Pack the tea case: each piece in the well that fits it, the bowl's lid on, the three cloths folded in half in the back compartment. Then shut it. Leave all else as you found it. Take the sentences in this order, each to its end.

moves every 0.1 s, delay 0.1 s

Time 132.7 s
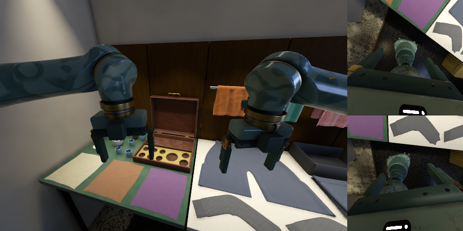C524 R545568308500600500600500507110e612531285 L469564312501600500600499508110e404521283 E496523

hold
R500500499 B501501498
B503505495
B506510489
B509514483
B512518478
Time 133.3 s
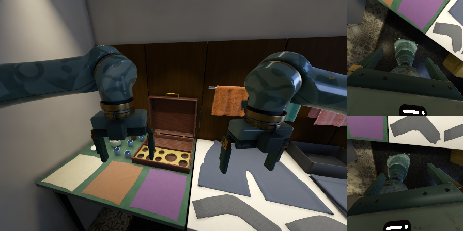C523 R545568308499600500600500507110e612531285 L469564312501600500600499508110e404521282 E496523

B515523472
B518527467
B520531463
B523535459
B525538455
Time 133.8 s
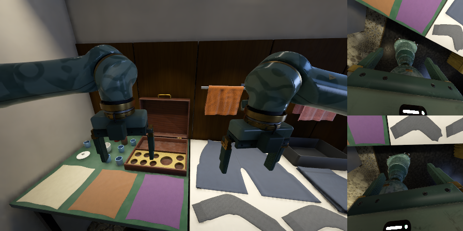C524 R545568307500600500600500507110e612531285 L469564312501600500600499508110e405521281 E496523

B527540451
B529542449
B530543448
B531545446
L500499499 B531546444
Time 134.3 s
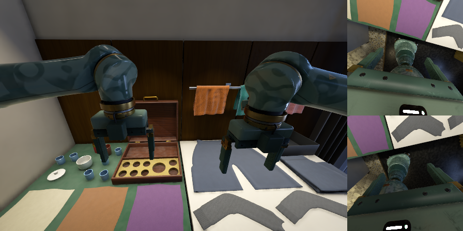C524 R545568307500600500600500507110e613531286 L469564312501600500600499508110e405521280 E496523

B531545445
B531545445
B530544446
B529543448
B528541451
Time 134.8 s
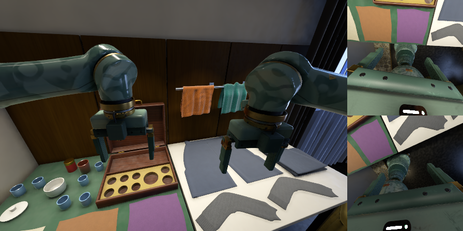C524 R545568307500600500600500507110e613531285 L469564312501600500600499508110e405521280 E496523

B527539453
B525537456
B522533460
B519529464
R501499499 B517526469
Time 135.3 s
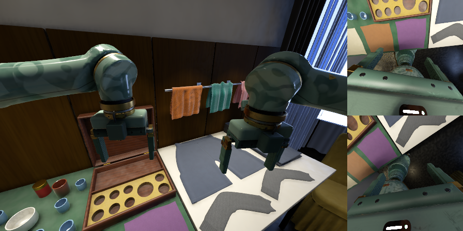C524 R545568307500600500600500507110e613531285 L469564312501600500600499508110e405521280 E496523

B514522475
B511517480
B508512485
B505508491
hold
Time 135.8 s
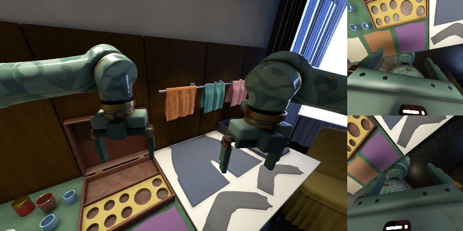C524 R545568307500600500600500507110e612531285 L469564312501600500600499508110e404521282 E496523

hold
hold
hold
hold
hold
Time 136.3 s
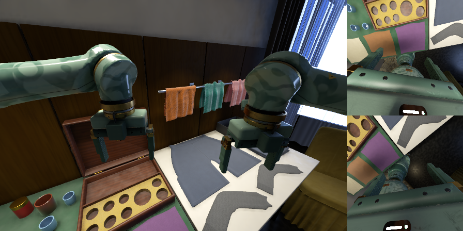C524 R545568308500600500600500507110e611531285 L469564312501600500600499508110e404521283 E496523

E510503
E536509
E569517
E596523
E607526
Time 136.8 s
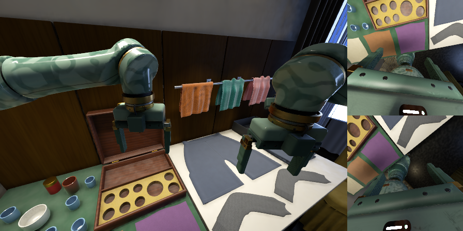C526 R558567299500600500600500490110e620530265 L484563316501600500600499491110e415520298 E505526

E596523
E566516
hold
hold
hold
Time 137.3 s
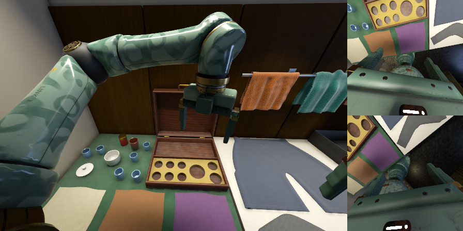C531 R582565270500600500588500452110e626528215 L520560315501600499589499454110e449517325 E528531

hold
hold
hold
hold
R500503500 L500503500
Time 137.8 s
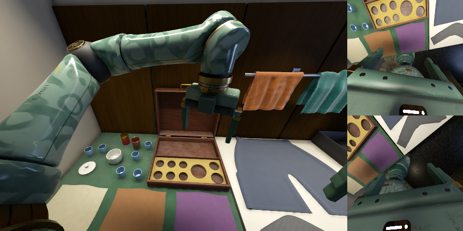C532 R582565270500600500588500452110e626528214 L521560314501600499588499453110e450517325 E529532

R500509500e501507500 L500509500e500506500
R500517500e501514501 L500517500e500512501
R500523501e503521502 L500524501e500519503
R501527501500500500500e504523502 L500528501e500522505
R500525500e504523502 L500525500499500500500e501521505
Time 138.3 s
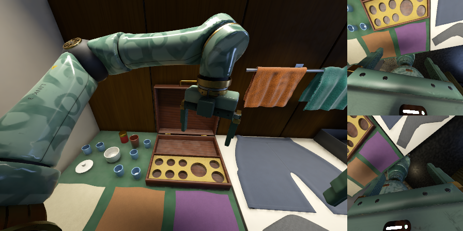C532 R581566268500600500588500452110e625526213 L520562313501600499588499453110e449515324 E529532

R500521499e503521503 L500521499e501519504
R500519499e503520503 L500519499e501519504
R500521500e503521503 L500520500e501521505
R499522500e504522504 L500521500e501522506
R499520500e504521504 L499520500e501520505
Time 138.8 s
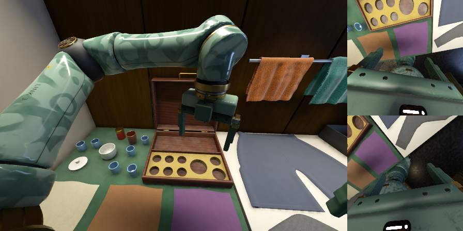C532 R579567265500600500588500452110e625526210 L519562309501600498588499453110e448515323 E529532

R500519499e504521504 L499519499e501519505
R500517499e504520503 L499517499e501518505
R500515499e503517503 L499514499501500500500e501516504
R499509498e502514503 L499509499e501512502
L499503498
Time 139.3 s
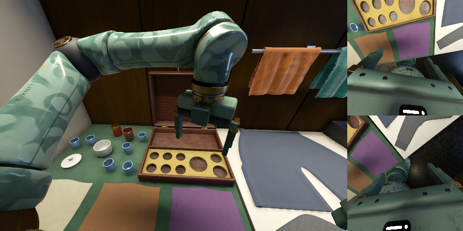C532 R577566261500600500588500452110e625527208 L516561305501600499588499453110e446514322 E529532

hold
hold
hold
hold
R500500500 L494503503500499500462
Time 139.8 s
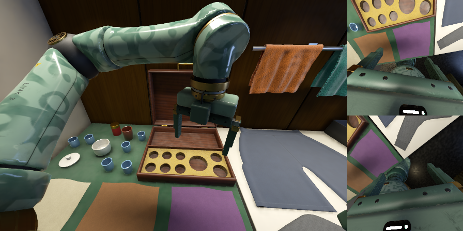C532 R577564260500600500588500452110e625527208 L516560304501600499588499453110e446514322 E529532

L486506506500497500500
L477511510500493500500
L470516513500490500500
L464520516500487500500
L460521517500485500500
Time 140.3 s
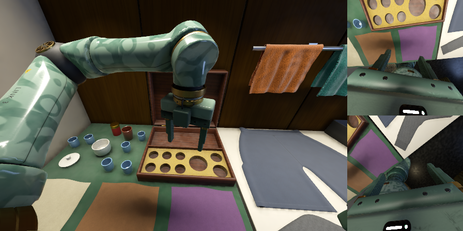C532 R577564260500600500588501452110e625527208 L505565309501600500593499463072e436518323 E529532

L460521517500484500500
L462521516500483501500
L465520515500482501500
L467520515500482501500
L468520514500483501500
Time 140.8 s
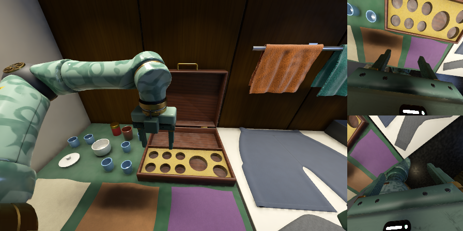C532 R577564260499600500588501452110e625527208 L485577318501600499600499494072e414528321 E529532

L468520514501483501500
L469520514501483500500
L469521514500482500500
L469522513500482501500
L470523513500483501500
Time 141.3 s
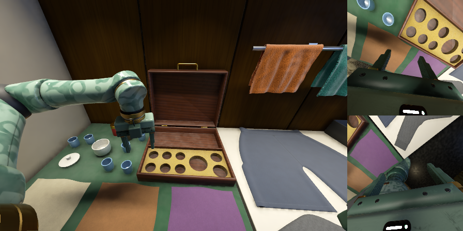C532 R577564260500600500588501452110e625527208 L468588326501600499597499526072e398538314 E529532

L470525514501483500500
L469528514501483500500
L469531513500483501500
L470535513500483501500
L475536511501486500500
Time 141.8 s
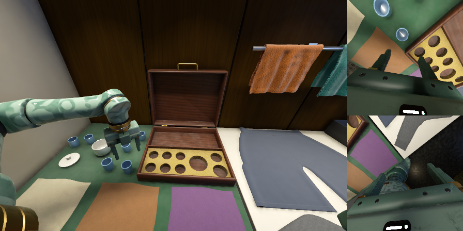C532 R577564260500600500588501452110e625527208 L452604333500600499584500555072e387547305 E529532

L482534508501489500500
L489527504500493500500
L495519502500496500500
L499510500501498500500
hold
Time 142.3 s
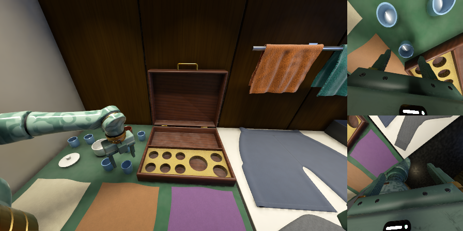C532 R577564260500600500588500452110e625527208 L445618337500600499574500567072e384551300 E529532

hold
L500499500500500500500
L500500500
L500503501
L499506501
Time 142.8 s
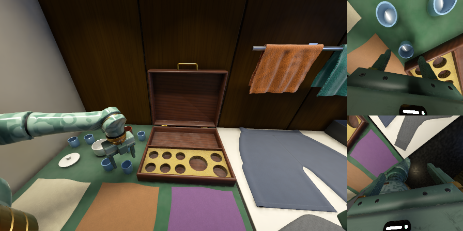C532 R577564260500600500588500452110e625527208 L445619337500600500574500567072e384551301 E529532

L499511501
L500515501
L500517501500500499500
L500517501
L500514500501500499500
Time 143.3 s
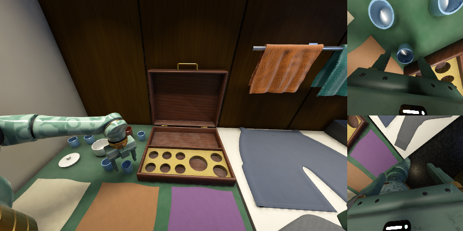C532 R577564260500600500588500452110e625527208 L445626337500600500574500567072e385552302 E529532

L500509500
hold
hold
L500500499
hold
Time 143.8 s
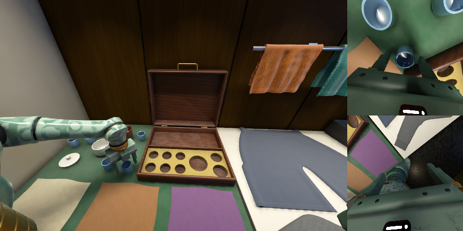C532 R577564260500600500588500452110e625527208 L445630338501600501574499567072e385552302 E529532

L500500500500500500495
hold
L500499500500500500495
hold
L500499499500500500495
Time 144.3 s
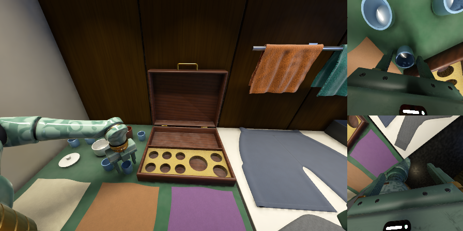C532 R577564260500600500588500452110e625527208 L445630338501600501574499567062e385552302 E529532

hold
L499500500500500500495
hold
L500500499500500500495
hold
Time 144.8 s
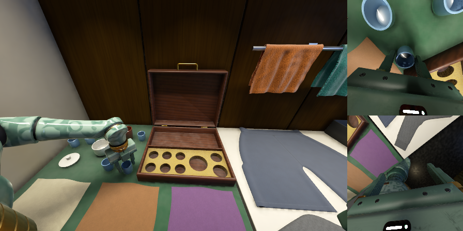C532 R577564260500600500588500452110e625527208 L445630338501600501574499567047e385552302 E529532

L500499500500500500495
hold
L500499500500500500495
hold
hold
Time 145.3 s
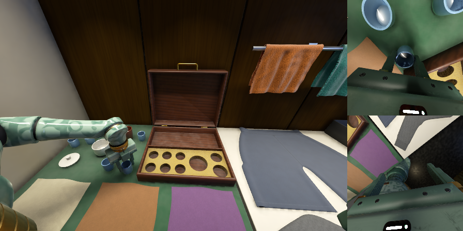C532 R577564260500600500588500452110e625527208 L445630338501600500574499567044e385552302 E529532

hold
L500494500
L500487500
L500477500
L501470501
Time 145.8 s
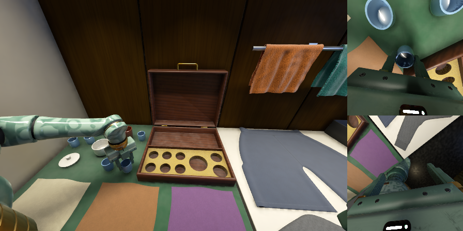C532 R577564260500600500588500452110e625527208 L445626338501600501574499567044e385552302 E529532

L506466503
L512466507
L522473514e518487521
L530482519500499501500
L534490521
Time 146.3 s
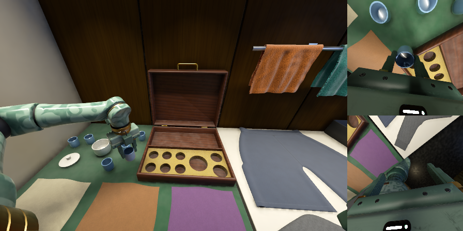C532 R577564260500600500588500452110e625527208 L452610342501600500574499567044e387548305 E529532

L535496521
L535501521
L534506520
L527515516
L518521511
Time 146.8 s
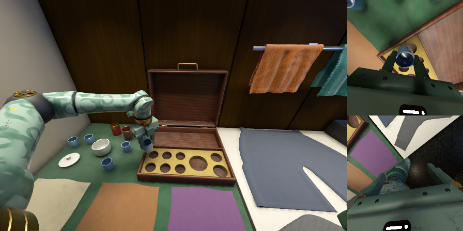C532 R577564260500600500588500452110e625527208 L470610353500600500573500568044e405544319 E529532

L508521505
L502516501
L500508499
L500502499
L499500499
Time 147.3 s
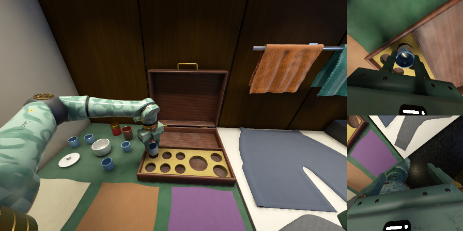C532 R577564260500600500588500452110e625527208 L474618355501600501573499568044e411548322 E529532

hold
hold
hold
L500501499
L500503498500501499500
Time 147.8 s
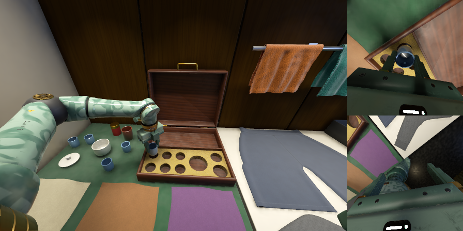C532 R577564260500600500588500452110e625527208 L473618355500600501573499568044e410548322 E529532

L500504498
L499504499
L500504500
L500504500
L500504499
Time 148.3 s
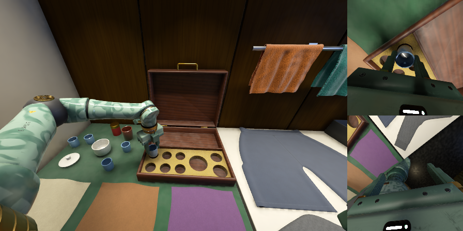C532 R577564260500600500588500452110e625527208 L473621355501600501574499567044e410549322 E529532

L500504499
L500505499
L500505500
L500504500
L500504500
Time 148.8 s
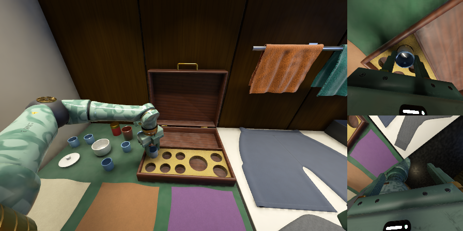C532 R577564260500600500588500452110e625527208 L473624355501600501574499567044e411550322 E529532

L500504499
L500504499
L500504500
L499505500
hold
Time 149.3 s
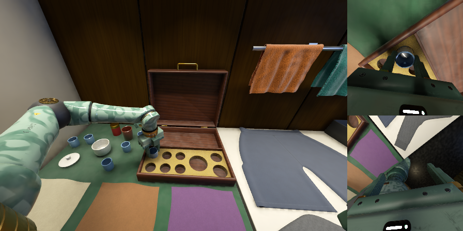C532 R577564260500600500588500452110e625527208 L473626355501600501574499567044e411551323 E529532

L500501500
L500500500
hold
L500500500500500500500
L500500500500500500510
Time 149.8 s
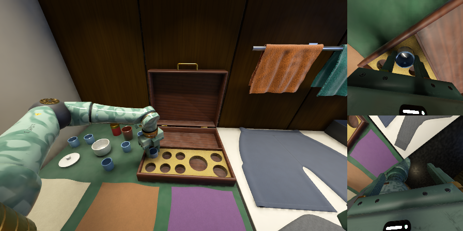C532 R577564260500600500588500452110e625527208 L473627355501600501574499567044e411551323 E529532

L500500499500500500509
hold
hold
hold
hold
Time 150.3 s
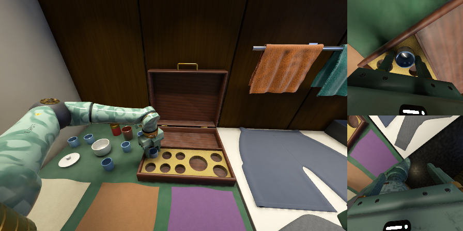C532 R577564260500600500588500452110e625527208 L473627355501600500574499567053e411551323 E529532

L500492500
L499484500
L495473499
L488468497
L474471493
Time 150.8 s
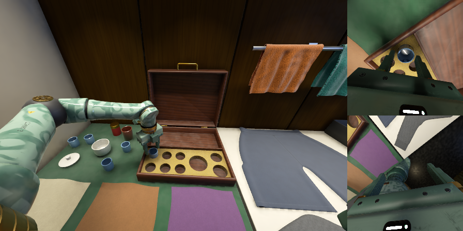C532 R577564260500600500588500452110e625527208 L472619354501600501574499567053e409549322 E529532

L461478489
L453487487
L451492487
L450496487
L450499487
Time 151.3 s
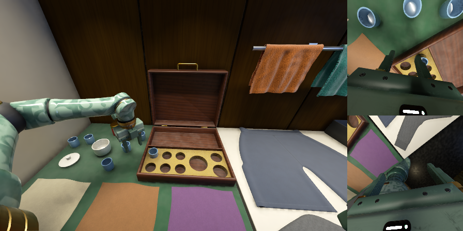C532 R577564260499600500588501452110e625527208 L451610349502600501574498567053e392547310 E529532

L450502486
L451505487
L455509488
L463513490
L475515493
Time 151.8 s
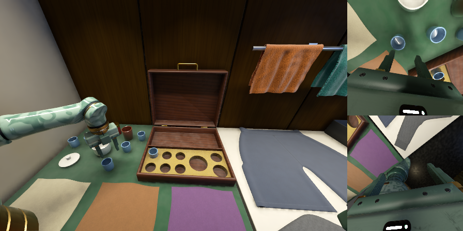C532 R577564260500600500588501452110e625527208 L426613342502600501574498567053e377553290 E529532

L487514496
L495508498
L498503499
hold
hold
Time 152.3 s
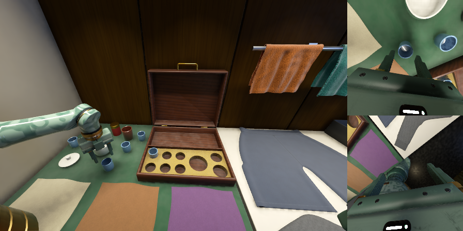C532 R577564260500600500588500452110e625527208 L421618341501600500574499567053e374554285 E529532

L500502500500500500515
L501504500
L501508500e502504501
L500512500
L500514501
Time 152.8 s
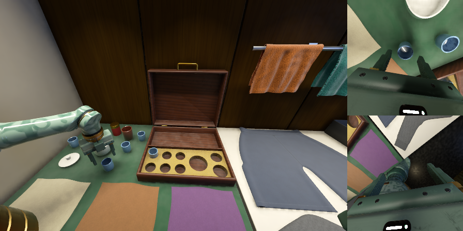C532 R576564259500600500588500452110e625526208 L421620341501600500574499567068e374554285 E529532

L500515500
L500514499
L500513499
L500510500
L500507500
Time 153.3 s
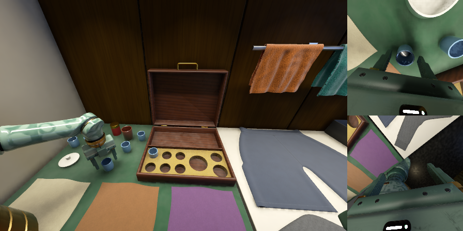C532 R576564259500600500588500452110e625526208 L421628341501600500574499567068e375554287 E529532

hold
hold
hold
hold
L500500499500500500495
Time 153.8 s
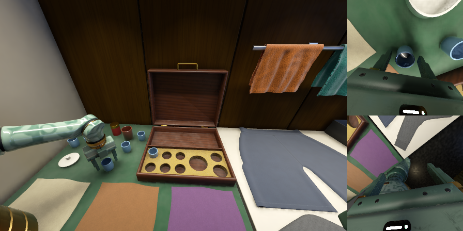C532 R576564259500600500588500452110e625526208 L421629341501600500574499567068e375554287 E529532

hold
hold
L500499500500500500495
hold
L500499500500500500495
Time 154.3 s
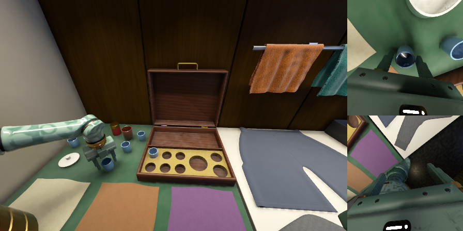C532 R576564259500600500588500452110e625527208 L421629341501600500574499567058e375554287 E529532

hold
L500500500500500500495
hold
L499500499500500500495
hold
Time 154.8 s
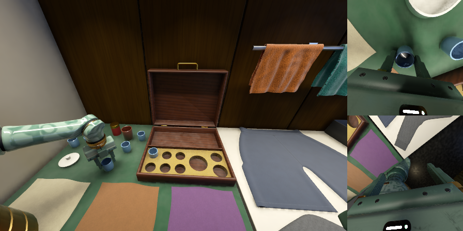C532 R576564259500600500588500452110e625527208 L421629341501600500574499567044e375554288 E529532

L500500500500500500495
hold
hold
hold
hold
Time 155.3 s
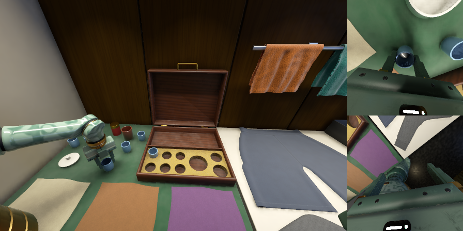C532 R576564259500600500588500452110e625526208 L421629341501600500574499567044e375554288 E529532

L500494499
L500486499
L500477500
L502470500
L509466500
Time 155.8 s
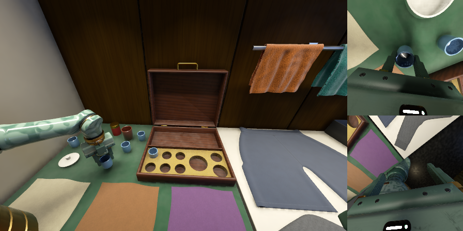C532 R576564259500600500588500452110e625527208 L421622341501600500574499567044e375554286 E529532

L518467499
L528474498
L535482496
L539489496500500500500
L541493496
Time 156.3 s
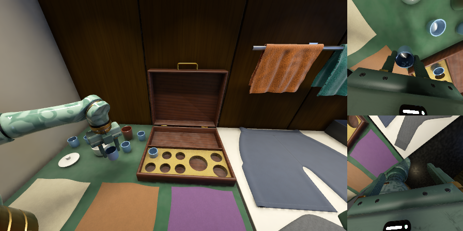C532 R576564259500600500588500452110e625526208 L434609340501600500574499567044e378552292 E529532

L542496496e521489529
L541497496e522487528
L541498496e524486527
L541501496e528490527
L541504497e530494526
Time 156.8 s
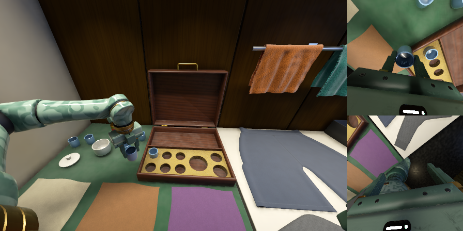C532 R577564260500600500588500452110e625527208 L456608338500600500574500567044e389546307 E529532

L539508497
L531515497
L521522497
L510521499
L503516499
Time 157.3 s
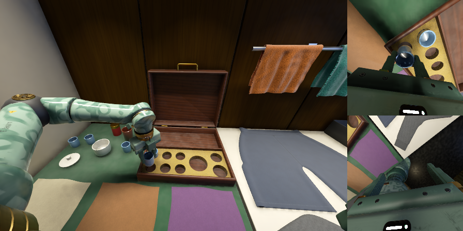C532 R577565260500600500588500452110e625527208 L472616337500600500574500567044e403546318 E529532

L500508499
hold
hold
L499499500
hold
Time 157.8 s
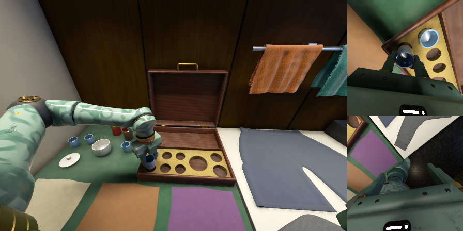C532 R577565260500600500588500452110e625527208 L473619337501600500574499567044e404548319 E529532

L499500500
L499503500
L499504500
L499505500
L499505500
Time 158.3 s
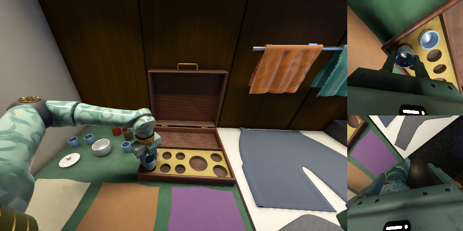C532 R577565260500600500588500452110e625527208 L472620337501600500574499567044e404548319 E529532

L500505499
L500504499
L500504500
L500504500
L500505499
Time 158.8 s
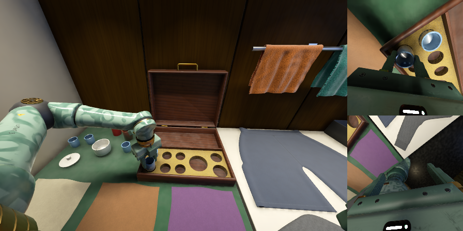C532 R577565260500600500588500452110e625527208 L472623338501600500574499567044e404550319 E529532

L500505499
L500504499
L500504500
L500504500
L500505500
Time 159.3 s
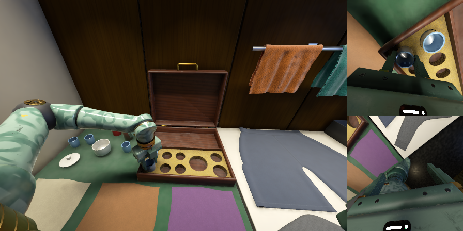C532 R577565260500600500588500452110e625527208 L472626337501600500574499567044e405551319 E529532

L499505499
L499503499
hold
L500500500
hold
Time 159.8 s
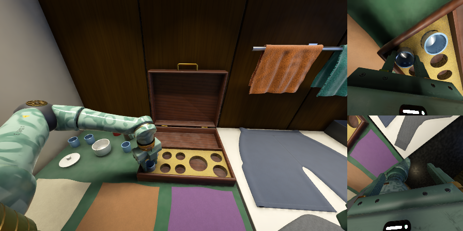C532 R577565260500600500588500452110e625527208 L472627337501600500574499567044e405551319 E529532

hold
L500500500500500500510
L500500500500500500509
hold
hold
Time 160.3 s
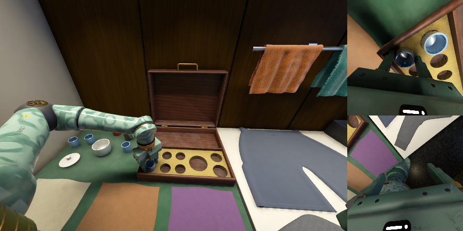C532 R577565260500600500588500452110e625527208 L472628337501600500574499567053e405551320 E529532

hold
hold
L500493500
L499484500
L497474502
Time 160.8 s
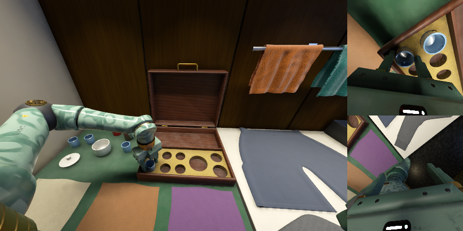C532 R577565260500600500588500452110e625527208 L472626338501600500574499567053e405551319 E529532

L492469506
L482471515
L472478523
L465487528
L463493530
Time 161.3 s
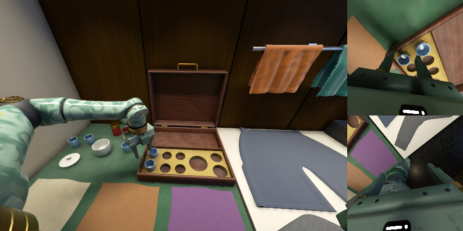C532 R577565260500600500588500452110e625527208 L463612345501600500574499567053e399547315 E529532

L463496531
L462498531
L462502530
L463505530
L467510527
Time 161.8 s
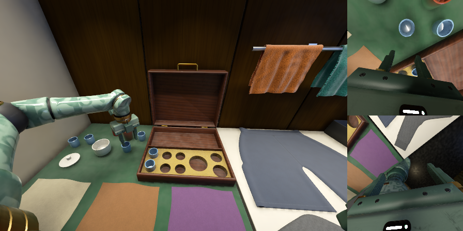C532 R577565260500600500588500452110e625527208 L443612361502600500574499567053e392547310 E529532

L473513522
L482515514
L491514507
L497508503
hold
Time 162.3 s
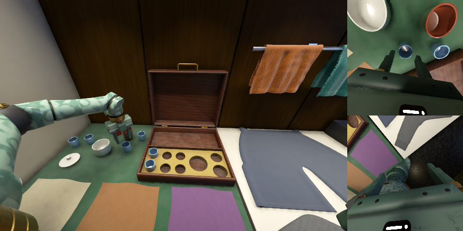C532 R577565260500600500588500452110e625527208 L433618369501600500574499567053e393549310 E529532

L500500500
hold
L500500499500500501515
L501502499e501497501
L501504499500500500500e501497501
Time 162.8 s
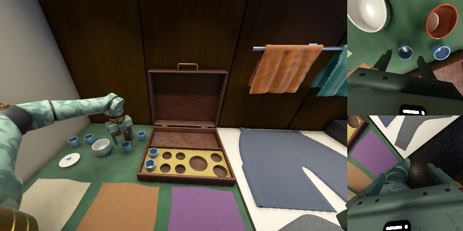C532 R577564260500600500588500452110e625527208 L433619369500600500574500567068e393549310 E529532

L501508499
L501511499
L500514499
L500515499
L500514499
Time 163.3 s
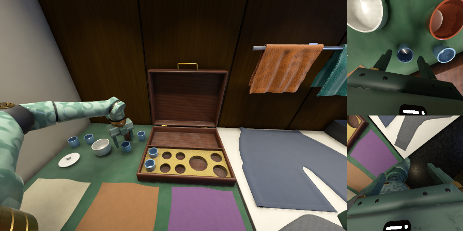C532 R577564260500600500588500452110e625527208 L433624369501600500574500567068e394549311 E529532

L500512499
L500509500
L500506500
hold
L500500499
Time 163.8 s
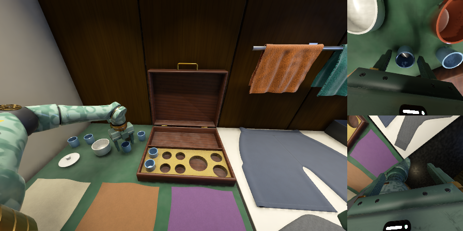C532 R577564260500600500588500452110e625527208 L433629369501600500574500567068e395551312 E529532

hold
hold
L500500500500500500495
hold
L500499500500500500495
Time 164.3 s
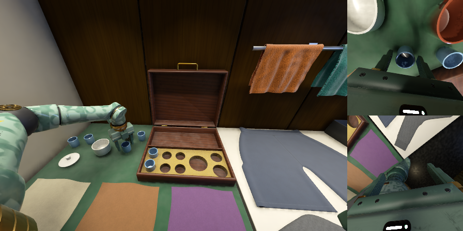C532 R577564260500600500588500452110e625527208 L433629369501600500574499567063e395551312 E529532

L500499499
L500499499500500500495
hold
L500500500500500500495
hold
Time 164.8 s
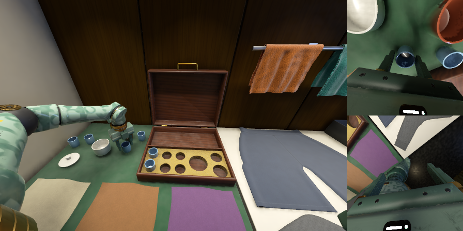C532 R577564260500600500588500452110e625527208 L433629369501600500574500567048e395551312 E529532

L500500500500500500495
hold
L500499499500500500495
hold
hold
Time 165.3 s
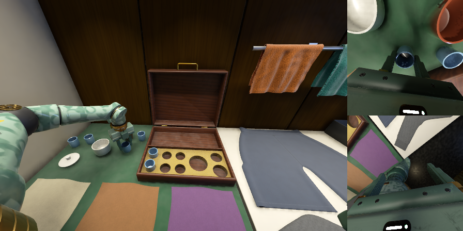C532 R577564260500600500588500452110e625527208 L433629369501600500574500567045e395551312 E529532

hold
hold
L500493500
L500485500
L501474500
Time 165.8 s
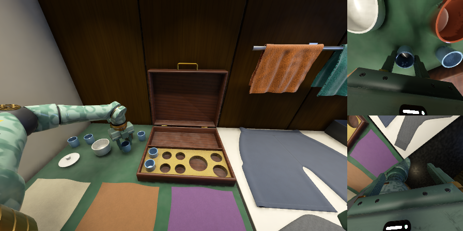C532 R577564260500600500588500452110e625527208 L433628369501600500574499567045e394551312 E529532

L503467499
L511463497
L521465494
L533473491500500500500
L540483489
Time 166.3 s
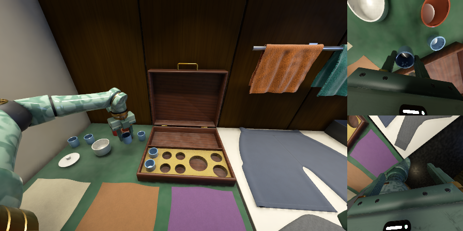C532 R577564260500600500588500452110e625527208 L440611367501600500574499567045e394547311 E529532

L544490488
L545493488
L545495488e522492514
L545497487
L545499487
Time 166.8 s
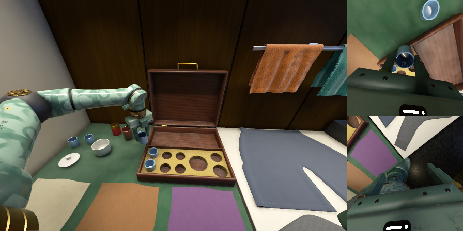C532 R577564260500600500588500452110e625527208 L463606361501600500574499567045e404543318 E529532

L545502487
L544505488
L542509489
L533517491
L522523493
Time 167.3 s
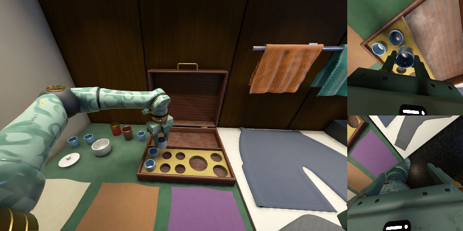C532 R577564260500600500588500452110e625527208 L486609355500600500574500567045e419543326 E529532

L511523496
L503517499
L500509499
hold
hold
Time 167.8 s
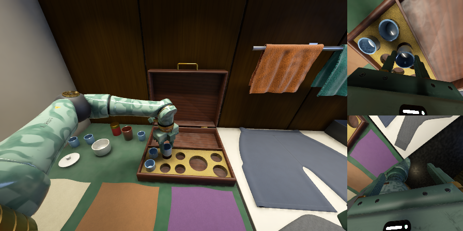C532 R577564260500600500588500452110e625527208 L491618354501600500574499567045e425548328 E529532

hold
hold
L499500500
L499502500
L498504500
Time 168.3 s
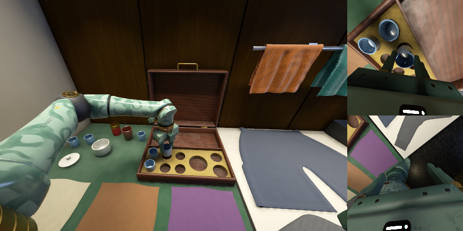C532 R577564260500600500588500452110e625527208 L491619354501600500574499567045e425548328 E529532

L498504499
L499504499
L500504500
L500504500
L500504499
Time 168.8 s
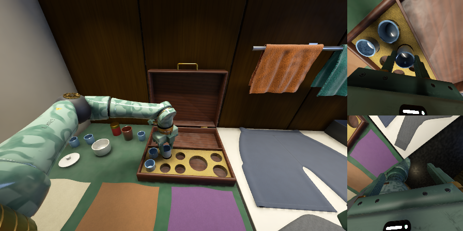C532 R577564260500600500588500452110e625527208 L490621354501600500574499567045e425549328 E529532

L500505499
L500505500
L500505500
L500504500
L500504499
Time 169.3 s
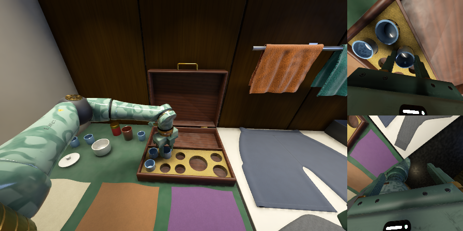C532 R577564260500600500588500452110e625527208 L490624354501600500574500567045e425551328 E529532

L500504499
L500504499
L499504500
L499504500
L500503500
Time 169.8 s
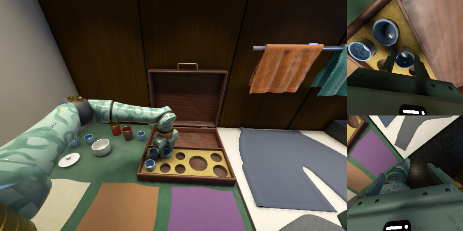C532 R577564260500600500588500452110e625527208 L490627354500600500574500567045e425552328 E529532

hold
L500499500
hold
hold
hold
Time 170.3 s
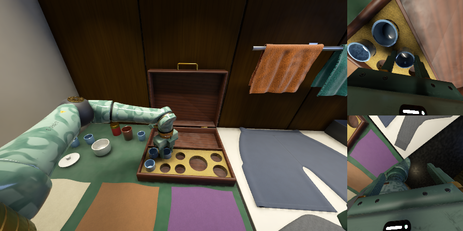C532 R577564260500600500588500452110e625527208 L490627354500600500574500567045e425552328 E529532

hold
hold
L500500499500500500510
L500500499500500500508
hold
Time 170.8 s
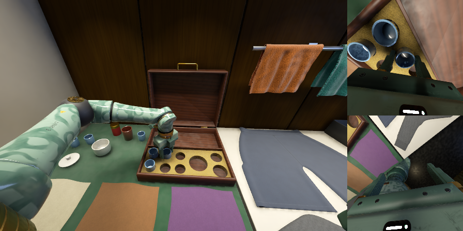C532 R577564260500600500588500452110e625527208 L490627354501600500574499567055e425552328 E529532

hold
hold
hold
hold
hold
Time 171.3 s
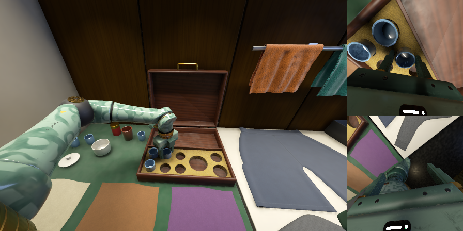C532 R577564260500600500588500452110e625527208 L490627354501600500574499567053e426552328 E529532

hold
L499498499
hold
L500499500
hold
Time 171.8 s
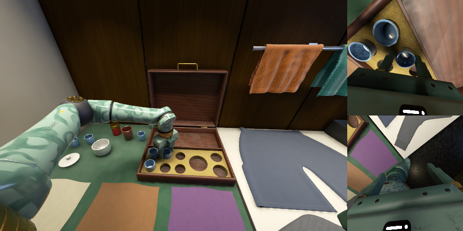C532 R577564260500600500588500452110e625527208 L490627354501600500574499567053e425552328 E529532

L500499500
L499493499
L499485500
L496475503501500500500
L492468507501501501500
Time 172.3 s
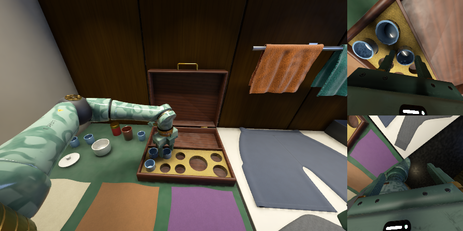C532 R577564260500600500588500452110e625527208 L490623354501600500574499567053e425551328 E529532

L481471517502502502500
L470478527503503503500
L463487533504504503500
L461492535505505504500
L461496536506506504500
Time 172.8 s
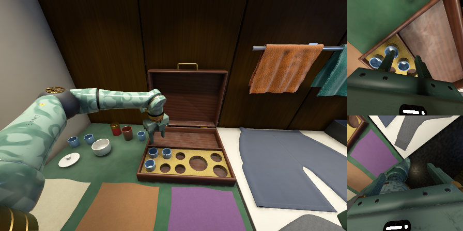C532 R577564260500600500588500452110e625527208 L476611366497600506577498563053e418544326 E529532

L462498536506506505500
L461501536505505505500
L463504535505504504500
L465509532504504503500
L470513527504503502500
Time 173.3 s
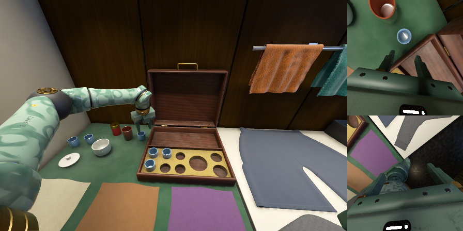C532 R577564260500600500588500452110e625527208 L456612385491598515583499556053e414544324 E529532

L480515518
L490515509
L497509503
hold
L500500500
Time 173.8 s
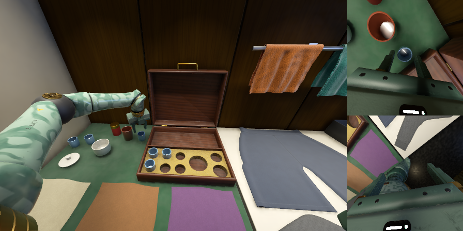C532 R577564260500600500588500452110e625527208 L448618392490598518584499554053e414548324 E529532

hold
L500500500500501501511
L500502499
L501506499500500500500
L501511499
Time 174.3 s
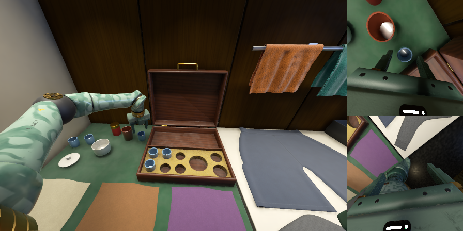C532 R577564260500600500588500452110e625527208 L448619392489598518585500553064e414548324 E529532

L501515500
L500518499
L500518499
L500513499
L500509500
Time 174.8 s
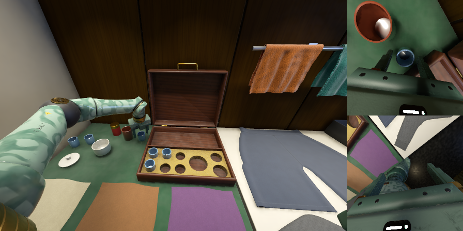C532 R577564260500600500588500452110e625527208 L449627392489598518584499554064e416552325 E529532

hold
hold
L500499499
hold
L500500500500500500495
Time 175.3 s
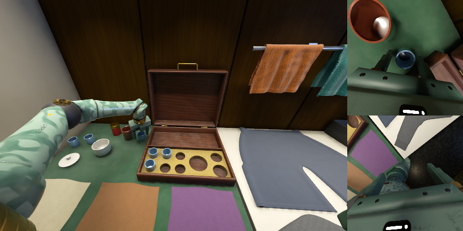C532 R577564260500600500588500452110e625527208 L449629392489598518584499554064e416553325 E529532

hold
L500499499500500500495
hold
L500499500500500500495
hold
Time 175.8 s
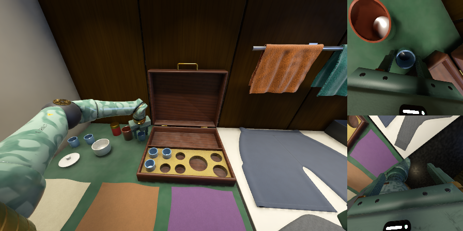C532 R577564260500600500588500452110e625527208 L449629392489598518584499554049e416553325 E529532

L500500500500500500495
hold
L499499499500500500495
hold
hold
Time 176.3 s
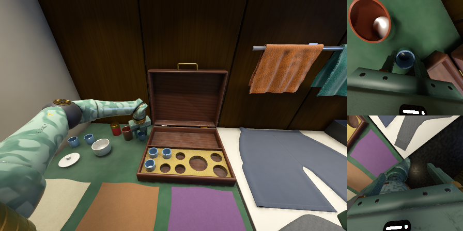C532 R577564260500600500588500452110e625527208 L449629392489598518584499554045e416553325 E529532

hold
L500493500
L501485500
L501475499
L503467497
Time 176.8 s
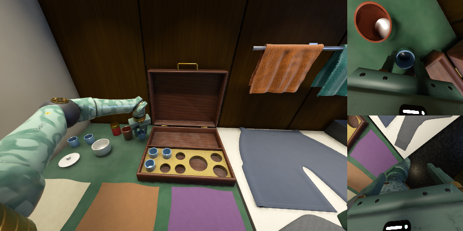C532 R577564260500600500588500452110e625527208 L449625392490598518585499553045e416552325 E529532

L510464492
L519466487
L528475481
L535483477500500500500
L538490475
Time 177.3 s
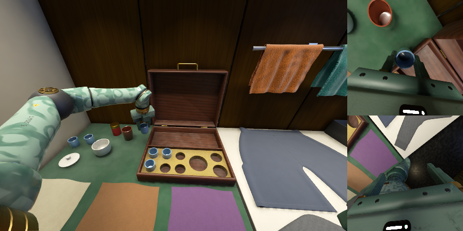C532 R577564260500600500588500452110e625527208 L458610385489598518584499553045e415544324 E529532

L538493474
L538496474
L538497474
L539498474
L539499474
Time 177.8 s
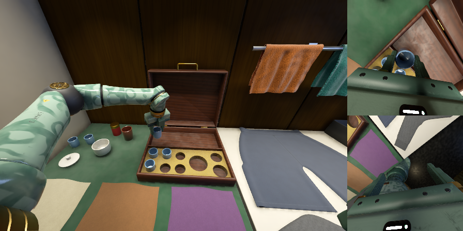C532 R577564260500600500588500452110e625527208 L479607372489598518584499554045e422541326 E529532

L538501474
L538503474
L538505474
L536508475
L530515479500500499500
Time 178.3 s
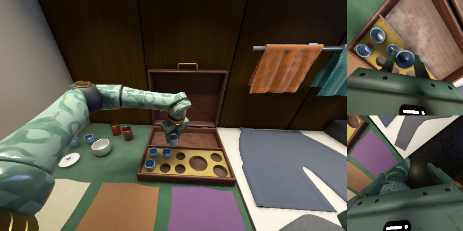C532 R577564260500600500588500452110e625527208 L499609359489598518584500554045e436541329 E529532

L521521485
L511521492
L504516497
L501509499
hold
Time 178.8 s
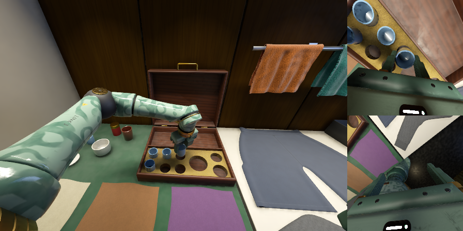C532 R577564260500600500588500452110e625527208 L507618354489598518584499554045e444546330 E529532

hold
hold
L499500499
L498502499
L498504499
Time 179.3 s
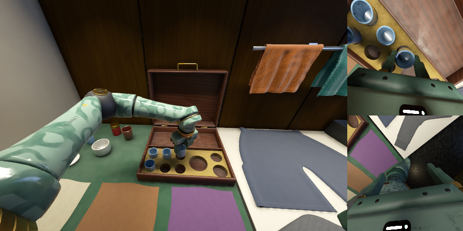C532 R577564260500600500588500452110e625527208 L507619354490598518584499554045e444547330 E529532

L499504499
L500504499
L500504499
L499505499
L499504500
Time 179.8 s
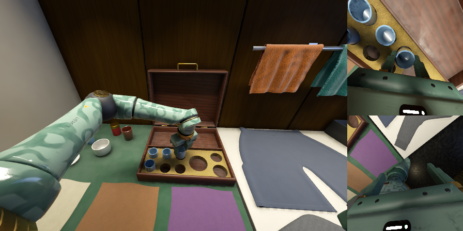C532 R577564260500600500588500452110e625527208 L507621353490598518584499554045e444548330 E529532

L500504500
L500504499
L500504499
L500504499
L500504500
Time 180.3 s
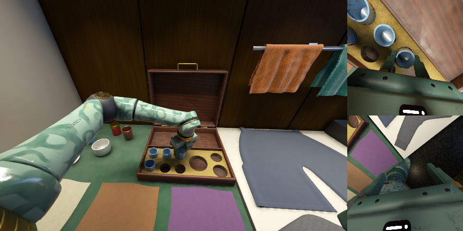C532 R577564260500600500588500452110e625527208 L507624353490598518584499554045e445550331 E529532

L500505500
L500504499
L500504499
L500503500
hold
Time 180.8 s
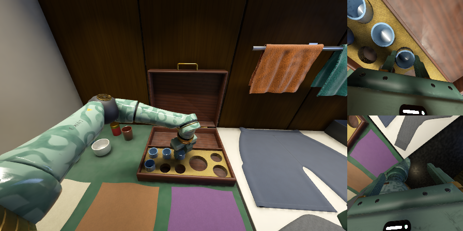C532 R577564260500600500588500452110e625527208 L507626353489598518584499554045e445551331 E529532

hold
hold
L499499499500500500510
L499499499500500500508
hold
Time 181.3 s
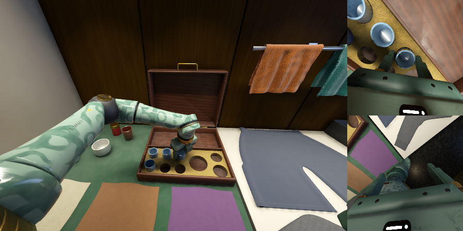C532 R577564260500600500588500452110e625527208 L507627353490598518584499554055e445551331 E529532

L500500500
hold
hold
hold
L500492500
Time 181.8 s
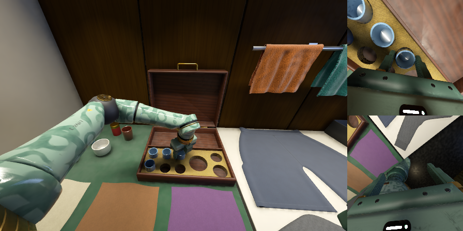C532 R577564260500600500588500452110e625527208 L507627353489598518584499554053e445551331 E529532

L499484500
L495474501
L488468502
L475470505
L463477508
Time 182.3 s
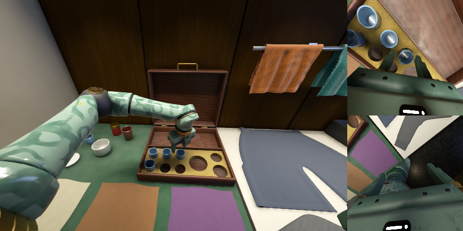C532 R577564260500600500588501452110e625527208 L504615354490598518585499553053e442546330 E529532

L455484510500499501500
L452489511501499501500
L452493511501499501500
L452495511501499501500
L451496511501498502500
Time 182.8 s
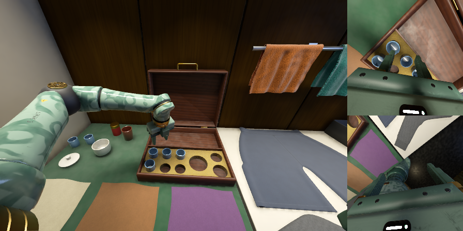C532 R577564260499600500588501452110e625527208 L480609360489598519584499554053e421541326 E529532

L451497511501498502500
L452498511502498502500
L452498511
L452498511501498501500
L451499512502498502500
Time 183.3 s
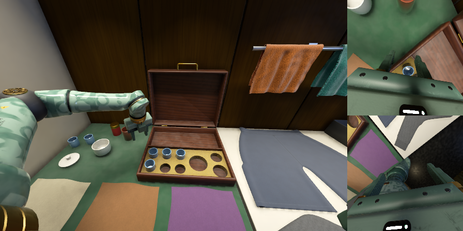C532 R577564260499600500588501452110e625527208 L454608365487597521582499557053e402542317 E529532

L451499512502498502500
L451499511502498502500
L451500511
L452501511502498502500
L451501511
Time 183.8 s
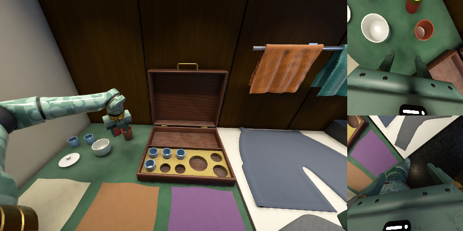C532 R577564260500600500588501452110e625527208 L428608371484596523581499559053e389546307 E529532

L451501511502498501500
L451502511502498501500
L452502511502498502500
L452503512
L452504512501499501500
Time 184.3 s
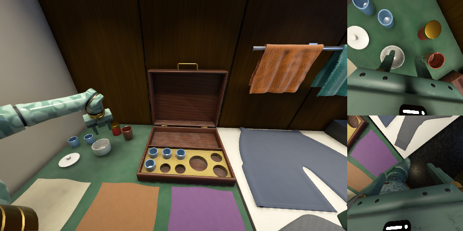C532 R577564260500600500588500452110e625527208 L402609377481595526579499562053e382550298 E529532

L452506511501499501500
L453507510501499501500
L458509510501499501500
L464511508501499501500
L475512506
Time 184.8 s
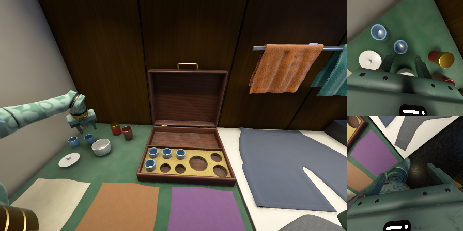C532 R577564260500600500588500452110e625527208 L378613383480594526578499563053e381551297 E529532

L487512504
L495507501
hold
hold
L500500500
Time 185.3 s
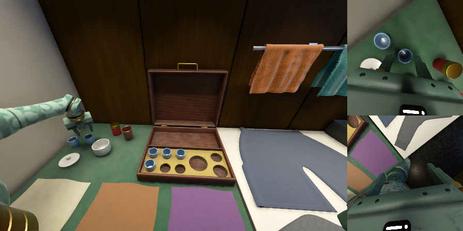C532 R577564260500600500588500452110e625527208 L372617384479594527577499563053e382551298 E529532

hold
L500500500500500500511
L501502500
L501505500
L501509500
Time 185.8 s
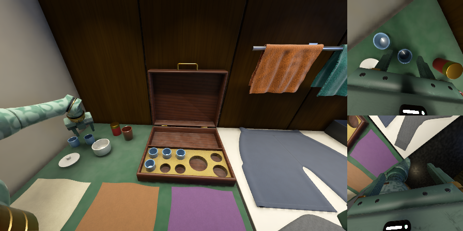C532 R577564260500600500588500452110e625527208 L372618384479594527577499563064e382551299 E529532

L502511500
L502514500
L501516500
L500515500
L500513499
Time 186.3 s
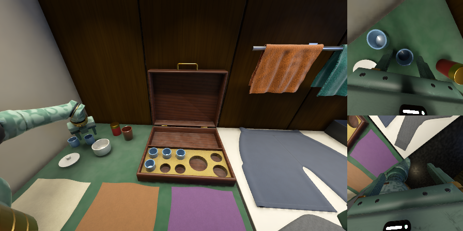C532 R577564260500600500588500452110e625527208 L373625384479594527577499563064e384552300 E529532

L500510499
L500507500
L500503500
hold
hold
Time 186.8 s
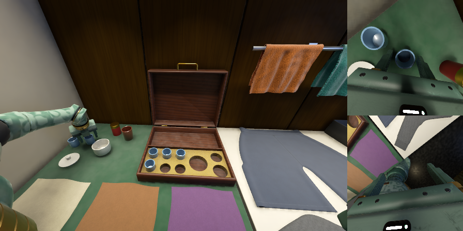C532 R577564260500600500588500452110e625527208 L373629385479594527577499563064e385553302 E529532

L500499499500500500495
hold
L500499500500500500495
hold
L500500500500500500495
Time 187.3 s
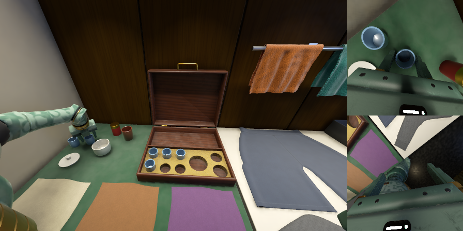C532 R577564260500600500588500452110e625527208 L373629385479594527577499563054e385553302 E529532

hold
L500500499500500500495
L500499499
L500499500500500500495
hold
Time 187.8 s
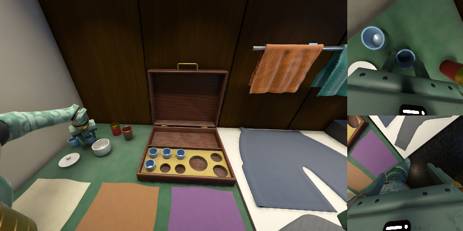C532 R577564260500600500588500452110e625527208 L373629384479594527577499563045e385553302 E529532

hold
hold
L500493499
L500485499
L501475499
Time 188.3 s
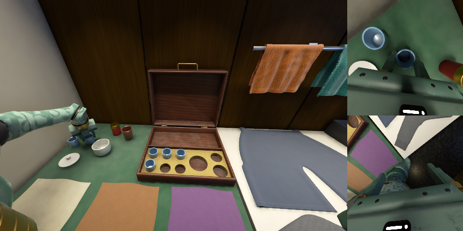C532 R577564260500600500588500452110e625527208 L373628384479594527577499563044e384553301 E529532

L504468499
L511464496
L521465491
L530472487
L537481484
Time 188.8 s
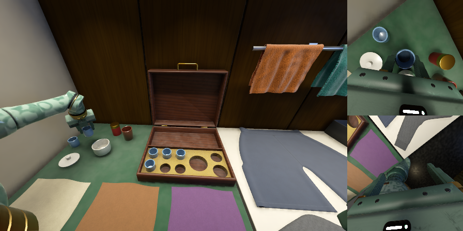C532 R577564260500600500588500452110e625527208 L379611382479594527578499563044e381551296 E529532

L541488483500500500500
L542492482
L542495482
L543496482
L543497482
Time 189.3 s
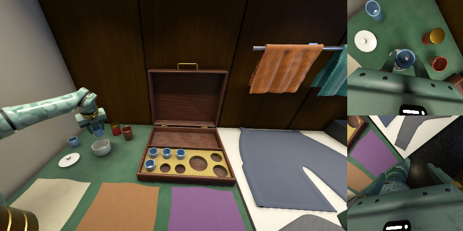C532 R577564260500600500588500452110e625527208 L401606373479594527577499563044e379551294 E529532

L543498481
L543499481
L544498482
L543499482500500499500
L543500481e513493517
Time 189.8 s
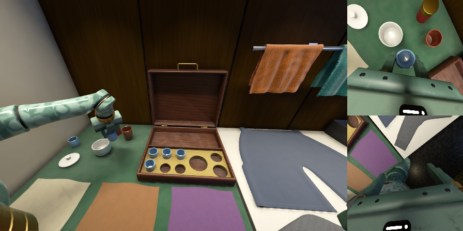C532 R577564260500600500588500452110e625527208 L423604364479594527577499563044e382550299 E529532

L543500481e515491519
L542499481e518490520
L541500482e521492521
L542500482e524493522
L542501481
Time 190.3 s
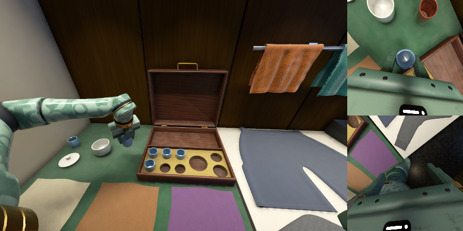C532 R576564259500600500588500452110e625526208 L446604355479594527577499563044e391546308 E529532

L542501482
L542502482
L542503482
L541504482
L541505482
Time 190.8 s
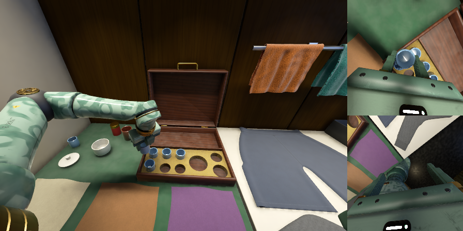C532 R576564259500600500588500452110e625526208 L468605345479594527577499563044e407543320 E529532

L541508483
L539511483
L531517486
L522522490
L512522495
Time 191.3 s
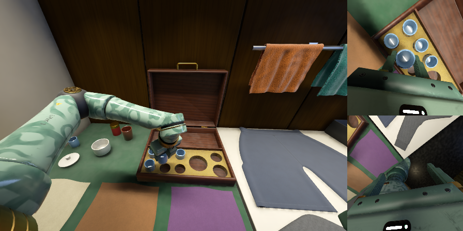C532 R576564259500600500588500452110e625526208 L487612337478594527577500563044e427545328 E529532

L504517498
L500509499
hold
hold
hold
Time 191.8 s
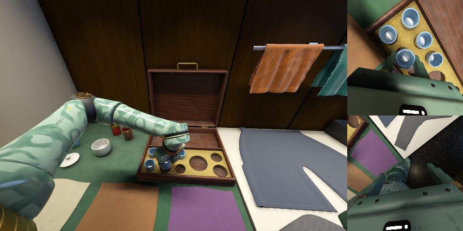C532 R576564259500600500588500452110e625526208 L490618337479594527577499563044e432549329 E529532

L499501499
L498503498
L498505499
L499505500
L499504500
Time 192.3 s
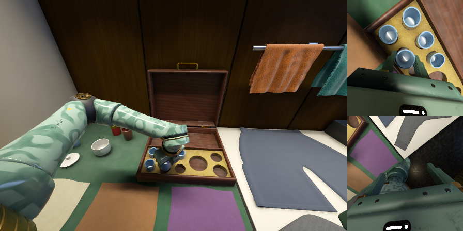C532 R576564259500600500588500452110e625526208 L489620336479594527577499563044e431550329 E529532

L500504499
L500504499
L500504500
L500504500
L500505499
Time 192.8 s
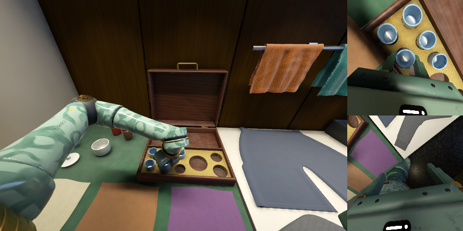C532 R576564259500600500588500452110e625526208 L489622336479594527577499563044e432551329 E529532

L500505499
L500504499
L500504500
L499504500
L499504500
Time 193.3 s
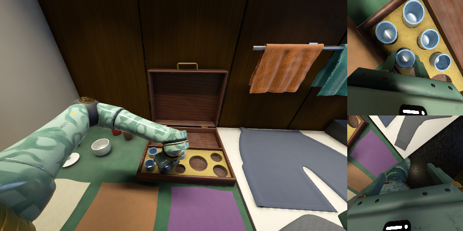C532 R576564259500600500588500452110e625526208 L489625336479594527577499563044e432553329 E529532

L500504499
hold
hold
L499500500499500499500
hold
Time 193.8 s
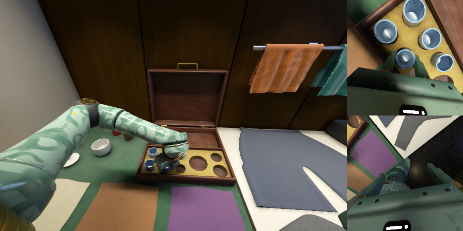C532 R576564259500600500588500452110e625526208 L489627336479594527577499563044e432554329 E529532

L500499500500500500500
hold
hold
L500500499500500500510
L499500499500500500509
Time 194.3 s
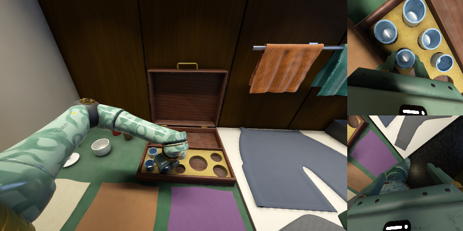C532 R576564259500600500588500452110e625526208 L489627336479594526577499563044e432554329 E529532

hold
L500499500
hold
hold
hold
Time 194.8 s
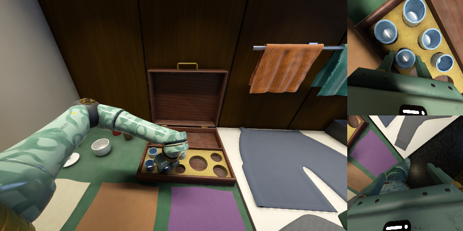C532 R576564259500600500588500452110e625526208 L489627336479594526577500563053e432554329 E529532

L500493500
L499484500
L497474501
L492467502
L480467506
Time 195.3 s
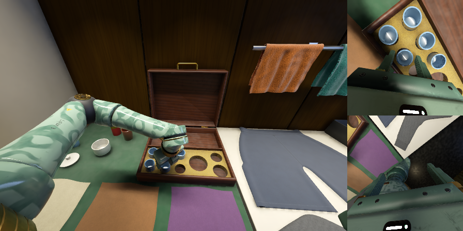C532 R576564259500600500588500452110e625526208 L488619337479594527578499563053e431550329 E529532

L468472509
L459480512500498501500
L455487514500497501500
L453492514500497501500
L453495514501497501500
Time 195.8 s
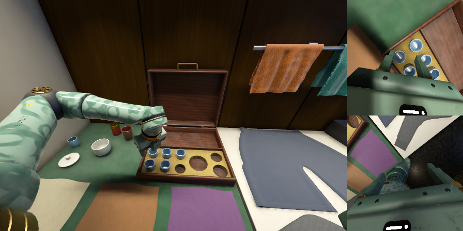C532 R576564259499600500588501452110e625527208 L469607342479594526576499565053e412543323 E529532

L453496514501496501500
L452497515500496501500
L452497515500495501500
L452498515501495501500
L453498515501495501500
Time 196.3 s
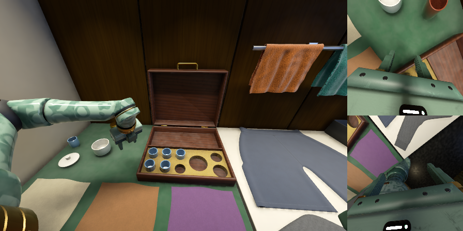C532 R576564259499600500588501452110e625527208 L444606350477594525571499570053e392545310 E529532

L453498514500495501500
L453498515500495501500
L452499515501495501500
L452499515501495502500
L453499514501495502500
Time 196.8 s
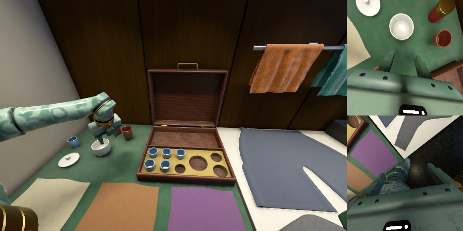C532 R576564259500600500588501452110e625527208 L419605357474594523565499576053e381550297 E529532

L453499515501495501500
L453500515501495501500
L453500515501495501500
L453500515500496501500
L453501515500496501500
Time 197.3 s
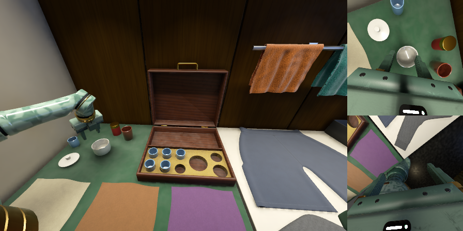C532 R576564259500600500588501452110e625527208 L394605365471593521558500582053e376553290 E529532

L453501515501496501500
L453502515501496501500
L453503515501496501500
L454506516501497501500
L456509515501498501500
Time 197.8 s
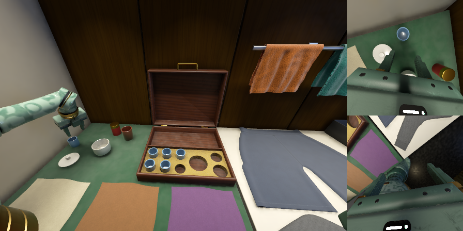C532 R576564259500600500588501452110e625527208 L369607373469593519552500586053e377552290 E529532

L462515513500498501500
L470519510
L482519507
L492516504501500500500
L499509501
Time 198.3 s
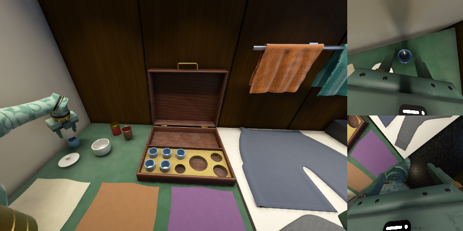C532 R576564259500600500588500452110e625527208 L353616378468593518550500587053e381552297 E529532

L501503500
hold
hold
hold
hold
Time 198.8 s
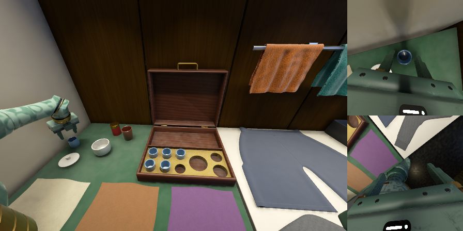C532 R576564259500600500588500452110e625526208 L353617378468593519550500587053e381552298 E529532

hold
L501500500
hold
hold
hold
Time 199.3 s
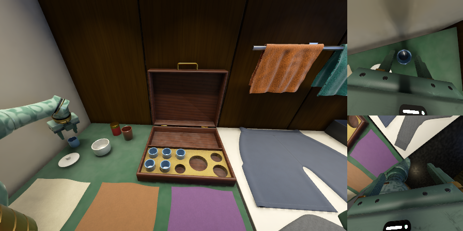C532 R576564259500600500588500452110e625526208 L353617378468593519550500587053e381552298 E529532

L500502500500500500511
L500505500
L500508499
L500511499
L501514499
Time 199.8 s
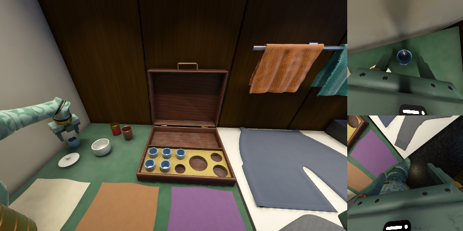C532 R576564259500600500588500452110e625526208 L353620378468593518550500587064e382552298 E529532

L501515499
L500514500
L500513500
L500510499
L500506499
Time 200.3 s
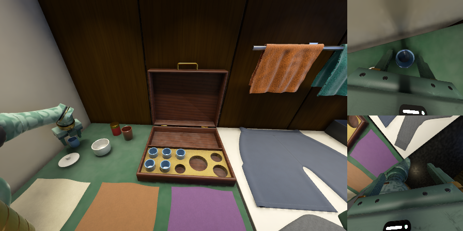C532 R576564259500600500588500452110e625526208 L353628378468593518550500587064e383554300 E529532

hold
hold
L500500500
hold
hold
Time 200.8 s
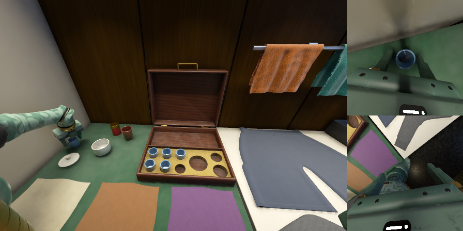C532 R576564259500600500588500452110e625526208 L353629378468593519550500587064e384554301 E529532

L500499500500500500495
hold
hold
L500499499500500500495
hold
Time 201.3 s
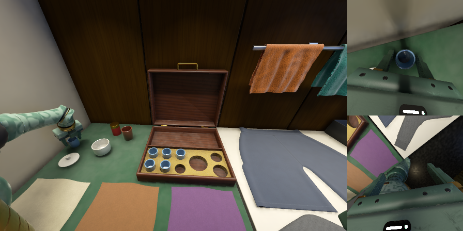C532 R576564259500600500588500452110e625526208 L353629378468593519550500587054e384554301 E529532

L500500499500500500495
L500500500
L500500500500500500495
hold
L500499499500500500495
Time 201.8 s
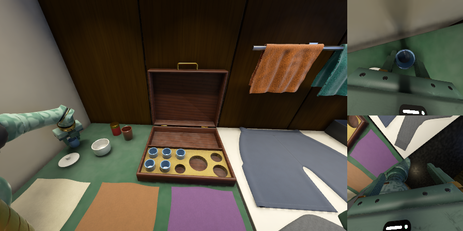C532 R576564259500600500588500452110e625526208 L353629378468593519550500587045e384554301 E529532

hold
hold
hold
hold
L500500500
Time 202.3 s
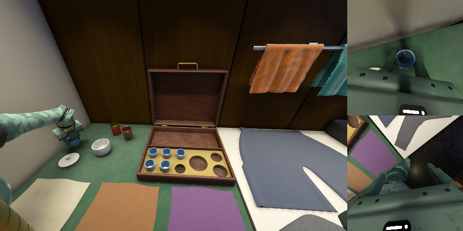C532 R576564259500600500588500452110e625526208 L353629378468593518550500587045e384554301 E529532

L500499500
L500493500
L500485500
L501475500
L502468499
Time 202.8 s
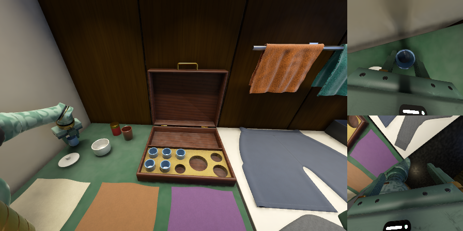C532 R576564259500600500588500452110e625526208 L353625378468593518550500587045e383553300 E529532

L509463497
L516463494
L526469490500501500500
L534478487500502500500
L540486485500503500500
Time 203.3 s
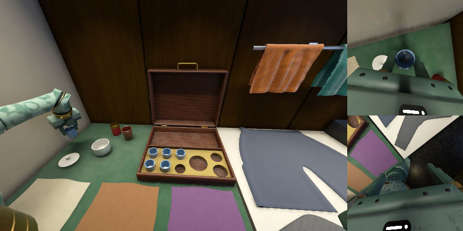C532 R576564259500600500588500452110e625526208 L362608375469593519551499586045e378552293 E529532

L542490485500504500500
L543493485500504500500
L543495484499504500500
L543497484499505499500
L543498485499505499500e500502500
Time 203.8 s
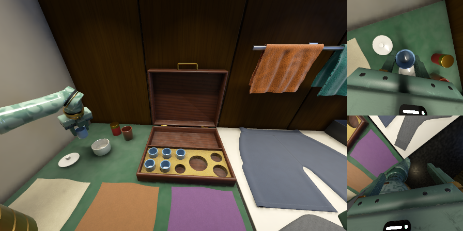C532 R576564259500600500588500452110e625526208 L384603367469593522557500582045e375551288 E529532

L543498485499505499500e502502503
L544498485499506500500e503500505
L544498485500506500500e504498508
L544499485500506499500
L544500485499507499500
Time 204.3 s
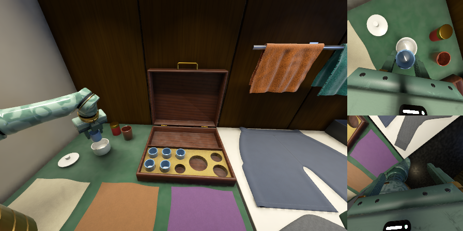C532 R576563259500600500588500452110e625526208 L406602360471593525565499576045e376551289 E529532

L544500486499507499500
L544500486500507500500
L544500487500506500500
L543500487499506499500e516495523
L543500487499507499500e518492523
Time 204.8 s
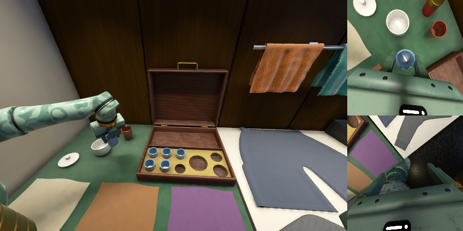C532 R576563259500600500588500452110e625526208 L430602353475593528573500568045e382550298 E529532

L543499488500507499500
L543500488500506500500
L544500489500506500500
L544500489500506499500
L544501489500506499500
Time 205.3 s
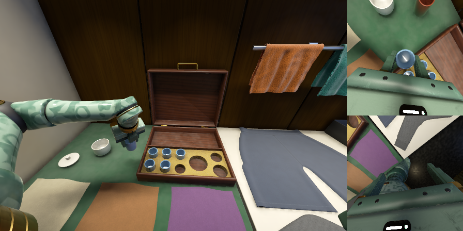C532 R576564259500600500588500452110e625526208 L453602347478593530581500559045e394547311 E529532

L543501489500506499500
L543502489500506500500
L544502489499505500500
L544502490500505499500
L543503490500504499500
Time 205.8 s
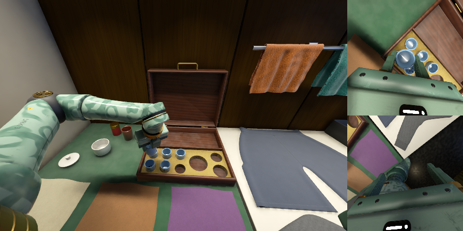C532 R576564259500600500588500452110e625526208 L476603342481593532586500551045e413546323 E529532

L543505490500504499500
L543506491500504500500
L542509491
L539514491500501499500e541502505
L530521493
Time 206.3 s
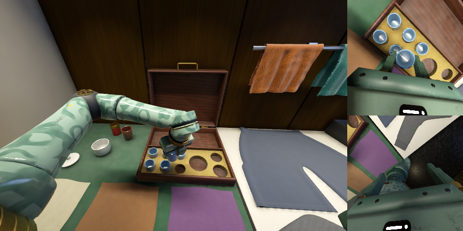C532 R576564259500600500588500452110e625526208 L499607337482593533589500546045e435547330 E529532

L520525495e522509501
L509523497e512507500
L502517499e505504500
L499508499e500503500
L499502500
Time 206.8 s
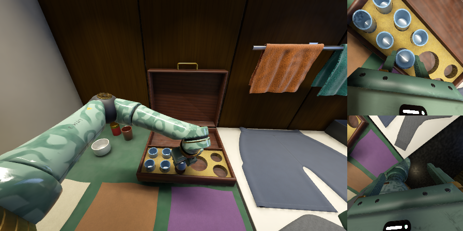C532 R576564259500600500588500452110e625526208 L507618336483593533589499546045e447550330 E529532

L500499500
hold
hold
hold
hold
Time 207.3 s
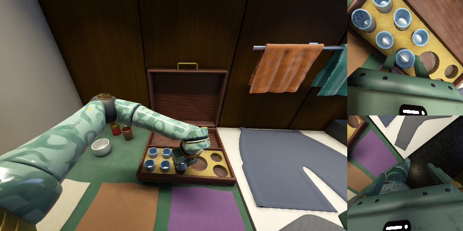C532 R576564259500600500588500452110e625526208 L507618336484593533589499546045e446551330 E529532

L499499499
hold
L499500500
hold
hold
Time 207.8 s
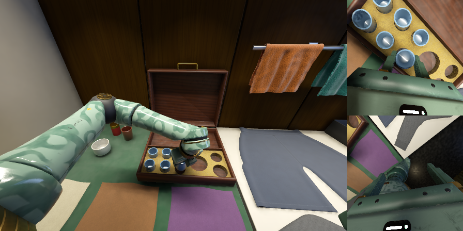C532 R576564259500600500588500452110e625526208 L506618336484593533589499546045e446551330 E529532

L499500500
L498502500
L498504499500501500500
L499505499
L500505499
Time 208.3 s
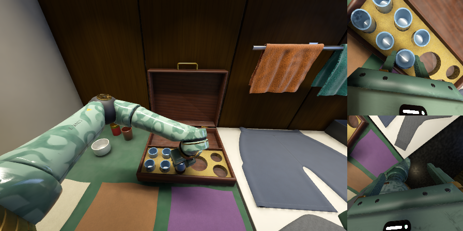C532 R576564259500600500588500452110e625526208 L506619336484593533589499545045e446551330 E529532

L500505499
L500504500
L500504500
L500504500
L500504499
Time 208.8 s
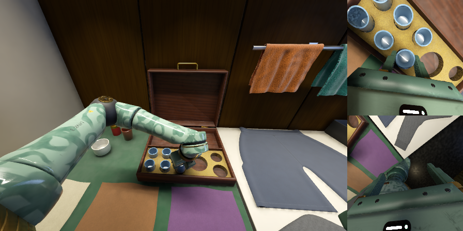C532 R576564259500600500588500452110e625526208 L506622336484593533589499545045e446553330 E529532

L500505499
L500505499
L500505500
L500504500
L500504499
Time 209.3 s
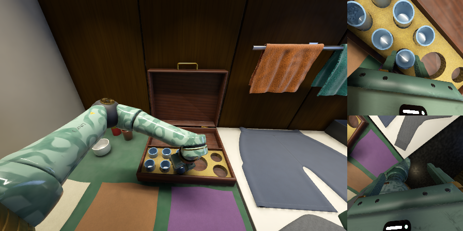C532 R576564259500600500588500452110e625526208 L506625336484593533589499545045e446555330 E529532

L499504499
L499504499
Le502497500
L500499500e500500500
hold
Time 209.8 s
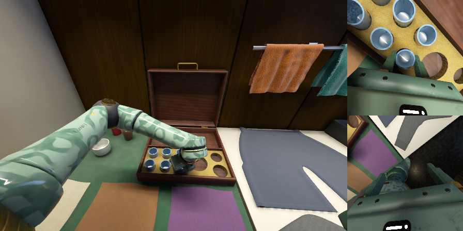C532 R576564259500600500588500452110e625526208 L506627336484593534589499545045e447555330 E529532

hold
hold
hold
hold
L500500499500500500510
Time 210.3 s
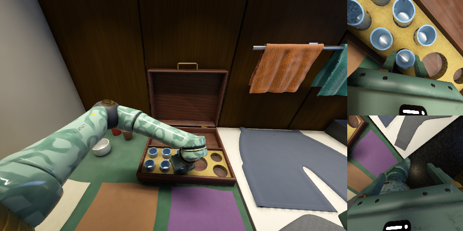C532 R576564259500600500588500452110e625526208 L506626336484593533589499545045e447556330 E529532

L500500499500500500508
hold
hold
hold
hold
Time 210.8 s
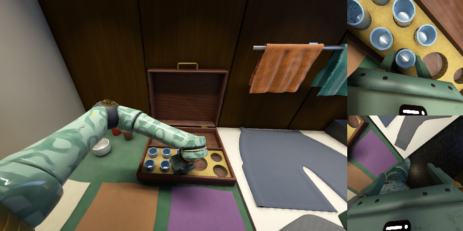C532 R576564259500600500588500452110e625526208 L506627336484593533589499545053e447556330 E529532

L499492500
L499484500
L497474502
L493467505
L483466512
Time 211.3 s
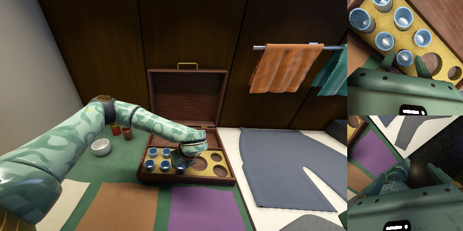C532 R576564259500600500588500452110e625526208 L505619336484593533589499545053e445552330 E529532

L472471519500500501500
L465480524501500501500
L461487526
L460491528501501501500
L460494528
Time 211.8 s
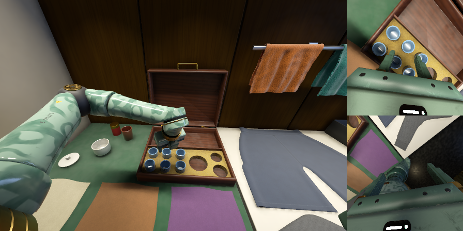C532 R576564259499600500588501452110e625526208 L489607348484593534589499545053e429543328 E529532

L460496528502501501500
L460496528502501501500
L459497528502501501500
L459497528502501501500
L460498528
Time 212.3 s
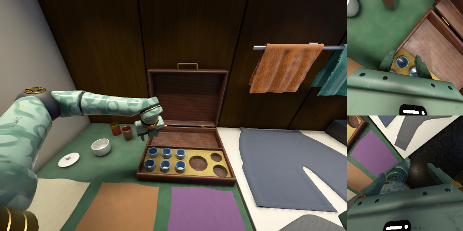C532 R576564259499600500588501452110e625527208 L467605363484592537591499543053e410543322 E529532

L460498528502501501500
L459499528502501501500
L459499528502501501500
L460500528502501501500
L460500529502501501500
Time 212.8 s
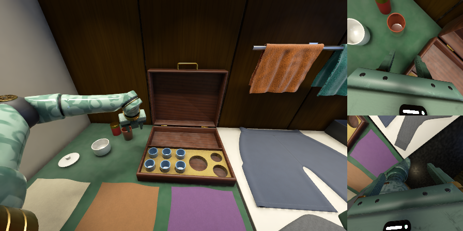C532 R576564259500600500588501452110e625527208 L445605378483590539591499541053e398545314 E529532

L460501528502501501500
L460501528502501501500
L460502528
L460503528501501501500
L460504528
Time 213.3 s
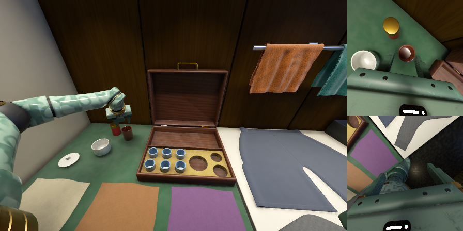C532 R576564259500600500588501452110e625526208 L424606393483589542592499539053e393548310 E529532

L461504528502501501500
L464507525
L469508522
L479510515
L488510509
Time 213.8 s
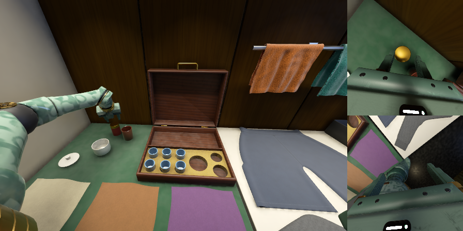C532 R576564259500600500588500452110e625526208 L405610405483589543593500538053e395550312 E529532

L495506504
hold
hold
hold
hold
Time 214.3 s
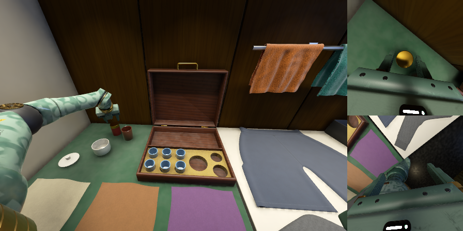C532 R576564259500600500588500452110e625526208 L403612407483588543593500538053e397551314 E529532

hold
L501501500500500500522
L501504500
L501507499
L501510499
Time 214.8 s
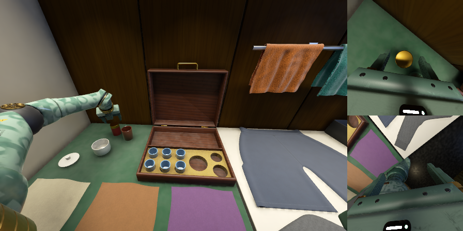C532 R576564259500600500588500452110e625526208 L403613407483588544593500538075e397551314 E529532

L501512499
L501513499
L501513499
L501513500
L500512499
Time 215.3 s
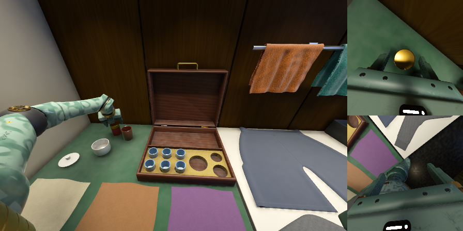C532 R576564259500600500588500452110e625526208 L404620407482588543593500538075e398553315 E529532

L500510500
L500508499
L500505500
L500502499
hold
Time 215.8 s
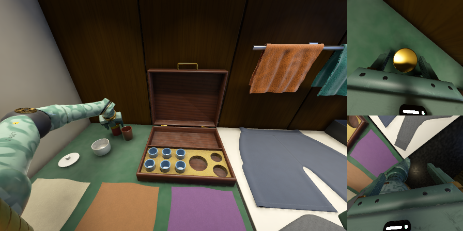C532 R576564259500600500588500452110e625526208 L404624407482588544593500538075e399555315 E529532

hold
hold
L500500500500500500494
hold
hold
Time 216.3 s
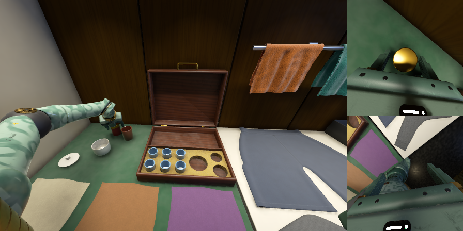C532 R576564259500600500588500452110e625526208 L404625407482588544593500538069e399555315 E529532

L499499499500500500494
hold
L500499500500500500494
hold
L500499500500500500494
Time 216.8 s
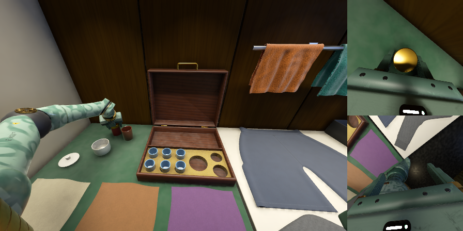C532 R576564259500600500588500452110e625526208 L404625407482588543593500538057e399555315 E529532

hold
L500499499500500499494
hold
L500500499500500500494
hold
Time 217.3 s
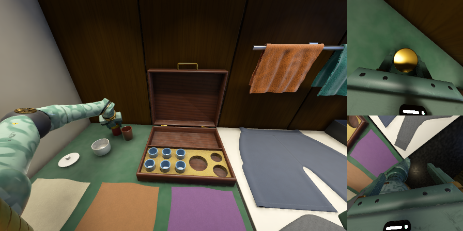C532 R576564259500600500588500452110e625526208 L404625407483588543593499538052e399555315 E529532

hold
L500493500
L500485500
L500475500
L502467499
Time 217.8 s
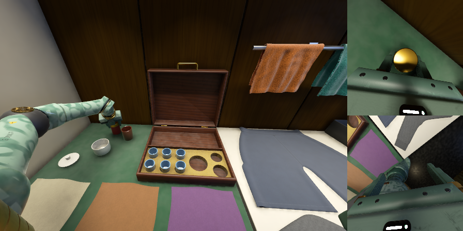C532 R576564259500600500588500452110e625526208 L404621407483588543593499538052e398554315 E529532

L507461497
L513460495
L523466492500501501500
L532473488500502501500
L538481486500503500500e501490501
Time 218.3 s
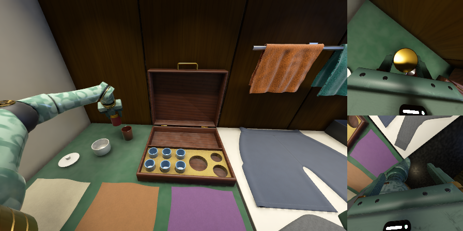C532 R576564259500600500588500452110e625526208 L411602404483588544593500537052e396548313 E529532

L540487485500503499500
L542491484500504500500
L542494484500504500500
L543495484500504500500
L543496484500505499500
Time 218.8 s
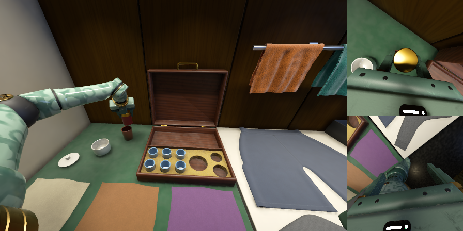C532 R576564259500600500588500452110e625526208 L433597397486588545595500531052e397545314 E529532

L543497484499506499500
L542498484499505500500
L542498484500505500500
L542498484500506500500
L542498484500506500500
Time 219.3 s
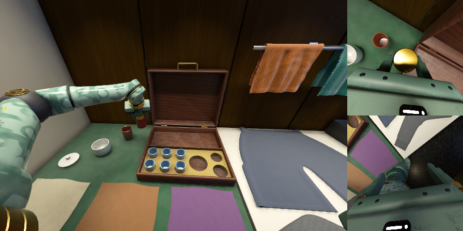C532 R576564259500600500588500452110e625526208 L455596389490588546598500522052e403543318 E529532

L543499484500506500500
L543499484500506499500
L542500484500506499500e524493510
L541500484500506500500e524493509
L542500483500506500500
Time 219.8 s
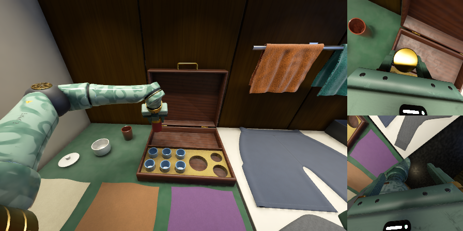C532 R576564259500600500588500452110e625527208 L478596381495588547599500511052e415541324 E529532

L542500483500506500500
L542500484500506499500
L542501484500506499500
L542502484500506500500
L542501484500505500500
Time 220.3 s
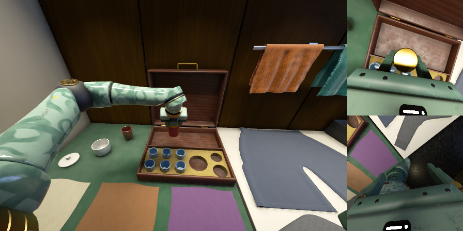C532 R576564259500600500588500452110e625527208 L501596372500588547600500500052e430539328 E529532

L542501484500505499500
L542502484500505499500
L542503484500505500500
L542504484500504500500
L542504484500504500500
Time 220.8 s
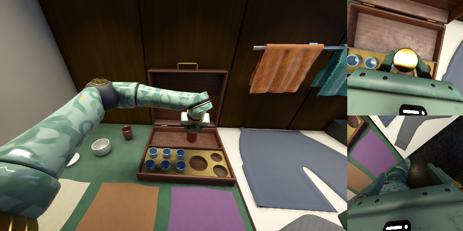C532 R576564259500600500588500452110e625526208 L524598364504588547600500492052e448539330 E529532

L542505484500504499500
L541507484501503499500
L540511484501502499500
L537515485
L529520488500501500500
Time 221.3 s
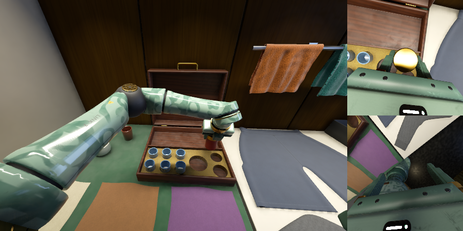C532 R576564259500600500588500452110e625526208 L546603356507588546599500487052e469542326 E529532

L519524492e520520493
L509523496
L502517499
L500508500
hold
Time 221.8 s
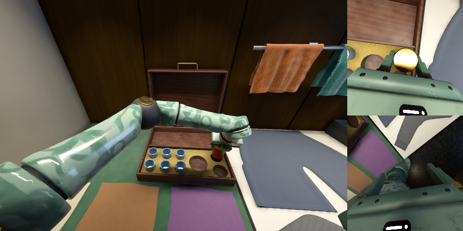C532 R576564259500600500588500452110e625526208 L553613354507588546599500486052e479550323 E529532

hold
hold
L498500499
L496501498500500499500
L495501497
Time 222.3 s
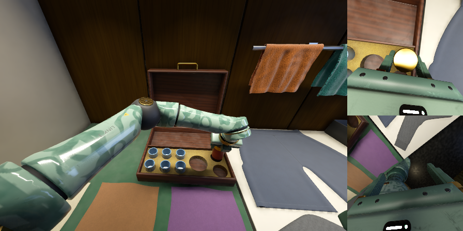C532 R576564259500600500588500452110e625527208 L553614354507588547599500486052e478551323 E529532

L497502498
L499503499
L500505499
L499505500500499500500
L499505500
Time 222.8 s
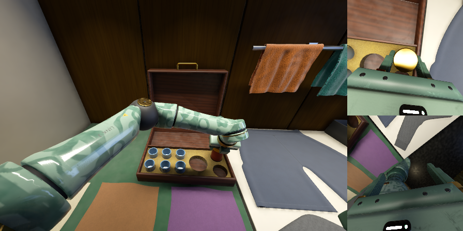C532 R576564259500600500588500452110e625527208 L552616353507588546599499486052e477551324 E529532

L500505500
L500505499
L500505499
L500505499
L500505499
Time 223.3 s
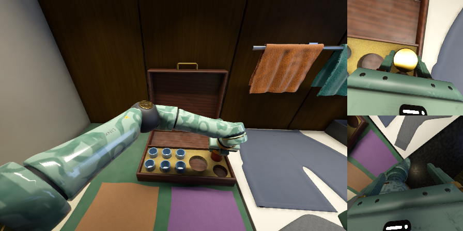C532 R576564259500600500588500452110e625527208 L552619353507588546599499487052e478553323 E529532

L499505499
L499505500
L499504500
L500504499
hold
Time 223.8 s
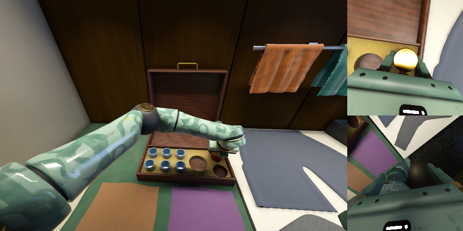C532 R576564259500600500588500452110e625527208 L551622353507588546599499487052e478555323 E529532

L500499500
hold
hold
hold
hold
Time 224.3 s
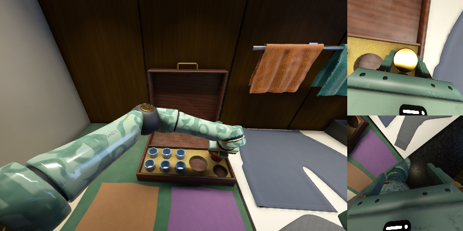C532 R576564259500600500588500452110e625527208 L551622353507588546599499487052e478555323 E529532

hold
L499499499500500500516
hold
hold
hold
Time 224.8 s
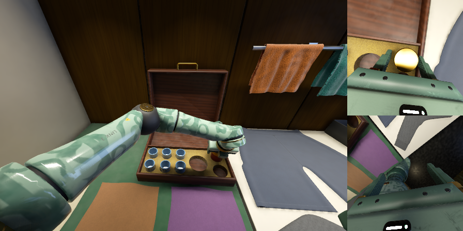C532 R576564259500600500588500452110e625527208 L551622353507588546599499487068e478555323 E529532

hold
hold
L500493500
L500484500
L499473500
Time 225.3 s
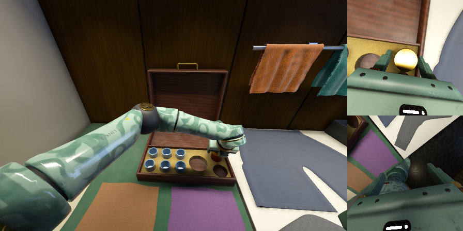C532 R576564259500600500588500452110e625527208 L551620353507588546599499487068e478555323 E529532

L496467500
L486465504
L474469507499499500500
L463480511499498500500
L456490514498497500500
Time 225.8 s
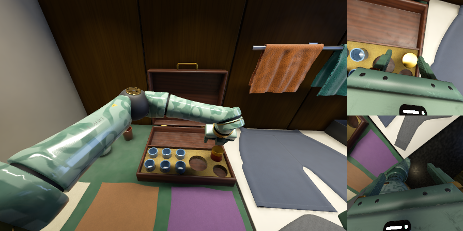C532 R576564259499600500588501452110e625527208 L544604355507588546599498488068e471544326 E529532

L453497515498496500500
L453500516498495501500e459502507
L453501516497495501500e459502504
L453501516497495500500e461502502
L453501516497494500500
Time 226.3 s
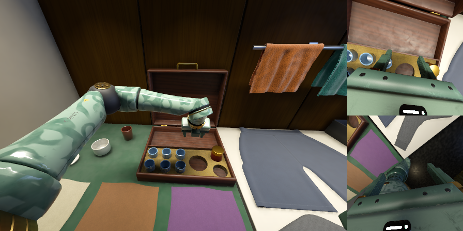C532 R576564259499600500588501452110e625527208 L520603363504590543600498495068e449542330 E529532

L453502515497494500500
L454501516497494500500
L453501516497494501500
L454501515497493501500
L454501515497493500500
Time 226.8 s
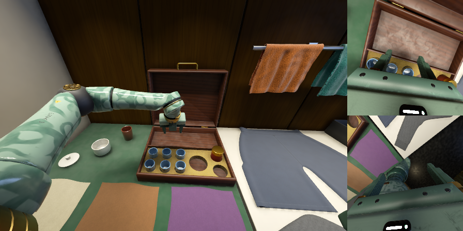C532 R576564259500600500588501452110e625527208 L495604371500592538600498506068e429543328 E529532

L454502516497494500500
L454502516497494500500
L454502516497494500500
L454502516498494501500
L454502516498494501500
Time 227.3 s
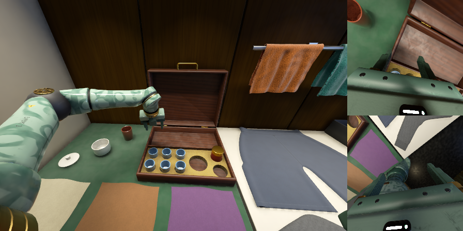C532 R576564259500600500588501452110e625527208 L470605380497594533599498517068e413544323 E529532

L454502516497494500500
L454503516497495500500
L454504516498495500500
L454504516499496500500
L455504516499496501500
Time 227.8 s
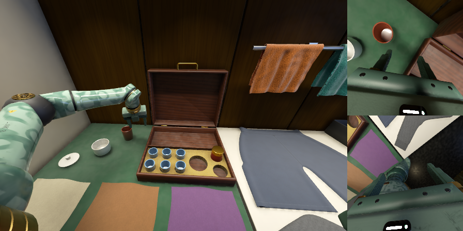C532 R576564259500600500588501452110e625527208 L446607388494596528596498526068e404546318 E529532

L459505514499497501500
L465507512
L474507509
L483507506
L492504503
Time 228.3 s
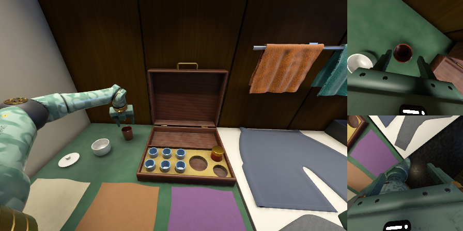C532 R576564259500600500588500452110e625527208 L428611395493596527596499529068e400548316 E529532

hold
hold
L501502499500500500514
L501505499
L501509499
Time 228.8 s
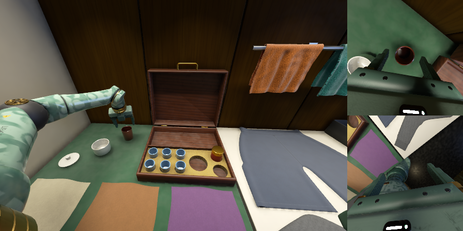C532 R576564259500600500588500452110e625526208 L427612395493596527596499529082e400549316 E529532

L501512499
L501515499
L500517499
L500516500
L500514499
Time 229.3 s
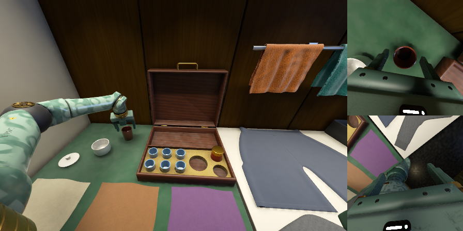C532 R576564259500600500588500452110e625527208 L427620395492596527596500530082e401551316 E529532

L501510499
L500507499
L500503500
hold
hold
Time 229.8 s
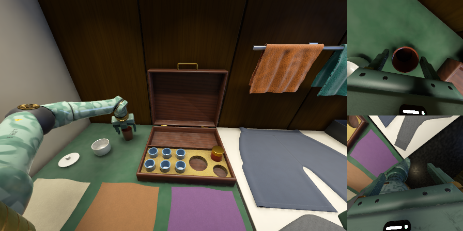C532 R576564259500600500588500452110e625527208 L427624395492596527596499529082e401553317 E529532

hold
L499499499500500500494
hold
L500499500500500500494
hold
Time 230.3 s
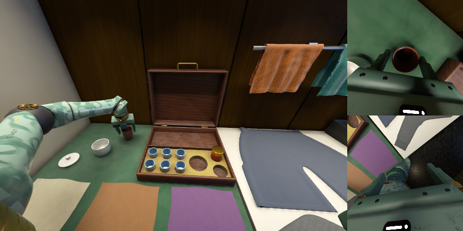C532 R576564259500600500588500452110e625527208 L427624395492596527596499529070e401553317 E529532

L500500500500500500494
hold
L500500499500500500494
L500499499
L500499499500500500494
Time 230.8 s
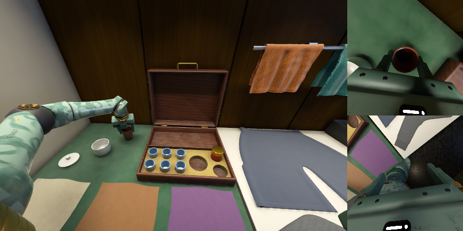C532 R576564259500600500588500452110e625527208 L427624395492596527596499529059e401553317 E529532

hold
hold
hold
L500493500
L500485500
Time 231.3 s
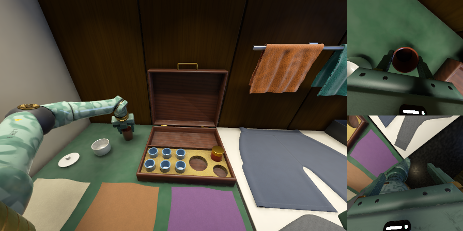C532 R576564259500600500588500452110e625526208 L427624395492596527596500529059e401553317 E529532

L501474499
L503466498
L510462494
L519463489
L528471484500501500500
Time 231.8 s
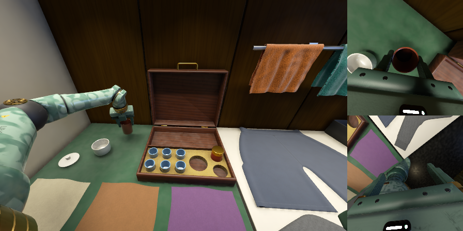C532 R576564259500600500588500452110e625526208 L430609393493596527596499529059e400549316 E529532

L535480479500502500500
L539487477500502500500
L540491476499503500500
L540494476499504500500e510492506
L541496475500504499500
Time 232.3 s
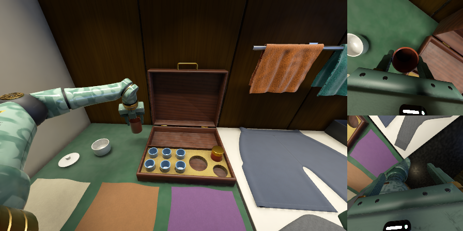C532 R576564259500600500588500452110e625526208 L449600382493596527597500525059e401545316 E529532

L541496476500504499500
L540497476499504500500
L540497476499504500500
L541498476500504500500
L541498477500505499500
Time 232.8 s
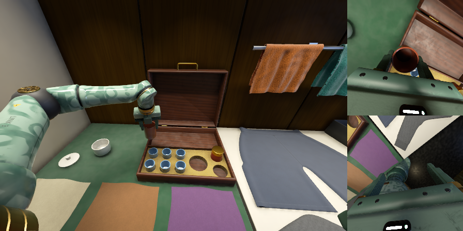C532 R576564260500600500588500452110e625527208 L471599370495596527598500518059e408542321 E529532

L541498477500505499500
L540498477500505500500
L540499477500505500500
L541499477500505499500
L541499478500505499500
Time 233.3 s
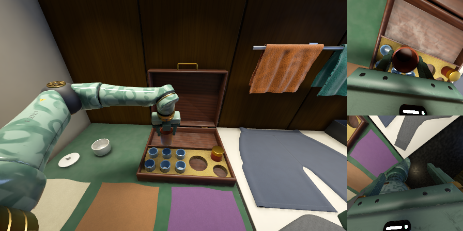C532 R576564260500600500588500452110e625527208 L493599358498596528600500510059e422540326 E529532

L541499478500504500500
L542499479500504500500
L542499479500504500500
L542499480500504499500
L542500480500504499500
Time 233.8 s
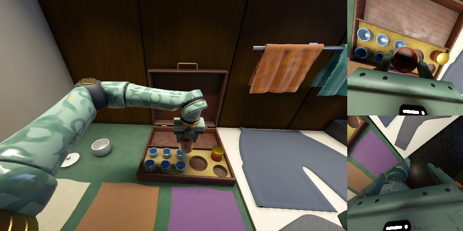C532 R576564260500600500588500452110e625527208 L515599347499596527600500502059e441539330 E529532

L542500481500504499500
L543501482500503500500
L543503483500503500500
L542506483
L540509485500502499500
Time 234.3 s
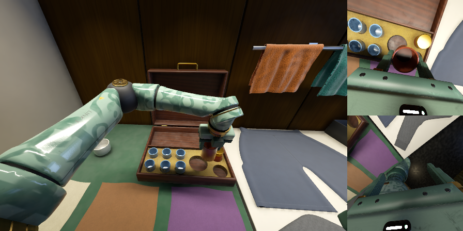C532 R576564260500600500588500452110e625527208 L538600338501596527600500497059e463539327 E529532

L532517488
L522523492
L510522497
L503517499
L499509499
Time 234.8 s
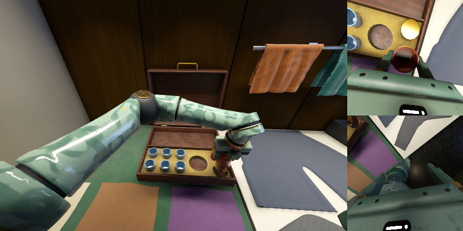C532 R576564260500600500588500452110e625527208 L551610334502596527600499495059e478545323 E529532

L499503500
hold
hold
L500499499
L500500498
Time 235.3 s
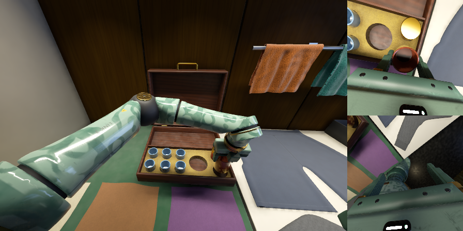C532 R576564260500600500588500452110e625527208 L550612334502596527600499495059e478547323 E529532

L501501498
L501502499
L500504499
L499505499
L499505499
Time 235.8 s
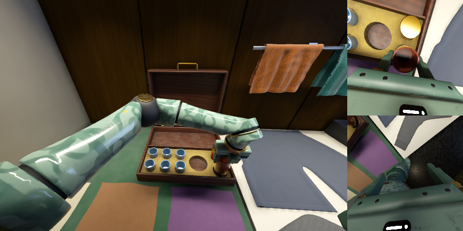C532 R576564260500600500588500452110e625527208 L551613333502596527600499495059e479548323 E529532

L499505500
L500505500
L500505499
L500505499e500507500
L499505500
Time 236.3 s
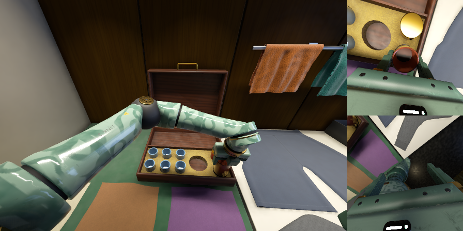C532 R576564260500600500588500452110e625527208 L551617333502596527600499495059e479550323 E529532

L499505500
L499505499
L500505499
L500505500
L500505500
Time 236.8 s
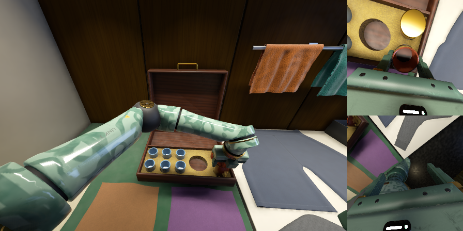C532 R576564260500600500588500452110e625527208 L551620333502596527600499495059e479553323 E529532

L500505499
L499504499
hold
hold
L500500500500500500516
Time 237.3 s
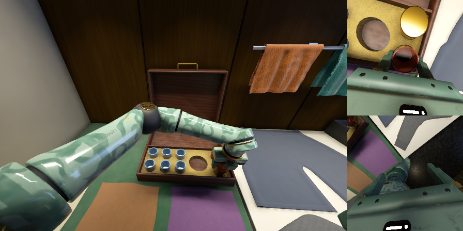C532 R576564260500600500588500452110e625527208 L551622333502596527600499495059e479554323 E529532

hold
L500499499
hold
hold
hold
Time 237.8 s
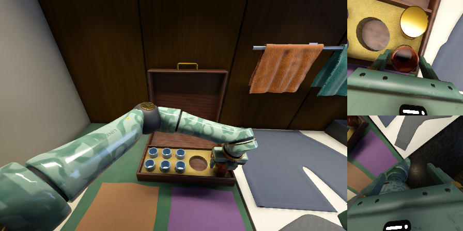C532 R576564260500600500588500452110e625527208 L551622333502596527600499495075e479554323 E529532

L500493500
L499484500
L498473500
L495467501
L484467504
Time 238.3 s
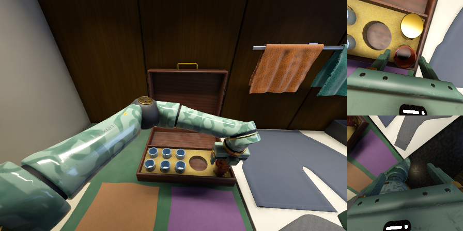C532 R576564260500600500588500452110e625527208 L550614333502596527600499495075e478550323 E529532

L471472506
L459483509499498500500
L453493510499497500500e456496512
L451498511499497500500e454500510
L451499511498497500500e454500507
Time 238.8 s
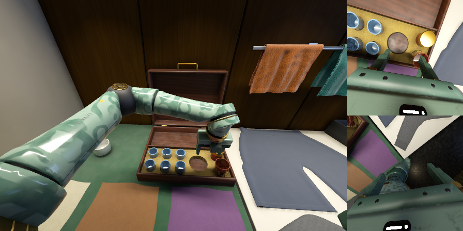C532 R577564260499600500588501452110e625527208 L532604337502596527600498497075e462542328 E529532

L451500511498496500500e453501504
L451501511498495501500
L451501510498495501500
L451501510497495500500
L451501511497495500500
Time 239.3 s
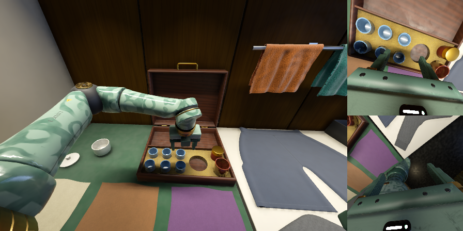C532 R576564260499600500588501452110e625527208 L507604343501597524600498505075e437542330 E529532

L451501511498495501500
L452501510498494501500
L452501510497494500500
L451501511497494500500
L451501511498495500500
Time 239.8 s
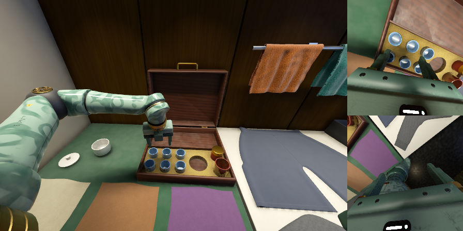C532 R576564260499600500588501452110e625527208 L481605349500598519599497515075e413543323 E529532

L452501511498495500500
L453501510498494501500
L452501510497494501500
L452501511498495500500
L452502511498495500500
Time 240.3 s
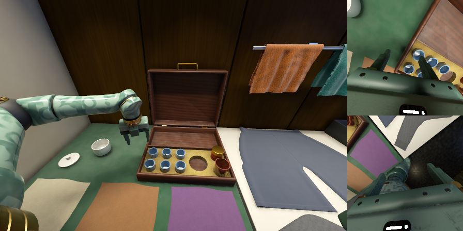C532 R576564260499600500588501452110e625527208 L456605354498599514597498524075e395546312 E529532

L453502511498495500500
L453502511498495501500
L453502511498495501500
L452503511498495500500
L452504511499496500500
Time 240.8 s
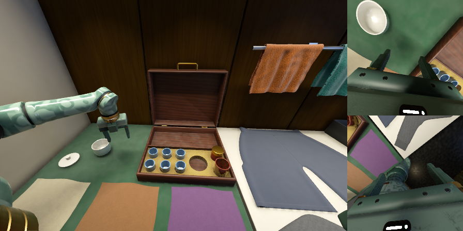C532 R576564260500600500588501452110e625527208 L430607360498599510594499533075e384549301 E529532

L452505510499497501500
L454506510499497501500
L458507510
L463509509500499500500
L474510506
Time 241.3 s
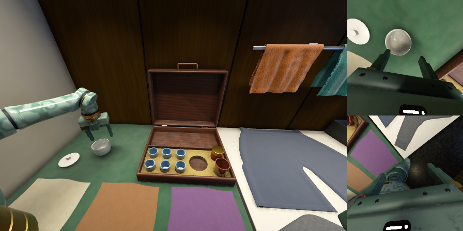C532 R577564260500600500588500452110e625527208 L406610365498600508593499537075e379551295 E529532

L484509503
L493505502
L498502500
hold
hold
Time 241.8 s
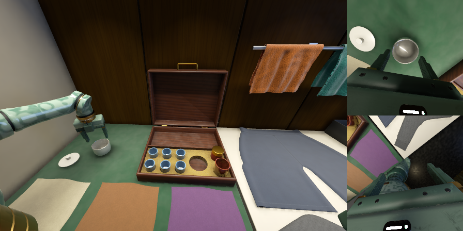C532 R576564260500600500588500452110e625527208 L400614367498600508593499538075e379551294 E529532

L500501500500500500531
L501503500
L501506500
L501509499
L501511499
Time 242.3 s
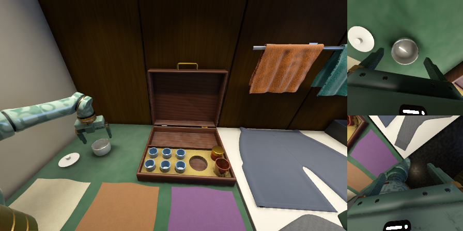C532 R576564260500600500588500452110e625527208 L401616367498600508593499538106e379552294 E529532

L501512500
L500512500
L500512500
L500512499
L500512499
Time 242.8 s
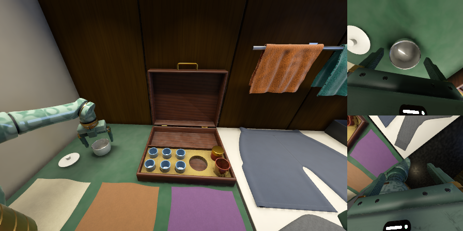C532 R576564260500600500588500452110e625527208 L401622367498600508593499538106e380552295 E529532

L500510500500500500500
L500509500
L500507499
L500505499
hold
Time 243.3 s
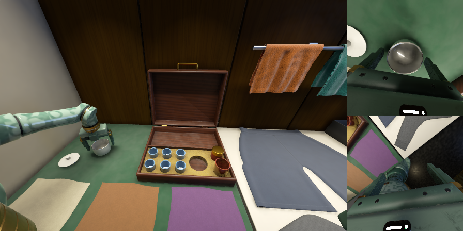C532 R576564260500600500588500452110e625527208 L401627367497600508593499538106e381552296 E529532

hold
hold
L500500500500500500494
hold
L500500499500500500494
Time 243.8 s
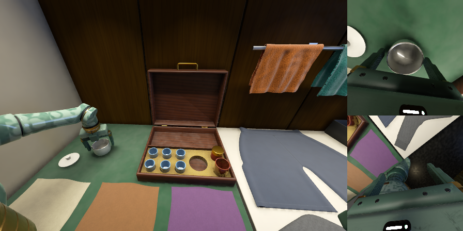C532 R577564260500600500588500452110e625527208 L401628367497600508593499538100e381553297 E529532

L500499499
L500499500500500500494
hold
L500500500500500500494
hold
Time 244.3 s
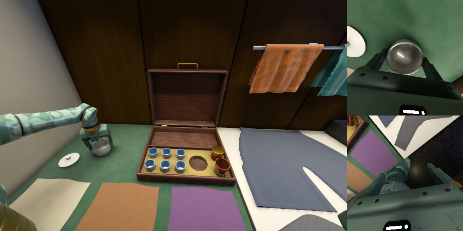C532 R576564260500600500588500452110e625527208 L401628367497600508593499538084e381553297 E529532

L500499499500500500494
hold
L500499500500500500494
hold
hold
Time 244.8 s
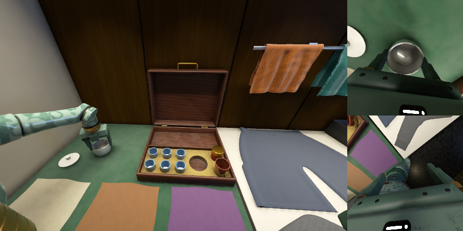C532 R576564260500600500588500452110e625527208 L401628367497600508593500538082e381553297 E529532

hold
L500493499
L500485499
L501475500
L503468500
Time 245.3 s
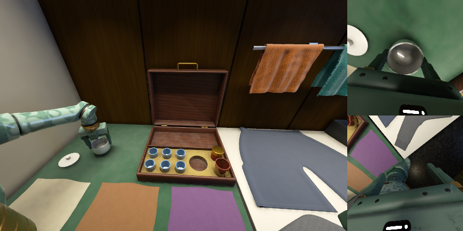C532 R577564259500600500588500452110e625527208 L401624367497600508593499538082e380552296 E529532

L510464498
L519464496
L529471493500501500500
L537480492500503500500
L542487491500504500500
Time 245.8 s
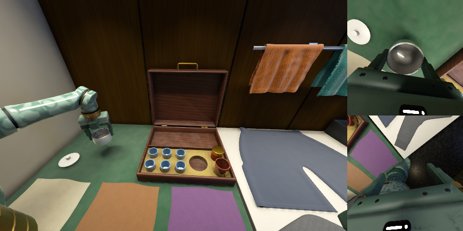C532 R577564260500600500588500452110e625527208 L411608365498600508593499537082e380551295 E529532

L543490491500504500500
L543493490500504500500
Re499500500 L543495491500504499500e512493515
L543496491500505499500e513491517
L543495491500505499500
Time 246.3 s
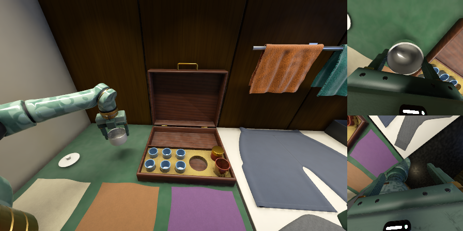C532 R577564260500600500588500452110e625527208 L433604361498600509595499530082e385549302 E529532

L543496490500506500500
L544497490499506500500
L543497490500506499500
L543497490500506499500
L543498490500506499500
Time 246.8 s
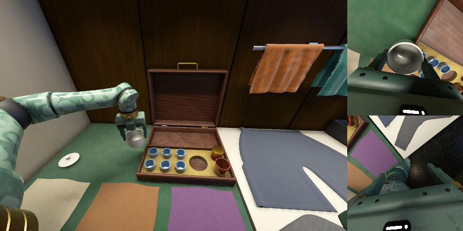C532 R576564259500600500588500452110e625527208 L456602356499600509598499520082e395545312 E529532

L543498491500506500500
L543498491500506500500
L543498491500505499500
L544499491500505499500
L543499491500506499500
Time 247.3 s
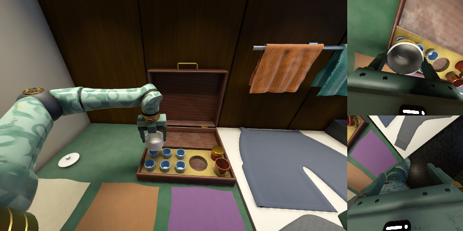C532 R576564259500600500588500452110e625527208 L480601351500600508600499510082e410543322 E529532

L543499491500506500500
L543499491500505500500
L544499491500504499500
L543499492501504499500
L543500492501504499500
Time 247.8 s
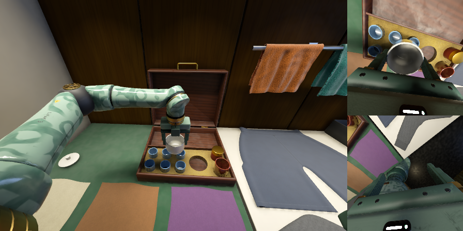C532 R576564259500600500588500452110e625527208 L503602347501600508600499500082e430542329 E529532

L543502492500504500500
L542506493500503500500
L540511494
L529519496
L517525497
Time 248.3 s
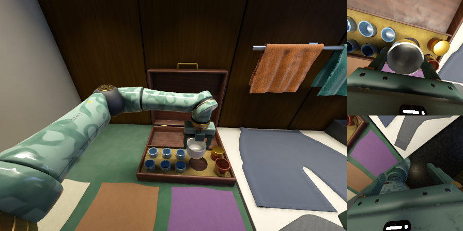C532 R576564259500600500588500452110e625527208 L525605343500600508600500496082e451544330 E529532

L507523499
L501517500
L499509499
hold
hold
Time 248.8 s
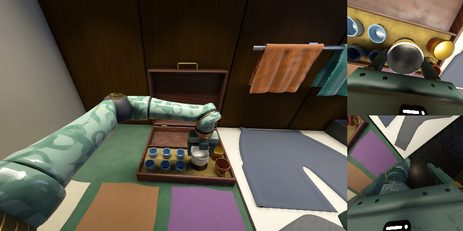C532 R576564259500600500588500452110e625527208 L528615343501600509600500496082e456550330 E529532

hold
L500499500
L500500500500501499500
L501502499
L500504499
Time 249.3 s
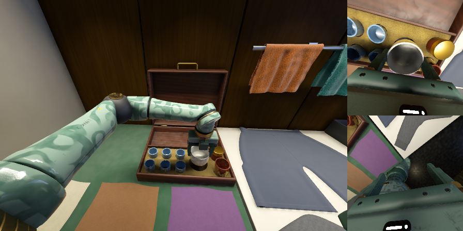C532 R576564259500600500588500452110e625527208 L528615343502600508600499495082e456550330 E529532

L500505499
L499505500
L500505500
L500505500
L500505499
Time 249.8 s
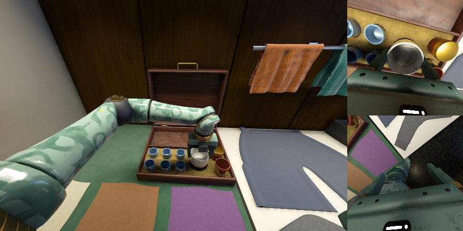C532 R576564259500600500588500452110e625527208 L528618343502600508600499495082e456552330 E529532

L499505499
L499505499
L500505499
L500505499
L500504500
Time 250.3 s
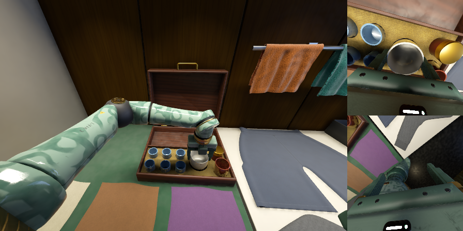C532 R576564259500600500588500452110e625527208 L528621343502600509600499495082e457554330 E529532

L500504500
L500505499
L499505499
L499505500
L500504500
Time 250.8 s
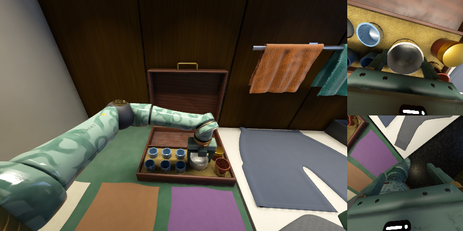C532 R576564259500600500588500452110e625527208 L528624343502600509600499495082e457555329 E529532

L500502499
L500499500
hold
hold
hold
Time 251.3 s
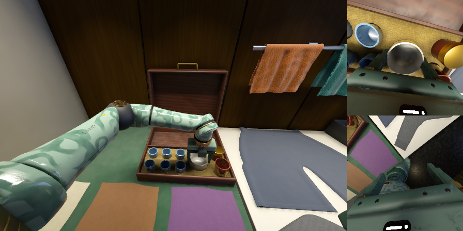C532 R576564259500600500588500452110e625527208 L528625343502600509600499495082e457556329 E529532

hold
hold
L500499499500500500510
hold
hold
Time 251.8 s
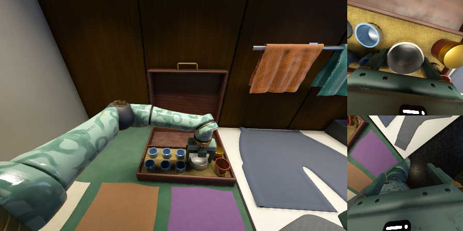C532 R576564259500600500588500452110e625527208 L528625343502600509600499495092e457556329 E529532

hold
L499493500
L499484500
L498474500
L495467500
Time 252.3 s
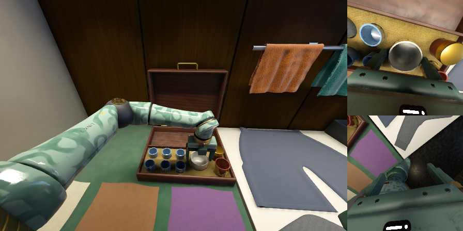C532 R576564259500600500588500452110e625527208 L528621343502600509600499495092e457554330 E529532

L483467500
L469472501499499501500
L458483502499497500500
L453492503499495500500
L451497502499493500500
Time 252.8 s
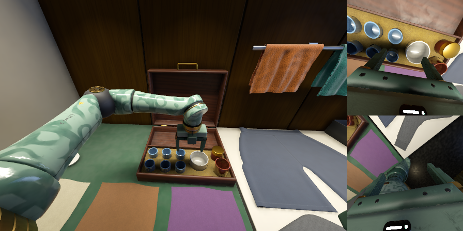C532 R576564259499600500588501452110e625527208 L514608344502600508600498498092e444545330 E529532

L450498502499492500500
L450500502499491501500
L450500502499490501500
L450500502499489500500
L450500502499489500500
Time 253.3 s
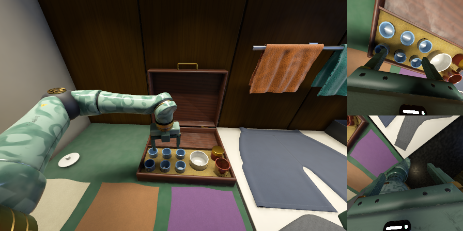C532 R576564259499600500588501452110e625527208 L488607345501600507599498513092e420545326 E529532

L450501502499489500500
L450501502499488500500
L450500502499488500500
L451500503499488501500
L451500502498488501500
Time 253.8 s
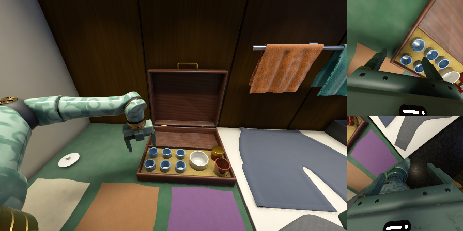C532 R576564259499600500588501452110e625527208 L462607346501600506594497534092e397547314 E529532

L451500502498487500500
L451501502499487500500
L451501503499487500500
L451501503499487501500
L451501502499487501500
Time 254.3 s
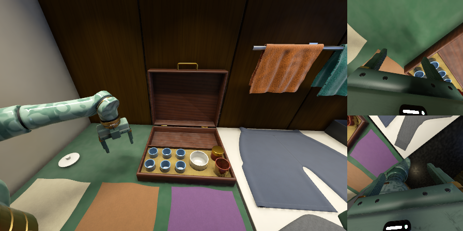C532 R576564259500600500588501452110e625527208 L436608348501600503584497555092e383550299 E529532

L451502502499488500500
L451502503499488500500
L451502503499489500500
L452503502499489500500
L452504502500489501500e492504483
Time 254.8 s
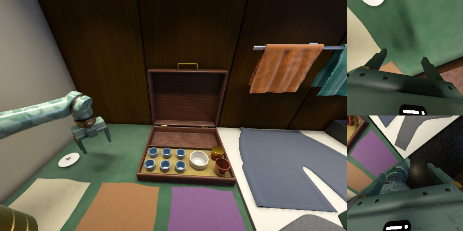C532 R576564259500600500588501452110e625527208 L410609349501600501570498572092e374552286 E529532

L451504503500490501500e493505486
L451505503499491500500e496504489
L452506503499491500500e497501493
L452508502500492501500e497502493
L453509502500494501500
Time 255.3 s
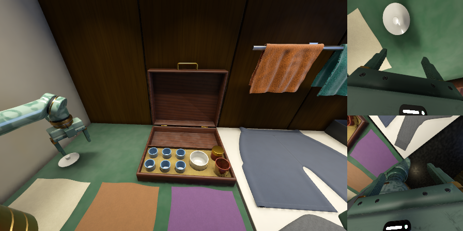C532 R576564259500600500588501452110e625527208 L384612350501600500556499583092e372554279 E529532

L458512502500496500500
L465515502
L477515502500499501500
L487513501
L495508501
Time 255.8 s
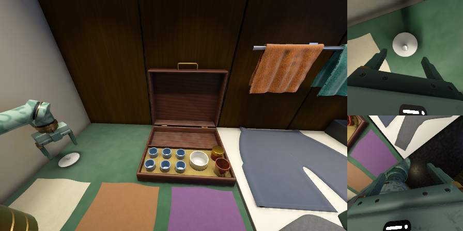C532 R577564259500600500588500452110e625527208 L366619351501600500551499586092e372554279 E529532

hold
L500500500
hold
L500500499500500500494
L500502500
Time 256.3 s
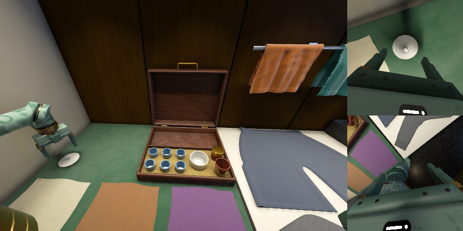C532 R576564259500600500588500452110e625527208 L365621351501600500551500586092e372554280 E529532

L501504500500500500494
L501508500
L500511499500500500494
L500513500
L500515500500500500494
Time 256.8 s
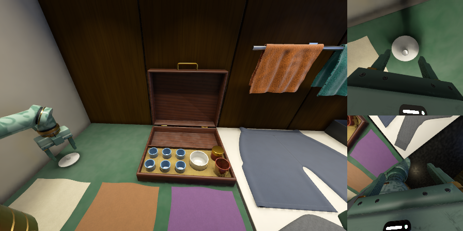C532 R576564259500600500588500452110e625527208 L365625351501600500551500586074e372554280 E529532

L500514500e502504502
L500512499501500500494
L500509499
L500506499500500500494
L500503500
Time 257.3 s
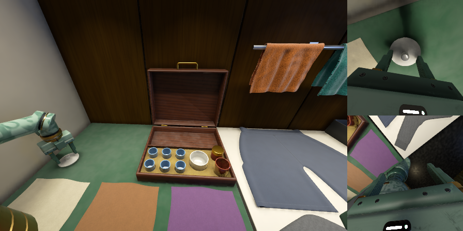C532 R576563259500600500588500452110e625526208 L365631351501600500551499586056e373555281 E529532

L500501500500500500494
hold
L500499499500500500494
hold
L500500500500500500494
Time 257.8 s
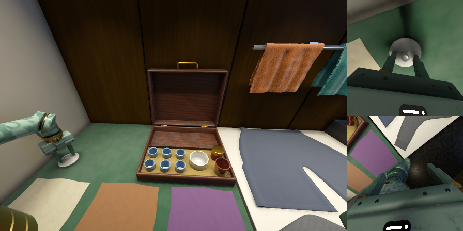C532 R576563259500600500588500452110e625526208 L365631351501600500551500586044e373555282 E529532

L500500500
L500499500500500500494
hold
L500500500500500500494
hold
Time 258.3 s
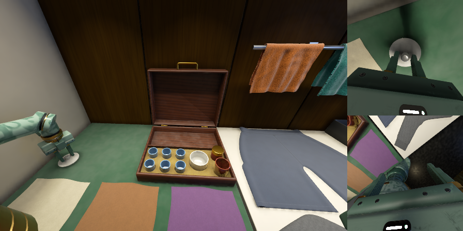C532 R576563259500600500588500452110e625526208 L365631351501600500551500586026e373555282 E529532

L500500499500500500494
L500499499
L500499499500500500494
hold
L500499500500500500494
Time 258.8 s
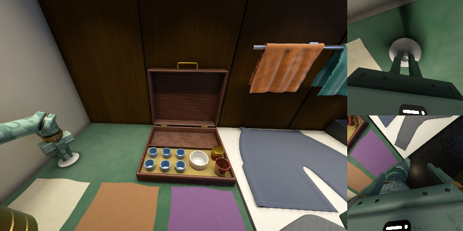C532 R576563259500600500588500452110e625526208 L365631351501600500551500586019e373555282 E529532

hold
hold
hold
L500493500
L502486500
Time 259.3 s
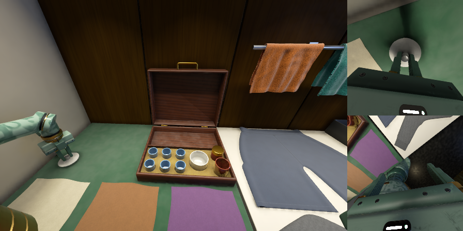C532 R576563259500600500588500452110e625526208 L365631351501600500551500586019e373555282 E529532

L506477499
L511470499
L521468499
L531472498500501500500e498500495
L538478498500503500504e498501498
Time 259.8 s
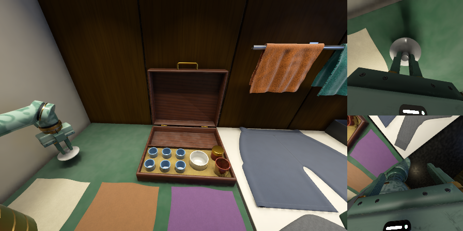C532 R576563259500600500588500452110e625526208 L372618351500600500551500586021e372553279 E529532

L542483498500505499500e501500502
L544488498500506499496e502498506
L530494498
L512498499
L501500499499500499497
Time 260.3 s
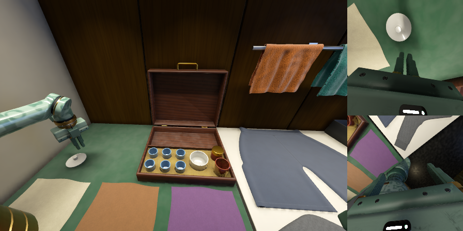C532 R576564260500600500588500452110e625527208 L390612350500600501557499582009e372554280 E529532

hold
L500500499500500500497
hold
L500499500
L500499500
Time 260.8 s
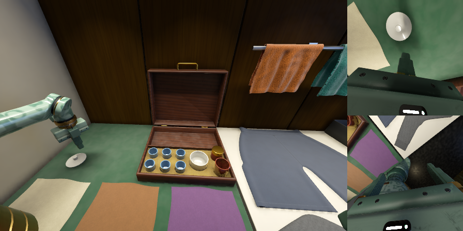C532 R576564260500600500588500452110e625527208 L390612350501600500557499582000e372554280 E529532

L499500499500500500534
L495502499
L490503500
L484505501
L480508501
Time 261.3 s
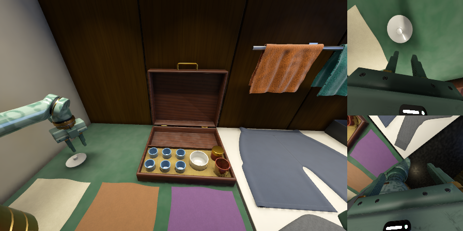C532 R576564260500600500588500452110e625527208 L388613350501600500557499582034e372554279 E529532

L476512501
L476515500
L480517500
L485517500
L491514501
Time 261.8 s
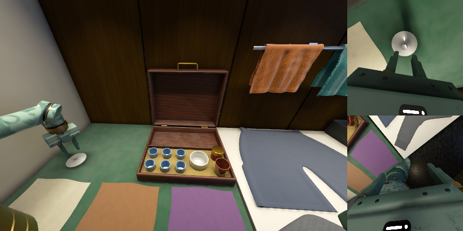C532 R577564260500600500588500452110e625527208 L376620350501600500557499582034e372554279 E529532

L496510500
hold
L500501499
hold
hold
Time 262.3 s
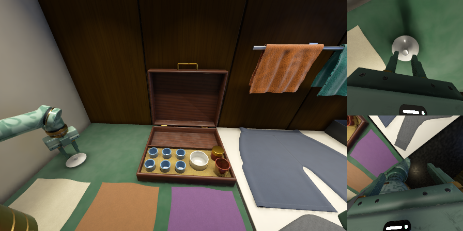C532 R576564260500600500588500452110e625527208 L375624350501600500557499582034e372554279 E529532

L500500500500500500493
L500502500
L500504501
L500505501
L500505500
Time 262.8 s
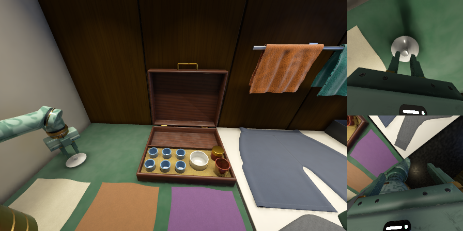C532 R576564260500600500588500452110e625527208 L375625351501600500557499582027e372554280 E529532

L500505499e501503500
L500506499e501503500
L500506500e501502501
L500505500e501500501
L500505499e501501501
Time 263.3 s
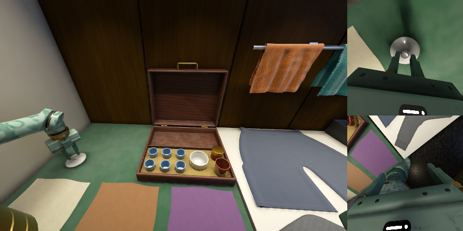C532 R576563259500600500588500452110e625527208 L375628351501600500557499582027e372555280 E529532

L500505499e500501500
L500506500
L500506500
L500504500
L500503499
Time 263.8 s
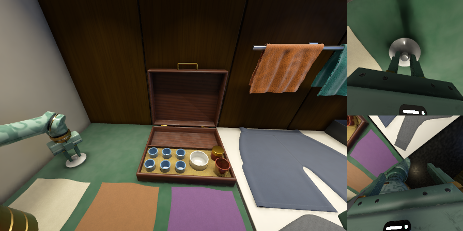C532 R576564259500600500588500452110e625527208 L375632351501600500557499582027e373555281 E529532

L500502499
L500502499
L500502500
L500503500
L500500499
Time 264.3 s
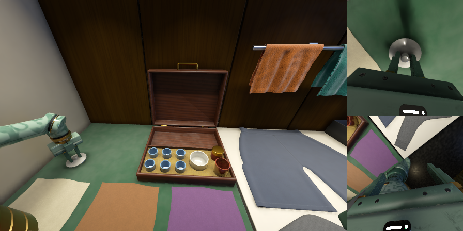C532 R576564259500600500588500452110e625527208 L375633351501600500557499582027e373555282 E529532

hold
L500500500
hold
hold
hold
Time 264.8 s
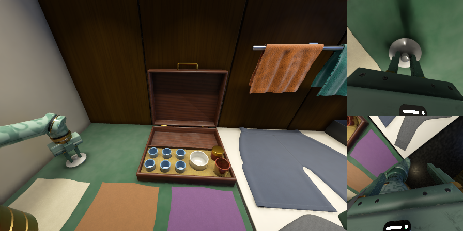C532 R576564259500600500588500452110e625527208 L375633351501600500557499582027e373555282 E529532

L500499500500500500473
hold
hold
hold
hold
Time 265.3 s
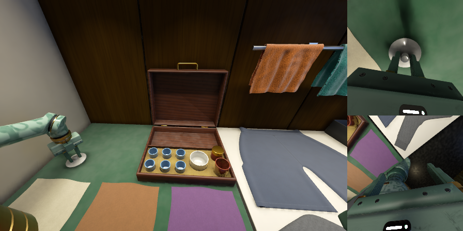C532 R576564259500600500588500452110e625527208 L375633351501600500557499582027e373555282 E529532

hold
hold
hold
hold
hold
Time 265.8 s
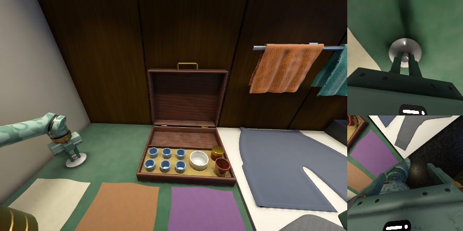C532 R576564259500600500588500452110e625527208 L375633351501600500557499582019e373555282 E529532

hold
hold
L500496500
L502492500
L508491499
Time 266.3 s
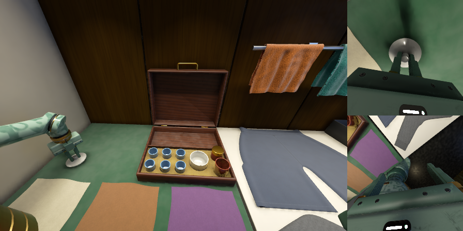C532 R576564259500600500588500452110e625527208 L375632351501600500557499582019e373555282 E529532

L515492498500501500500
L522494498500502500500
L527496498500503500500
L532497498500504499500
L534498498500505499500
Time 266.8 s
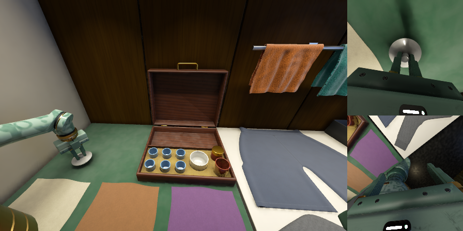C532 R576564259500600500588500452110e625527208 L385629350500600500560499580019e373555281 E529532

L535498498500506500500
L535499498500506500500
L535499497500506499500
L534498497500506499500
L535498498500506500500
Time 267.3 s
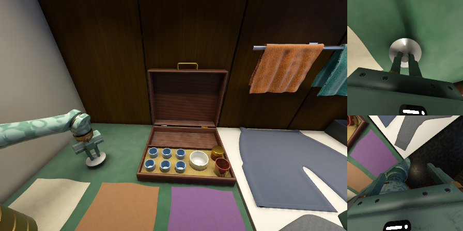C532 R576564259500600500588500452110e625527208 L404628349501600501568499573019e374554285 E529532

L535498498500506500500
L535498498500506499500
L534498497500506499500
L531498497500505500500
L528499498500503500500
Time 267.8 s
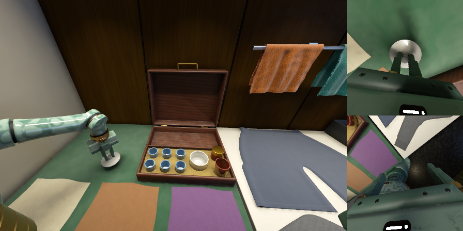C532 R576564259500600500588500452110e625527208 L422628348501600501575499566019e378553293 E529532

L521499499500502500500
L514499499
L507499499
hold
hold
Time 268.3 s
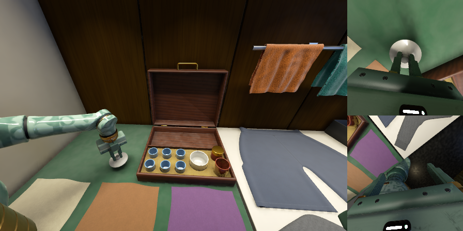C532 R576564259500600500588500452110e625527208 L431627348500600501577499564019e382552298 E529532

hold
hold
hold
hold
hold
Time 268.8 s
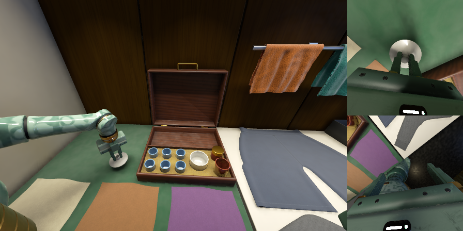C532 R576564259500600500588500452110e625527208 L431627348500600501577499564019e382552298 E529532

hold
hold
hold
hold
hold
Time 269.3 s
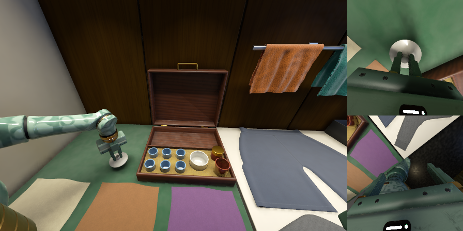C532 R576564259500600500588500452110e625527208 L431627348500600501577499564019e382552298 E529532

hold
L501496500
L503492500500501500500
L506487499
L509483499500501500500
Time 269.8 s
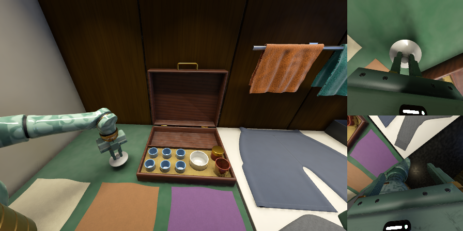C532 R576564259500600500588500452110e625527208 L431625348501600501577499563019e382552298 E529532

L514480499499502500500
L520478499499503500500
L526480498500503500500
L531483498500503501500
L534487498499504501500
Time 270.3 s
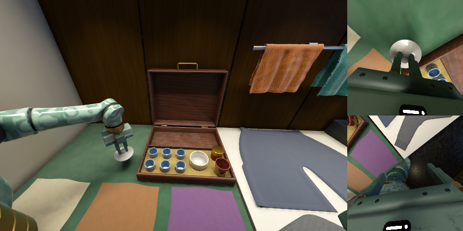C532 R576564259500600500588500452110e625527208 L442615348500600500580500560019e385551302 E529532

L535491498499504500500
L536494498499505500500
L536496498500505500500
L536497498500505500500
L536498498499505500500e527494519
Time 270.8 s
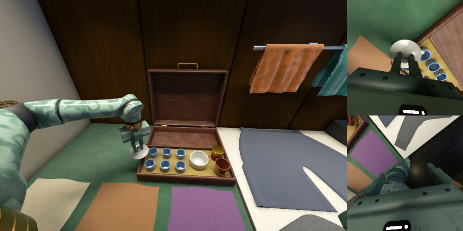C532 R576564259500600500588500452110e625527208 L461611347499600499585502553019e396549313 E529532

L537498498499505500500
L537497498500505500500
L536499497500505500500
L536499498500504500500
L537499498500504500500
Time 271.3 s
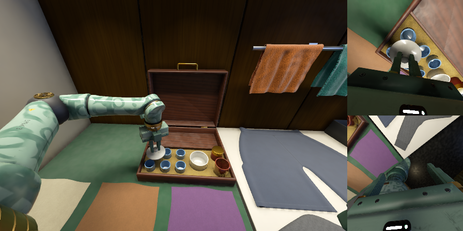C532 R577564260500600500588500452110e625527208 L480611346498600498589503545019e412547323 E529532

L537498498500505500500
L536499498499505500500
L536500498499504500500
L536500498500504500500
L537500498500504500500
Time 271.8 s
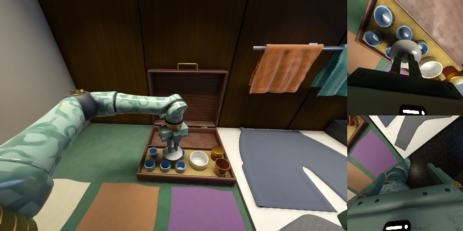C532 R577564260500600500588500452110e625527208 L500611345497600496592505538019e430547329 E529532

L537500498500503500500
L536501498500502500500
L534501498500502500500
L531501498
L526501499
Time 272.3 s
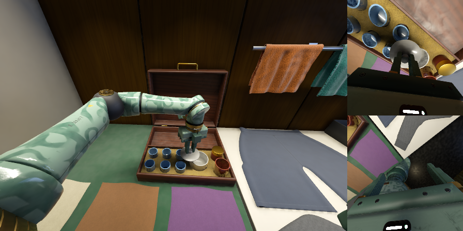C532 R577564260500600500588500452110e625527208 L519612345495600496594506533019e450548330 E529532

L521501499501500499500
L515501499
L510501499
L505500499
hold
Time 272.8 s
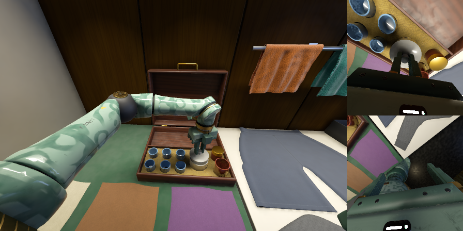C532 R577564260500600500588500452110e625527208 L528613344496600496594505533019e460549329 E529532

L500499500
hold
hold
L500500499
L500501498499500500500
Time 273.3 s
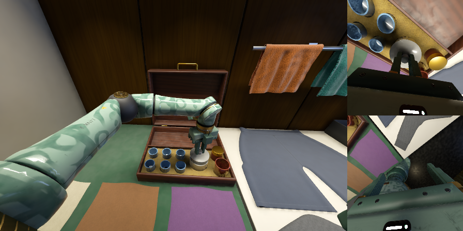C532 R577564260500600500588500452110e625527208 L528613344496600496594505533019e460549329 E529532

L500502498
L499503499
L499504499
L500504500
L500503500
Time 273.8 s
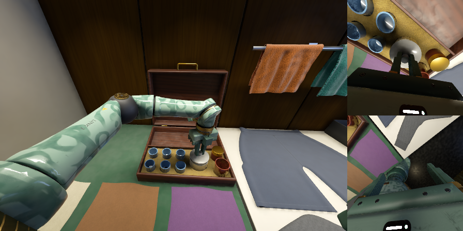C532 R577564260500600500588500452110e625527208 L528614344496600495594505533019e461550329 E529532

L500503499
L499503499
L499503499
L500502500
L500502500
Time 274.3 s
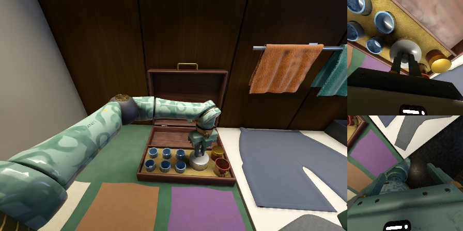C532 R577564260500600500588500452110e625527208 L528616344496600495594505533019e461551329 E529532

L500502500
L500502500
L500502500
L500502500
hold
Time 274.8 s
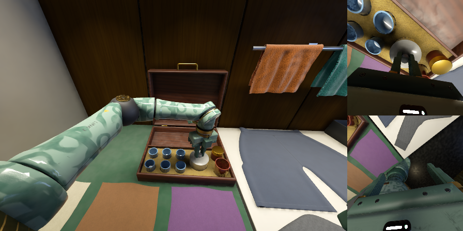C532 R577564260500600500588500452110e625527208 L528617344496600495594505533019e461551329 E529532

L500500500
hold
hold
hold
hold
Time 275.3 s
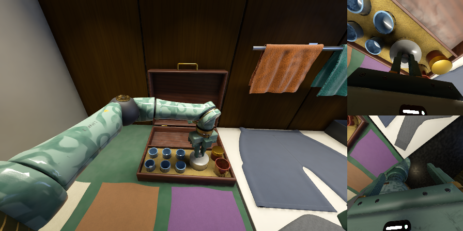C532 R577564260500600500588500452110e625527208 L528617344496600495594505533019e461551329 E529532

hold
L500500500500500500531
hold
hold
hold
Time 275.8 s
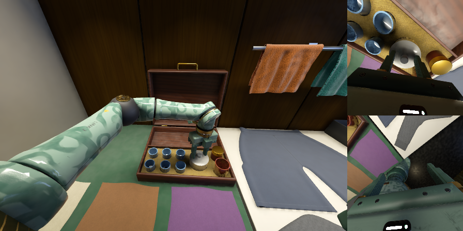C532 R577564260500600500588500452110e625527208 L528617344496600495594505533050e461551329 E529532

hold
hold
hold
L500495499
L499490499
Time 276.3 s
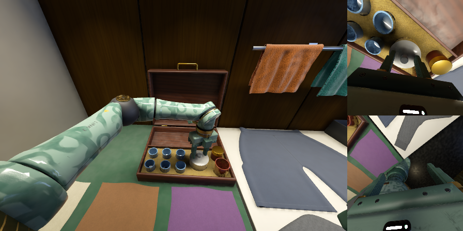C532 R577564260500600500588500452110e625527208 L528617344496600495594505533050e461551329 E529532

L499484497
L499479494
L500474489
L499473484
L498477480
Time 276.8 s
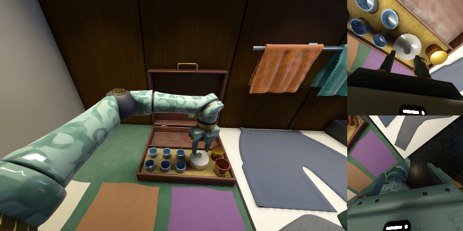C532 R577564260500600500588500452110e625527208 L528607340496600496594505533050e460546329 E529532

L498482479500500500500
L499488482
L499492487
L499496492
hold
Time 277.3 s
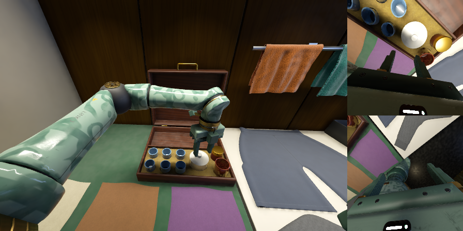C532 R577564260500600500588500452110e625527208 L528600332496600496594505533050e458541329 E529532

hold
hold
B500500502
B501499512
B503498527
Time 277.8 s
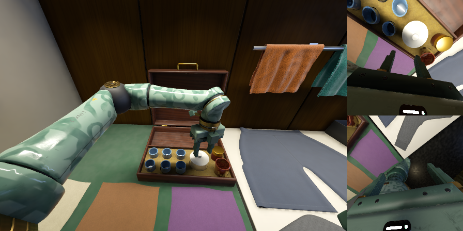C532 R577564260500600500588501452110e625527208 L527600331496600496594505533050e458541329 E529532

B505497542
B507497554
B508497564
B509496570
B509496572
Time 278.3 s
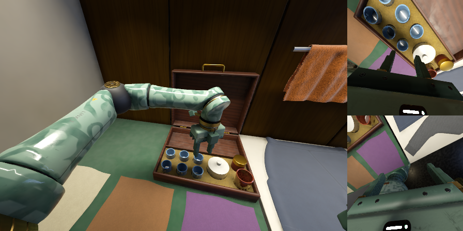C532 R577564260500600500588501452110e624527204 L527600331496600496594505533050e460541329 E529532

B508496570
B507496565
B507497555
B505497542
B503498526
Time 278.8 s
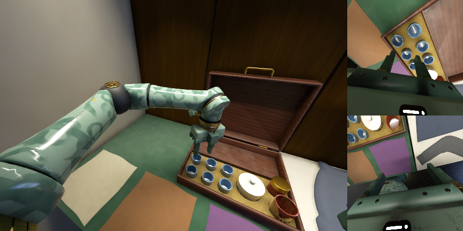C532 R577564260500600500588500452110e625527206 L528600331496600495594505533050e459541329 E529532

B501499511
hold
hold
hold
hold
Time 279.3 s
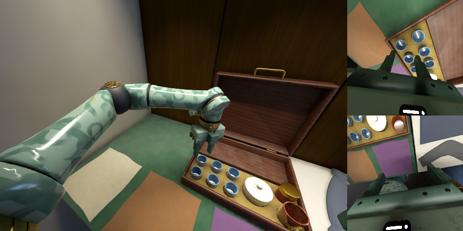C532 R577564260500600500588500452110e625527208 L527600331496600496594505533050e458541329 E529532

E489502
E465508
E434514
E413519
E411520
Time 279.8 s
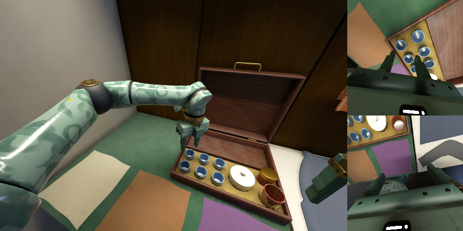C534 R570563272500600500594500467110e626526229 L510599335497600495588505548050e441540321 E519534

E433515
hold
hold
hold
hold
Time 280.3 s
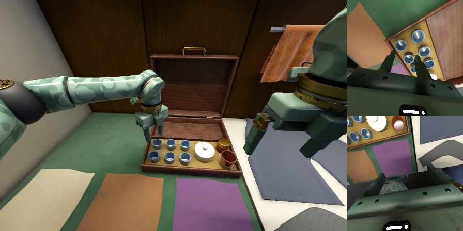C537 R554562290500600500600500494110e620524264 L479597333498600494571505571050e417539301 E503537

hold
hold
hold
R500500500 L500500499
Re500498499 L500501499e501498499
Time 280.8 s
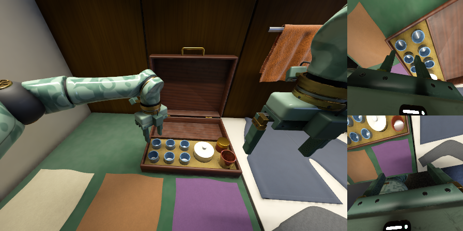C537 R554562290500600500600500494110e620524264 L479597333499600494571505571050e417539301 E503537

Re501495498 Le502496498
R500500499e501492497 Le503494496
Re501491497 Le503493496
Re501490496 Le503492496
R500500499e501491497 L500500499e503493496
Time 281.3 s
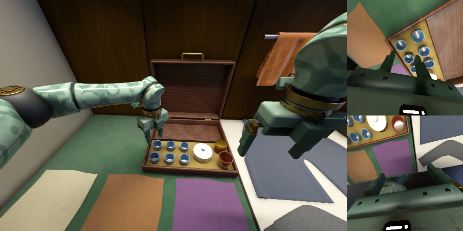C537 R554569293500600500600500494110e621528266 L479605336498600494570505571050e418543303 E503537

Re500492497 Le503493496
R499498499
Re500496499 L500500499e501497499
hold
hold
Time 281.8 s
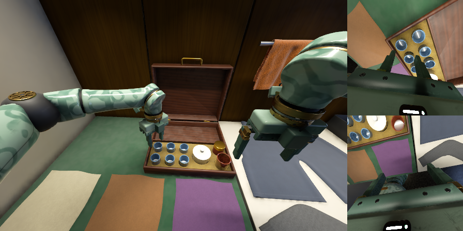C537 R554574295500600500600500494110e621531267 L479610338498600494570505571050e419546303 E503537

hold
R500499499
hold
R500501500500504500460 L500499498
R500504499500510500460 L502499495500499500500
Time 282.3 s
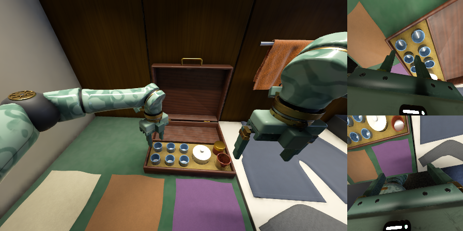C537 R554574295500600500600500494110e621530267 L479610338498600494570505571050e420546303 E503537

R501509499500519500460 L504500490500498500500
R502513499500529500480 L506501485500497500500
R502517499500538500500 L507501481501496500500
R501520498501544500500 L509501478501494500500
R501521498501547500500 L509502477500493499500
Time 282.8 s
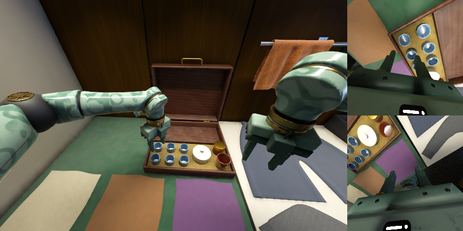C537 R555581295500600500585500447051e622535268 L482611332499600495567504575050e418546303 E503537

R502522498500548500500 L510502476500493499500
R502522498500549500500 L510503477500493500500
R502522498500549500500 L510503477500492500500
R501521497501548500500 L509503477500492500500
R501521496501548500500 L509504478500492500500
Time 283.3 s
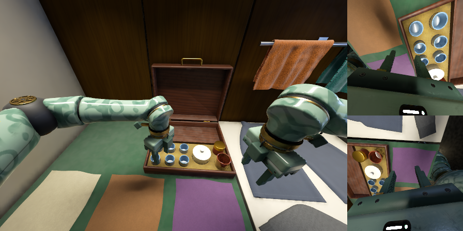C537 R556594294500600500512500401051e623544267 L487612320500600496555504583050e418549303 E503537

R501521496500549500500 L509504479501491500500
R502522497500548500500 L509504480501491499500
R501522496500548500500 L509505480500492499500
R501522495500548500500 L508506480500492500500
R501521496500548500500 L508506480500491500500
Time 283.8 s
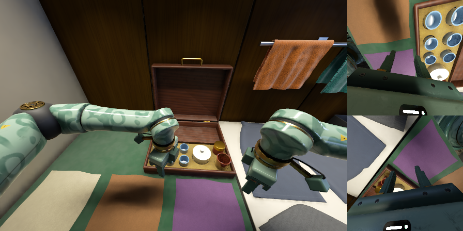C537 R557605292500600500431500428051e624554266 L492615309501600497542503591050e420552303 E503537

R501521495500548500500 L509506480501491500500
R500521495500549500500 L509507481501492500500
R500521494500549500500 L509508481500492499500
R500521494500548500500 L510509480500492499500
R501521493500548500500 L510510481501492500500
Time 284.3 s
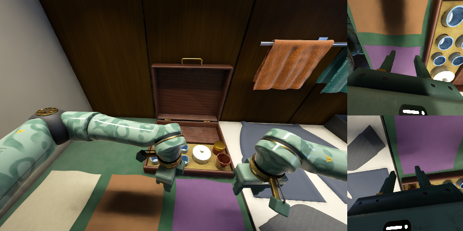C537 R557617289500600500400500508051e624565263 L497619299501600498527502596050e424557304 E503537

R501521492500548500500 L510512481501492500500
R500520492500548500500 L509513481500492500500
R499520492500549500500 L509515482500492500500e511518498
R500520491500549500500 L509516484500493500500e511520497
R500519491500546500500 L509517486500494499500
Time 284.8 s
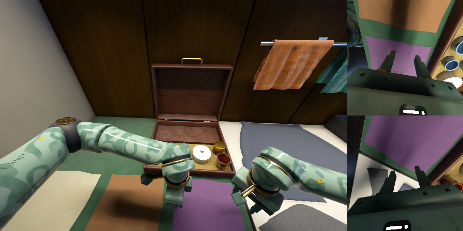C537 R557629285499600500444500583051e624576257 L502627289501600499512501599050e430565304 E503537

R500517492500541500500e499513488 L508516488501495499500
R499514493500534500500e499509491 L506514491501497500500
R499510494500525500500e500505494 L504510494500498500500
R499506496500515501500e501502497 L502506497
R500502499500506501500 L501502499
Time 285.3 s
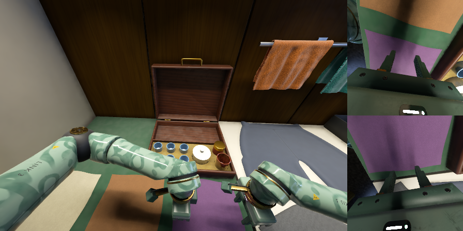C537 R557636282499600500503500600051e623583251 L505634285501600499505501600050e435572302 E503537

hold
R500499500500500500500
hold
R499501499 L500501500
R499503499 L500504500
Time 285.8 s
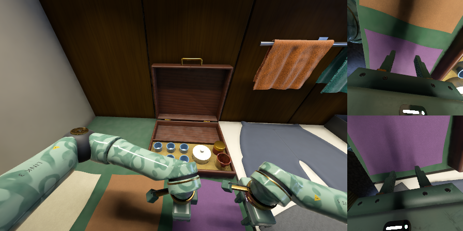C537 R557636282498600500506500600051e624582251 L506634285501600499505500600050e435572302 E503537

R498507498 L499507499
R497510497500500499500 L499510499
R497513497 L499514499501499500500
R497515497500501499500e498503501 L500516499
R497516497e498500503 L500516499501500501500
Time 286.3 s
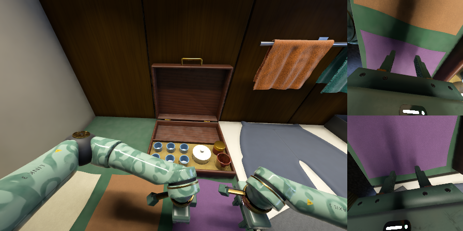C537 R556642281499600500506500600051e623585251 L505640285501600500505500600050e435575301 E503537

R498515498501501500500e498501502 L500515499
R498512499e499502500 L499512500
R499509500e499502500 L499508500
R500505500e499500500 L500504499
L500502499
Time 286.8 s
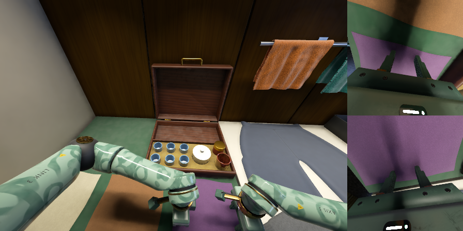C537 R555649280500600501507499600051e622585251 L505646284500600501505499600050e436579299 E503537

hold
hold
hold
L500500500
R500501499 L500501500
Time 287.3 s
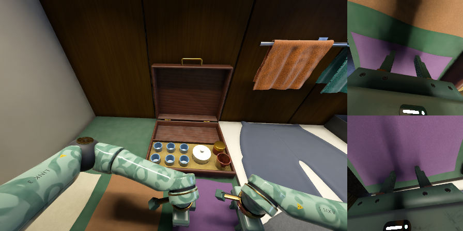C537 R555649280500600501507499600051e622585251 L505647284500600501505499600050e436579299 E503537

L500502500
R500502499 L500502500
L500502500
L500503500
hold
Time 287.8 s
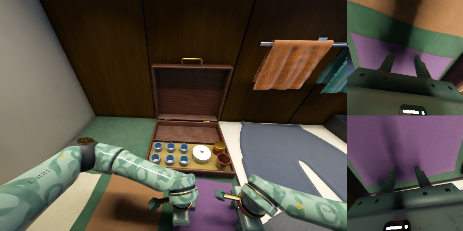C537 R555649280500600501507499600050e622585252 L505648285500600501505499600050e436580299 E503537

L500502500
hold
hold
hold
R500501499499500500500
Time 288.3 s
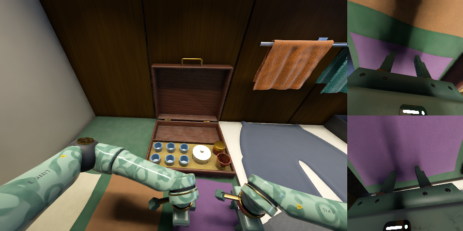C537 R555649280500600501507499600050e622585252 L505648285500600501505499600050e436580299 E503537

hold
R500502499
hold
hold
R500502499500500500490 L500502500500500500490
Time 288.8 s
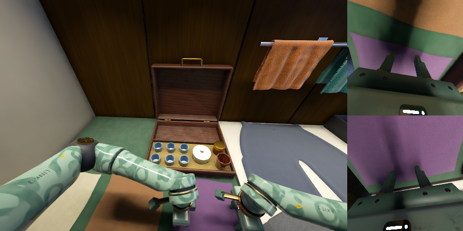C537 R555649280500600500507500600051e622585252 L505648285500600501505499600050e436580299 E503537

R500502499500500500490 L500502500500500500490
R500502499499500500490 L500502500500500500490
R500502500500500500490 L500502500500500500490
R500502500500500500490 L500502500500500500490
R500502499500500500490 L500502500500500500490
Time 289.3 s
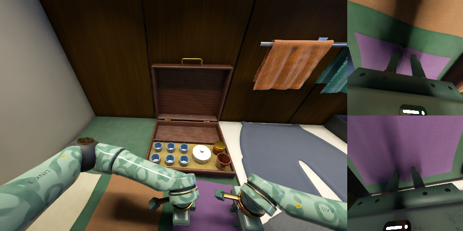C537 R555649280500600500507500600032e622585252 L505648285500600500505500600030e436580299 E503537

R500502499500500500490 L500502500500500500490
R500502499500500500490 L500502500500500500490
R500502500500500500490 L500502500500500499490
R500502500500500500493 L500502500500500499493
R500502500500500500493 L500502500500500500494
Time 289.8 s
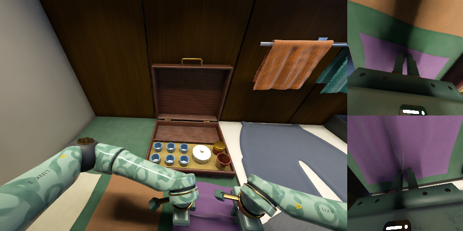C537 R555649280500600500507500600006e622586252 L505648284500600500505500600004e436580299 E503537

hold
hold
hold
hold
L500503501
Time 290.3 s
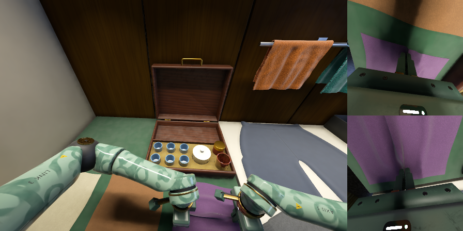C537 R555649280500600500507500600004e622586252 L505648284500600500505500600003e436580299 E503537

hold
L500502501
hold
hold
hold
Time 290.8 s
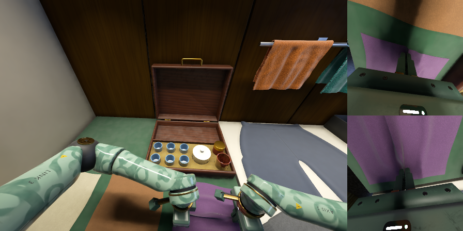C537 R555649280500600500507500600004e622586252 L505648284500600500505500600003e436580299 E503537

hold
hold
hold
hold
hold
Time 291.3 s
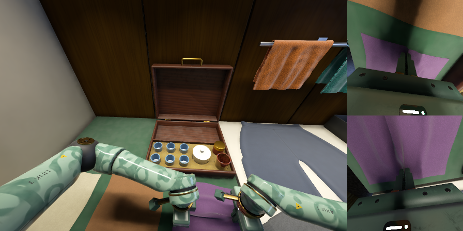C537 R555649280500600500507500600004e622586252 L505648284500600500505500600003e436580299 E503537

hold
hold
hold
L500503501
hold
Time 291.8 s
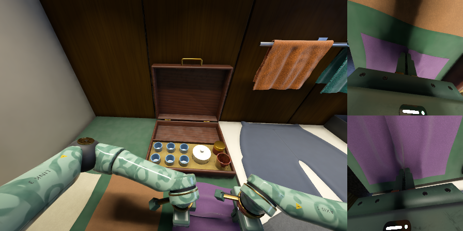C537 R555649280500600500507500600004e622586252 L505648284500600500505500600003e436580299 E503537

L500502501
hold
hold
hold
hold
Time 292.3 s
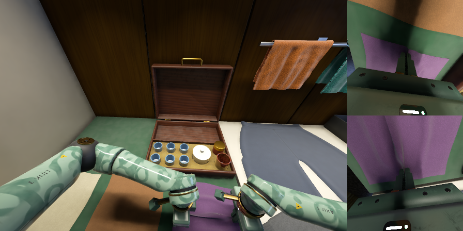C537 R555649280500600500507500600004e622586252 L505648284500600500505500600003e436580299 E503537

hold
hold
hold
hold
L500503501
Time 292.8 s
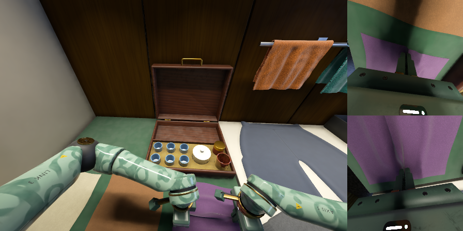C537 R555649280500600500507500600004e622586252 L505648284500600500505500600003e436580299 E503537

hold
L500502501
hold
hold
hold
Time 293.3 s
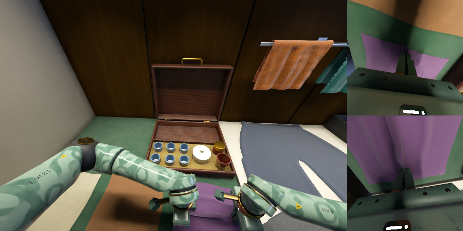C537 R555649280500600500507500600004e622586252 L505648284500600500505500600003e436580299 E503537

hold
hold
hold
hold
L500503501
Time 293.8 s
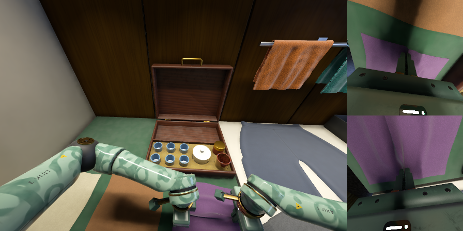C537 R555649280500600500507500600004e622586252 L505648284500600500505500600003e436580299 E503537

hold
L500502501
hold
hold
hold
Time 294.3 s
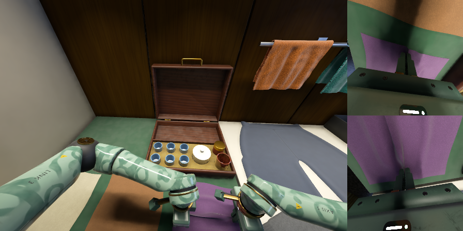C537 R555649280500600500507500600004e622586252 L505648284500600500505500600003e436580299 E503537

hold
hold
hold
hold
L500503501
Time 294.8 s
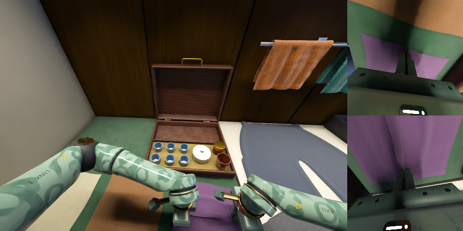C537 R555649280500600500507500600004e622586252 L505648284500600500505500600003e436580299 E503537

hold
L500502501
hold
hold
hold
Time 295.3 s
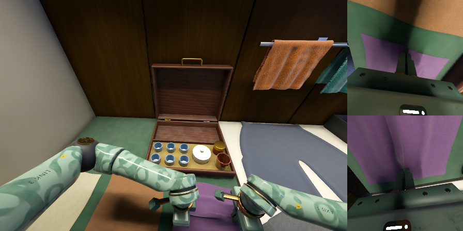C537 R555649280500600500507500600004e622586252 L505648284500600500505500600003e436580299 E503537

hold
hold
hold
hold
hold
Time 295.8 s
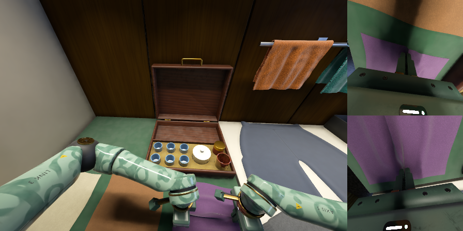C537 R555649280500600500507500600004e622586252 L505648284500600500505500600003e436580299 E503537

hold
R501499501 L500499502
R501496502 L500496503
R501490502500500500495 L500490503
R500484502 L499484502
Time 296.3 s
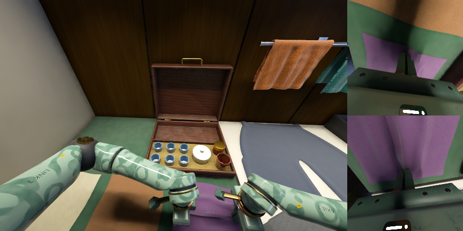C537 R555648280500600500507500600003e622585252 L505646285500600500505500600003e436579299 E503537

R501479503 L499479503
R501476505 L500476505
R501473506 L500473506
R501471506 L500471507
R501470506 L500471508
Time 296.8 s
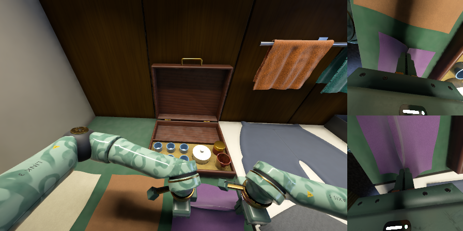C537 R556635283500600500507500600003e623581255 L505634287501600500505499600003e435572302 E503537

R501470508 L500471508
R501471509 L500471509
R500471509 L499471509
R499471509 L497471510
R497471510 L496471511e496483502
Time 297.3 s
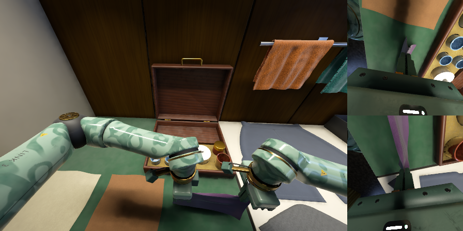C537 R556619287500600500508500600003e623574260 L506618292501600500505500600003e434561305 E503537

R496472511 L495472512e494482502
R495472511 L493472511500500501500e494482501
R494472511 L492472512
R493473511500499499500 L492473512
R493476510 L492476511
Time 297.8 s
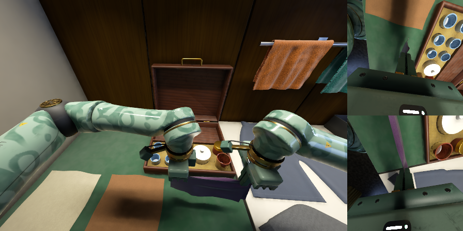C537 R553604294499600500507500600003e620567268 L503603298501600500505500600003e431552305 E503537

R494479509 L492479509
R495484507 L494483507
R497489505e496489507 L495489504
R498494502e500492503 L497495502
hold
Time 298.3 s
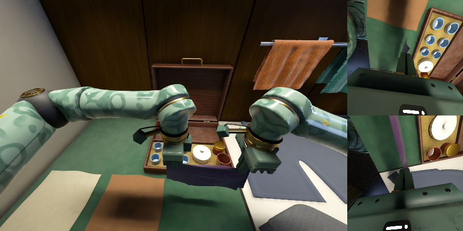C537 R550595297500600500507500600003e616560275 L500594302501600500505500600003e427545305 E503537

hold
R501501500
hold
hold
hold
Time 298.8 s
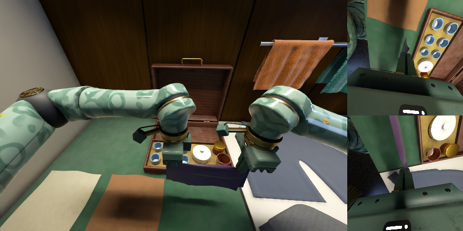C537 R550595298500600500507500600003e616559275 L500594302501600500505500600003e427544305 E503537

hold
hold
hold
hold
hold
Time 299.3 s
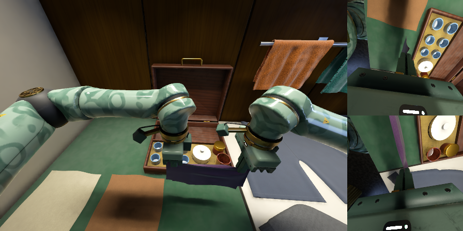C537 R550595298500600500507500600003e616559275 L500594302501600500505500600003e427544305 E503537

hold
hold
hold
hold
hold
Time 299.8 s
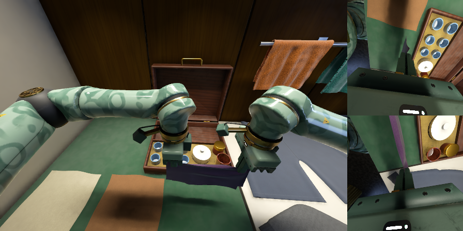C537 R550595298500600500507500600003e616559275 L500594302501600500505500600003e427544305 E503537

R499500502 L498499503
R497499506 L497499506
R494498511 L495498510
R492497515 L493498514
R490497519 L491497520
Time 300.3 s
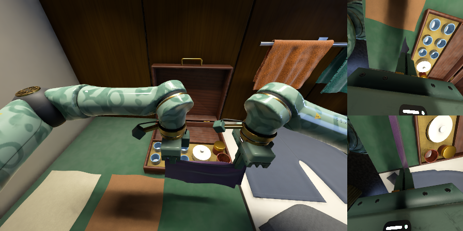C537 R548594301500600500507500600003e614559277 L498593305501600500505500600003e426544305 E503537

R489496523 L489496524501500501500
R488495527 L488495527
R488495529 L488495529
R488495530 L489496530
R488496531 L489497531
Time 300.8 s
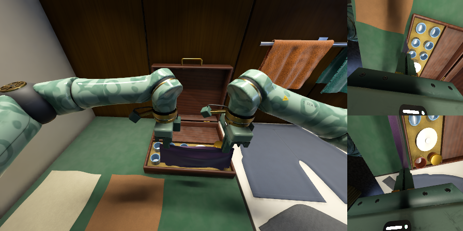C537 R542592315500600499507501600003e606556284 L492591319500600500505500600003e422540304 E503537

R489497531503500500500 L490497531503500500500
R490497531506500500500 L491497531505500500500
R491497532508500500500e487493508 L492497531507500500500
R492498532509500500500e490493506 L492498531509500499500
R493499532511500500500 L493498532511500499500
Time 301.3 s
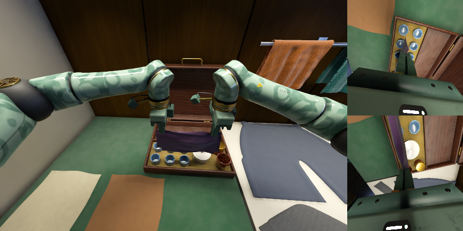C537 R537591331501600507507493600003e597552290 L487590336501600508505492600003e421538303 E503537

R493499532513500500500 L494499532512500499500
R494499533513500499500e492497504 L495499532513500499500e497506500
R494500533514500499500e492495504 L495500532513500499500
R495500533514500499500e494494503 L495500532514500499500
R496500533515500500500e495497502 L496499532515500499500
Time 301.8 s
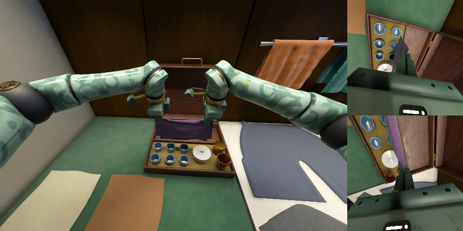C537 R533590349503596528506472596003e592550293 L484590353502596529505471596003e419540303 E503537

R497501532515500500500e495497502 L497500532514500499500
R497501532515500500500e494498503 L498501532514500499500
R497502533514500499500e493498503 L499502532514500499500
R497503533514500499500e492500503 L499502532514500499500
R498504533513500500500e492500503 L500504531513500499500
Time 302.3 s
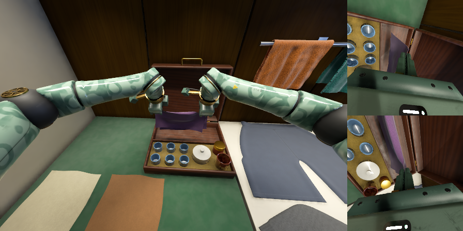C537 R532591366504586551506449586003e588548294 L482590371503586552505448586003e420544303 E503537

R499507531513500500500e492503503 L501506531513500499500
R500510531512500500500e490504504 L501510530511500499500
R500514530511500500500e489508504 L501513529510500499500e509510502
R500519526509500500500 L501518525509500499500e510511502
R500523522507500500500 L502522521507500499500e511511501
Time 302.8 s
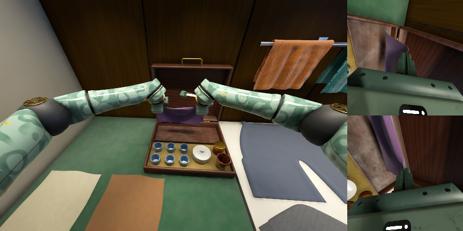C537 R532597383505574567505433574003e583549296 L482596387503574567504432574003e424550304 E503537

R500525516 L501525515e511511501
R499525511 L502525510e512511501
R500523506 L501523506
R500519503 L501518503
R500513501 L500513501
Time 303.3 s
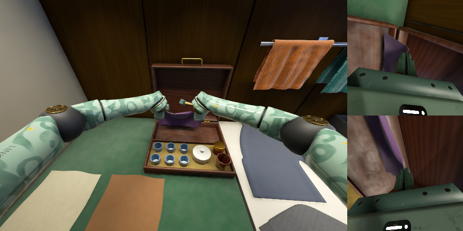C537 R532609389505571570505430571003e577558297 L482608394503571571503429571003e430556305 E503537

R499509500 L501509499
R500504500 L501504499
hold
hold
hold
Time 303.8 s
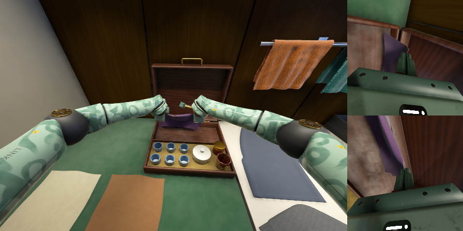C537 R532613390505571570505430571003e576561297 L482612394503571571503429571003e431559305 E503537

hold
hold
R499499499 L499499500
hold
L499499499
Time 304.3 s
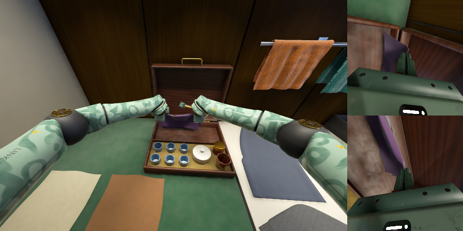C537 R532613390505571570505430571003e576561297 L482612394503571571503429571003e431559305 E503537

hold
hold
hold
hold
hold
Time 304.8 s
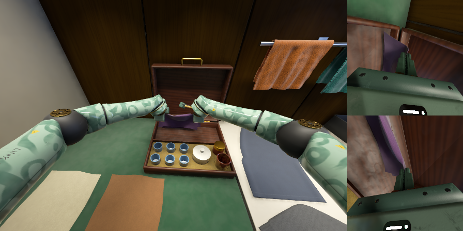C537 R532613390505571570505430571003e576561297 L482612394503571571503429571003e430559305 E503537

R500500502 L500500501
R501501505e495497501 L501501502
R501502508e493496502 L501502505
R502503509e492498502 L501503508
R502507507 L501507507
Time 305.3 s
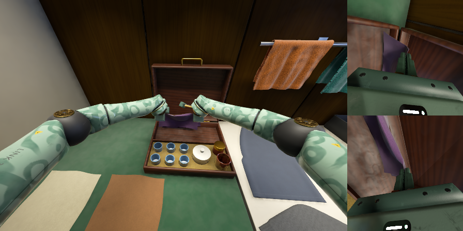C537 R532613392505571570505430571003e574560298 L482612396503571571503429571003e432559305 E503537

R501508504 L501509503
R501511498 L500511497
R500511492 L500511492
R500510489500500500500 L499510489
R500509488498500500500 L499509489498500500500
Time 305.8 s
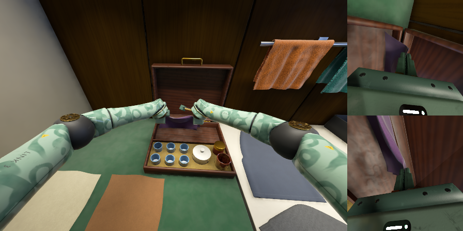C537 R532619392505571570505430571003e572563297 L482618395504571571503429571003e434562304 E503537

R499510488496500500500 L499509489496500500500
R499510489495500500500 L500510488496501500500
R500510489495500500500 L499510488495501501500
R500510488495500501500 L499510488494500501500
R499510488494500501500 L500509489494499500500
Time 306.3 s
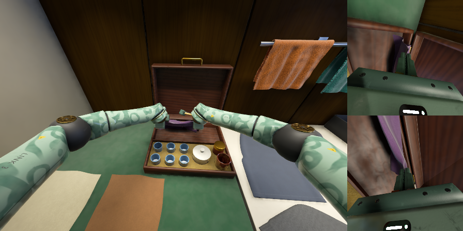C537 R532624386505576565505435576003e575564297 L482623390503576565504435576003e431564304 E503537

R499509489493500500500 L500510489494500500500
R499509489493500500500 L499510489493500500500
R499510489494500501500 L499510489493500501500
R499511489493500501500 L500510489493500501500
R499510489493500501500 L499511489493500500500
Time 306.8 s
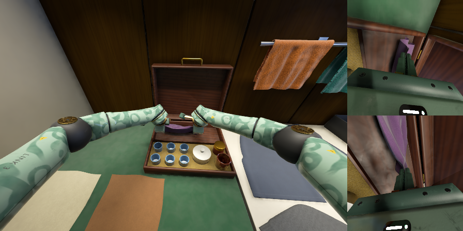C537 R532630381504583556506444583003e575565296 L482629384503583556504444583003e431564304 E503537

R499510490493500500500 L498511489493500500500
R500510490493500500500 L498510490494500501500
R500511489493500500500 L500510490494500501500
R499511489494500501500 L500510489494500500500
R499511489495500501500 L500510489494500500500
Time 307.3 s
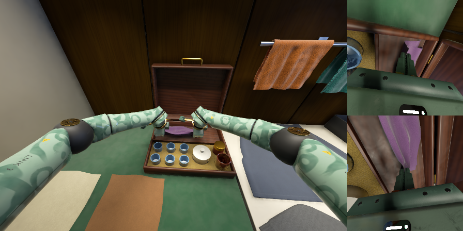C537 R531636375503589545506455589003e574567296 L482635379502589546505454589003e432566303 E503537

R499510490495500500500 L499511490495500500500
R500509491496500500500 L500510491496500501500
R500508492497500500500 L499508491497500501500
R500507493497500500500 L500506493498500500500
R499505495 L499504495
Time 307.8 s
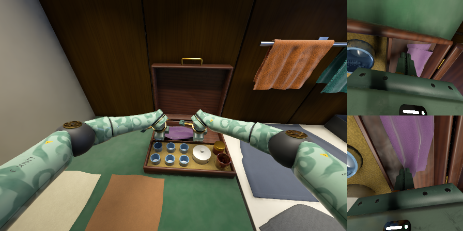C537 R531641371503592538507462592003e574569296 L481640374502592539505461592003e433568303 E503537

L500502498499500500500
hold
hold
hold
R500499499500500500512 L500499499500500500511
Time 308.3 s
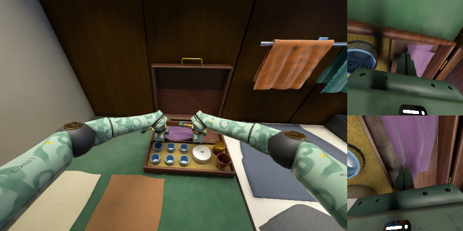C537 R531642370503593537507463593003e573569296 L481641374502593538505462592003e433568303 E503537

hold
hold
hold
hold
hold
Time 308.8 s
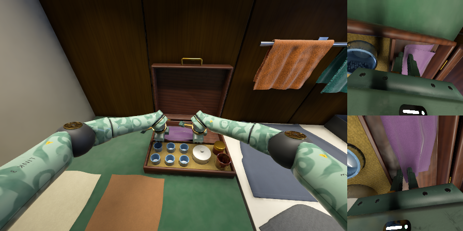C537 R531642370503593537507463593015e573569296 L481641373502593538505462592014e433568303 E503537

R500495498 L500495499
R500490496 L500490499
R500483494 L499483497
R500478493 L498477494
R498471490 L495471491
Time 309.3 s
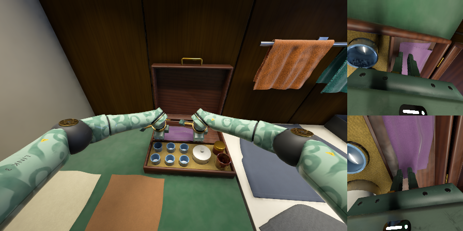C537 R531637368503593537507463593015e576567296 L481636373502592538505462592014e431566303 E503537

R495467487499500500500 L494467488499500500500
R490465481497500500500 L489466482497500500500
R485468476496500500500e504475502 L484468476496500500500
R480474471495500500500 L479474471495500500500
R476481467494499500500 L475481467494500501500
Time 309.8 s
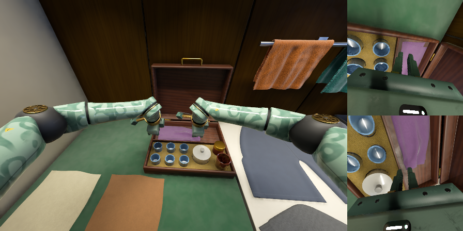C537 R526621359503594534507466594015e581556297 L476620364502594535505465594014e419555303 E503537

R474488464494499500500 L473487465494500501500
R474492464494500500500 L473492464493500500500
R474495463493500501500 L473495463493500500500
R473497462492500501500 L473498462492500501500
R473500462492500500500 L473500463492500501500
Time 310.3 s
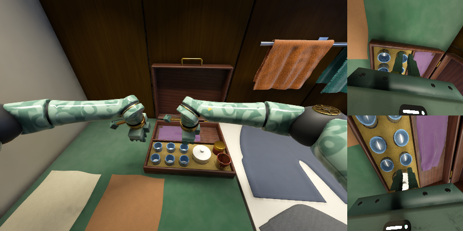C537 R513615341501597524507476597015e578551298 L462615345502597525505475597014e402549296 E503537

R474502463493500500500 L473502463492499501500
R474503462493500500500 L474503462493500501500
R475504462493500501500 L475504461493500501500
R476506462493500501500 L475506462493500500500
R476507463494500500500 L475507462493500500500
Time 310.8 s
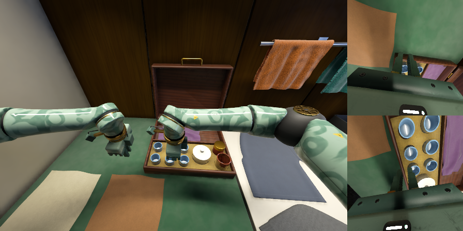C537 R499617321501599511507489599015e570553299 L449616326501599513505487599014e387547286 E503537

R477508463494500500500 L476509462493500501500
R478510463494500500500 L477511461493500501500
R479513463495500501500 L478514462494500500500
R480516463496500501500 L480516463496500500500
R482519464 L482519463497500500500
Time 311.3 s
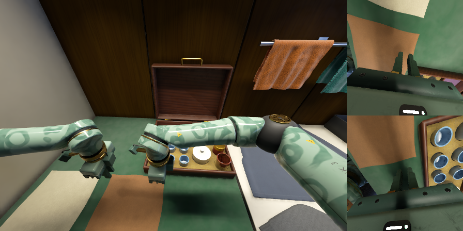C537 R487623302500600502507498600015e560559299 L436622306501600503505497600014e375549273 E503537

R485522466499499500500 L484521465
R488524470 L488523469
R492524475 L493523475
R496520482 L496520482
R498514489 L498514489
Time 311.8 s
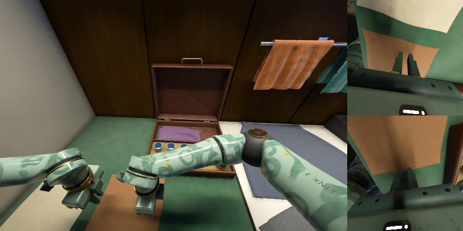C537 R480635286500600500507500600015e552568297 L430634290500600501505499600014e369554261 E503537

R500507495 L500507494
R500502498
hold
hold
hold
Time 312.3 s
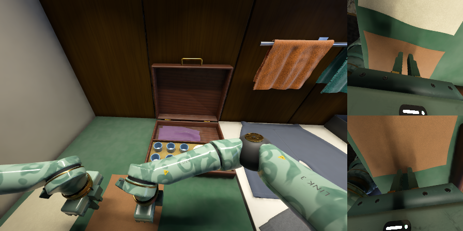C537 R480638284500600500507500600015e550571296 L430637288500600501505499600014e368556260 E503537

hold
R501500500
L501500500
R501500500
hold
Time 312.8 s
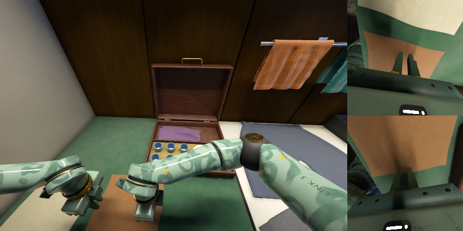C537 R480638284500600500507500600015e551571296 L430637288500600501505499600014e368556260 E503537

hold
hold
R500504500500501500536 L500504500500500500537
R499509500 L500508500
R499513501 L500513501
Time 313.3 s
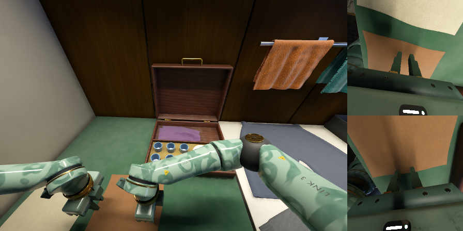C537 R480639284500600500507500600041e551572296 L430638288500600501505499600034e368556260 E503537

R499515502 L500515501
R499515501 L501515500
R499513500 L501512500
R499510501 L501509500500500500500
R500507501 L500506500
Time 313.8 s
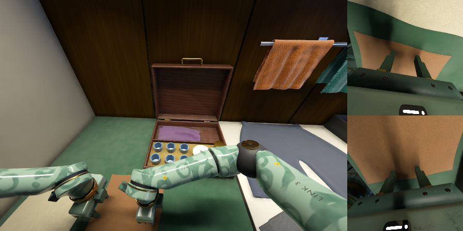C537 R479646285500600500507500600051e550576294 L430646289500600501505499600051e370559263 E503537

R500503500 L500503500
hold
hold
hold
R500500500 L500500499
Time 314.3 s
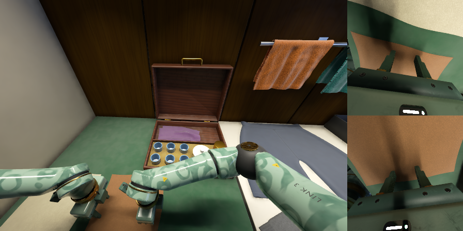C537 R479648285500600500507500600051e550577294 L430647289500600500505500600051e370560263 E503537

R500502500 L500502499
R500503500
R500503500 L500502500
L500503500
hold
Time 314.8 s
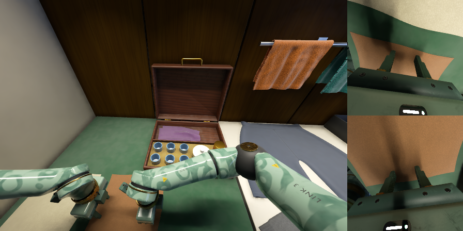C537 R479648285500600500507500600051e550578294 L430648289500600501505499600051e370560264 E503537

hold
L500502500
hold
hold
hold
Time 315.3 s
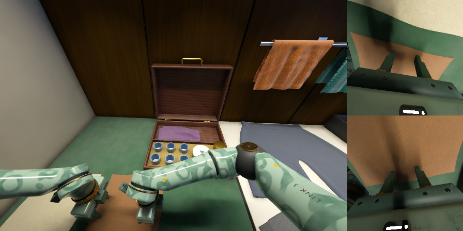C537 R479648285500600500507500600051e549578294 L430648289500600500505500600051e370560264 E503537

L500502500500500500500
L500502500500500501500
hold
R500502500
hold
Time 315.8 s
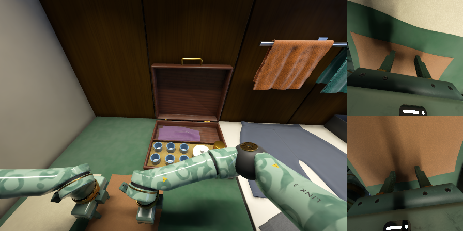C537 R479648285500600500507500600051e549578294 L430648289499600500505500600051e371560264 E503537

hold
hold
hold
L500503500
R500503500
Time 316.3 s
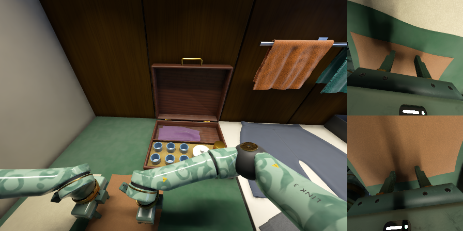C537 R479648285500600500507500600051e549578294 L430648289499600500505500600051e371560264 E503537

L500502500
hold
hold
R500503500500500500490 L500502500500500500490
R500502500500500500490 L500503500500500500490
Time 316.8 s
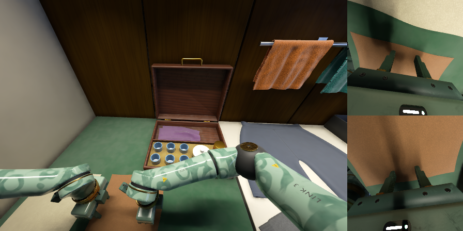C537 R479648285500600500507500600051e549578294 L430648289499600500505500600050e371560264 E503537

R500503500500500500490 L500502500500500500490
R501503500500500500490 L500502500500500500490
R501503500500500500490 L500503501500500500490
R501502500500500500490 L500502501500500499490
R501503500500500500490 L499502500500500500490
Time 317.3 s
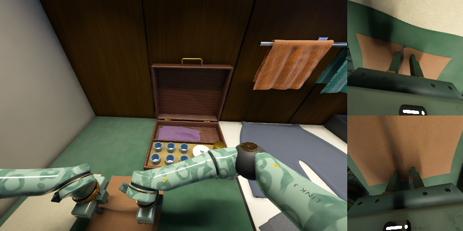C537 R479648285500600501507499600023e550578294 L430648289499600500505500600023e371560265 E503537

R500503500500500500490 L499503500500500500490
R501503500500500500490 L500503500500500500492
R501503500500500500493 L500502500500500500493
R501503500500500500493
hold
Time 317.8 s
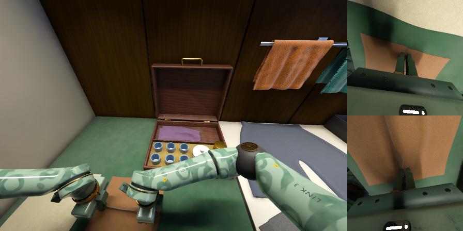C537 R479648286500600501507499600004e550578294 L430648289499600500505500600006e371560264 E503537

L499503501
hold
L499502501
hold
hold
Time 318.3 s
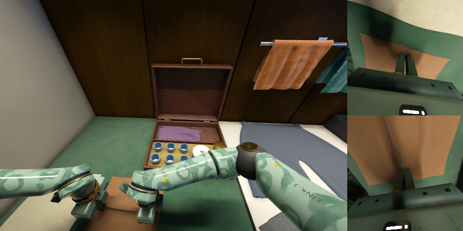C537 R479648286499600501507499600004e550578294 L430648289499600500506500600006e371560264 E503537

L500503501
hold
hold
L499502501
hold
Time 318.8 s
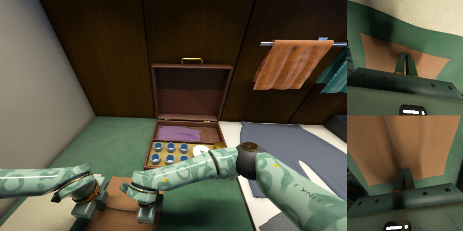C537 R479648286500600501507499600004e550578294 L430648289499600500505500600006e371560264 E503537

hold
hold
L500503501
hold
hold
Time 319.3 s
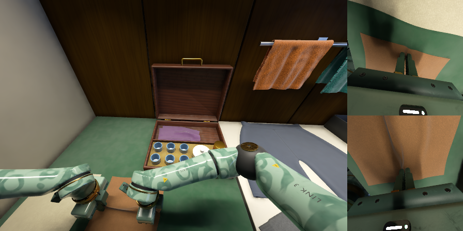C537 R479648286500600501507499600004e550578294 L430648289499600500505500600006e371560264 E503537

L499502501
hold
hold
hold
L500503501
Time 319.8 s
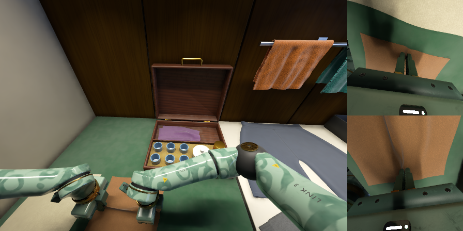C537 R479648286499600501507499600004e550578294 L430648289499600500506500600006e371560264 E503537

hold
hold
L499502501
hold
hold
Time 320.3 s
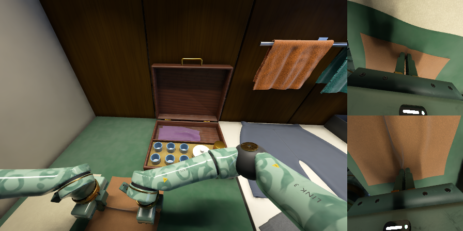C537 R479648286500600501507499600004e550578294 L430648289499600500506500600006e371560264 E503537

hold
L500503501
hold
hold
L499502501
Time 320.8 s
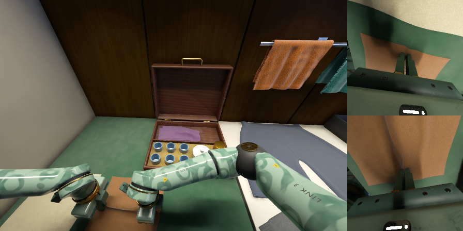C537 R479648286500600501507499600004e550578294 L430648289499600500505500600006e371560264 E503537

hold
hold
hold
L500503501
hold
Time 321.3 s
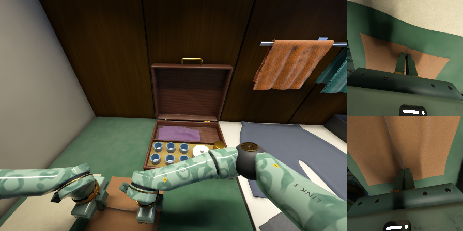C537 R479648286499600501507499600004e550578294 L430648289499600500506500600006e371560264 E503537

hold
L499502501
hold
hold
hold
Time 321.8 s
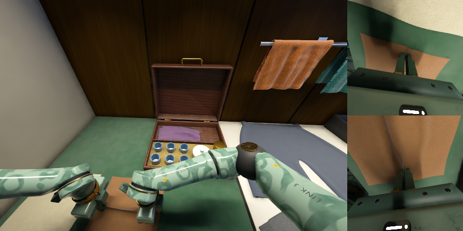C537 R479648286499600501507499600004e550578294 L430648289499600500506500600006e371560264 E503537

L500503501
hold
hold
L499502501
hold
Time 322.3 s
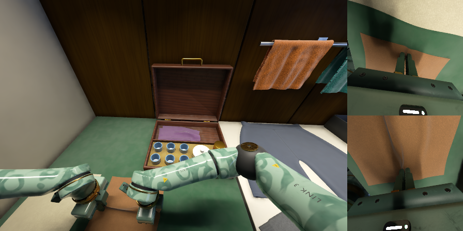C537 R479648286500600501507499600004e550578294 L430648289499600500505500600006e371560264 E503537

hold
hold
L500503501
hold
hold
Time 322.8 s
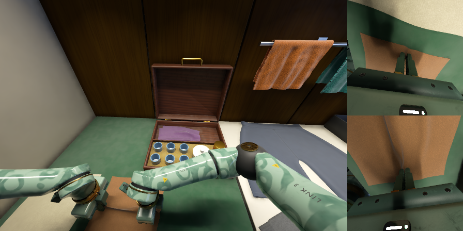C537 R479648286500600501507499600004e550578294 L430648289499600500505500600006e371560264 E503537

L499502501
hold
hold
hold
L500503501
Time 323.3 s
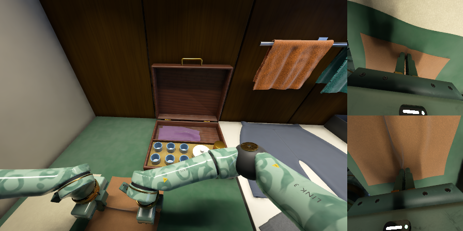C537 R479648286499600501507499600004e550578294 L430648289499600500506500600006e371560264 E503537

hold
hold
hold
R501501498 L499500501
R501498498 L499497501
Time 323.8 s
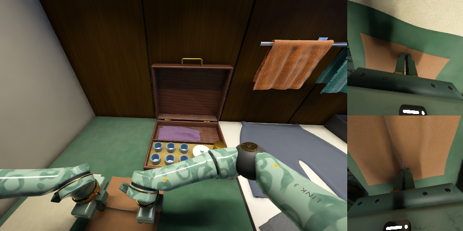C537 R479648286500600501507499600004e550578294 L430648289499600500505500600005e371560264 E503537

R500493499499500499495 L500492501500500500495
R500488500 L501487500
R500483500500500500500 L500484499
R500480500 L500481500
R501476500 L500476501
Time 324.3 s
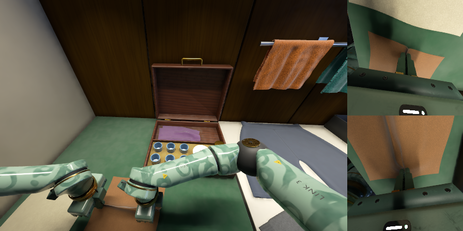C537 R479643285500600501507499600002e550575295 L430642289499600500505500600002e370558263 E503537

R502474500 L501473501
R501470502 L501470502
R501469503 L501469503
R502469504 L501469504
R503469505 L503469506
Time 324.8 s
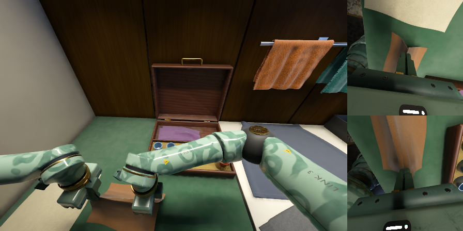C537 R480628286500600501507499600002e551566297 L431626290499600500505500600002e368553260 E503537

R505469507 L504470508
R507470509 L506471509
R508472510 L508472510500499501500
R509472511 L509472511
R511473512 L511473513e509486516
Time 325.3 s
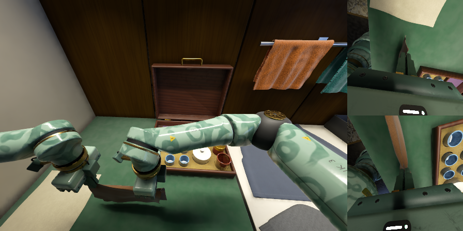C537 R483612291500600500508500600002e555556299 L434610295499600500505500600002e369548263 E503537

R512474513 L512474514
R513477513 L512476514
R512479512 L512479513
R511482510 L510483511
R509486509 L509486508
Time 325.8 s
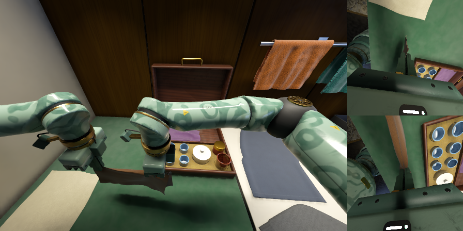C537 R489599298500600500508500600002e561547300 L440598302499600500505500600002e374542271 E503537

R506490506500499500500 L507490506
R504493504 L504494504
L502497502
R501499500
hold
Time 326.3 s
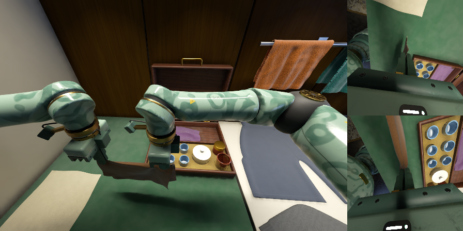C537 R491595300500600500507500600002e564543300 L442594304499600500505500600002e377539274 E503537

hold
hold
hold
hold
hold
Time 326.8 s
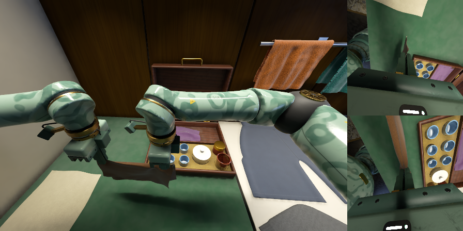C537 R491595300500600500507500600002e564543300 L442594304499600500505500600002e377539274 E503537

R501500500 L500499500
R503499503 L502499502
R505498506 L505499504
R509497509 L508498508
R512496513 L511497513
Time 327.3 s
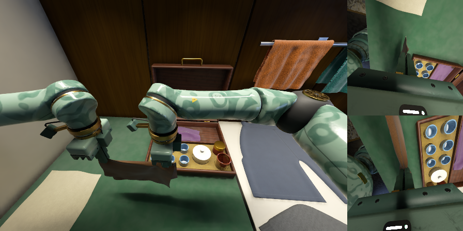C537 R493595302500600500507500600002e565543300 L444594305499600500505500600002e378539276 E503537

R515496517 L515496517
R518495520 L518496521
R519495523 L520495524
R520495526 L521495526
R520496527 L521496527
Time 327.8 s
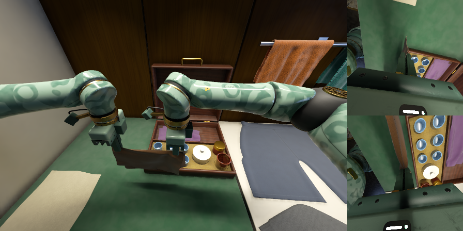C537 R502593313500600500507500600002e572541299 L452592316499600499505501600002e386537284 E503537

R520496528 L520496527501500500500
R519496528503501499500 L519496528503500500500
R518496528506500499500 L519497529506501500500
R518497529508500500500 L519498529508501499500
R518498529509500500500 L518498529510500499500
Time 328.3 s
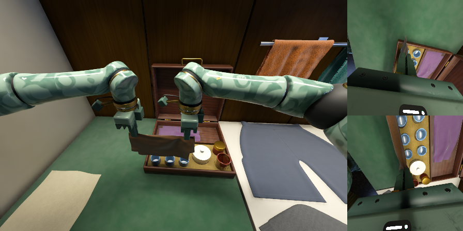C537 R512591328501600505507495600002e578538297 L463590331499600504505496600002e399536294 E503537

R517498530511500499500 L517498530511500499500
R515498530512500499500 L516498530512500499500
R515499530512500499500 L516499530513500499500
R515499531513500499500 L515499531514500499500
R513500531514500499500 L514500532514501499500
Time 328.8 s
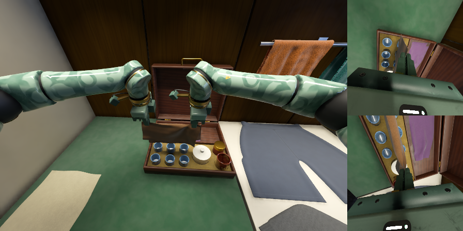C537 R521591344502597524506476597002e583538296 L472589348500597524505476597002e408536298 E503537

R512500532514500499500 L513500532515501499500
R511500532514500499500 L512500532515500499500
R511500532515500500500 L511500532515500498500
R510501532515500500500 L511501533515501498500
R509502533514500499500 L510501533514501499500
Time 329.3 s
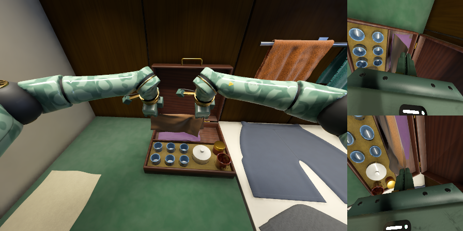C537 R527591362503588548506452588002e586541295 L478590365502588547505453588002e415539301 E503537

R507503533513500499500 L508503533513500499500
R506504533512500500500 L507504533513500499500
R505507533511500500500 L507507532512500499500
R505510532511500500500 L506510532511500499500
R504515529509501500500 L504515530509501499500
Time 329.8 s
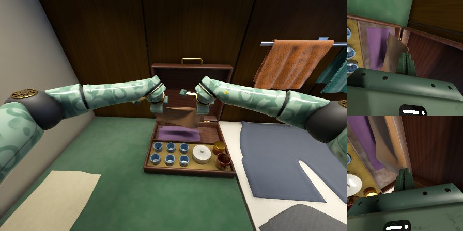C537 R531594379505576565505435576002e584547296 L482593382502576565504435576002e422545304 E503537

R502519526507500500500 L504519526507501500500
R500523520 L502522520504500500500
R501524514502500500500 L501524514
R500523509 L501522509
R499520504 L500519504
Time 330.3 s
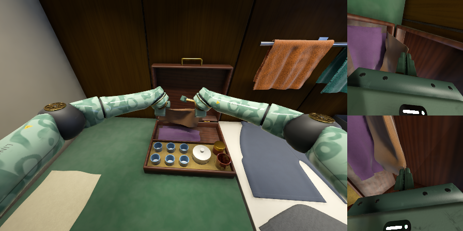C537 R533605390505571571505429570002e578556297 L483604394503571570504430571002e430554305 E503537

R499514502 L500514501e504504500
R500509500 L500510500e502500500
L500504500e501499500
R500501499
hold
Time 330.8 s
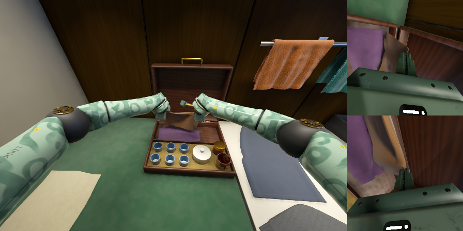C537 R533611391505570571505429570002e576561297 L483610395503571570504429571002e432557305 E503537

hold
hold
hold
R499499499
L499499499
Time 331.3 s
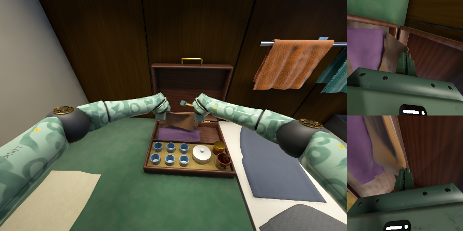C537 R533611391505570571505429570002e576561297 L483610395503571570504430571002e432557305 E503537

hold
hold
hold
hold
R500499500 L500499500
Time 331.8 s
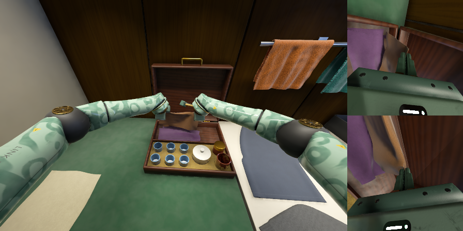C537 R533611391505570571505429570002e576561297 L483610395503571570504430571002e432557305 E503537

R500499502 L500499501
R500498504 L501499503
R500497506 L501499506
R500496509 L501500508501500500500
R500496512 L500502509
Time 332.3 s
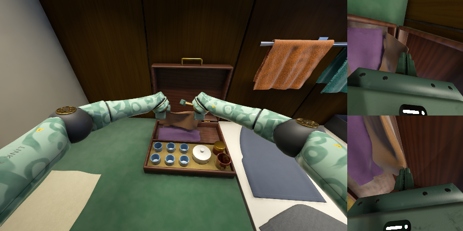C537 R533610394505571571505429570002e574561298 L483610397503571570504430571002e434557305 E503537

R500497514 L501505509
R501499515 L500508506
R501502513 L500510503
R500507508 L500511499
R500511503 L500511497
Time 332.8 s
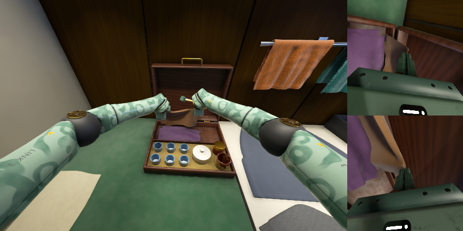C537 R533611401505571570505429571002e565561299 L483614400503571571504429570002e439560305 E503537

R500513498 L500511494
R500512494 L499510492
R500511490e512500499 L499508491
R500509487e514495500 L500507490
R500508486498500500500 L500507489498500500500
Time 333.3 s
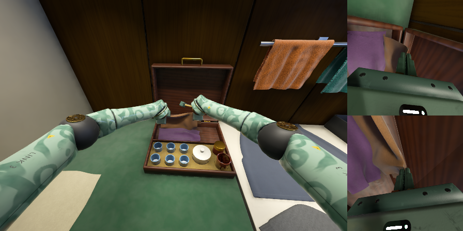C537 R533617399505570571505429570002e565564298 L483619397503570571504429570002e437563304 E503537

R499508486497500501500 L499506488497500500500
R499508486496500501500 L499507488496500500500
R500507486496500500500 L499507489496500500500
R500507487495500500500 L499506490495500500500
R499508487495500500500 L499506489495500500500
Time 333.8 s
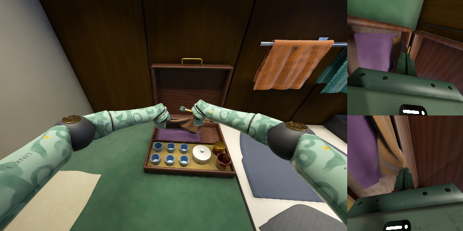C537 R533622392505574567505433574002e571563298 L483624391503574567504433574002e434564304 E503537

R499508487495500500500 L499507489495500500500
R499508487494500501500 L499507490495500501500
R500508487494500501500 L500507490494500501500
R499509488494500500500 L500507489494500500500
R499510488494500500500 L500508489494500500500
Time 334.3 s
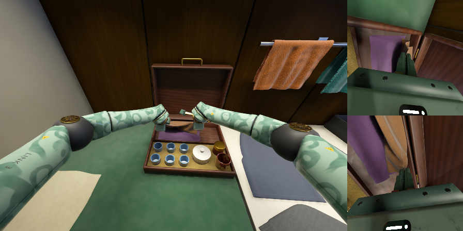C537 R532626385504581559506441580002e573564297 L483628386502581559505441581002e433564304 E503537

R499510488494500501500 L499508490494500500500
R499509489494500501500 L500509491493500501500
R500509489494500500500 L500508491494500501500
R499509489494500500500 L499508490494500501500
R499510489494500501500 L498508490494500500500
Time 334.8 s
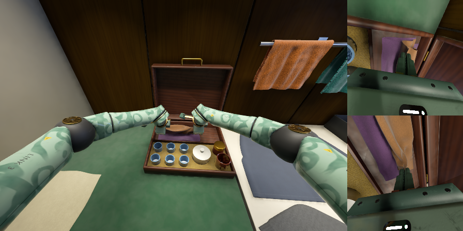C537 R532632379504586550506450586002e573565297 L483632381502587550505450587002e433564304 E503537

R499510489494500500500 L499508491494500500500
R500511489495500500500 L500509491495500500500
R499511489495500500500 L500509491496500500500
R499510489495500501500 L499508491496500501500
R499509490496500501500 L499508492496500501500
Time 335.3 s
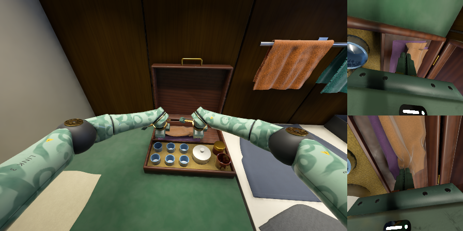C537 R532638374503591541507459591002e573567296 L482637377502591542505458591002e434566304 E503537

R500508491497500500500 L500507492497500500500
R500507493 L500505494498500500500
R500504496499500500500 L499503496
R500502498 L499502498499500500500
L500500499
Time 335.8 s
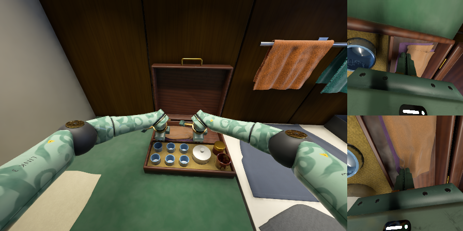C537 R531641371503593538507462592002e574569296 L482640374501593538505462592002e434567303 E503537

hold
hold
R500499498499500500500 L500499498499500500500
R500499497497500500500 L499500497497500500500
R500500497495500500500 L499500497495499500500
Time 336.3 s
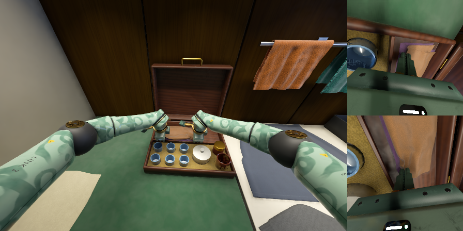C537 R531642370503593537507463593002e574569296 L482640373501593536505464593002e434567303 E503537

R499500497494500501500 L500500497494499501500
R499500497494500501500 L501500497495500501500
R500500496496499500500 L500500497496500500500
R500499497498499500500 L500499497497500500500
R500499499499500500500 L500499498
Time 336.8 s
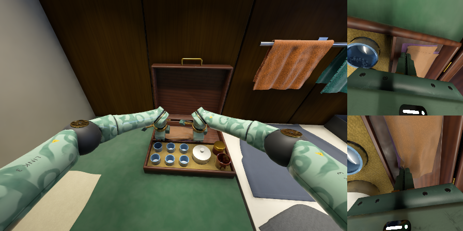C537 R531642369502596528506472596002e571568296 L482641372501596528505472596002e437567303 E503537

hold
hold
R500500499500500500512 L500500500500500500512
hold
hold
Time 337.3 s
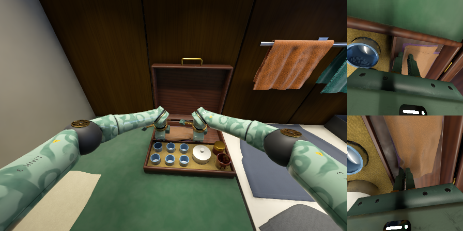C537 R531642369502596528507472596014e570568297 L482641372500596527505473596014e438567303 E503537

L500499499
hold
hold
hold
hold
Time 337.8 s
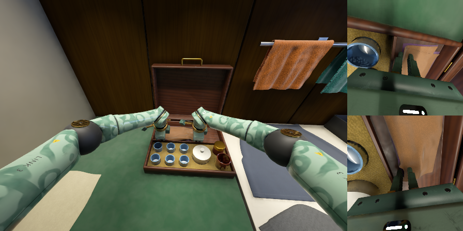C537 R531642369502596528507472596014e570568297 L482641372500596527505473596014e438567303 E503537

hold
hold
hold
hold
hold
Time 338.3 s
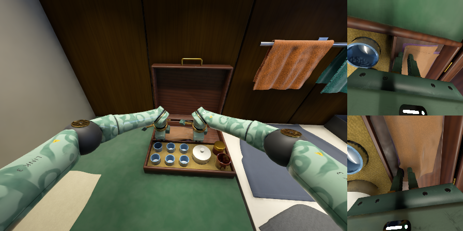C537 R531642369502596528507472596014e570568296 L482641372500596527505473596014e438567303 E503537

hold
hold
hold
hold
hold
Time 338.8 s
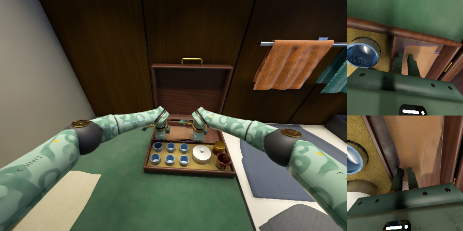C537 R531642369502596528507472596014e570568296 L482641372500596527505473596014e438567303 E503537

hold
hold
hold
hold
hold
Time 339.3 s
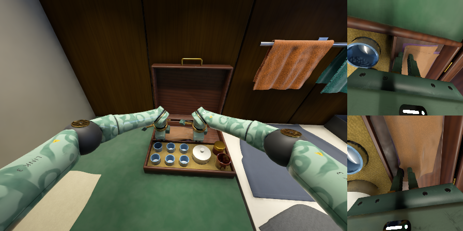C537 R531642369502596528507472596014e570568297 L482641372500596527505473596014e438567303 E503537

hold
hold
hold
hold
hold
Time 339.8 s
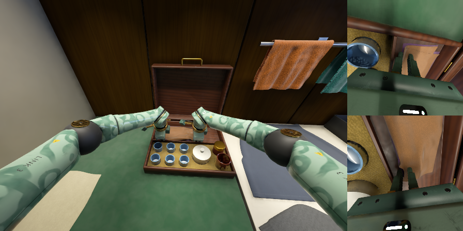C537 R531642369502596528507472596014e570568296 L482641372500596527505473596014e438567303 E503537

hold
hold
hold
hold
hold
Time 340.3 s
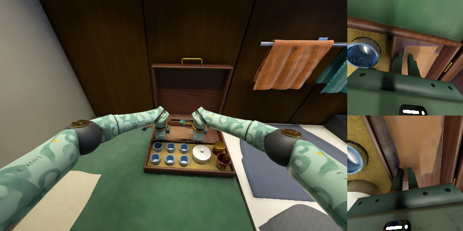C537 R531642369502596528507472596014e570568296 L482641372500596527505473596014e438567303 E503537

hold
hold
hold
hold
hold
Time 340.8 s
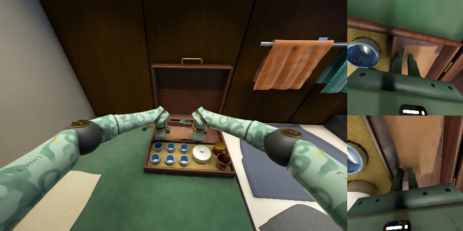C537 R531642369502596528507472596014e570568297 L482641372500596527505473596014e438567303 E503537

hold
hold
hold
hold
hold
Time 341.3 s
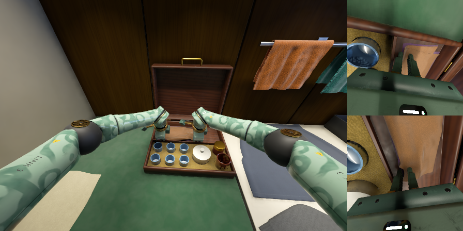C537 R531642369502596528507472596014e570568297 L482641372500596527505473596014e438567303 E503537

hold
hold
hold
hold
hold
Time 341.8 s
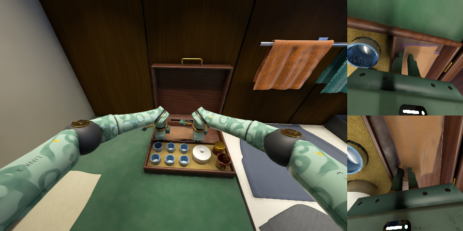C537 R531642369502596528507472596014e570568296 L482641372500596527505473596014e438567303 E503537

hold
hold
hold
hold
R500496499 L500495499
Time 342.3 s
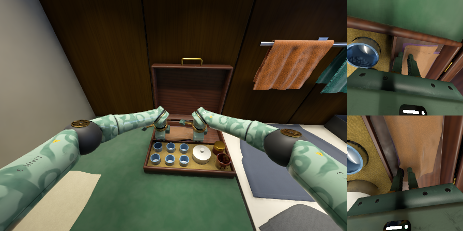C537 R531642369502596528507472596014e570568297 L482641372500596527505473596014e438567303 E503537

R500492499 L499491499
R500486498 L499485498
R500482497 L500480496
R502477496 L501473495
R503474495 L502469493
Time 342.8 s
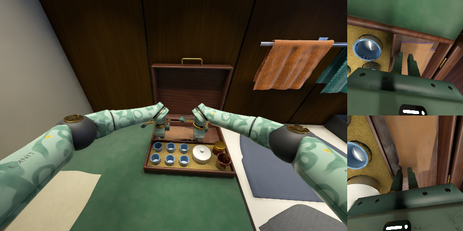C537 R531636368502596528507472596014e573565297 L482634371500596528505472596014e435563304 E503537

R504470494499499500500 L505466489
R506469492498497499500 L509467485500499500500
R510471490497494499500 L514471480498497500500
R514475488495492499500 L518477476496494499500
R517481486494491499500 L522484471495491499500
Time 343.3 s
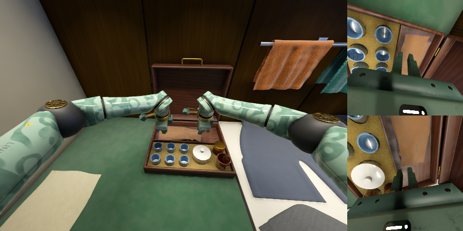C537 R535621364501597525501475597014e581556297 L487618364500596526502474596014e431553305 E503537

R518486486493490499500 L523491468494489499500
R518491486493489499500 L523495467493488499500
R519495485493489499500 L523498467493488498500
R519498485494490499500 L522500467493488498500
R520499485494490499500 L522502466493488498500
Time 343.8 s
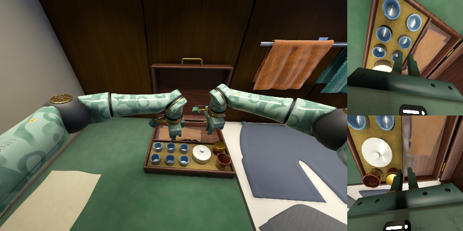C537 R545615357499599514482487597014e589550294 L499614347499599515481485597014e436549306 E503537

R520501484494490499500 L522503466493488498500
R520502483494490499500 L522503466493489499500
R520504483494491499500 L519503469494491499500
R520504484495492499500 L517503472495493499500
R515503487496494499500 L513502478497495499500e507509499
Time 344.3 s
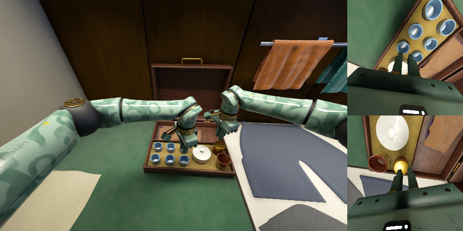C537 R555617349500600503465497594014e598549290 L510616330499600504462496593014e442552306 E503537

R510502491 L509501485498497499500
R505501495499499500500 L504501493
L501500497
hold
hold
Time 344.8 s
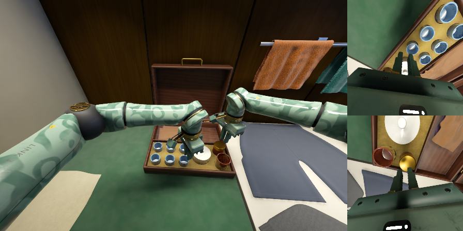C537 R559618346500600500461500592014e601549288 L514617325500600501459499591014e444554305 E503537

B500500501
B500501505
B500502513
L499500500 B500503522
B501505531
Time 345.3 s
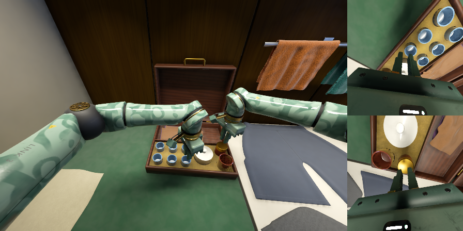C537 R559618346500600500461500592014e602549287 L514617325500600501459499591014e445554306 E503537

B501507539
B500508548
B500509555
B501511562
B501512568
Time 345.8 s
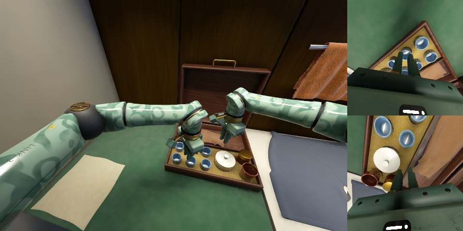C537 R559618346500600500461500592014e604549286 L514617325500600501459499591014e447554307 E503537

B500512574
B500513578
R500499498 B501514581
B501514583
B500514584
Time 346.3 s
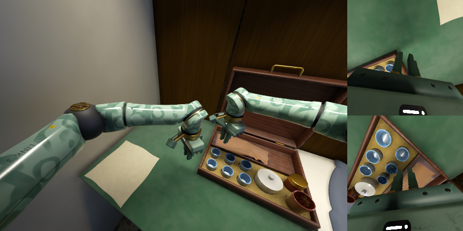C537 R559618346500600500461500592014e605549285 L514617325500600501459499591014e448554307 E503537

B500514584
B500514582
B501513581
B501513578
B500512574
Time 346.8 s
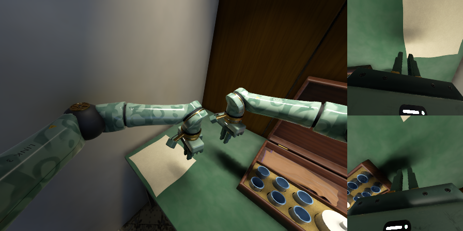C537 R559618346500600500461500592014e605549285 L514617325500600501459499591014e448554307 E503537

B500512568
B501511562
B501509555
B500508548
B500507540
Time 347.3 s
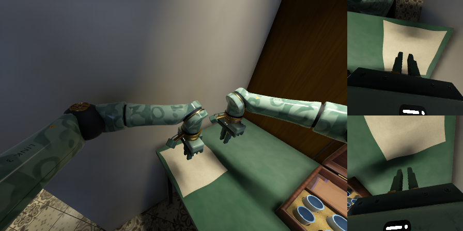C537 R559618345500600500461500592014e603549286 L514617325500600501459499591014e447554306 E503537

B500505531
B501503522
B501502513
hold
hold
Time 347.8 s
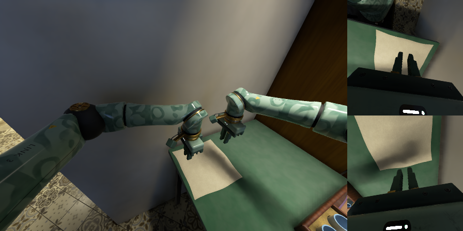C537 R559618345500600500461500592014e602549288 L514617325500600501459499591014e444554305 E503537

hold
hold
hold
hold
hold
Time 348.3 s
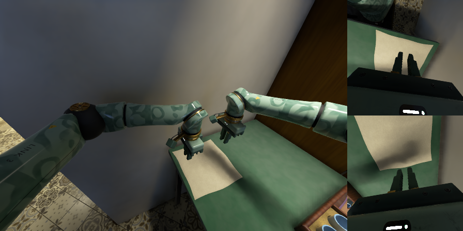C537 R559618346500600500461500592014e601549288 L514617325500600501459499591014e444554305 E503537

R501504499500500500536 L500504500500500500536
R502509499 L501509500
R503515500 L501515500
R504520500 L502520501500501500500
R504525499500501500500 L502526501
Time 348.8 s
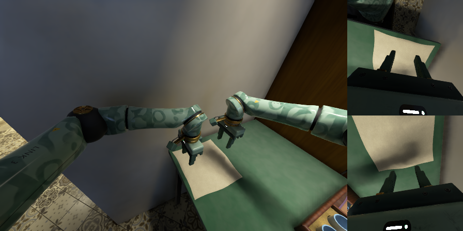C537 R560623346500600500461500592050e602551288 L514622325500600501459499591050e445557305 E503537

R504528499 L502528501500501500500
R504529500501501500500 L502529501500501500500
R503529499 L502529501500501500500
R503527499 L501527500500501500500
R502525499500501500500 L501524500
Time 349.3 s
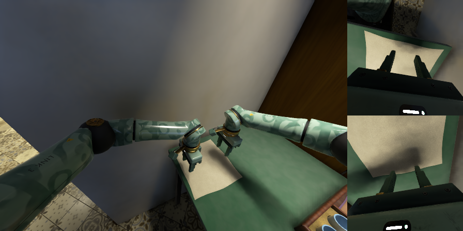C537 R562638345500600500462500593050e601559287 L515637326499600500461500592050e448565303 E503537

R501521500 L500521500
R501517500 L500517500
R501512500 L500512499
R500508500 L501507499500501500500
L500504499
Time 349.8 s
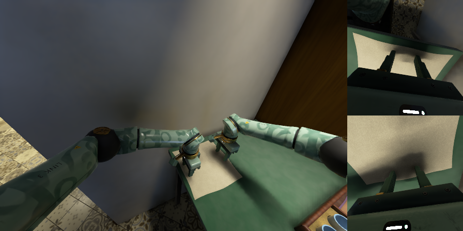C537 R563648345500600500463500593050e598565288 L515646326499600500461500592050e450571301 E503537

hold
R500499499
L500499500
hold
R500501500 L499500501
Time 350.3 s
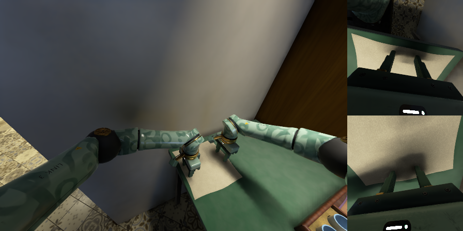C537 R563648345500600500463500593050e598566288 L515647326499600500462500592050e451572301 E503537

R500502500 L499502502
R499503500 L499503502
R499503500 L499503501
hold
R500504499
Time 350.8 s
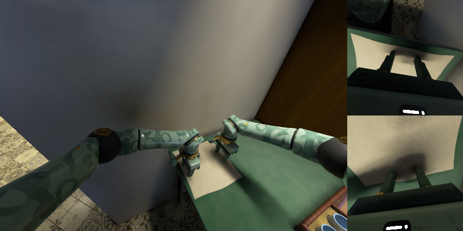C537 R563649346500600500463500593050e598566288 L515647327499600500462500592050e451572301 E503537

hold
R500503500
hold
hold
hold
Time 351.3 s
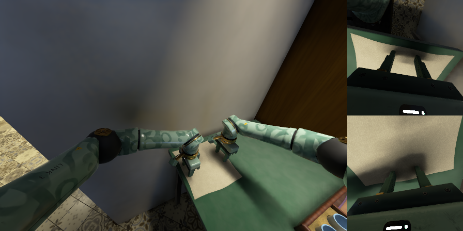C537 R563649346500600500463500593050e598566288 L515647327499600500462500592050e451572301 E503537

R499503500500500500490 L499503501500500500490
R499503500500500500490 L499503501500500500490
R500503499500500501490 L499503501500500500490
R500503499500500501490 L499503501501500500490
R500503500500500500490 L500503500500500500490
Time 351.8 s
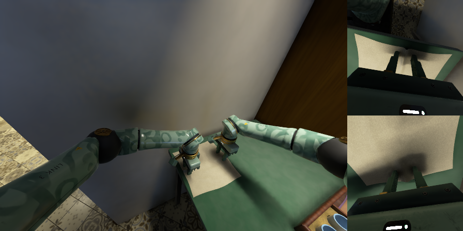C537 R563649346500600500463500593032e598566288 L515647327499600500462500592032e451572301 E503537

R500503500500500500490 L500503500500500500490
R500503500500500500490 L499503501500500500490
R500503500500500501490 L499503501500500500490
R500503500500500501490 L499503501500500500493
R500503500500500500493 L499503500500500500493
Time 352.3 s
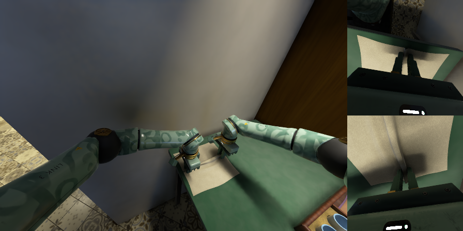C537 R563649346500600500463500593012e598566288 L515647327500600500462500592006e451572301 E503537

R500503500500500500494
R500503500500500500495 L499503501
hold
hold
hold
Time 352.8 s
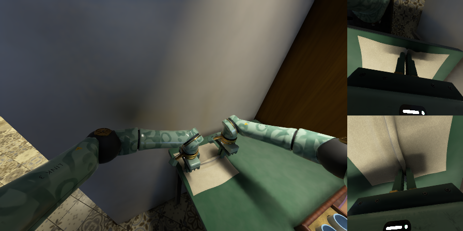C537 R563649346500600501463499593008e598566288 L515647327500600500462500592005e451572301 E503537

R500504500
hold
R500503500
hold
hold
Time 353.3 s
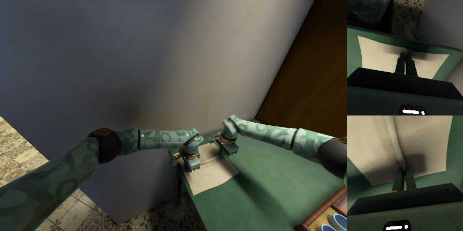C537 R563649346500600501463500593008e598566288 L515647327500600500462500592005e451572301 E503537

L499504501
L499503501
hold
R500504500
hold
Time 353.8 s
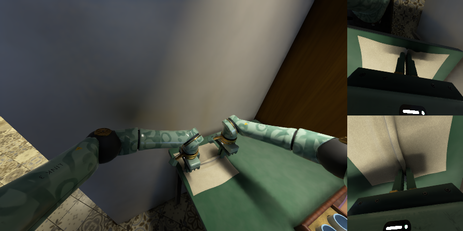C537 R563649346500600501463500593008e598566288 L515647327500600500462500592005e451572301 E503537

R500503500
hold
L499504501
hold
R500504500 L499503501
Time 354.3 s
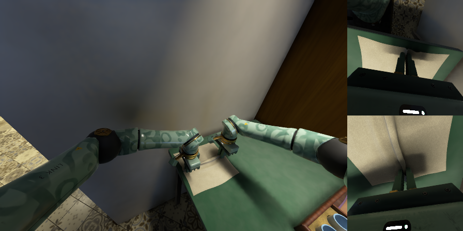C537 R563649346500600501463499593008e598566288 L515647327500600500462500592005e451572302 E503537

hold
hold
R500503500
hold
hold
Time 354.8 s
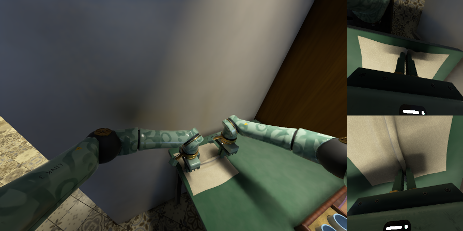C537 R563649346500600501463499593008e598566288 L515647327500600500462500592005e451572301 E503537

hold
hold
hold
R500504500
hold
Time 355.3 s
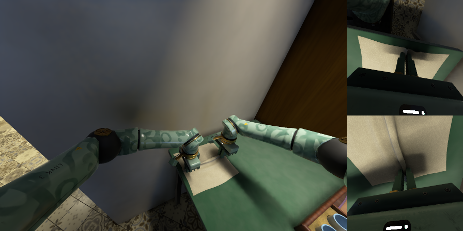C537 R563649346500600501463499593008e598566288 L515647327500600500462500592005e451572301 E503537

hold
R500503500 L499504501
hold
L499503501
hold
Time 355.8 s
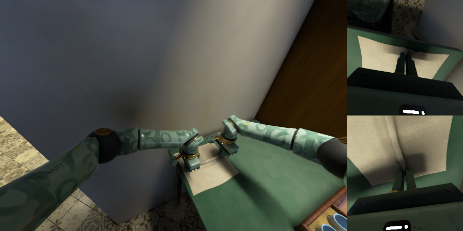C537 R563649346500600501463499593008e598566288 L515647327500600500462500592005e451572301 E503537

R500504500
hold
R500503500
hold
hold
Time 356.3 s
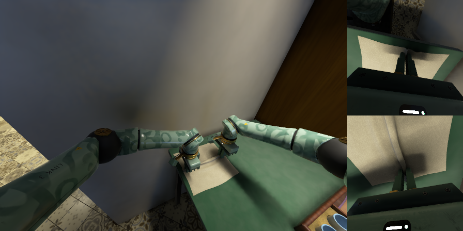C537 R563649346500600501463499593008e598566288 L515647327500600500462500592005e451572301 E503537

hold
R500504500
L499504501
R500503500
L499503501
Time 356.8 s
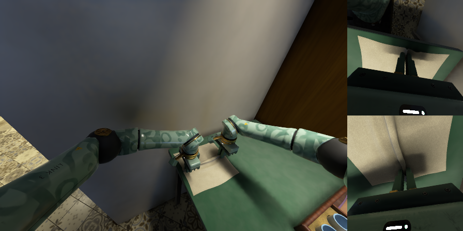C537 R563649346500600501463499593008e598566288 L515647327500600500462500592005e451572302 E503537

hold
R500504500
hold
R500503500
hold
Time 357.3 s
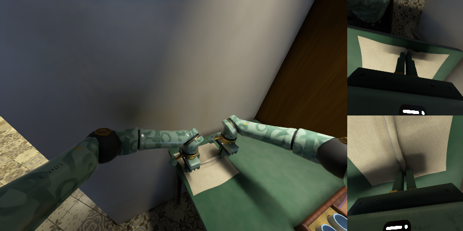C537 R563649346500600501463499593008e598566288 L515647327500600500462500592005e451572302 E503537

hold
R500504500 L499504501
hold
R500503500 L499503501
hold
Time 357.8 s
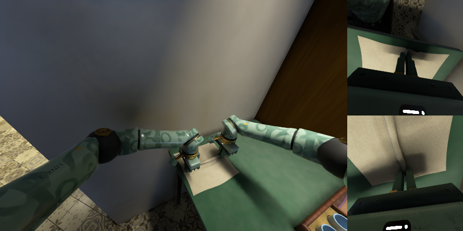C537 R563649346500600501463499593008e598566288 L515647327500600500462500592005e451572302 E503537

hold
R500504500
hold
hold
R500501500 L499501501
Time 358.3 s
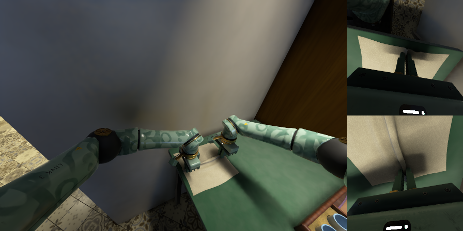C537 R563649346500600501463499593008e598566288 L515647327500600500462500592005e451572302 E503537

R500498500 L499498501
R500493500 L499493501501500500495
R500487499 L500487500
R500482498 L500482499
R500480498 L500479499
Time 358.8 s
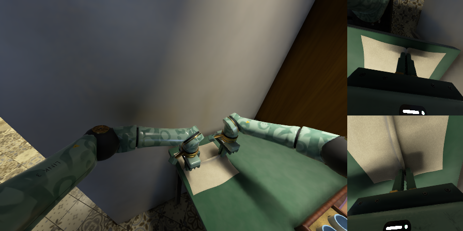C537 R563645345500600501463499593008e599565287 L515644327500600500462499592002e450570302 E503537

R500476499 L499476499
R500472498 L499473499
R500469498 L499470499
R500468497 L499468498
R499468497 L499467497
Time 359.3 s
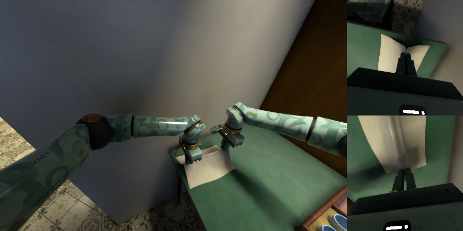C537 R563631345500600501463499593008e602557287 L515629327500600501462499592002e448562304 E503537

R498468496 L498467497
R498468493500502500500 L496468498499502501500
R498468490500505500500 L494469498499505501500
R497469486499508500500 L493470500500508500500
R496471483499511499500 L491472502500511500500
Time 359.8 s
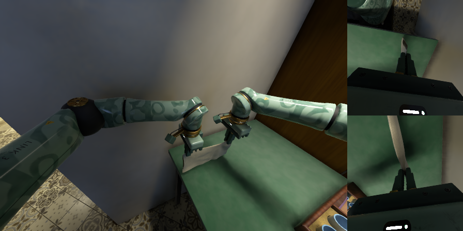C537 R562614341500600501468499595008e606548285 L513612326500600500466500594002e445551306 E503537

R495475482499512499500 L490475504500512500500
R495477482499512500500 L490477504500512500500
R495478482499512500500 L490478504500512501500
R493478482500512500500 L490478504500512501500
R492478482500512500500 L490478503500511500500
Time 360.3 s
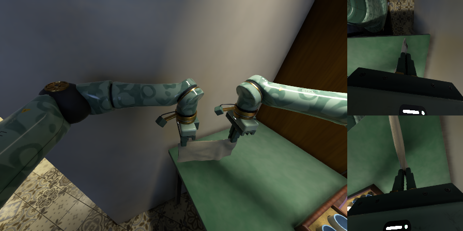C537 R559601332500600501489499599008e610542281 L508599328500600501488499599002e440541305 E503537

R491480483499511500500 L490479502500510500500e492490499
R492481485499509500500 L491482500499508501500
R493484488499506500500 L492485499499507501500
R494488491500504500500 L494488499500505500500
R495492494 L496491499
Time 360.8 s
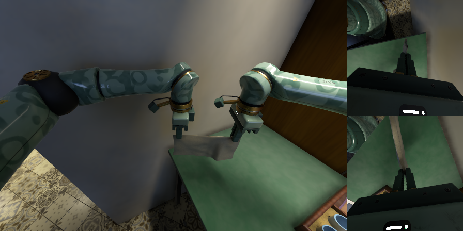C537 R555591325500600501505499600008e612538279 L504590328500600500504500600002e436535305 E503537

R498496497500501500500
L499499500
hold
hold
hold
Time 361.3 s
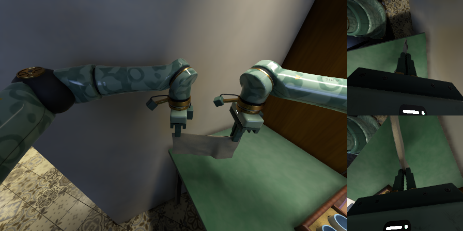C537 R554590324500600501507499600008e612537279 L503588328500600500505500600002e435534304 E503537

hold
hold
hold
hold
hold
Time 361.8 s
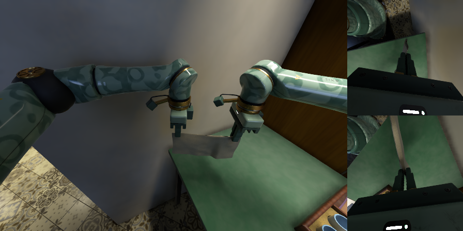C537 R554590324500600501507499600008e612537279 L503588328500600500504500600002e435534304 E503537

hold
hold
hold
hold
hold
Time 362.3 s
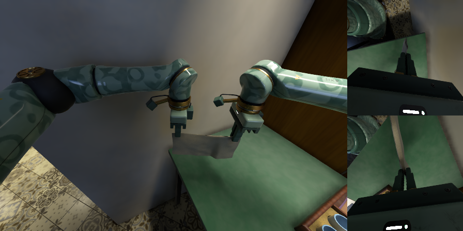C537 R554590324500600501507499600008e612537279 L503588328500600500504500600002e435534304 E503537

hold
hold
hold
hold
hold
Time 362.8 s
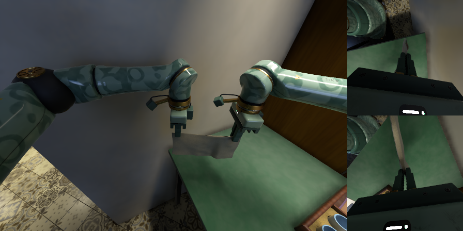C537 R554590324500600501507499600008e612537279 L503588328500600500504500600002e435534304 E503537

hold
hold
hold
hold
hold
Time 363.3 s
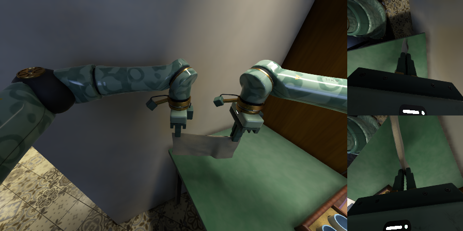C537 R554590324500600501507499600008e612537279 L503588328500600500504500600002e435534304 E503537

hold
hold
hold
hold
hold
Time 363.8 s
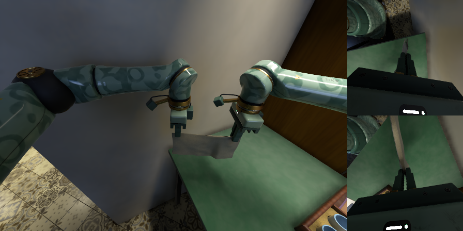C537 R554590324500600501507499600008e612537279 L503588328500600500504500600002e435534304 E503537

hold
hold
hold
hold
hold
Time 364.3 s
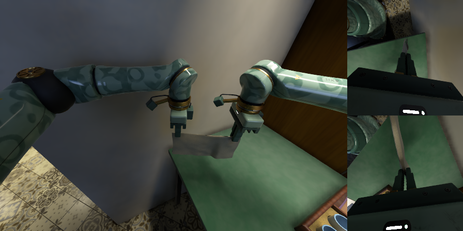C537 R554590324500600501507499600008e612537279 L503588328500600500504500600002e435534304 E503537

hold
hold
hold
hold
hold
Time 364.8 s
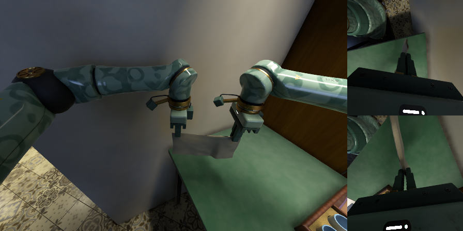C537 R554590324500600501507499600008e612537279 L503588328500600500504500600002e435534304 E503537

hold
hold
hold
hold
hold
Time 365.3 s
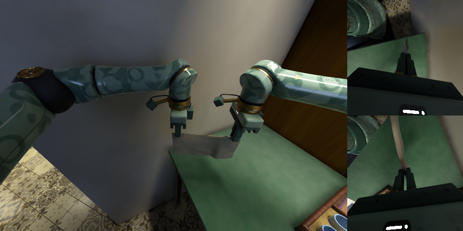C537 R554590324500600501507499600008e612537279 L503588328500600500504500600002e435534304 E503537

hold
hold
hold
hold
hold
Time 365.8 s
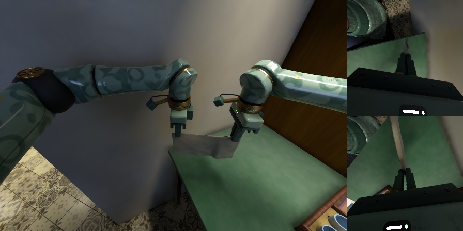C537 R554590324500600501507499600008e612537279 L503588328500600500504500600002e435534304 E503537

hold
hold
hold
hold
hold
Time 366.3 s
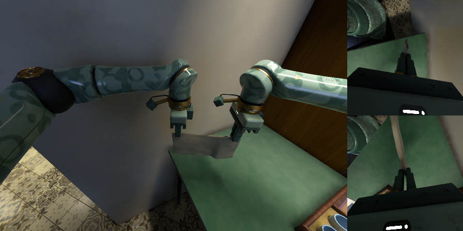C537 R554590324500600501507499600008e612537279 L503588328500600500504500600002e435534304 E503537

hold
hold
hold
hold
hold
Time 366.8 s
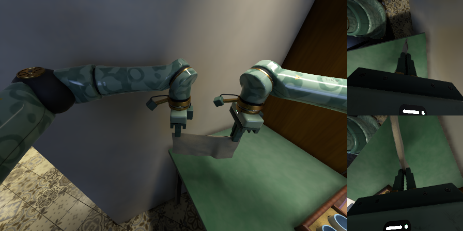C537 R554590324500600501507499600008e612537279 L503588328500600500504500600002e435534304 E503537

hold
hold
hold
hold
hold
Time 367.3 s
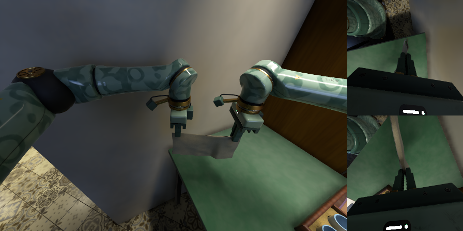C537 R554590324500600501507499600008e612537279 L503588328500600500505500600002e435534304 E503537

hold
B500500497
B500498490
L500499499 B500497480
B499495471
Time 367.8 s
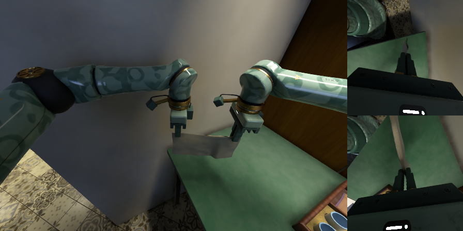C537 R554590324500600501506499600008e611537280 L503588328500600500504500600002e434534304 E503537

B499494463
B499492455
B499491447
B499490439
B499490433
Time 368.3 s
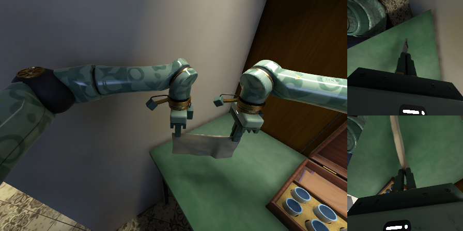C537 R554590324500600501507499600008e610537282 L503588328500600500504500600002e432533303 E503537

R500499499 B499489428
B498487424
B498486420
B498487417
B498487416
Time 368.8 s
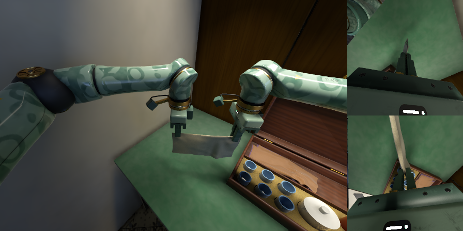C537 R554590324500600501507499600008e608537283 L503588328500600500504500600002e431534302 E503537

B498486416
B498486417
B498486418
B498487421
B498488424
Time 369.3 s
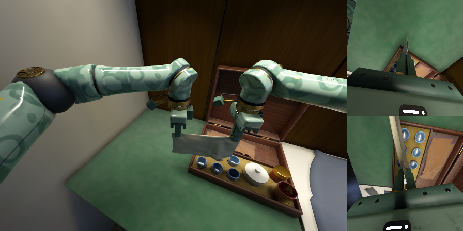C537 R554590324500600501507499600008e608537282 L503588328500600500504500600002e431533302 E503537

B499489429
B499489435
B499490441
B499491448
R499499499500500499500 B499493455
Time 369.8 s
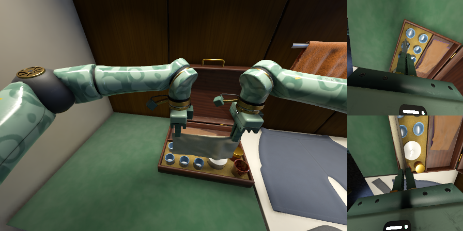C537 R554590324500600501507499600008e609537281 L503588328500600500504500600002e432533303 E503537

B499494464
B500496473
B500497482
B500498491
hold
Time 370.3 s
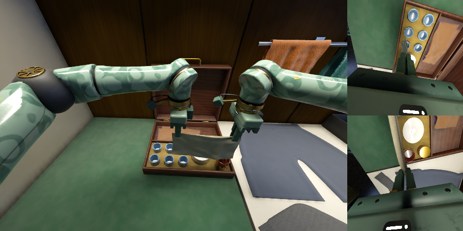C537 R554590324500600501507499600008e611537280 L503588328500600500504500600002e434533304 E503537

hold
hold
hold
hold
hold
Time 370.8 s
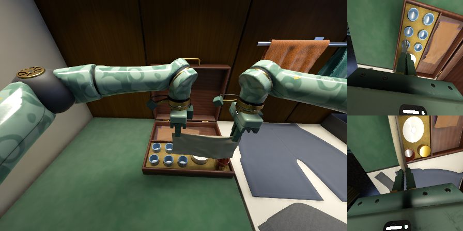C537 R554590324501600501507499600008e611537279 L503588328500600500504500600002e435534304 E503537

hold
hold
hold
hold
hold
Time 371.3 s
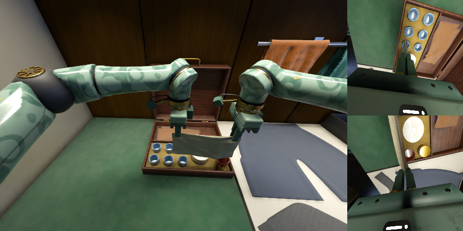C537 R554590324500600501507499600008e611537279 L503588328500600500504500600002e435534304 E503537

hold
hold
hold
R498499503 L498499502
R497499507 L496499506
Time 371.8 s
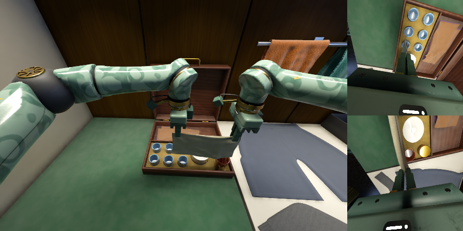C537 R554590324500600501507499600008e611537279 L503588328500600500505500600002e435534304 E503537

R494498512 L494499511
R491498516 L493499515
R489497521502499500500 L490498519501500500500
R487497525504499500500 L488498524503500500500
R486497529507499500500 L487498528507500500500
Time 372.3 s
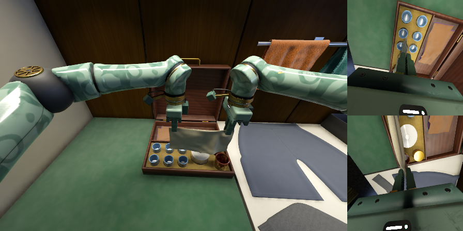C537 R550589333501600502506498600008e606536284 L499588336500600501504499600002e434533304 E503537

R486498532509500500500 L487498530510500500500
R486498533512500500500 L487498530512500499500
R486498533514500499500 L487499531513500499500
R486498532515499499500 L487499531514500499500
R487498532515499500500 L489499531515500499500
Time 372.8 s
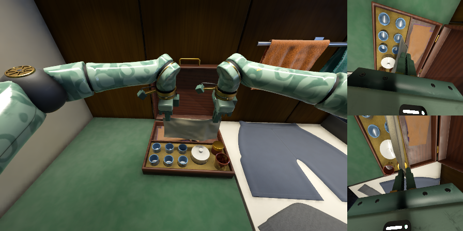C537 R542588350502598520505480598007e597536290 L492587352501598520504480598002e430533304 E503537

R489498532515500500500 L490499530515500499500
R489499531516500500500 L490499529515500499500
R490499530516500499500 L491499529516500499500
R491499531516500499500 L492500530516500499500
R492500532516500500500 L493501530515500499500
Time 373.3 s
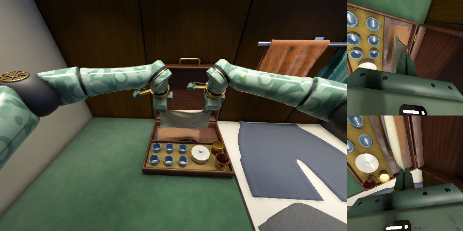C537 R537588366503589545504455589003e590539293 L486587368502589545503455589002e425535304 E503537

R492501532516500500500 L494501531515500499500
R494501533516500499500 L494501532515500500500
R494501534515500499500 L495502534515500500500
R495502534514500500500 L496503534514500499500
R496504534513500500500 L497505533513501499500
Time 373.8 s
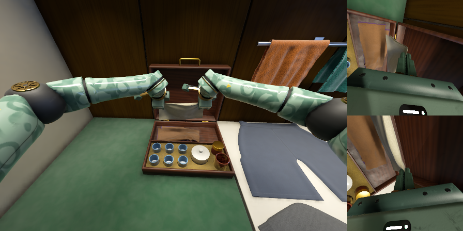C537 R533589384504574567503433574003e584545296 L483588386502575567503433574002e425541304 E503537

R497507534511500500500 L498507533511501499500
R498509533509500500500e478509505 L499509532508500499500
R499513529e476506504 L500514528
R500515524e474509504 L501517523502500500500
R500517516e479512502 L501518515
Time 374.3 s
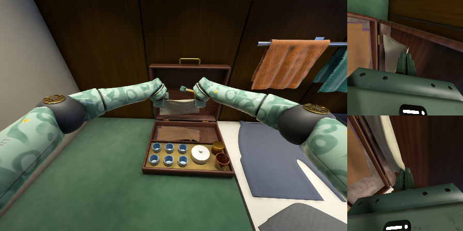C537 R532594400504564576503424564003e573551299 L481594402503565576502424565002e432549305 E503537

R500517509 L501516509
R499513504 L501513504
R500509502501500500500 L501509501
R500504500 L500505500
hold
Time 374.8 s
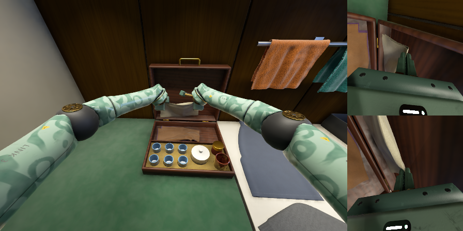C537 R532601404504564577503423564003e565556299 L482601406503564576503423564002e439555305 E503537

L500499499
hold
hold
hold
R501499499 L501499499
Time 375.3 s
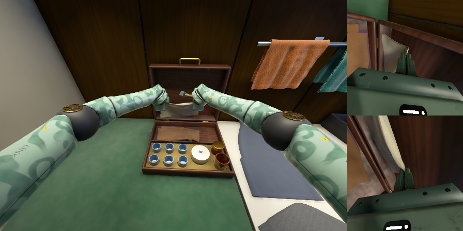C537 R532601404504564577503423564003e565557299 L482601406503564576503424564002e439556305 E503537

hold
R501499499
L501499500
hold
hold
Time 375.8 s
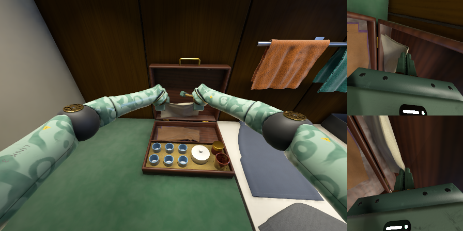C537 R533601404504564577503423564003e566557299 L482601406503564576503424564002e440556305 E503537

hold
hold
hold
hold
R500501499 L500501498
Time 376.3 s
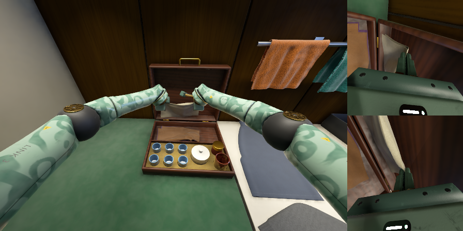C537 R533601404504564577503423564003e566557299 L482601406503564576503424564002e440556305 E503537

R500504499 L500504498
R500508497 L499508496
R500510496 L500510495
R500512494 L500512493
R500513492 L500513491
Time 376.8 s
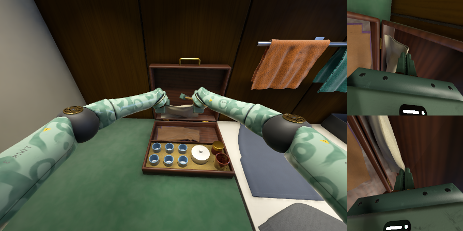C537 R532605403504564577503423564003e566558299 L482605405503564576503423564002e439557305 E503537

R500513490499500500500 L499512489499500500500
R500512490498500500500 L499511489498500500500
R499511489497500500500 L499511488497500500500
R499511487495500501500 L500511487496500500500
R500510487495500501500 L500510487495500500500
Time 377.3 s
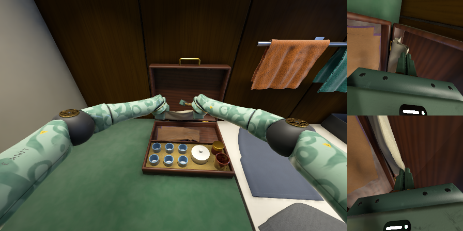C537 R532612398504566575503425566003e570561298 L482611399503567574503426567002e435559305 E503537

R500510487495500500500 L500510487494500500500
R499510487494500500500 L499510487494500500500
R500509486493500500500 L499510487494500501500
R499509486493500500500 L500510486493500501500
R500509487493500500500 L500509486493500500500
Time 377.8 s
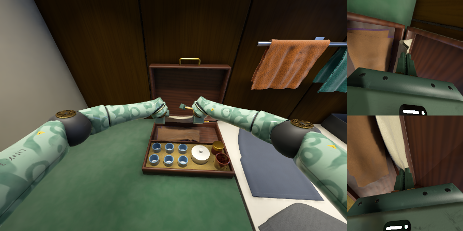C537 R532617391504574567504433574003e573562298 L482617393502574567503433574002e432560305 E503537

R499510487493500501500 L500509487493500500500
R499509487493500501500 L499510487493500500500
R499510487493500500500 L500510487492500501500
R500510487493500500500 L499510487492500501500
R499510487492500500500 L499510488493500500500
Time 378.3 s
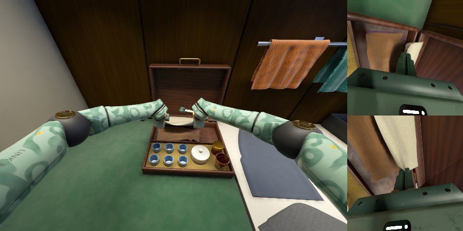C537 R532623385503582557504443582003e574562297 L482623386502583556503444582002e432560304 E503537

R499510487492500501500 L499511488493500500500
R499510488493500501500 L499511488493500501500
R500510488493500500500 L500511487493500501500
R500510488493500500500 L500511487493500500500
R499510488493500500500 L500511488493500500500
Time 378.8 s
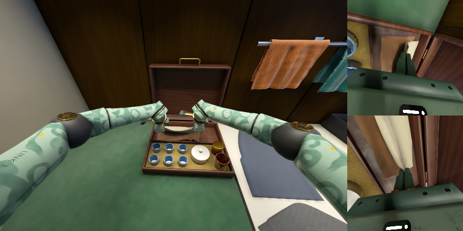C537 R531629378503589546505454589003e573563297 L482629380502589546504454589002e432561304 E503537

R499511488494500501500 L499511488493500500500
R500511488494500500500 L500511488494500501500
R500511488494500500500 L499511488494500501500
R499511488495500500500 L499511489495500500500
R499510489496500500500 L499511490496500500500
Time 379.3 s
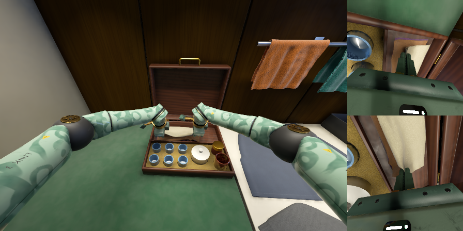C537 R531635372502593536505464593003e573565297 L481635374501594535504465594002e433563304 E503537

R500509491497500500500 L500510491497500500500
R500507493498500501500 L500507493498500500500
R500505495498500501500 L500504495498500500500
R500501497499500500500 L500502497
hold
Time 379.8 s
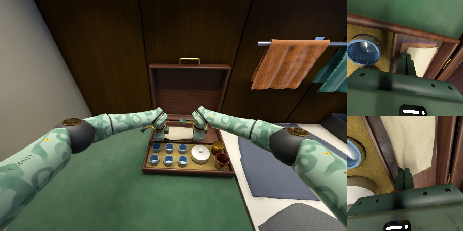C537 R531639369501595531505469595003e573567296 L481639370501595531504469595002e433565304 E503537

hold
hold
R500500500500500500521 L500499500500500500516
hold
L500499499
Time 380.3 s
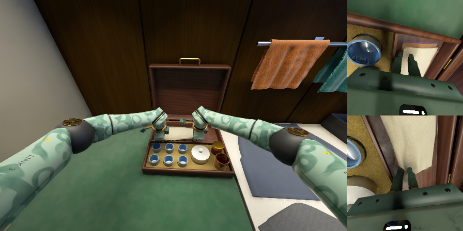C537 R531639369502595531505469595024e573567296 L481640370501595531504469595018e433566304 E503537

R500499499
hold
hold
hold
R500495499 L500496499
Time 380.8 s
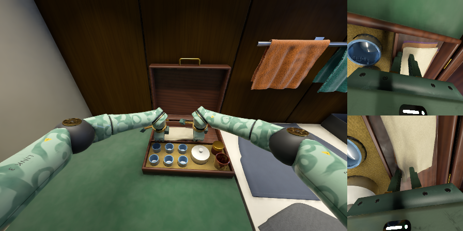C537 R531639369502595531505469595024e573567296 L481640370501595531504469595018e433566304 E503537

R500489498 L500492499
R500482497 L499486498
R500477497 L499482497
R499470497502499500500 L497477496
R498464497504499500500e513477500 L495473494
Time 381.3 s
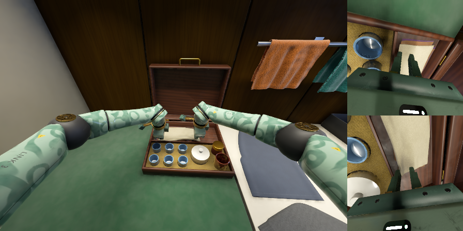C537 R531631368502595532505468595024e576563297 L481633369501595531504469595018e431562304 E503537

R499458499507499501500e515475499 L493470492e482485499
R498455501509499501500 L489469490
R498455502512498501500 L485471489499499500500
R497454504514498501500 L482474487497499500500
R497455506514498502500 L478477485496500501500
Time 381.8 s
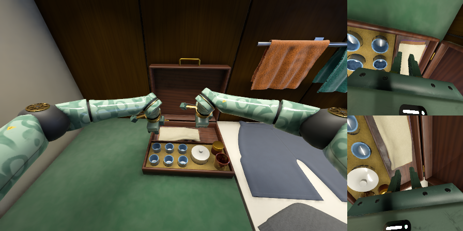C537 R530609369499588548503452588024e584552296 L476618365501595530503470595018e421554303 E503537

R497456507514497502500 L475480484496500501500
R497458508515497501500 L473483483495500500500
R497459509516498501500 L472486483494500500500
R497459510516498501500 L471488482494500501500
R497460510515497502500e507487496 L471490480494500501500
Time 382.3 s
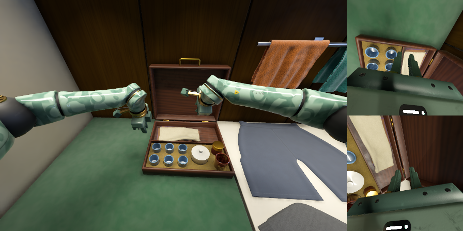C537 R528586373495572570501430572024e591544294 L462609356501597523504477597018e407546299 E503537

R497460510515497502500e505489497 L472492479494500500500
R496459511515498502500e504491497 L471494478494500500500
R496458513516498502500 L472494478494500501500
R496457514516498501500 L472495477494500501500
R497457515515498501500 L473496476494500501500
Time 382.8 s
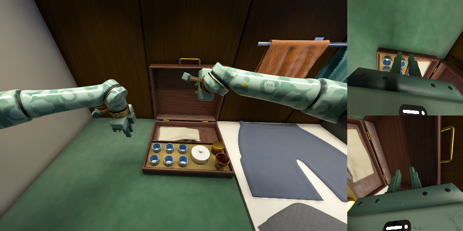C537 R526564380489550586501413550024e593539292 L448605345501599513504487599018e394543292 E503537

R497456518515498502500 L473497475494500500500
R496457522514498502500 L474498475495500500500
R496461526512498501500e487494505 L475498474495500500500
R497471531509498500500 L477499475495500501500
R498481533506499500500 L479499477496500501500
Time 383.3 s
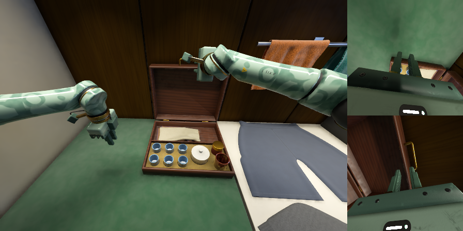C537 R525543391485528595501404528024e590537293 L434604332501600505504495600018e382541281 E503537

R499492530 L483499481497500500500
R499498525501500501500 L486499483
R499500518 L490500487498500500500
R500502512 L493500491
R501502506
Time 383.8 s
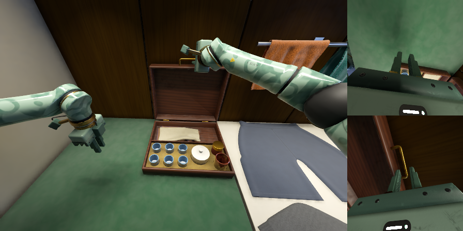C537 R524540405484525596501403525024e579538297 L426604324501600501504499600018e376542273 E503537

hold
hold
R500500501
R499501504
R498502507
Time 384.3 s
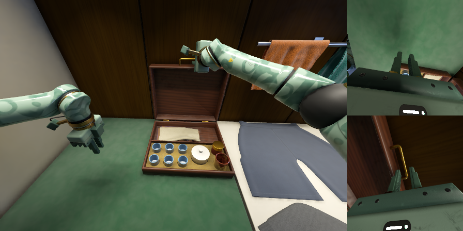C537 R524540406484525596501403525024e577538297 L426604323500600500504500600018e375542272 E503537

R499502509
R498502511
R498502512
R497503513
R498503513
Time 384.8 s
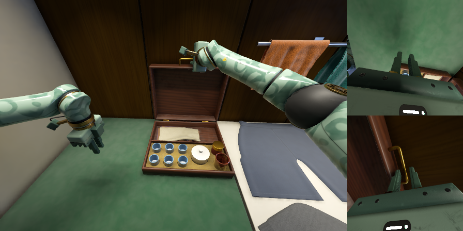C537 R523542412484525596501403525024e571539299 L426604323500600500504500600018e375542272 E503537

R498503512
R498502511
R499502509
R499501507
R499501505
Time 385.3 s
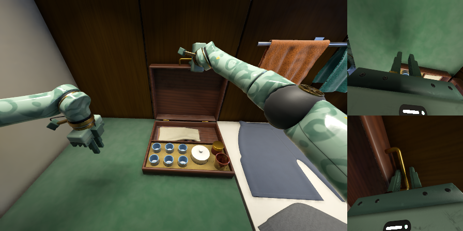C537 R522544418484525596501403525024e560540300 L426604323500600500504500600018e375542272 E503537

R499500503
hold
R500499500
R501499500
hold
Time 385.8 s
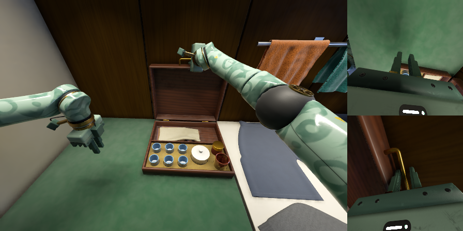C537 R522544420484525596501403525024e555540299 L426604323500600500504500600018e375542272 E503537

hold
R500499499500500500495
hold
R500499499500500500495
hold
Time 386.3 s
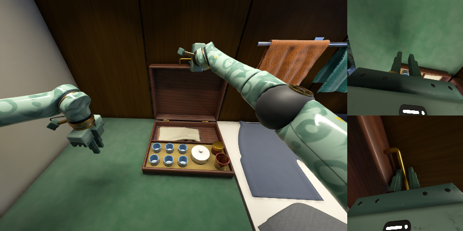C537 R522544420484525596501403525014e555540299 L426604323500600500504500600018e375542272 E503537

R500499500501500500496
hold
R501498499500500500497
hold
hold
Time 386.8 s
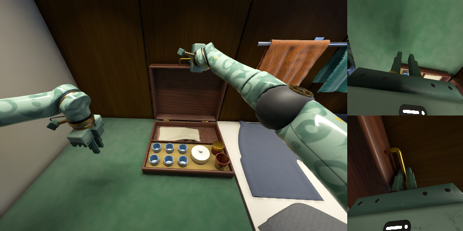C537 R522545419484525596502403526010e555540299 L426604323500600500504500600018e375542272 E503537

hold
hold
hold
R501496499
hold
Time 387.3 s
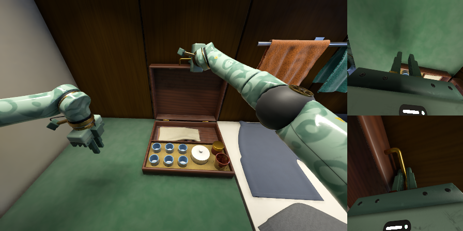C537 R522545419484525596502403526010e555540299 L426604323500600500504500600018e375542272 E503537

hold
R501496496
R501496493500500500500
R501496489498500500500
R501496485497500500500
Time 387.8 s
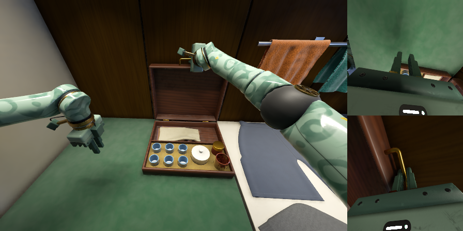C537 R522544418484526595502404526010e558540299 L426604323500600500504500600018e375542271 E503537

R501496482497499500500e526492498
R501497479497499499500
R501497476496500499500
R501498474495500500500
R501499473495500500500
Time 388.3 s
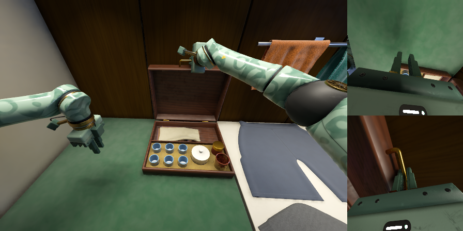C537 R521544409484532593502405533010e570538298 L426604323501600500504500600018e375542272 E503537

R501499470494500500500
R501500469494500499500
R501502470494500499500
R501502470494500500500
R501503471494500500500
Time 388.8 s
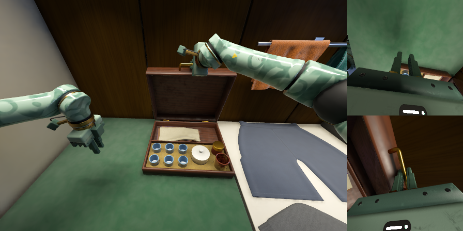C537 R520546394484541590502409542010e581534296 L426604323501600500504500600018e375542272 E503537

R501504472495500500500
R502504474495500499500e512492494
R502504478495500499500e509492495
R502504482496500500500e507493496
R502503485497500500500e506497497
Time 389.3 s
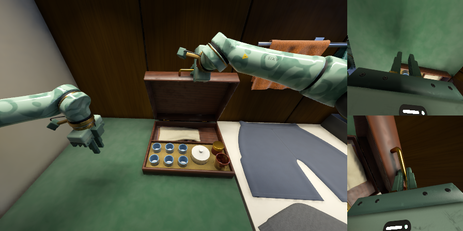C537 R520548382483548586503413549010e587531293 L426604323501600500504500600018e375541272 E503537

R502502489e504498498
R503500494
R503499497499500499500
hold
hold
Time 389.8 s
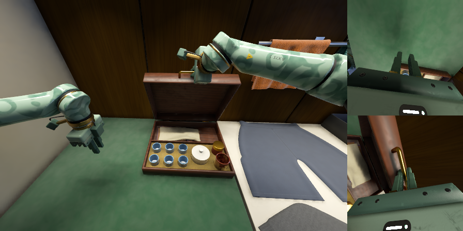C537 R520549379483550585503414551010e589530292 L426603323501600500504500600018e375542272 E503537

R502500495499501499500
R501502492498501500500
R501504488497500500500
R501505485497500500500
R501507481496500499500
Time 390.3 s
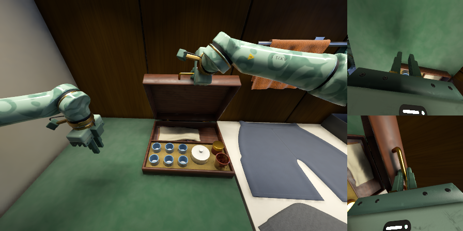C537 R519550376483552583503416554010e590530292 L426603323500600500504500600018e375542272 E503537

R501509478495500499500
R501511475494500500500
R501513474493500500500
R501514474493500500500
R501515474493500499500
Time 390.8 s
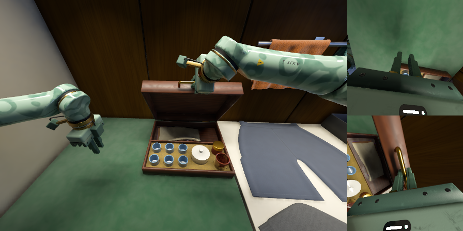C537 R519555364483560578504421561010e594529290 L426603323501600500504500600018e375542272 E503537

R501516475493500499500
R501516476493500500500e505499497
R501517476493500500500e503500498
R501518476494500499500e504501498
R501519476494500499500e503503499
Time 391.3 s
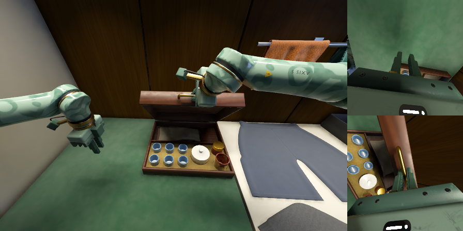C537 R518564352482567572504428569010e597530289 L426604323501600500504500600018e375542272 E503537

R501519477494500500500e504505499
R501520478493500500500e502506500
R501521479494500500500e502506500
R501521480494500500500e502506500
R501522480494500500500e500508501
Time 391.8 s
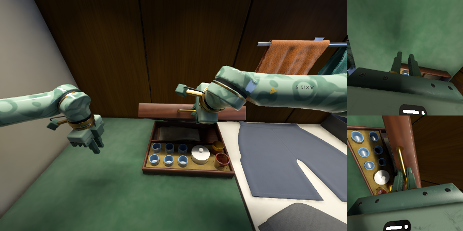C537 R518574341482574565504434575010e598532288 L426604323500600500504500600018e375542272 E503537

R501522480494500500500e500508501
R501523481494500500500e501509501
R501523482495500500500e500509501
R501523483495501500500e499511502
R501524483495501500500e499512502
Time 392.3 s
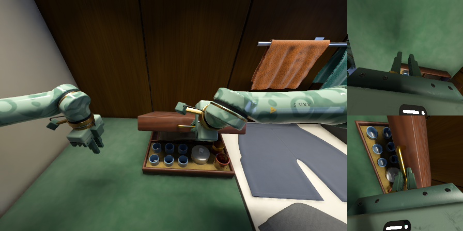C537 R517585331482579559504441581010e599537288 L426604323501600500504500600018e375542272 E503537

R501524484494500500500e501512501
R501524485495500500500e500512501
R501525485495500500500e500513501
R501526486495500500500e499514501
R501527486495501500500e500515501
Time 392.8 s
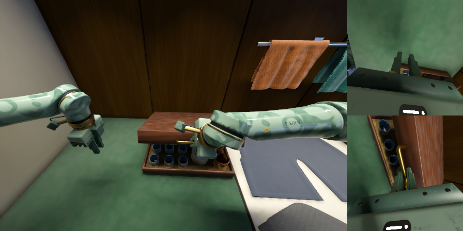C537 R517598323482584552504448585010e599543289 L426604323500600500504500600018e375542272 E503537

R501535484494501500500e499521501
R500542483493500501500e500525500
R500536486494500501500e499522500
R501524491496501500500e498515500
R501518494497501500500e499512499
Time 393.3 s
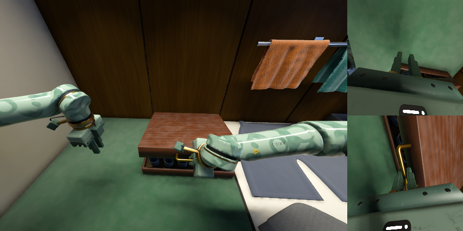C537 R516615316481588544504456590010e598553290 L426604323500600500504500600018e375542272 E503537

R501515495497501501500e500511498
R501514496497501501500e500509499
R501512496e499508499
R501509497498501500500e500506499
R501506498e500505499
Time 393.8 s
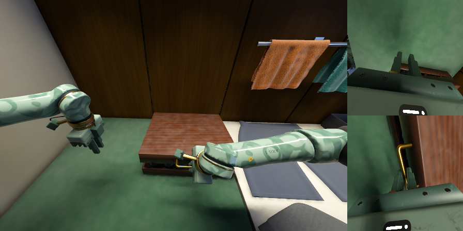C537 R517623314482590541504459591010e598558289 L426604323500600500504500600018e375542272 E503537

R501504499e501504499
Re501501500
hold
hold
hold
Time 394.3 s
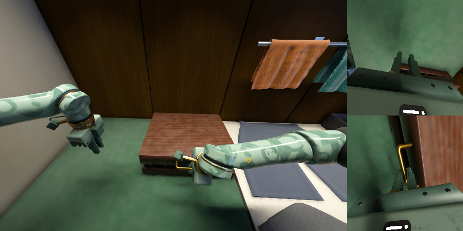C537 R517624314482590540504460592010e598559289 L426603323500600500504500600018e375542272 E503537

R501501499
R501503499
R501504499499500501500
R501504499
R501505499
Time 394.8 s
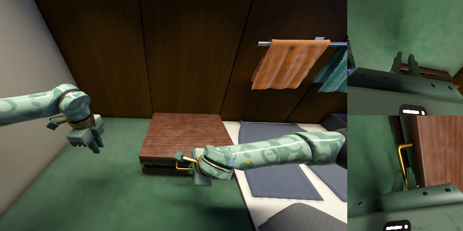C537 R517625314481590539504461592010e598560289 L426603323500600500504500600018e375542272 E503537

R501505499499501500500
R501505499
R501505499
R501505499499501500500
R501505499
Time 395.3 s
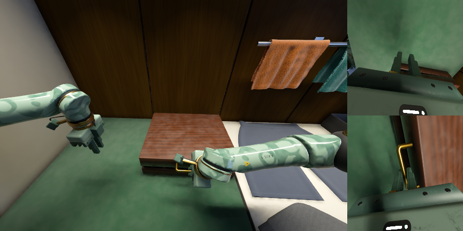C537 R517628313481590538504462592010e598562289 L426603323500600500504500600018e375542272 E503537

R501505499498500501500
R500505499
R501505499
R501505499
R501504499499501500500
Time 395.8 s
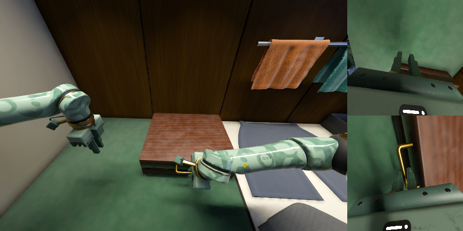C537 R516631313481591537504463593010e598564288 L426603323500600500504500600018e375542272 E503537

R501503499
R501503499
R500503499e499500500
R500502500e499500500
R500502500e499501500
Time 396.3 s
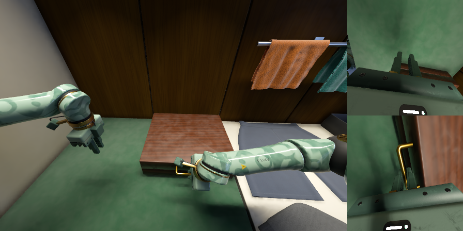C537 R516633312481591536504464593010e597565288 L426604323500600500504500600018e375542272 E503537

R501503500499501500500e500504499
R501497500500500500500
hold
hold
hold
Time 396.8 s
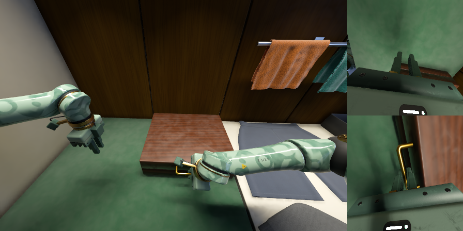C537 R517633312481591536504464593010e597565288 L426604323500600500504500600018e375542272 E503537

hold
hold
R501500500499501501500
hold
R501501500
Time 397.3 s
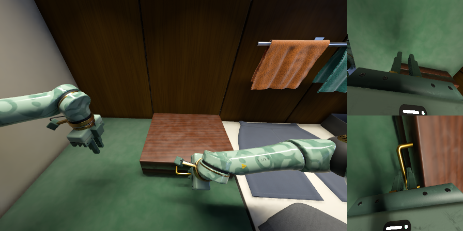C537 R517633313481592535504465593010e598565288 L426604323500600500504500600018e375542272 E503537

R501501500500501500500
R501501500
R501501500
hold
hold
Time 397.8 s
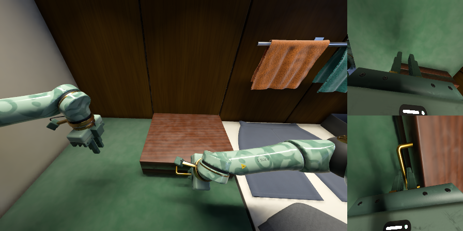C537 R516633313481592535504465593010e598566288 L426604323500600500504500600018e375542272 E503537

hold
hold
hold
R501503500500501500507
R501502500
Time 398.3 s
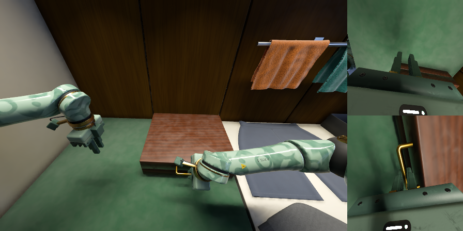C537 R517633313481592536504465593010e598566288 L426604323500600500504500600018e375542272 E503537

hold
R501501500
R501498499
R501493497
R502489494
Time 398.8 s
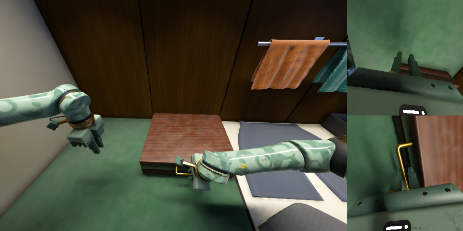C537 R517633312481592536505465593017e597566288 L426604323500600500504500600018e375542272 E503537

R503486493
R504482493e505486500
R504481493
R503487494
hold
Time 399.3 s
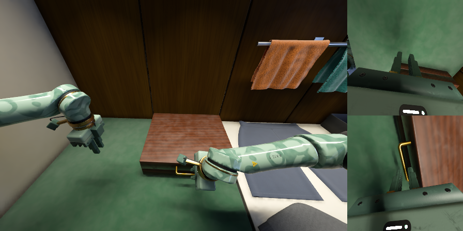C537 R518625309481591536505464593017e600560288 L426604323500600500504500600018e375542272 E503537

hold
hold
hold
R500500500
R499501501
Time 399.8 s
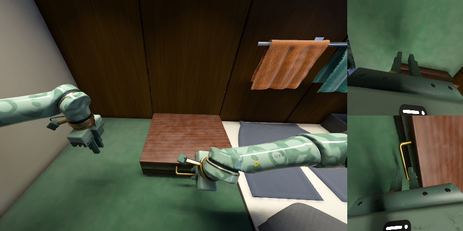C537 R519624309481592536505465593017e600560288 L426604323500600500504500600018e375542272 E503537

R498501501
hold
R500500499
R500500499
hold
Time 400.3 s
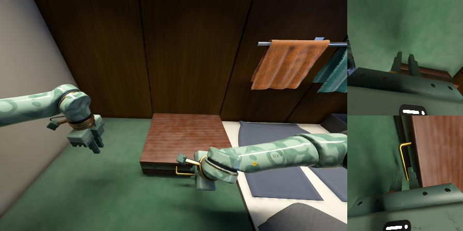C537 R518625309481592536505465593017e600560288 L426604323500600500504500600018e375542272 E503537

R501496498500500500540 L500499500500500500540
R504489495500500500540 L500499500500500500540
R509482492499500499540 L500499499500500500540
R515478489497500498540 L500500499500500500540
R520477488494501496540 L500500499500500500540
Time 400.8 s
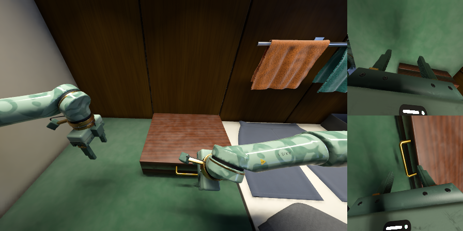C537 R521620307482592535505466594077e602558287 L426604323500600500504500600084e375542272 E503537

R523478488492501494519
R524480488490501493500e511477493
R525482488490502493500e511478492
R526483488490502493500
R525484489491502494500
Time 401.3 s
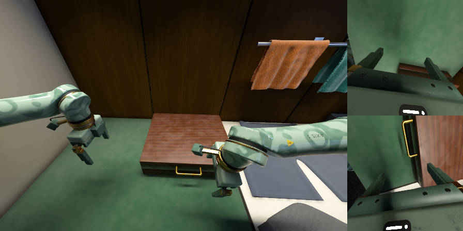C537 R533609301492598521504480598110e608547283 L426604323500600500504500600110e375542272 E503537

R522486491492501495500
R519489492494501496500
R515492494496501497500
R510494496497500498500
R506496498
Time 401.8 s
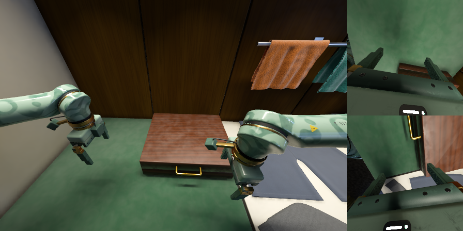C537 R543603297499600510505490599110e614541278 L426604323500600500504500600110e375542272 E503537

hold
hold
hold
hold
hold
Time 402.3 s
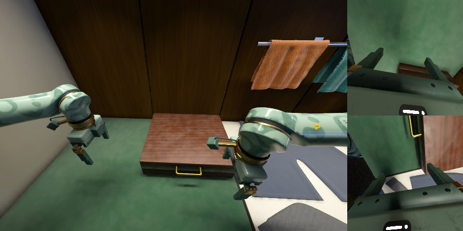C537 R544602297500600509505491599110e615541277 L426604323500600500504500600110e375542272 E503537

hold
hold
hold
hold
hold
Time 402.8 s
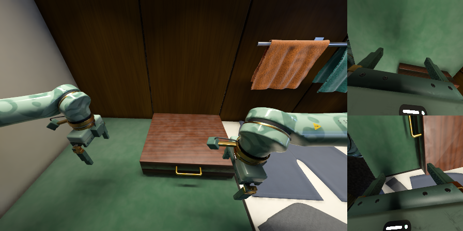C537 R544602297500600509505491599110e615541277 L426604323500600500504500600110e375542272 E503537

hold
hold
hold
hold
hold
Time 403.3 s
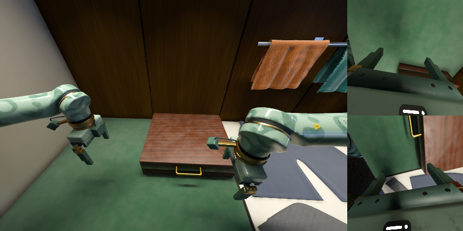C537 R544602297500600509505491599110e615541277 L426604323500600500504500600110e375542272 E503537

done
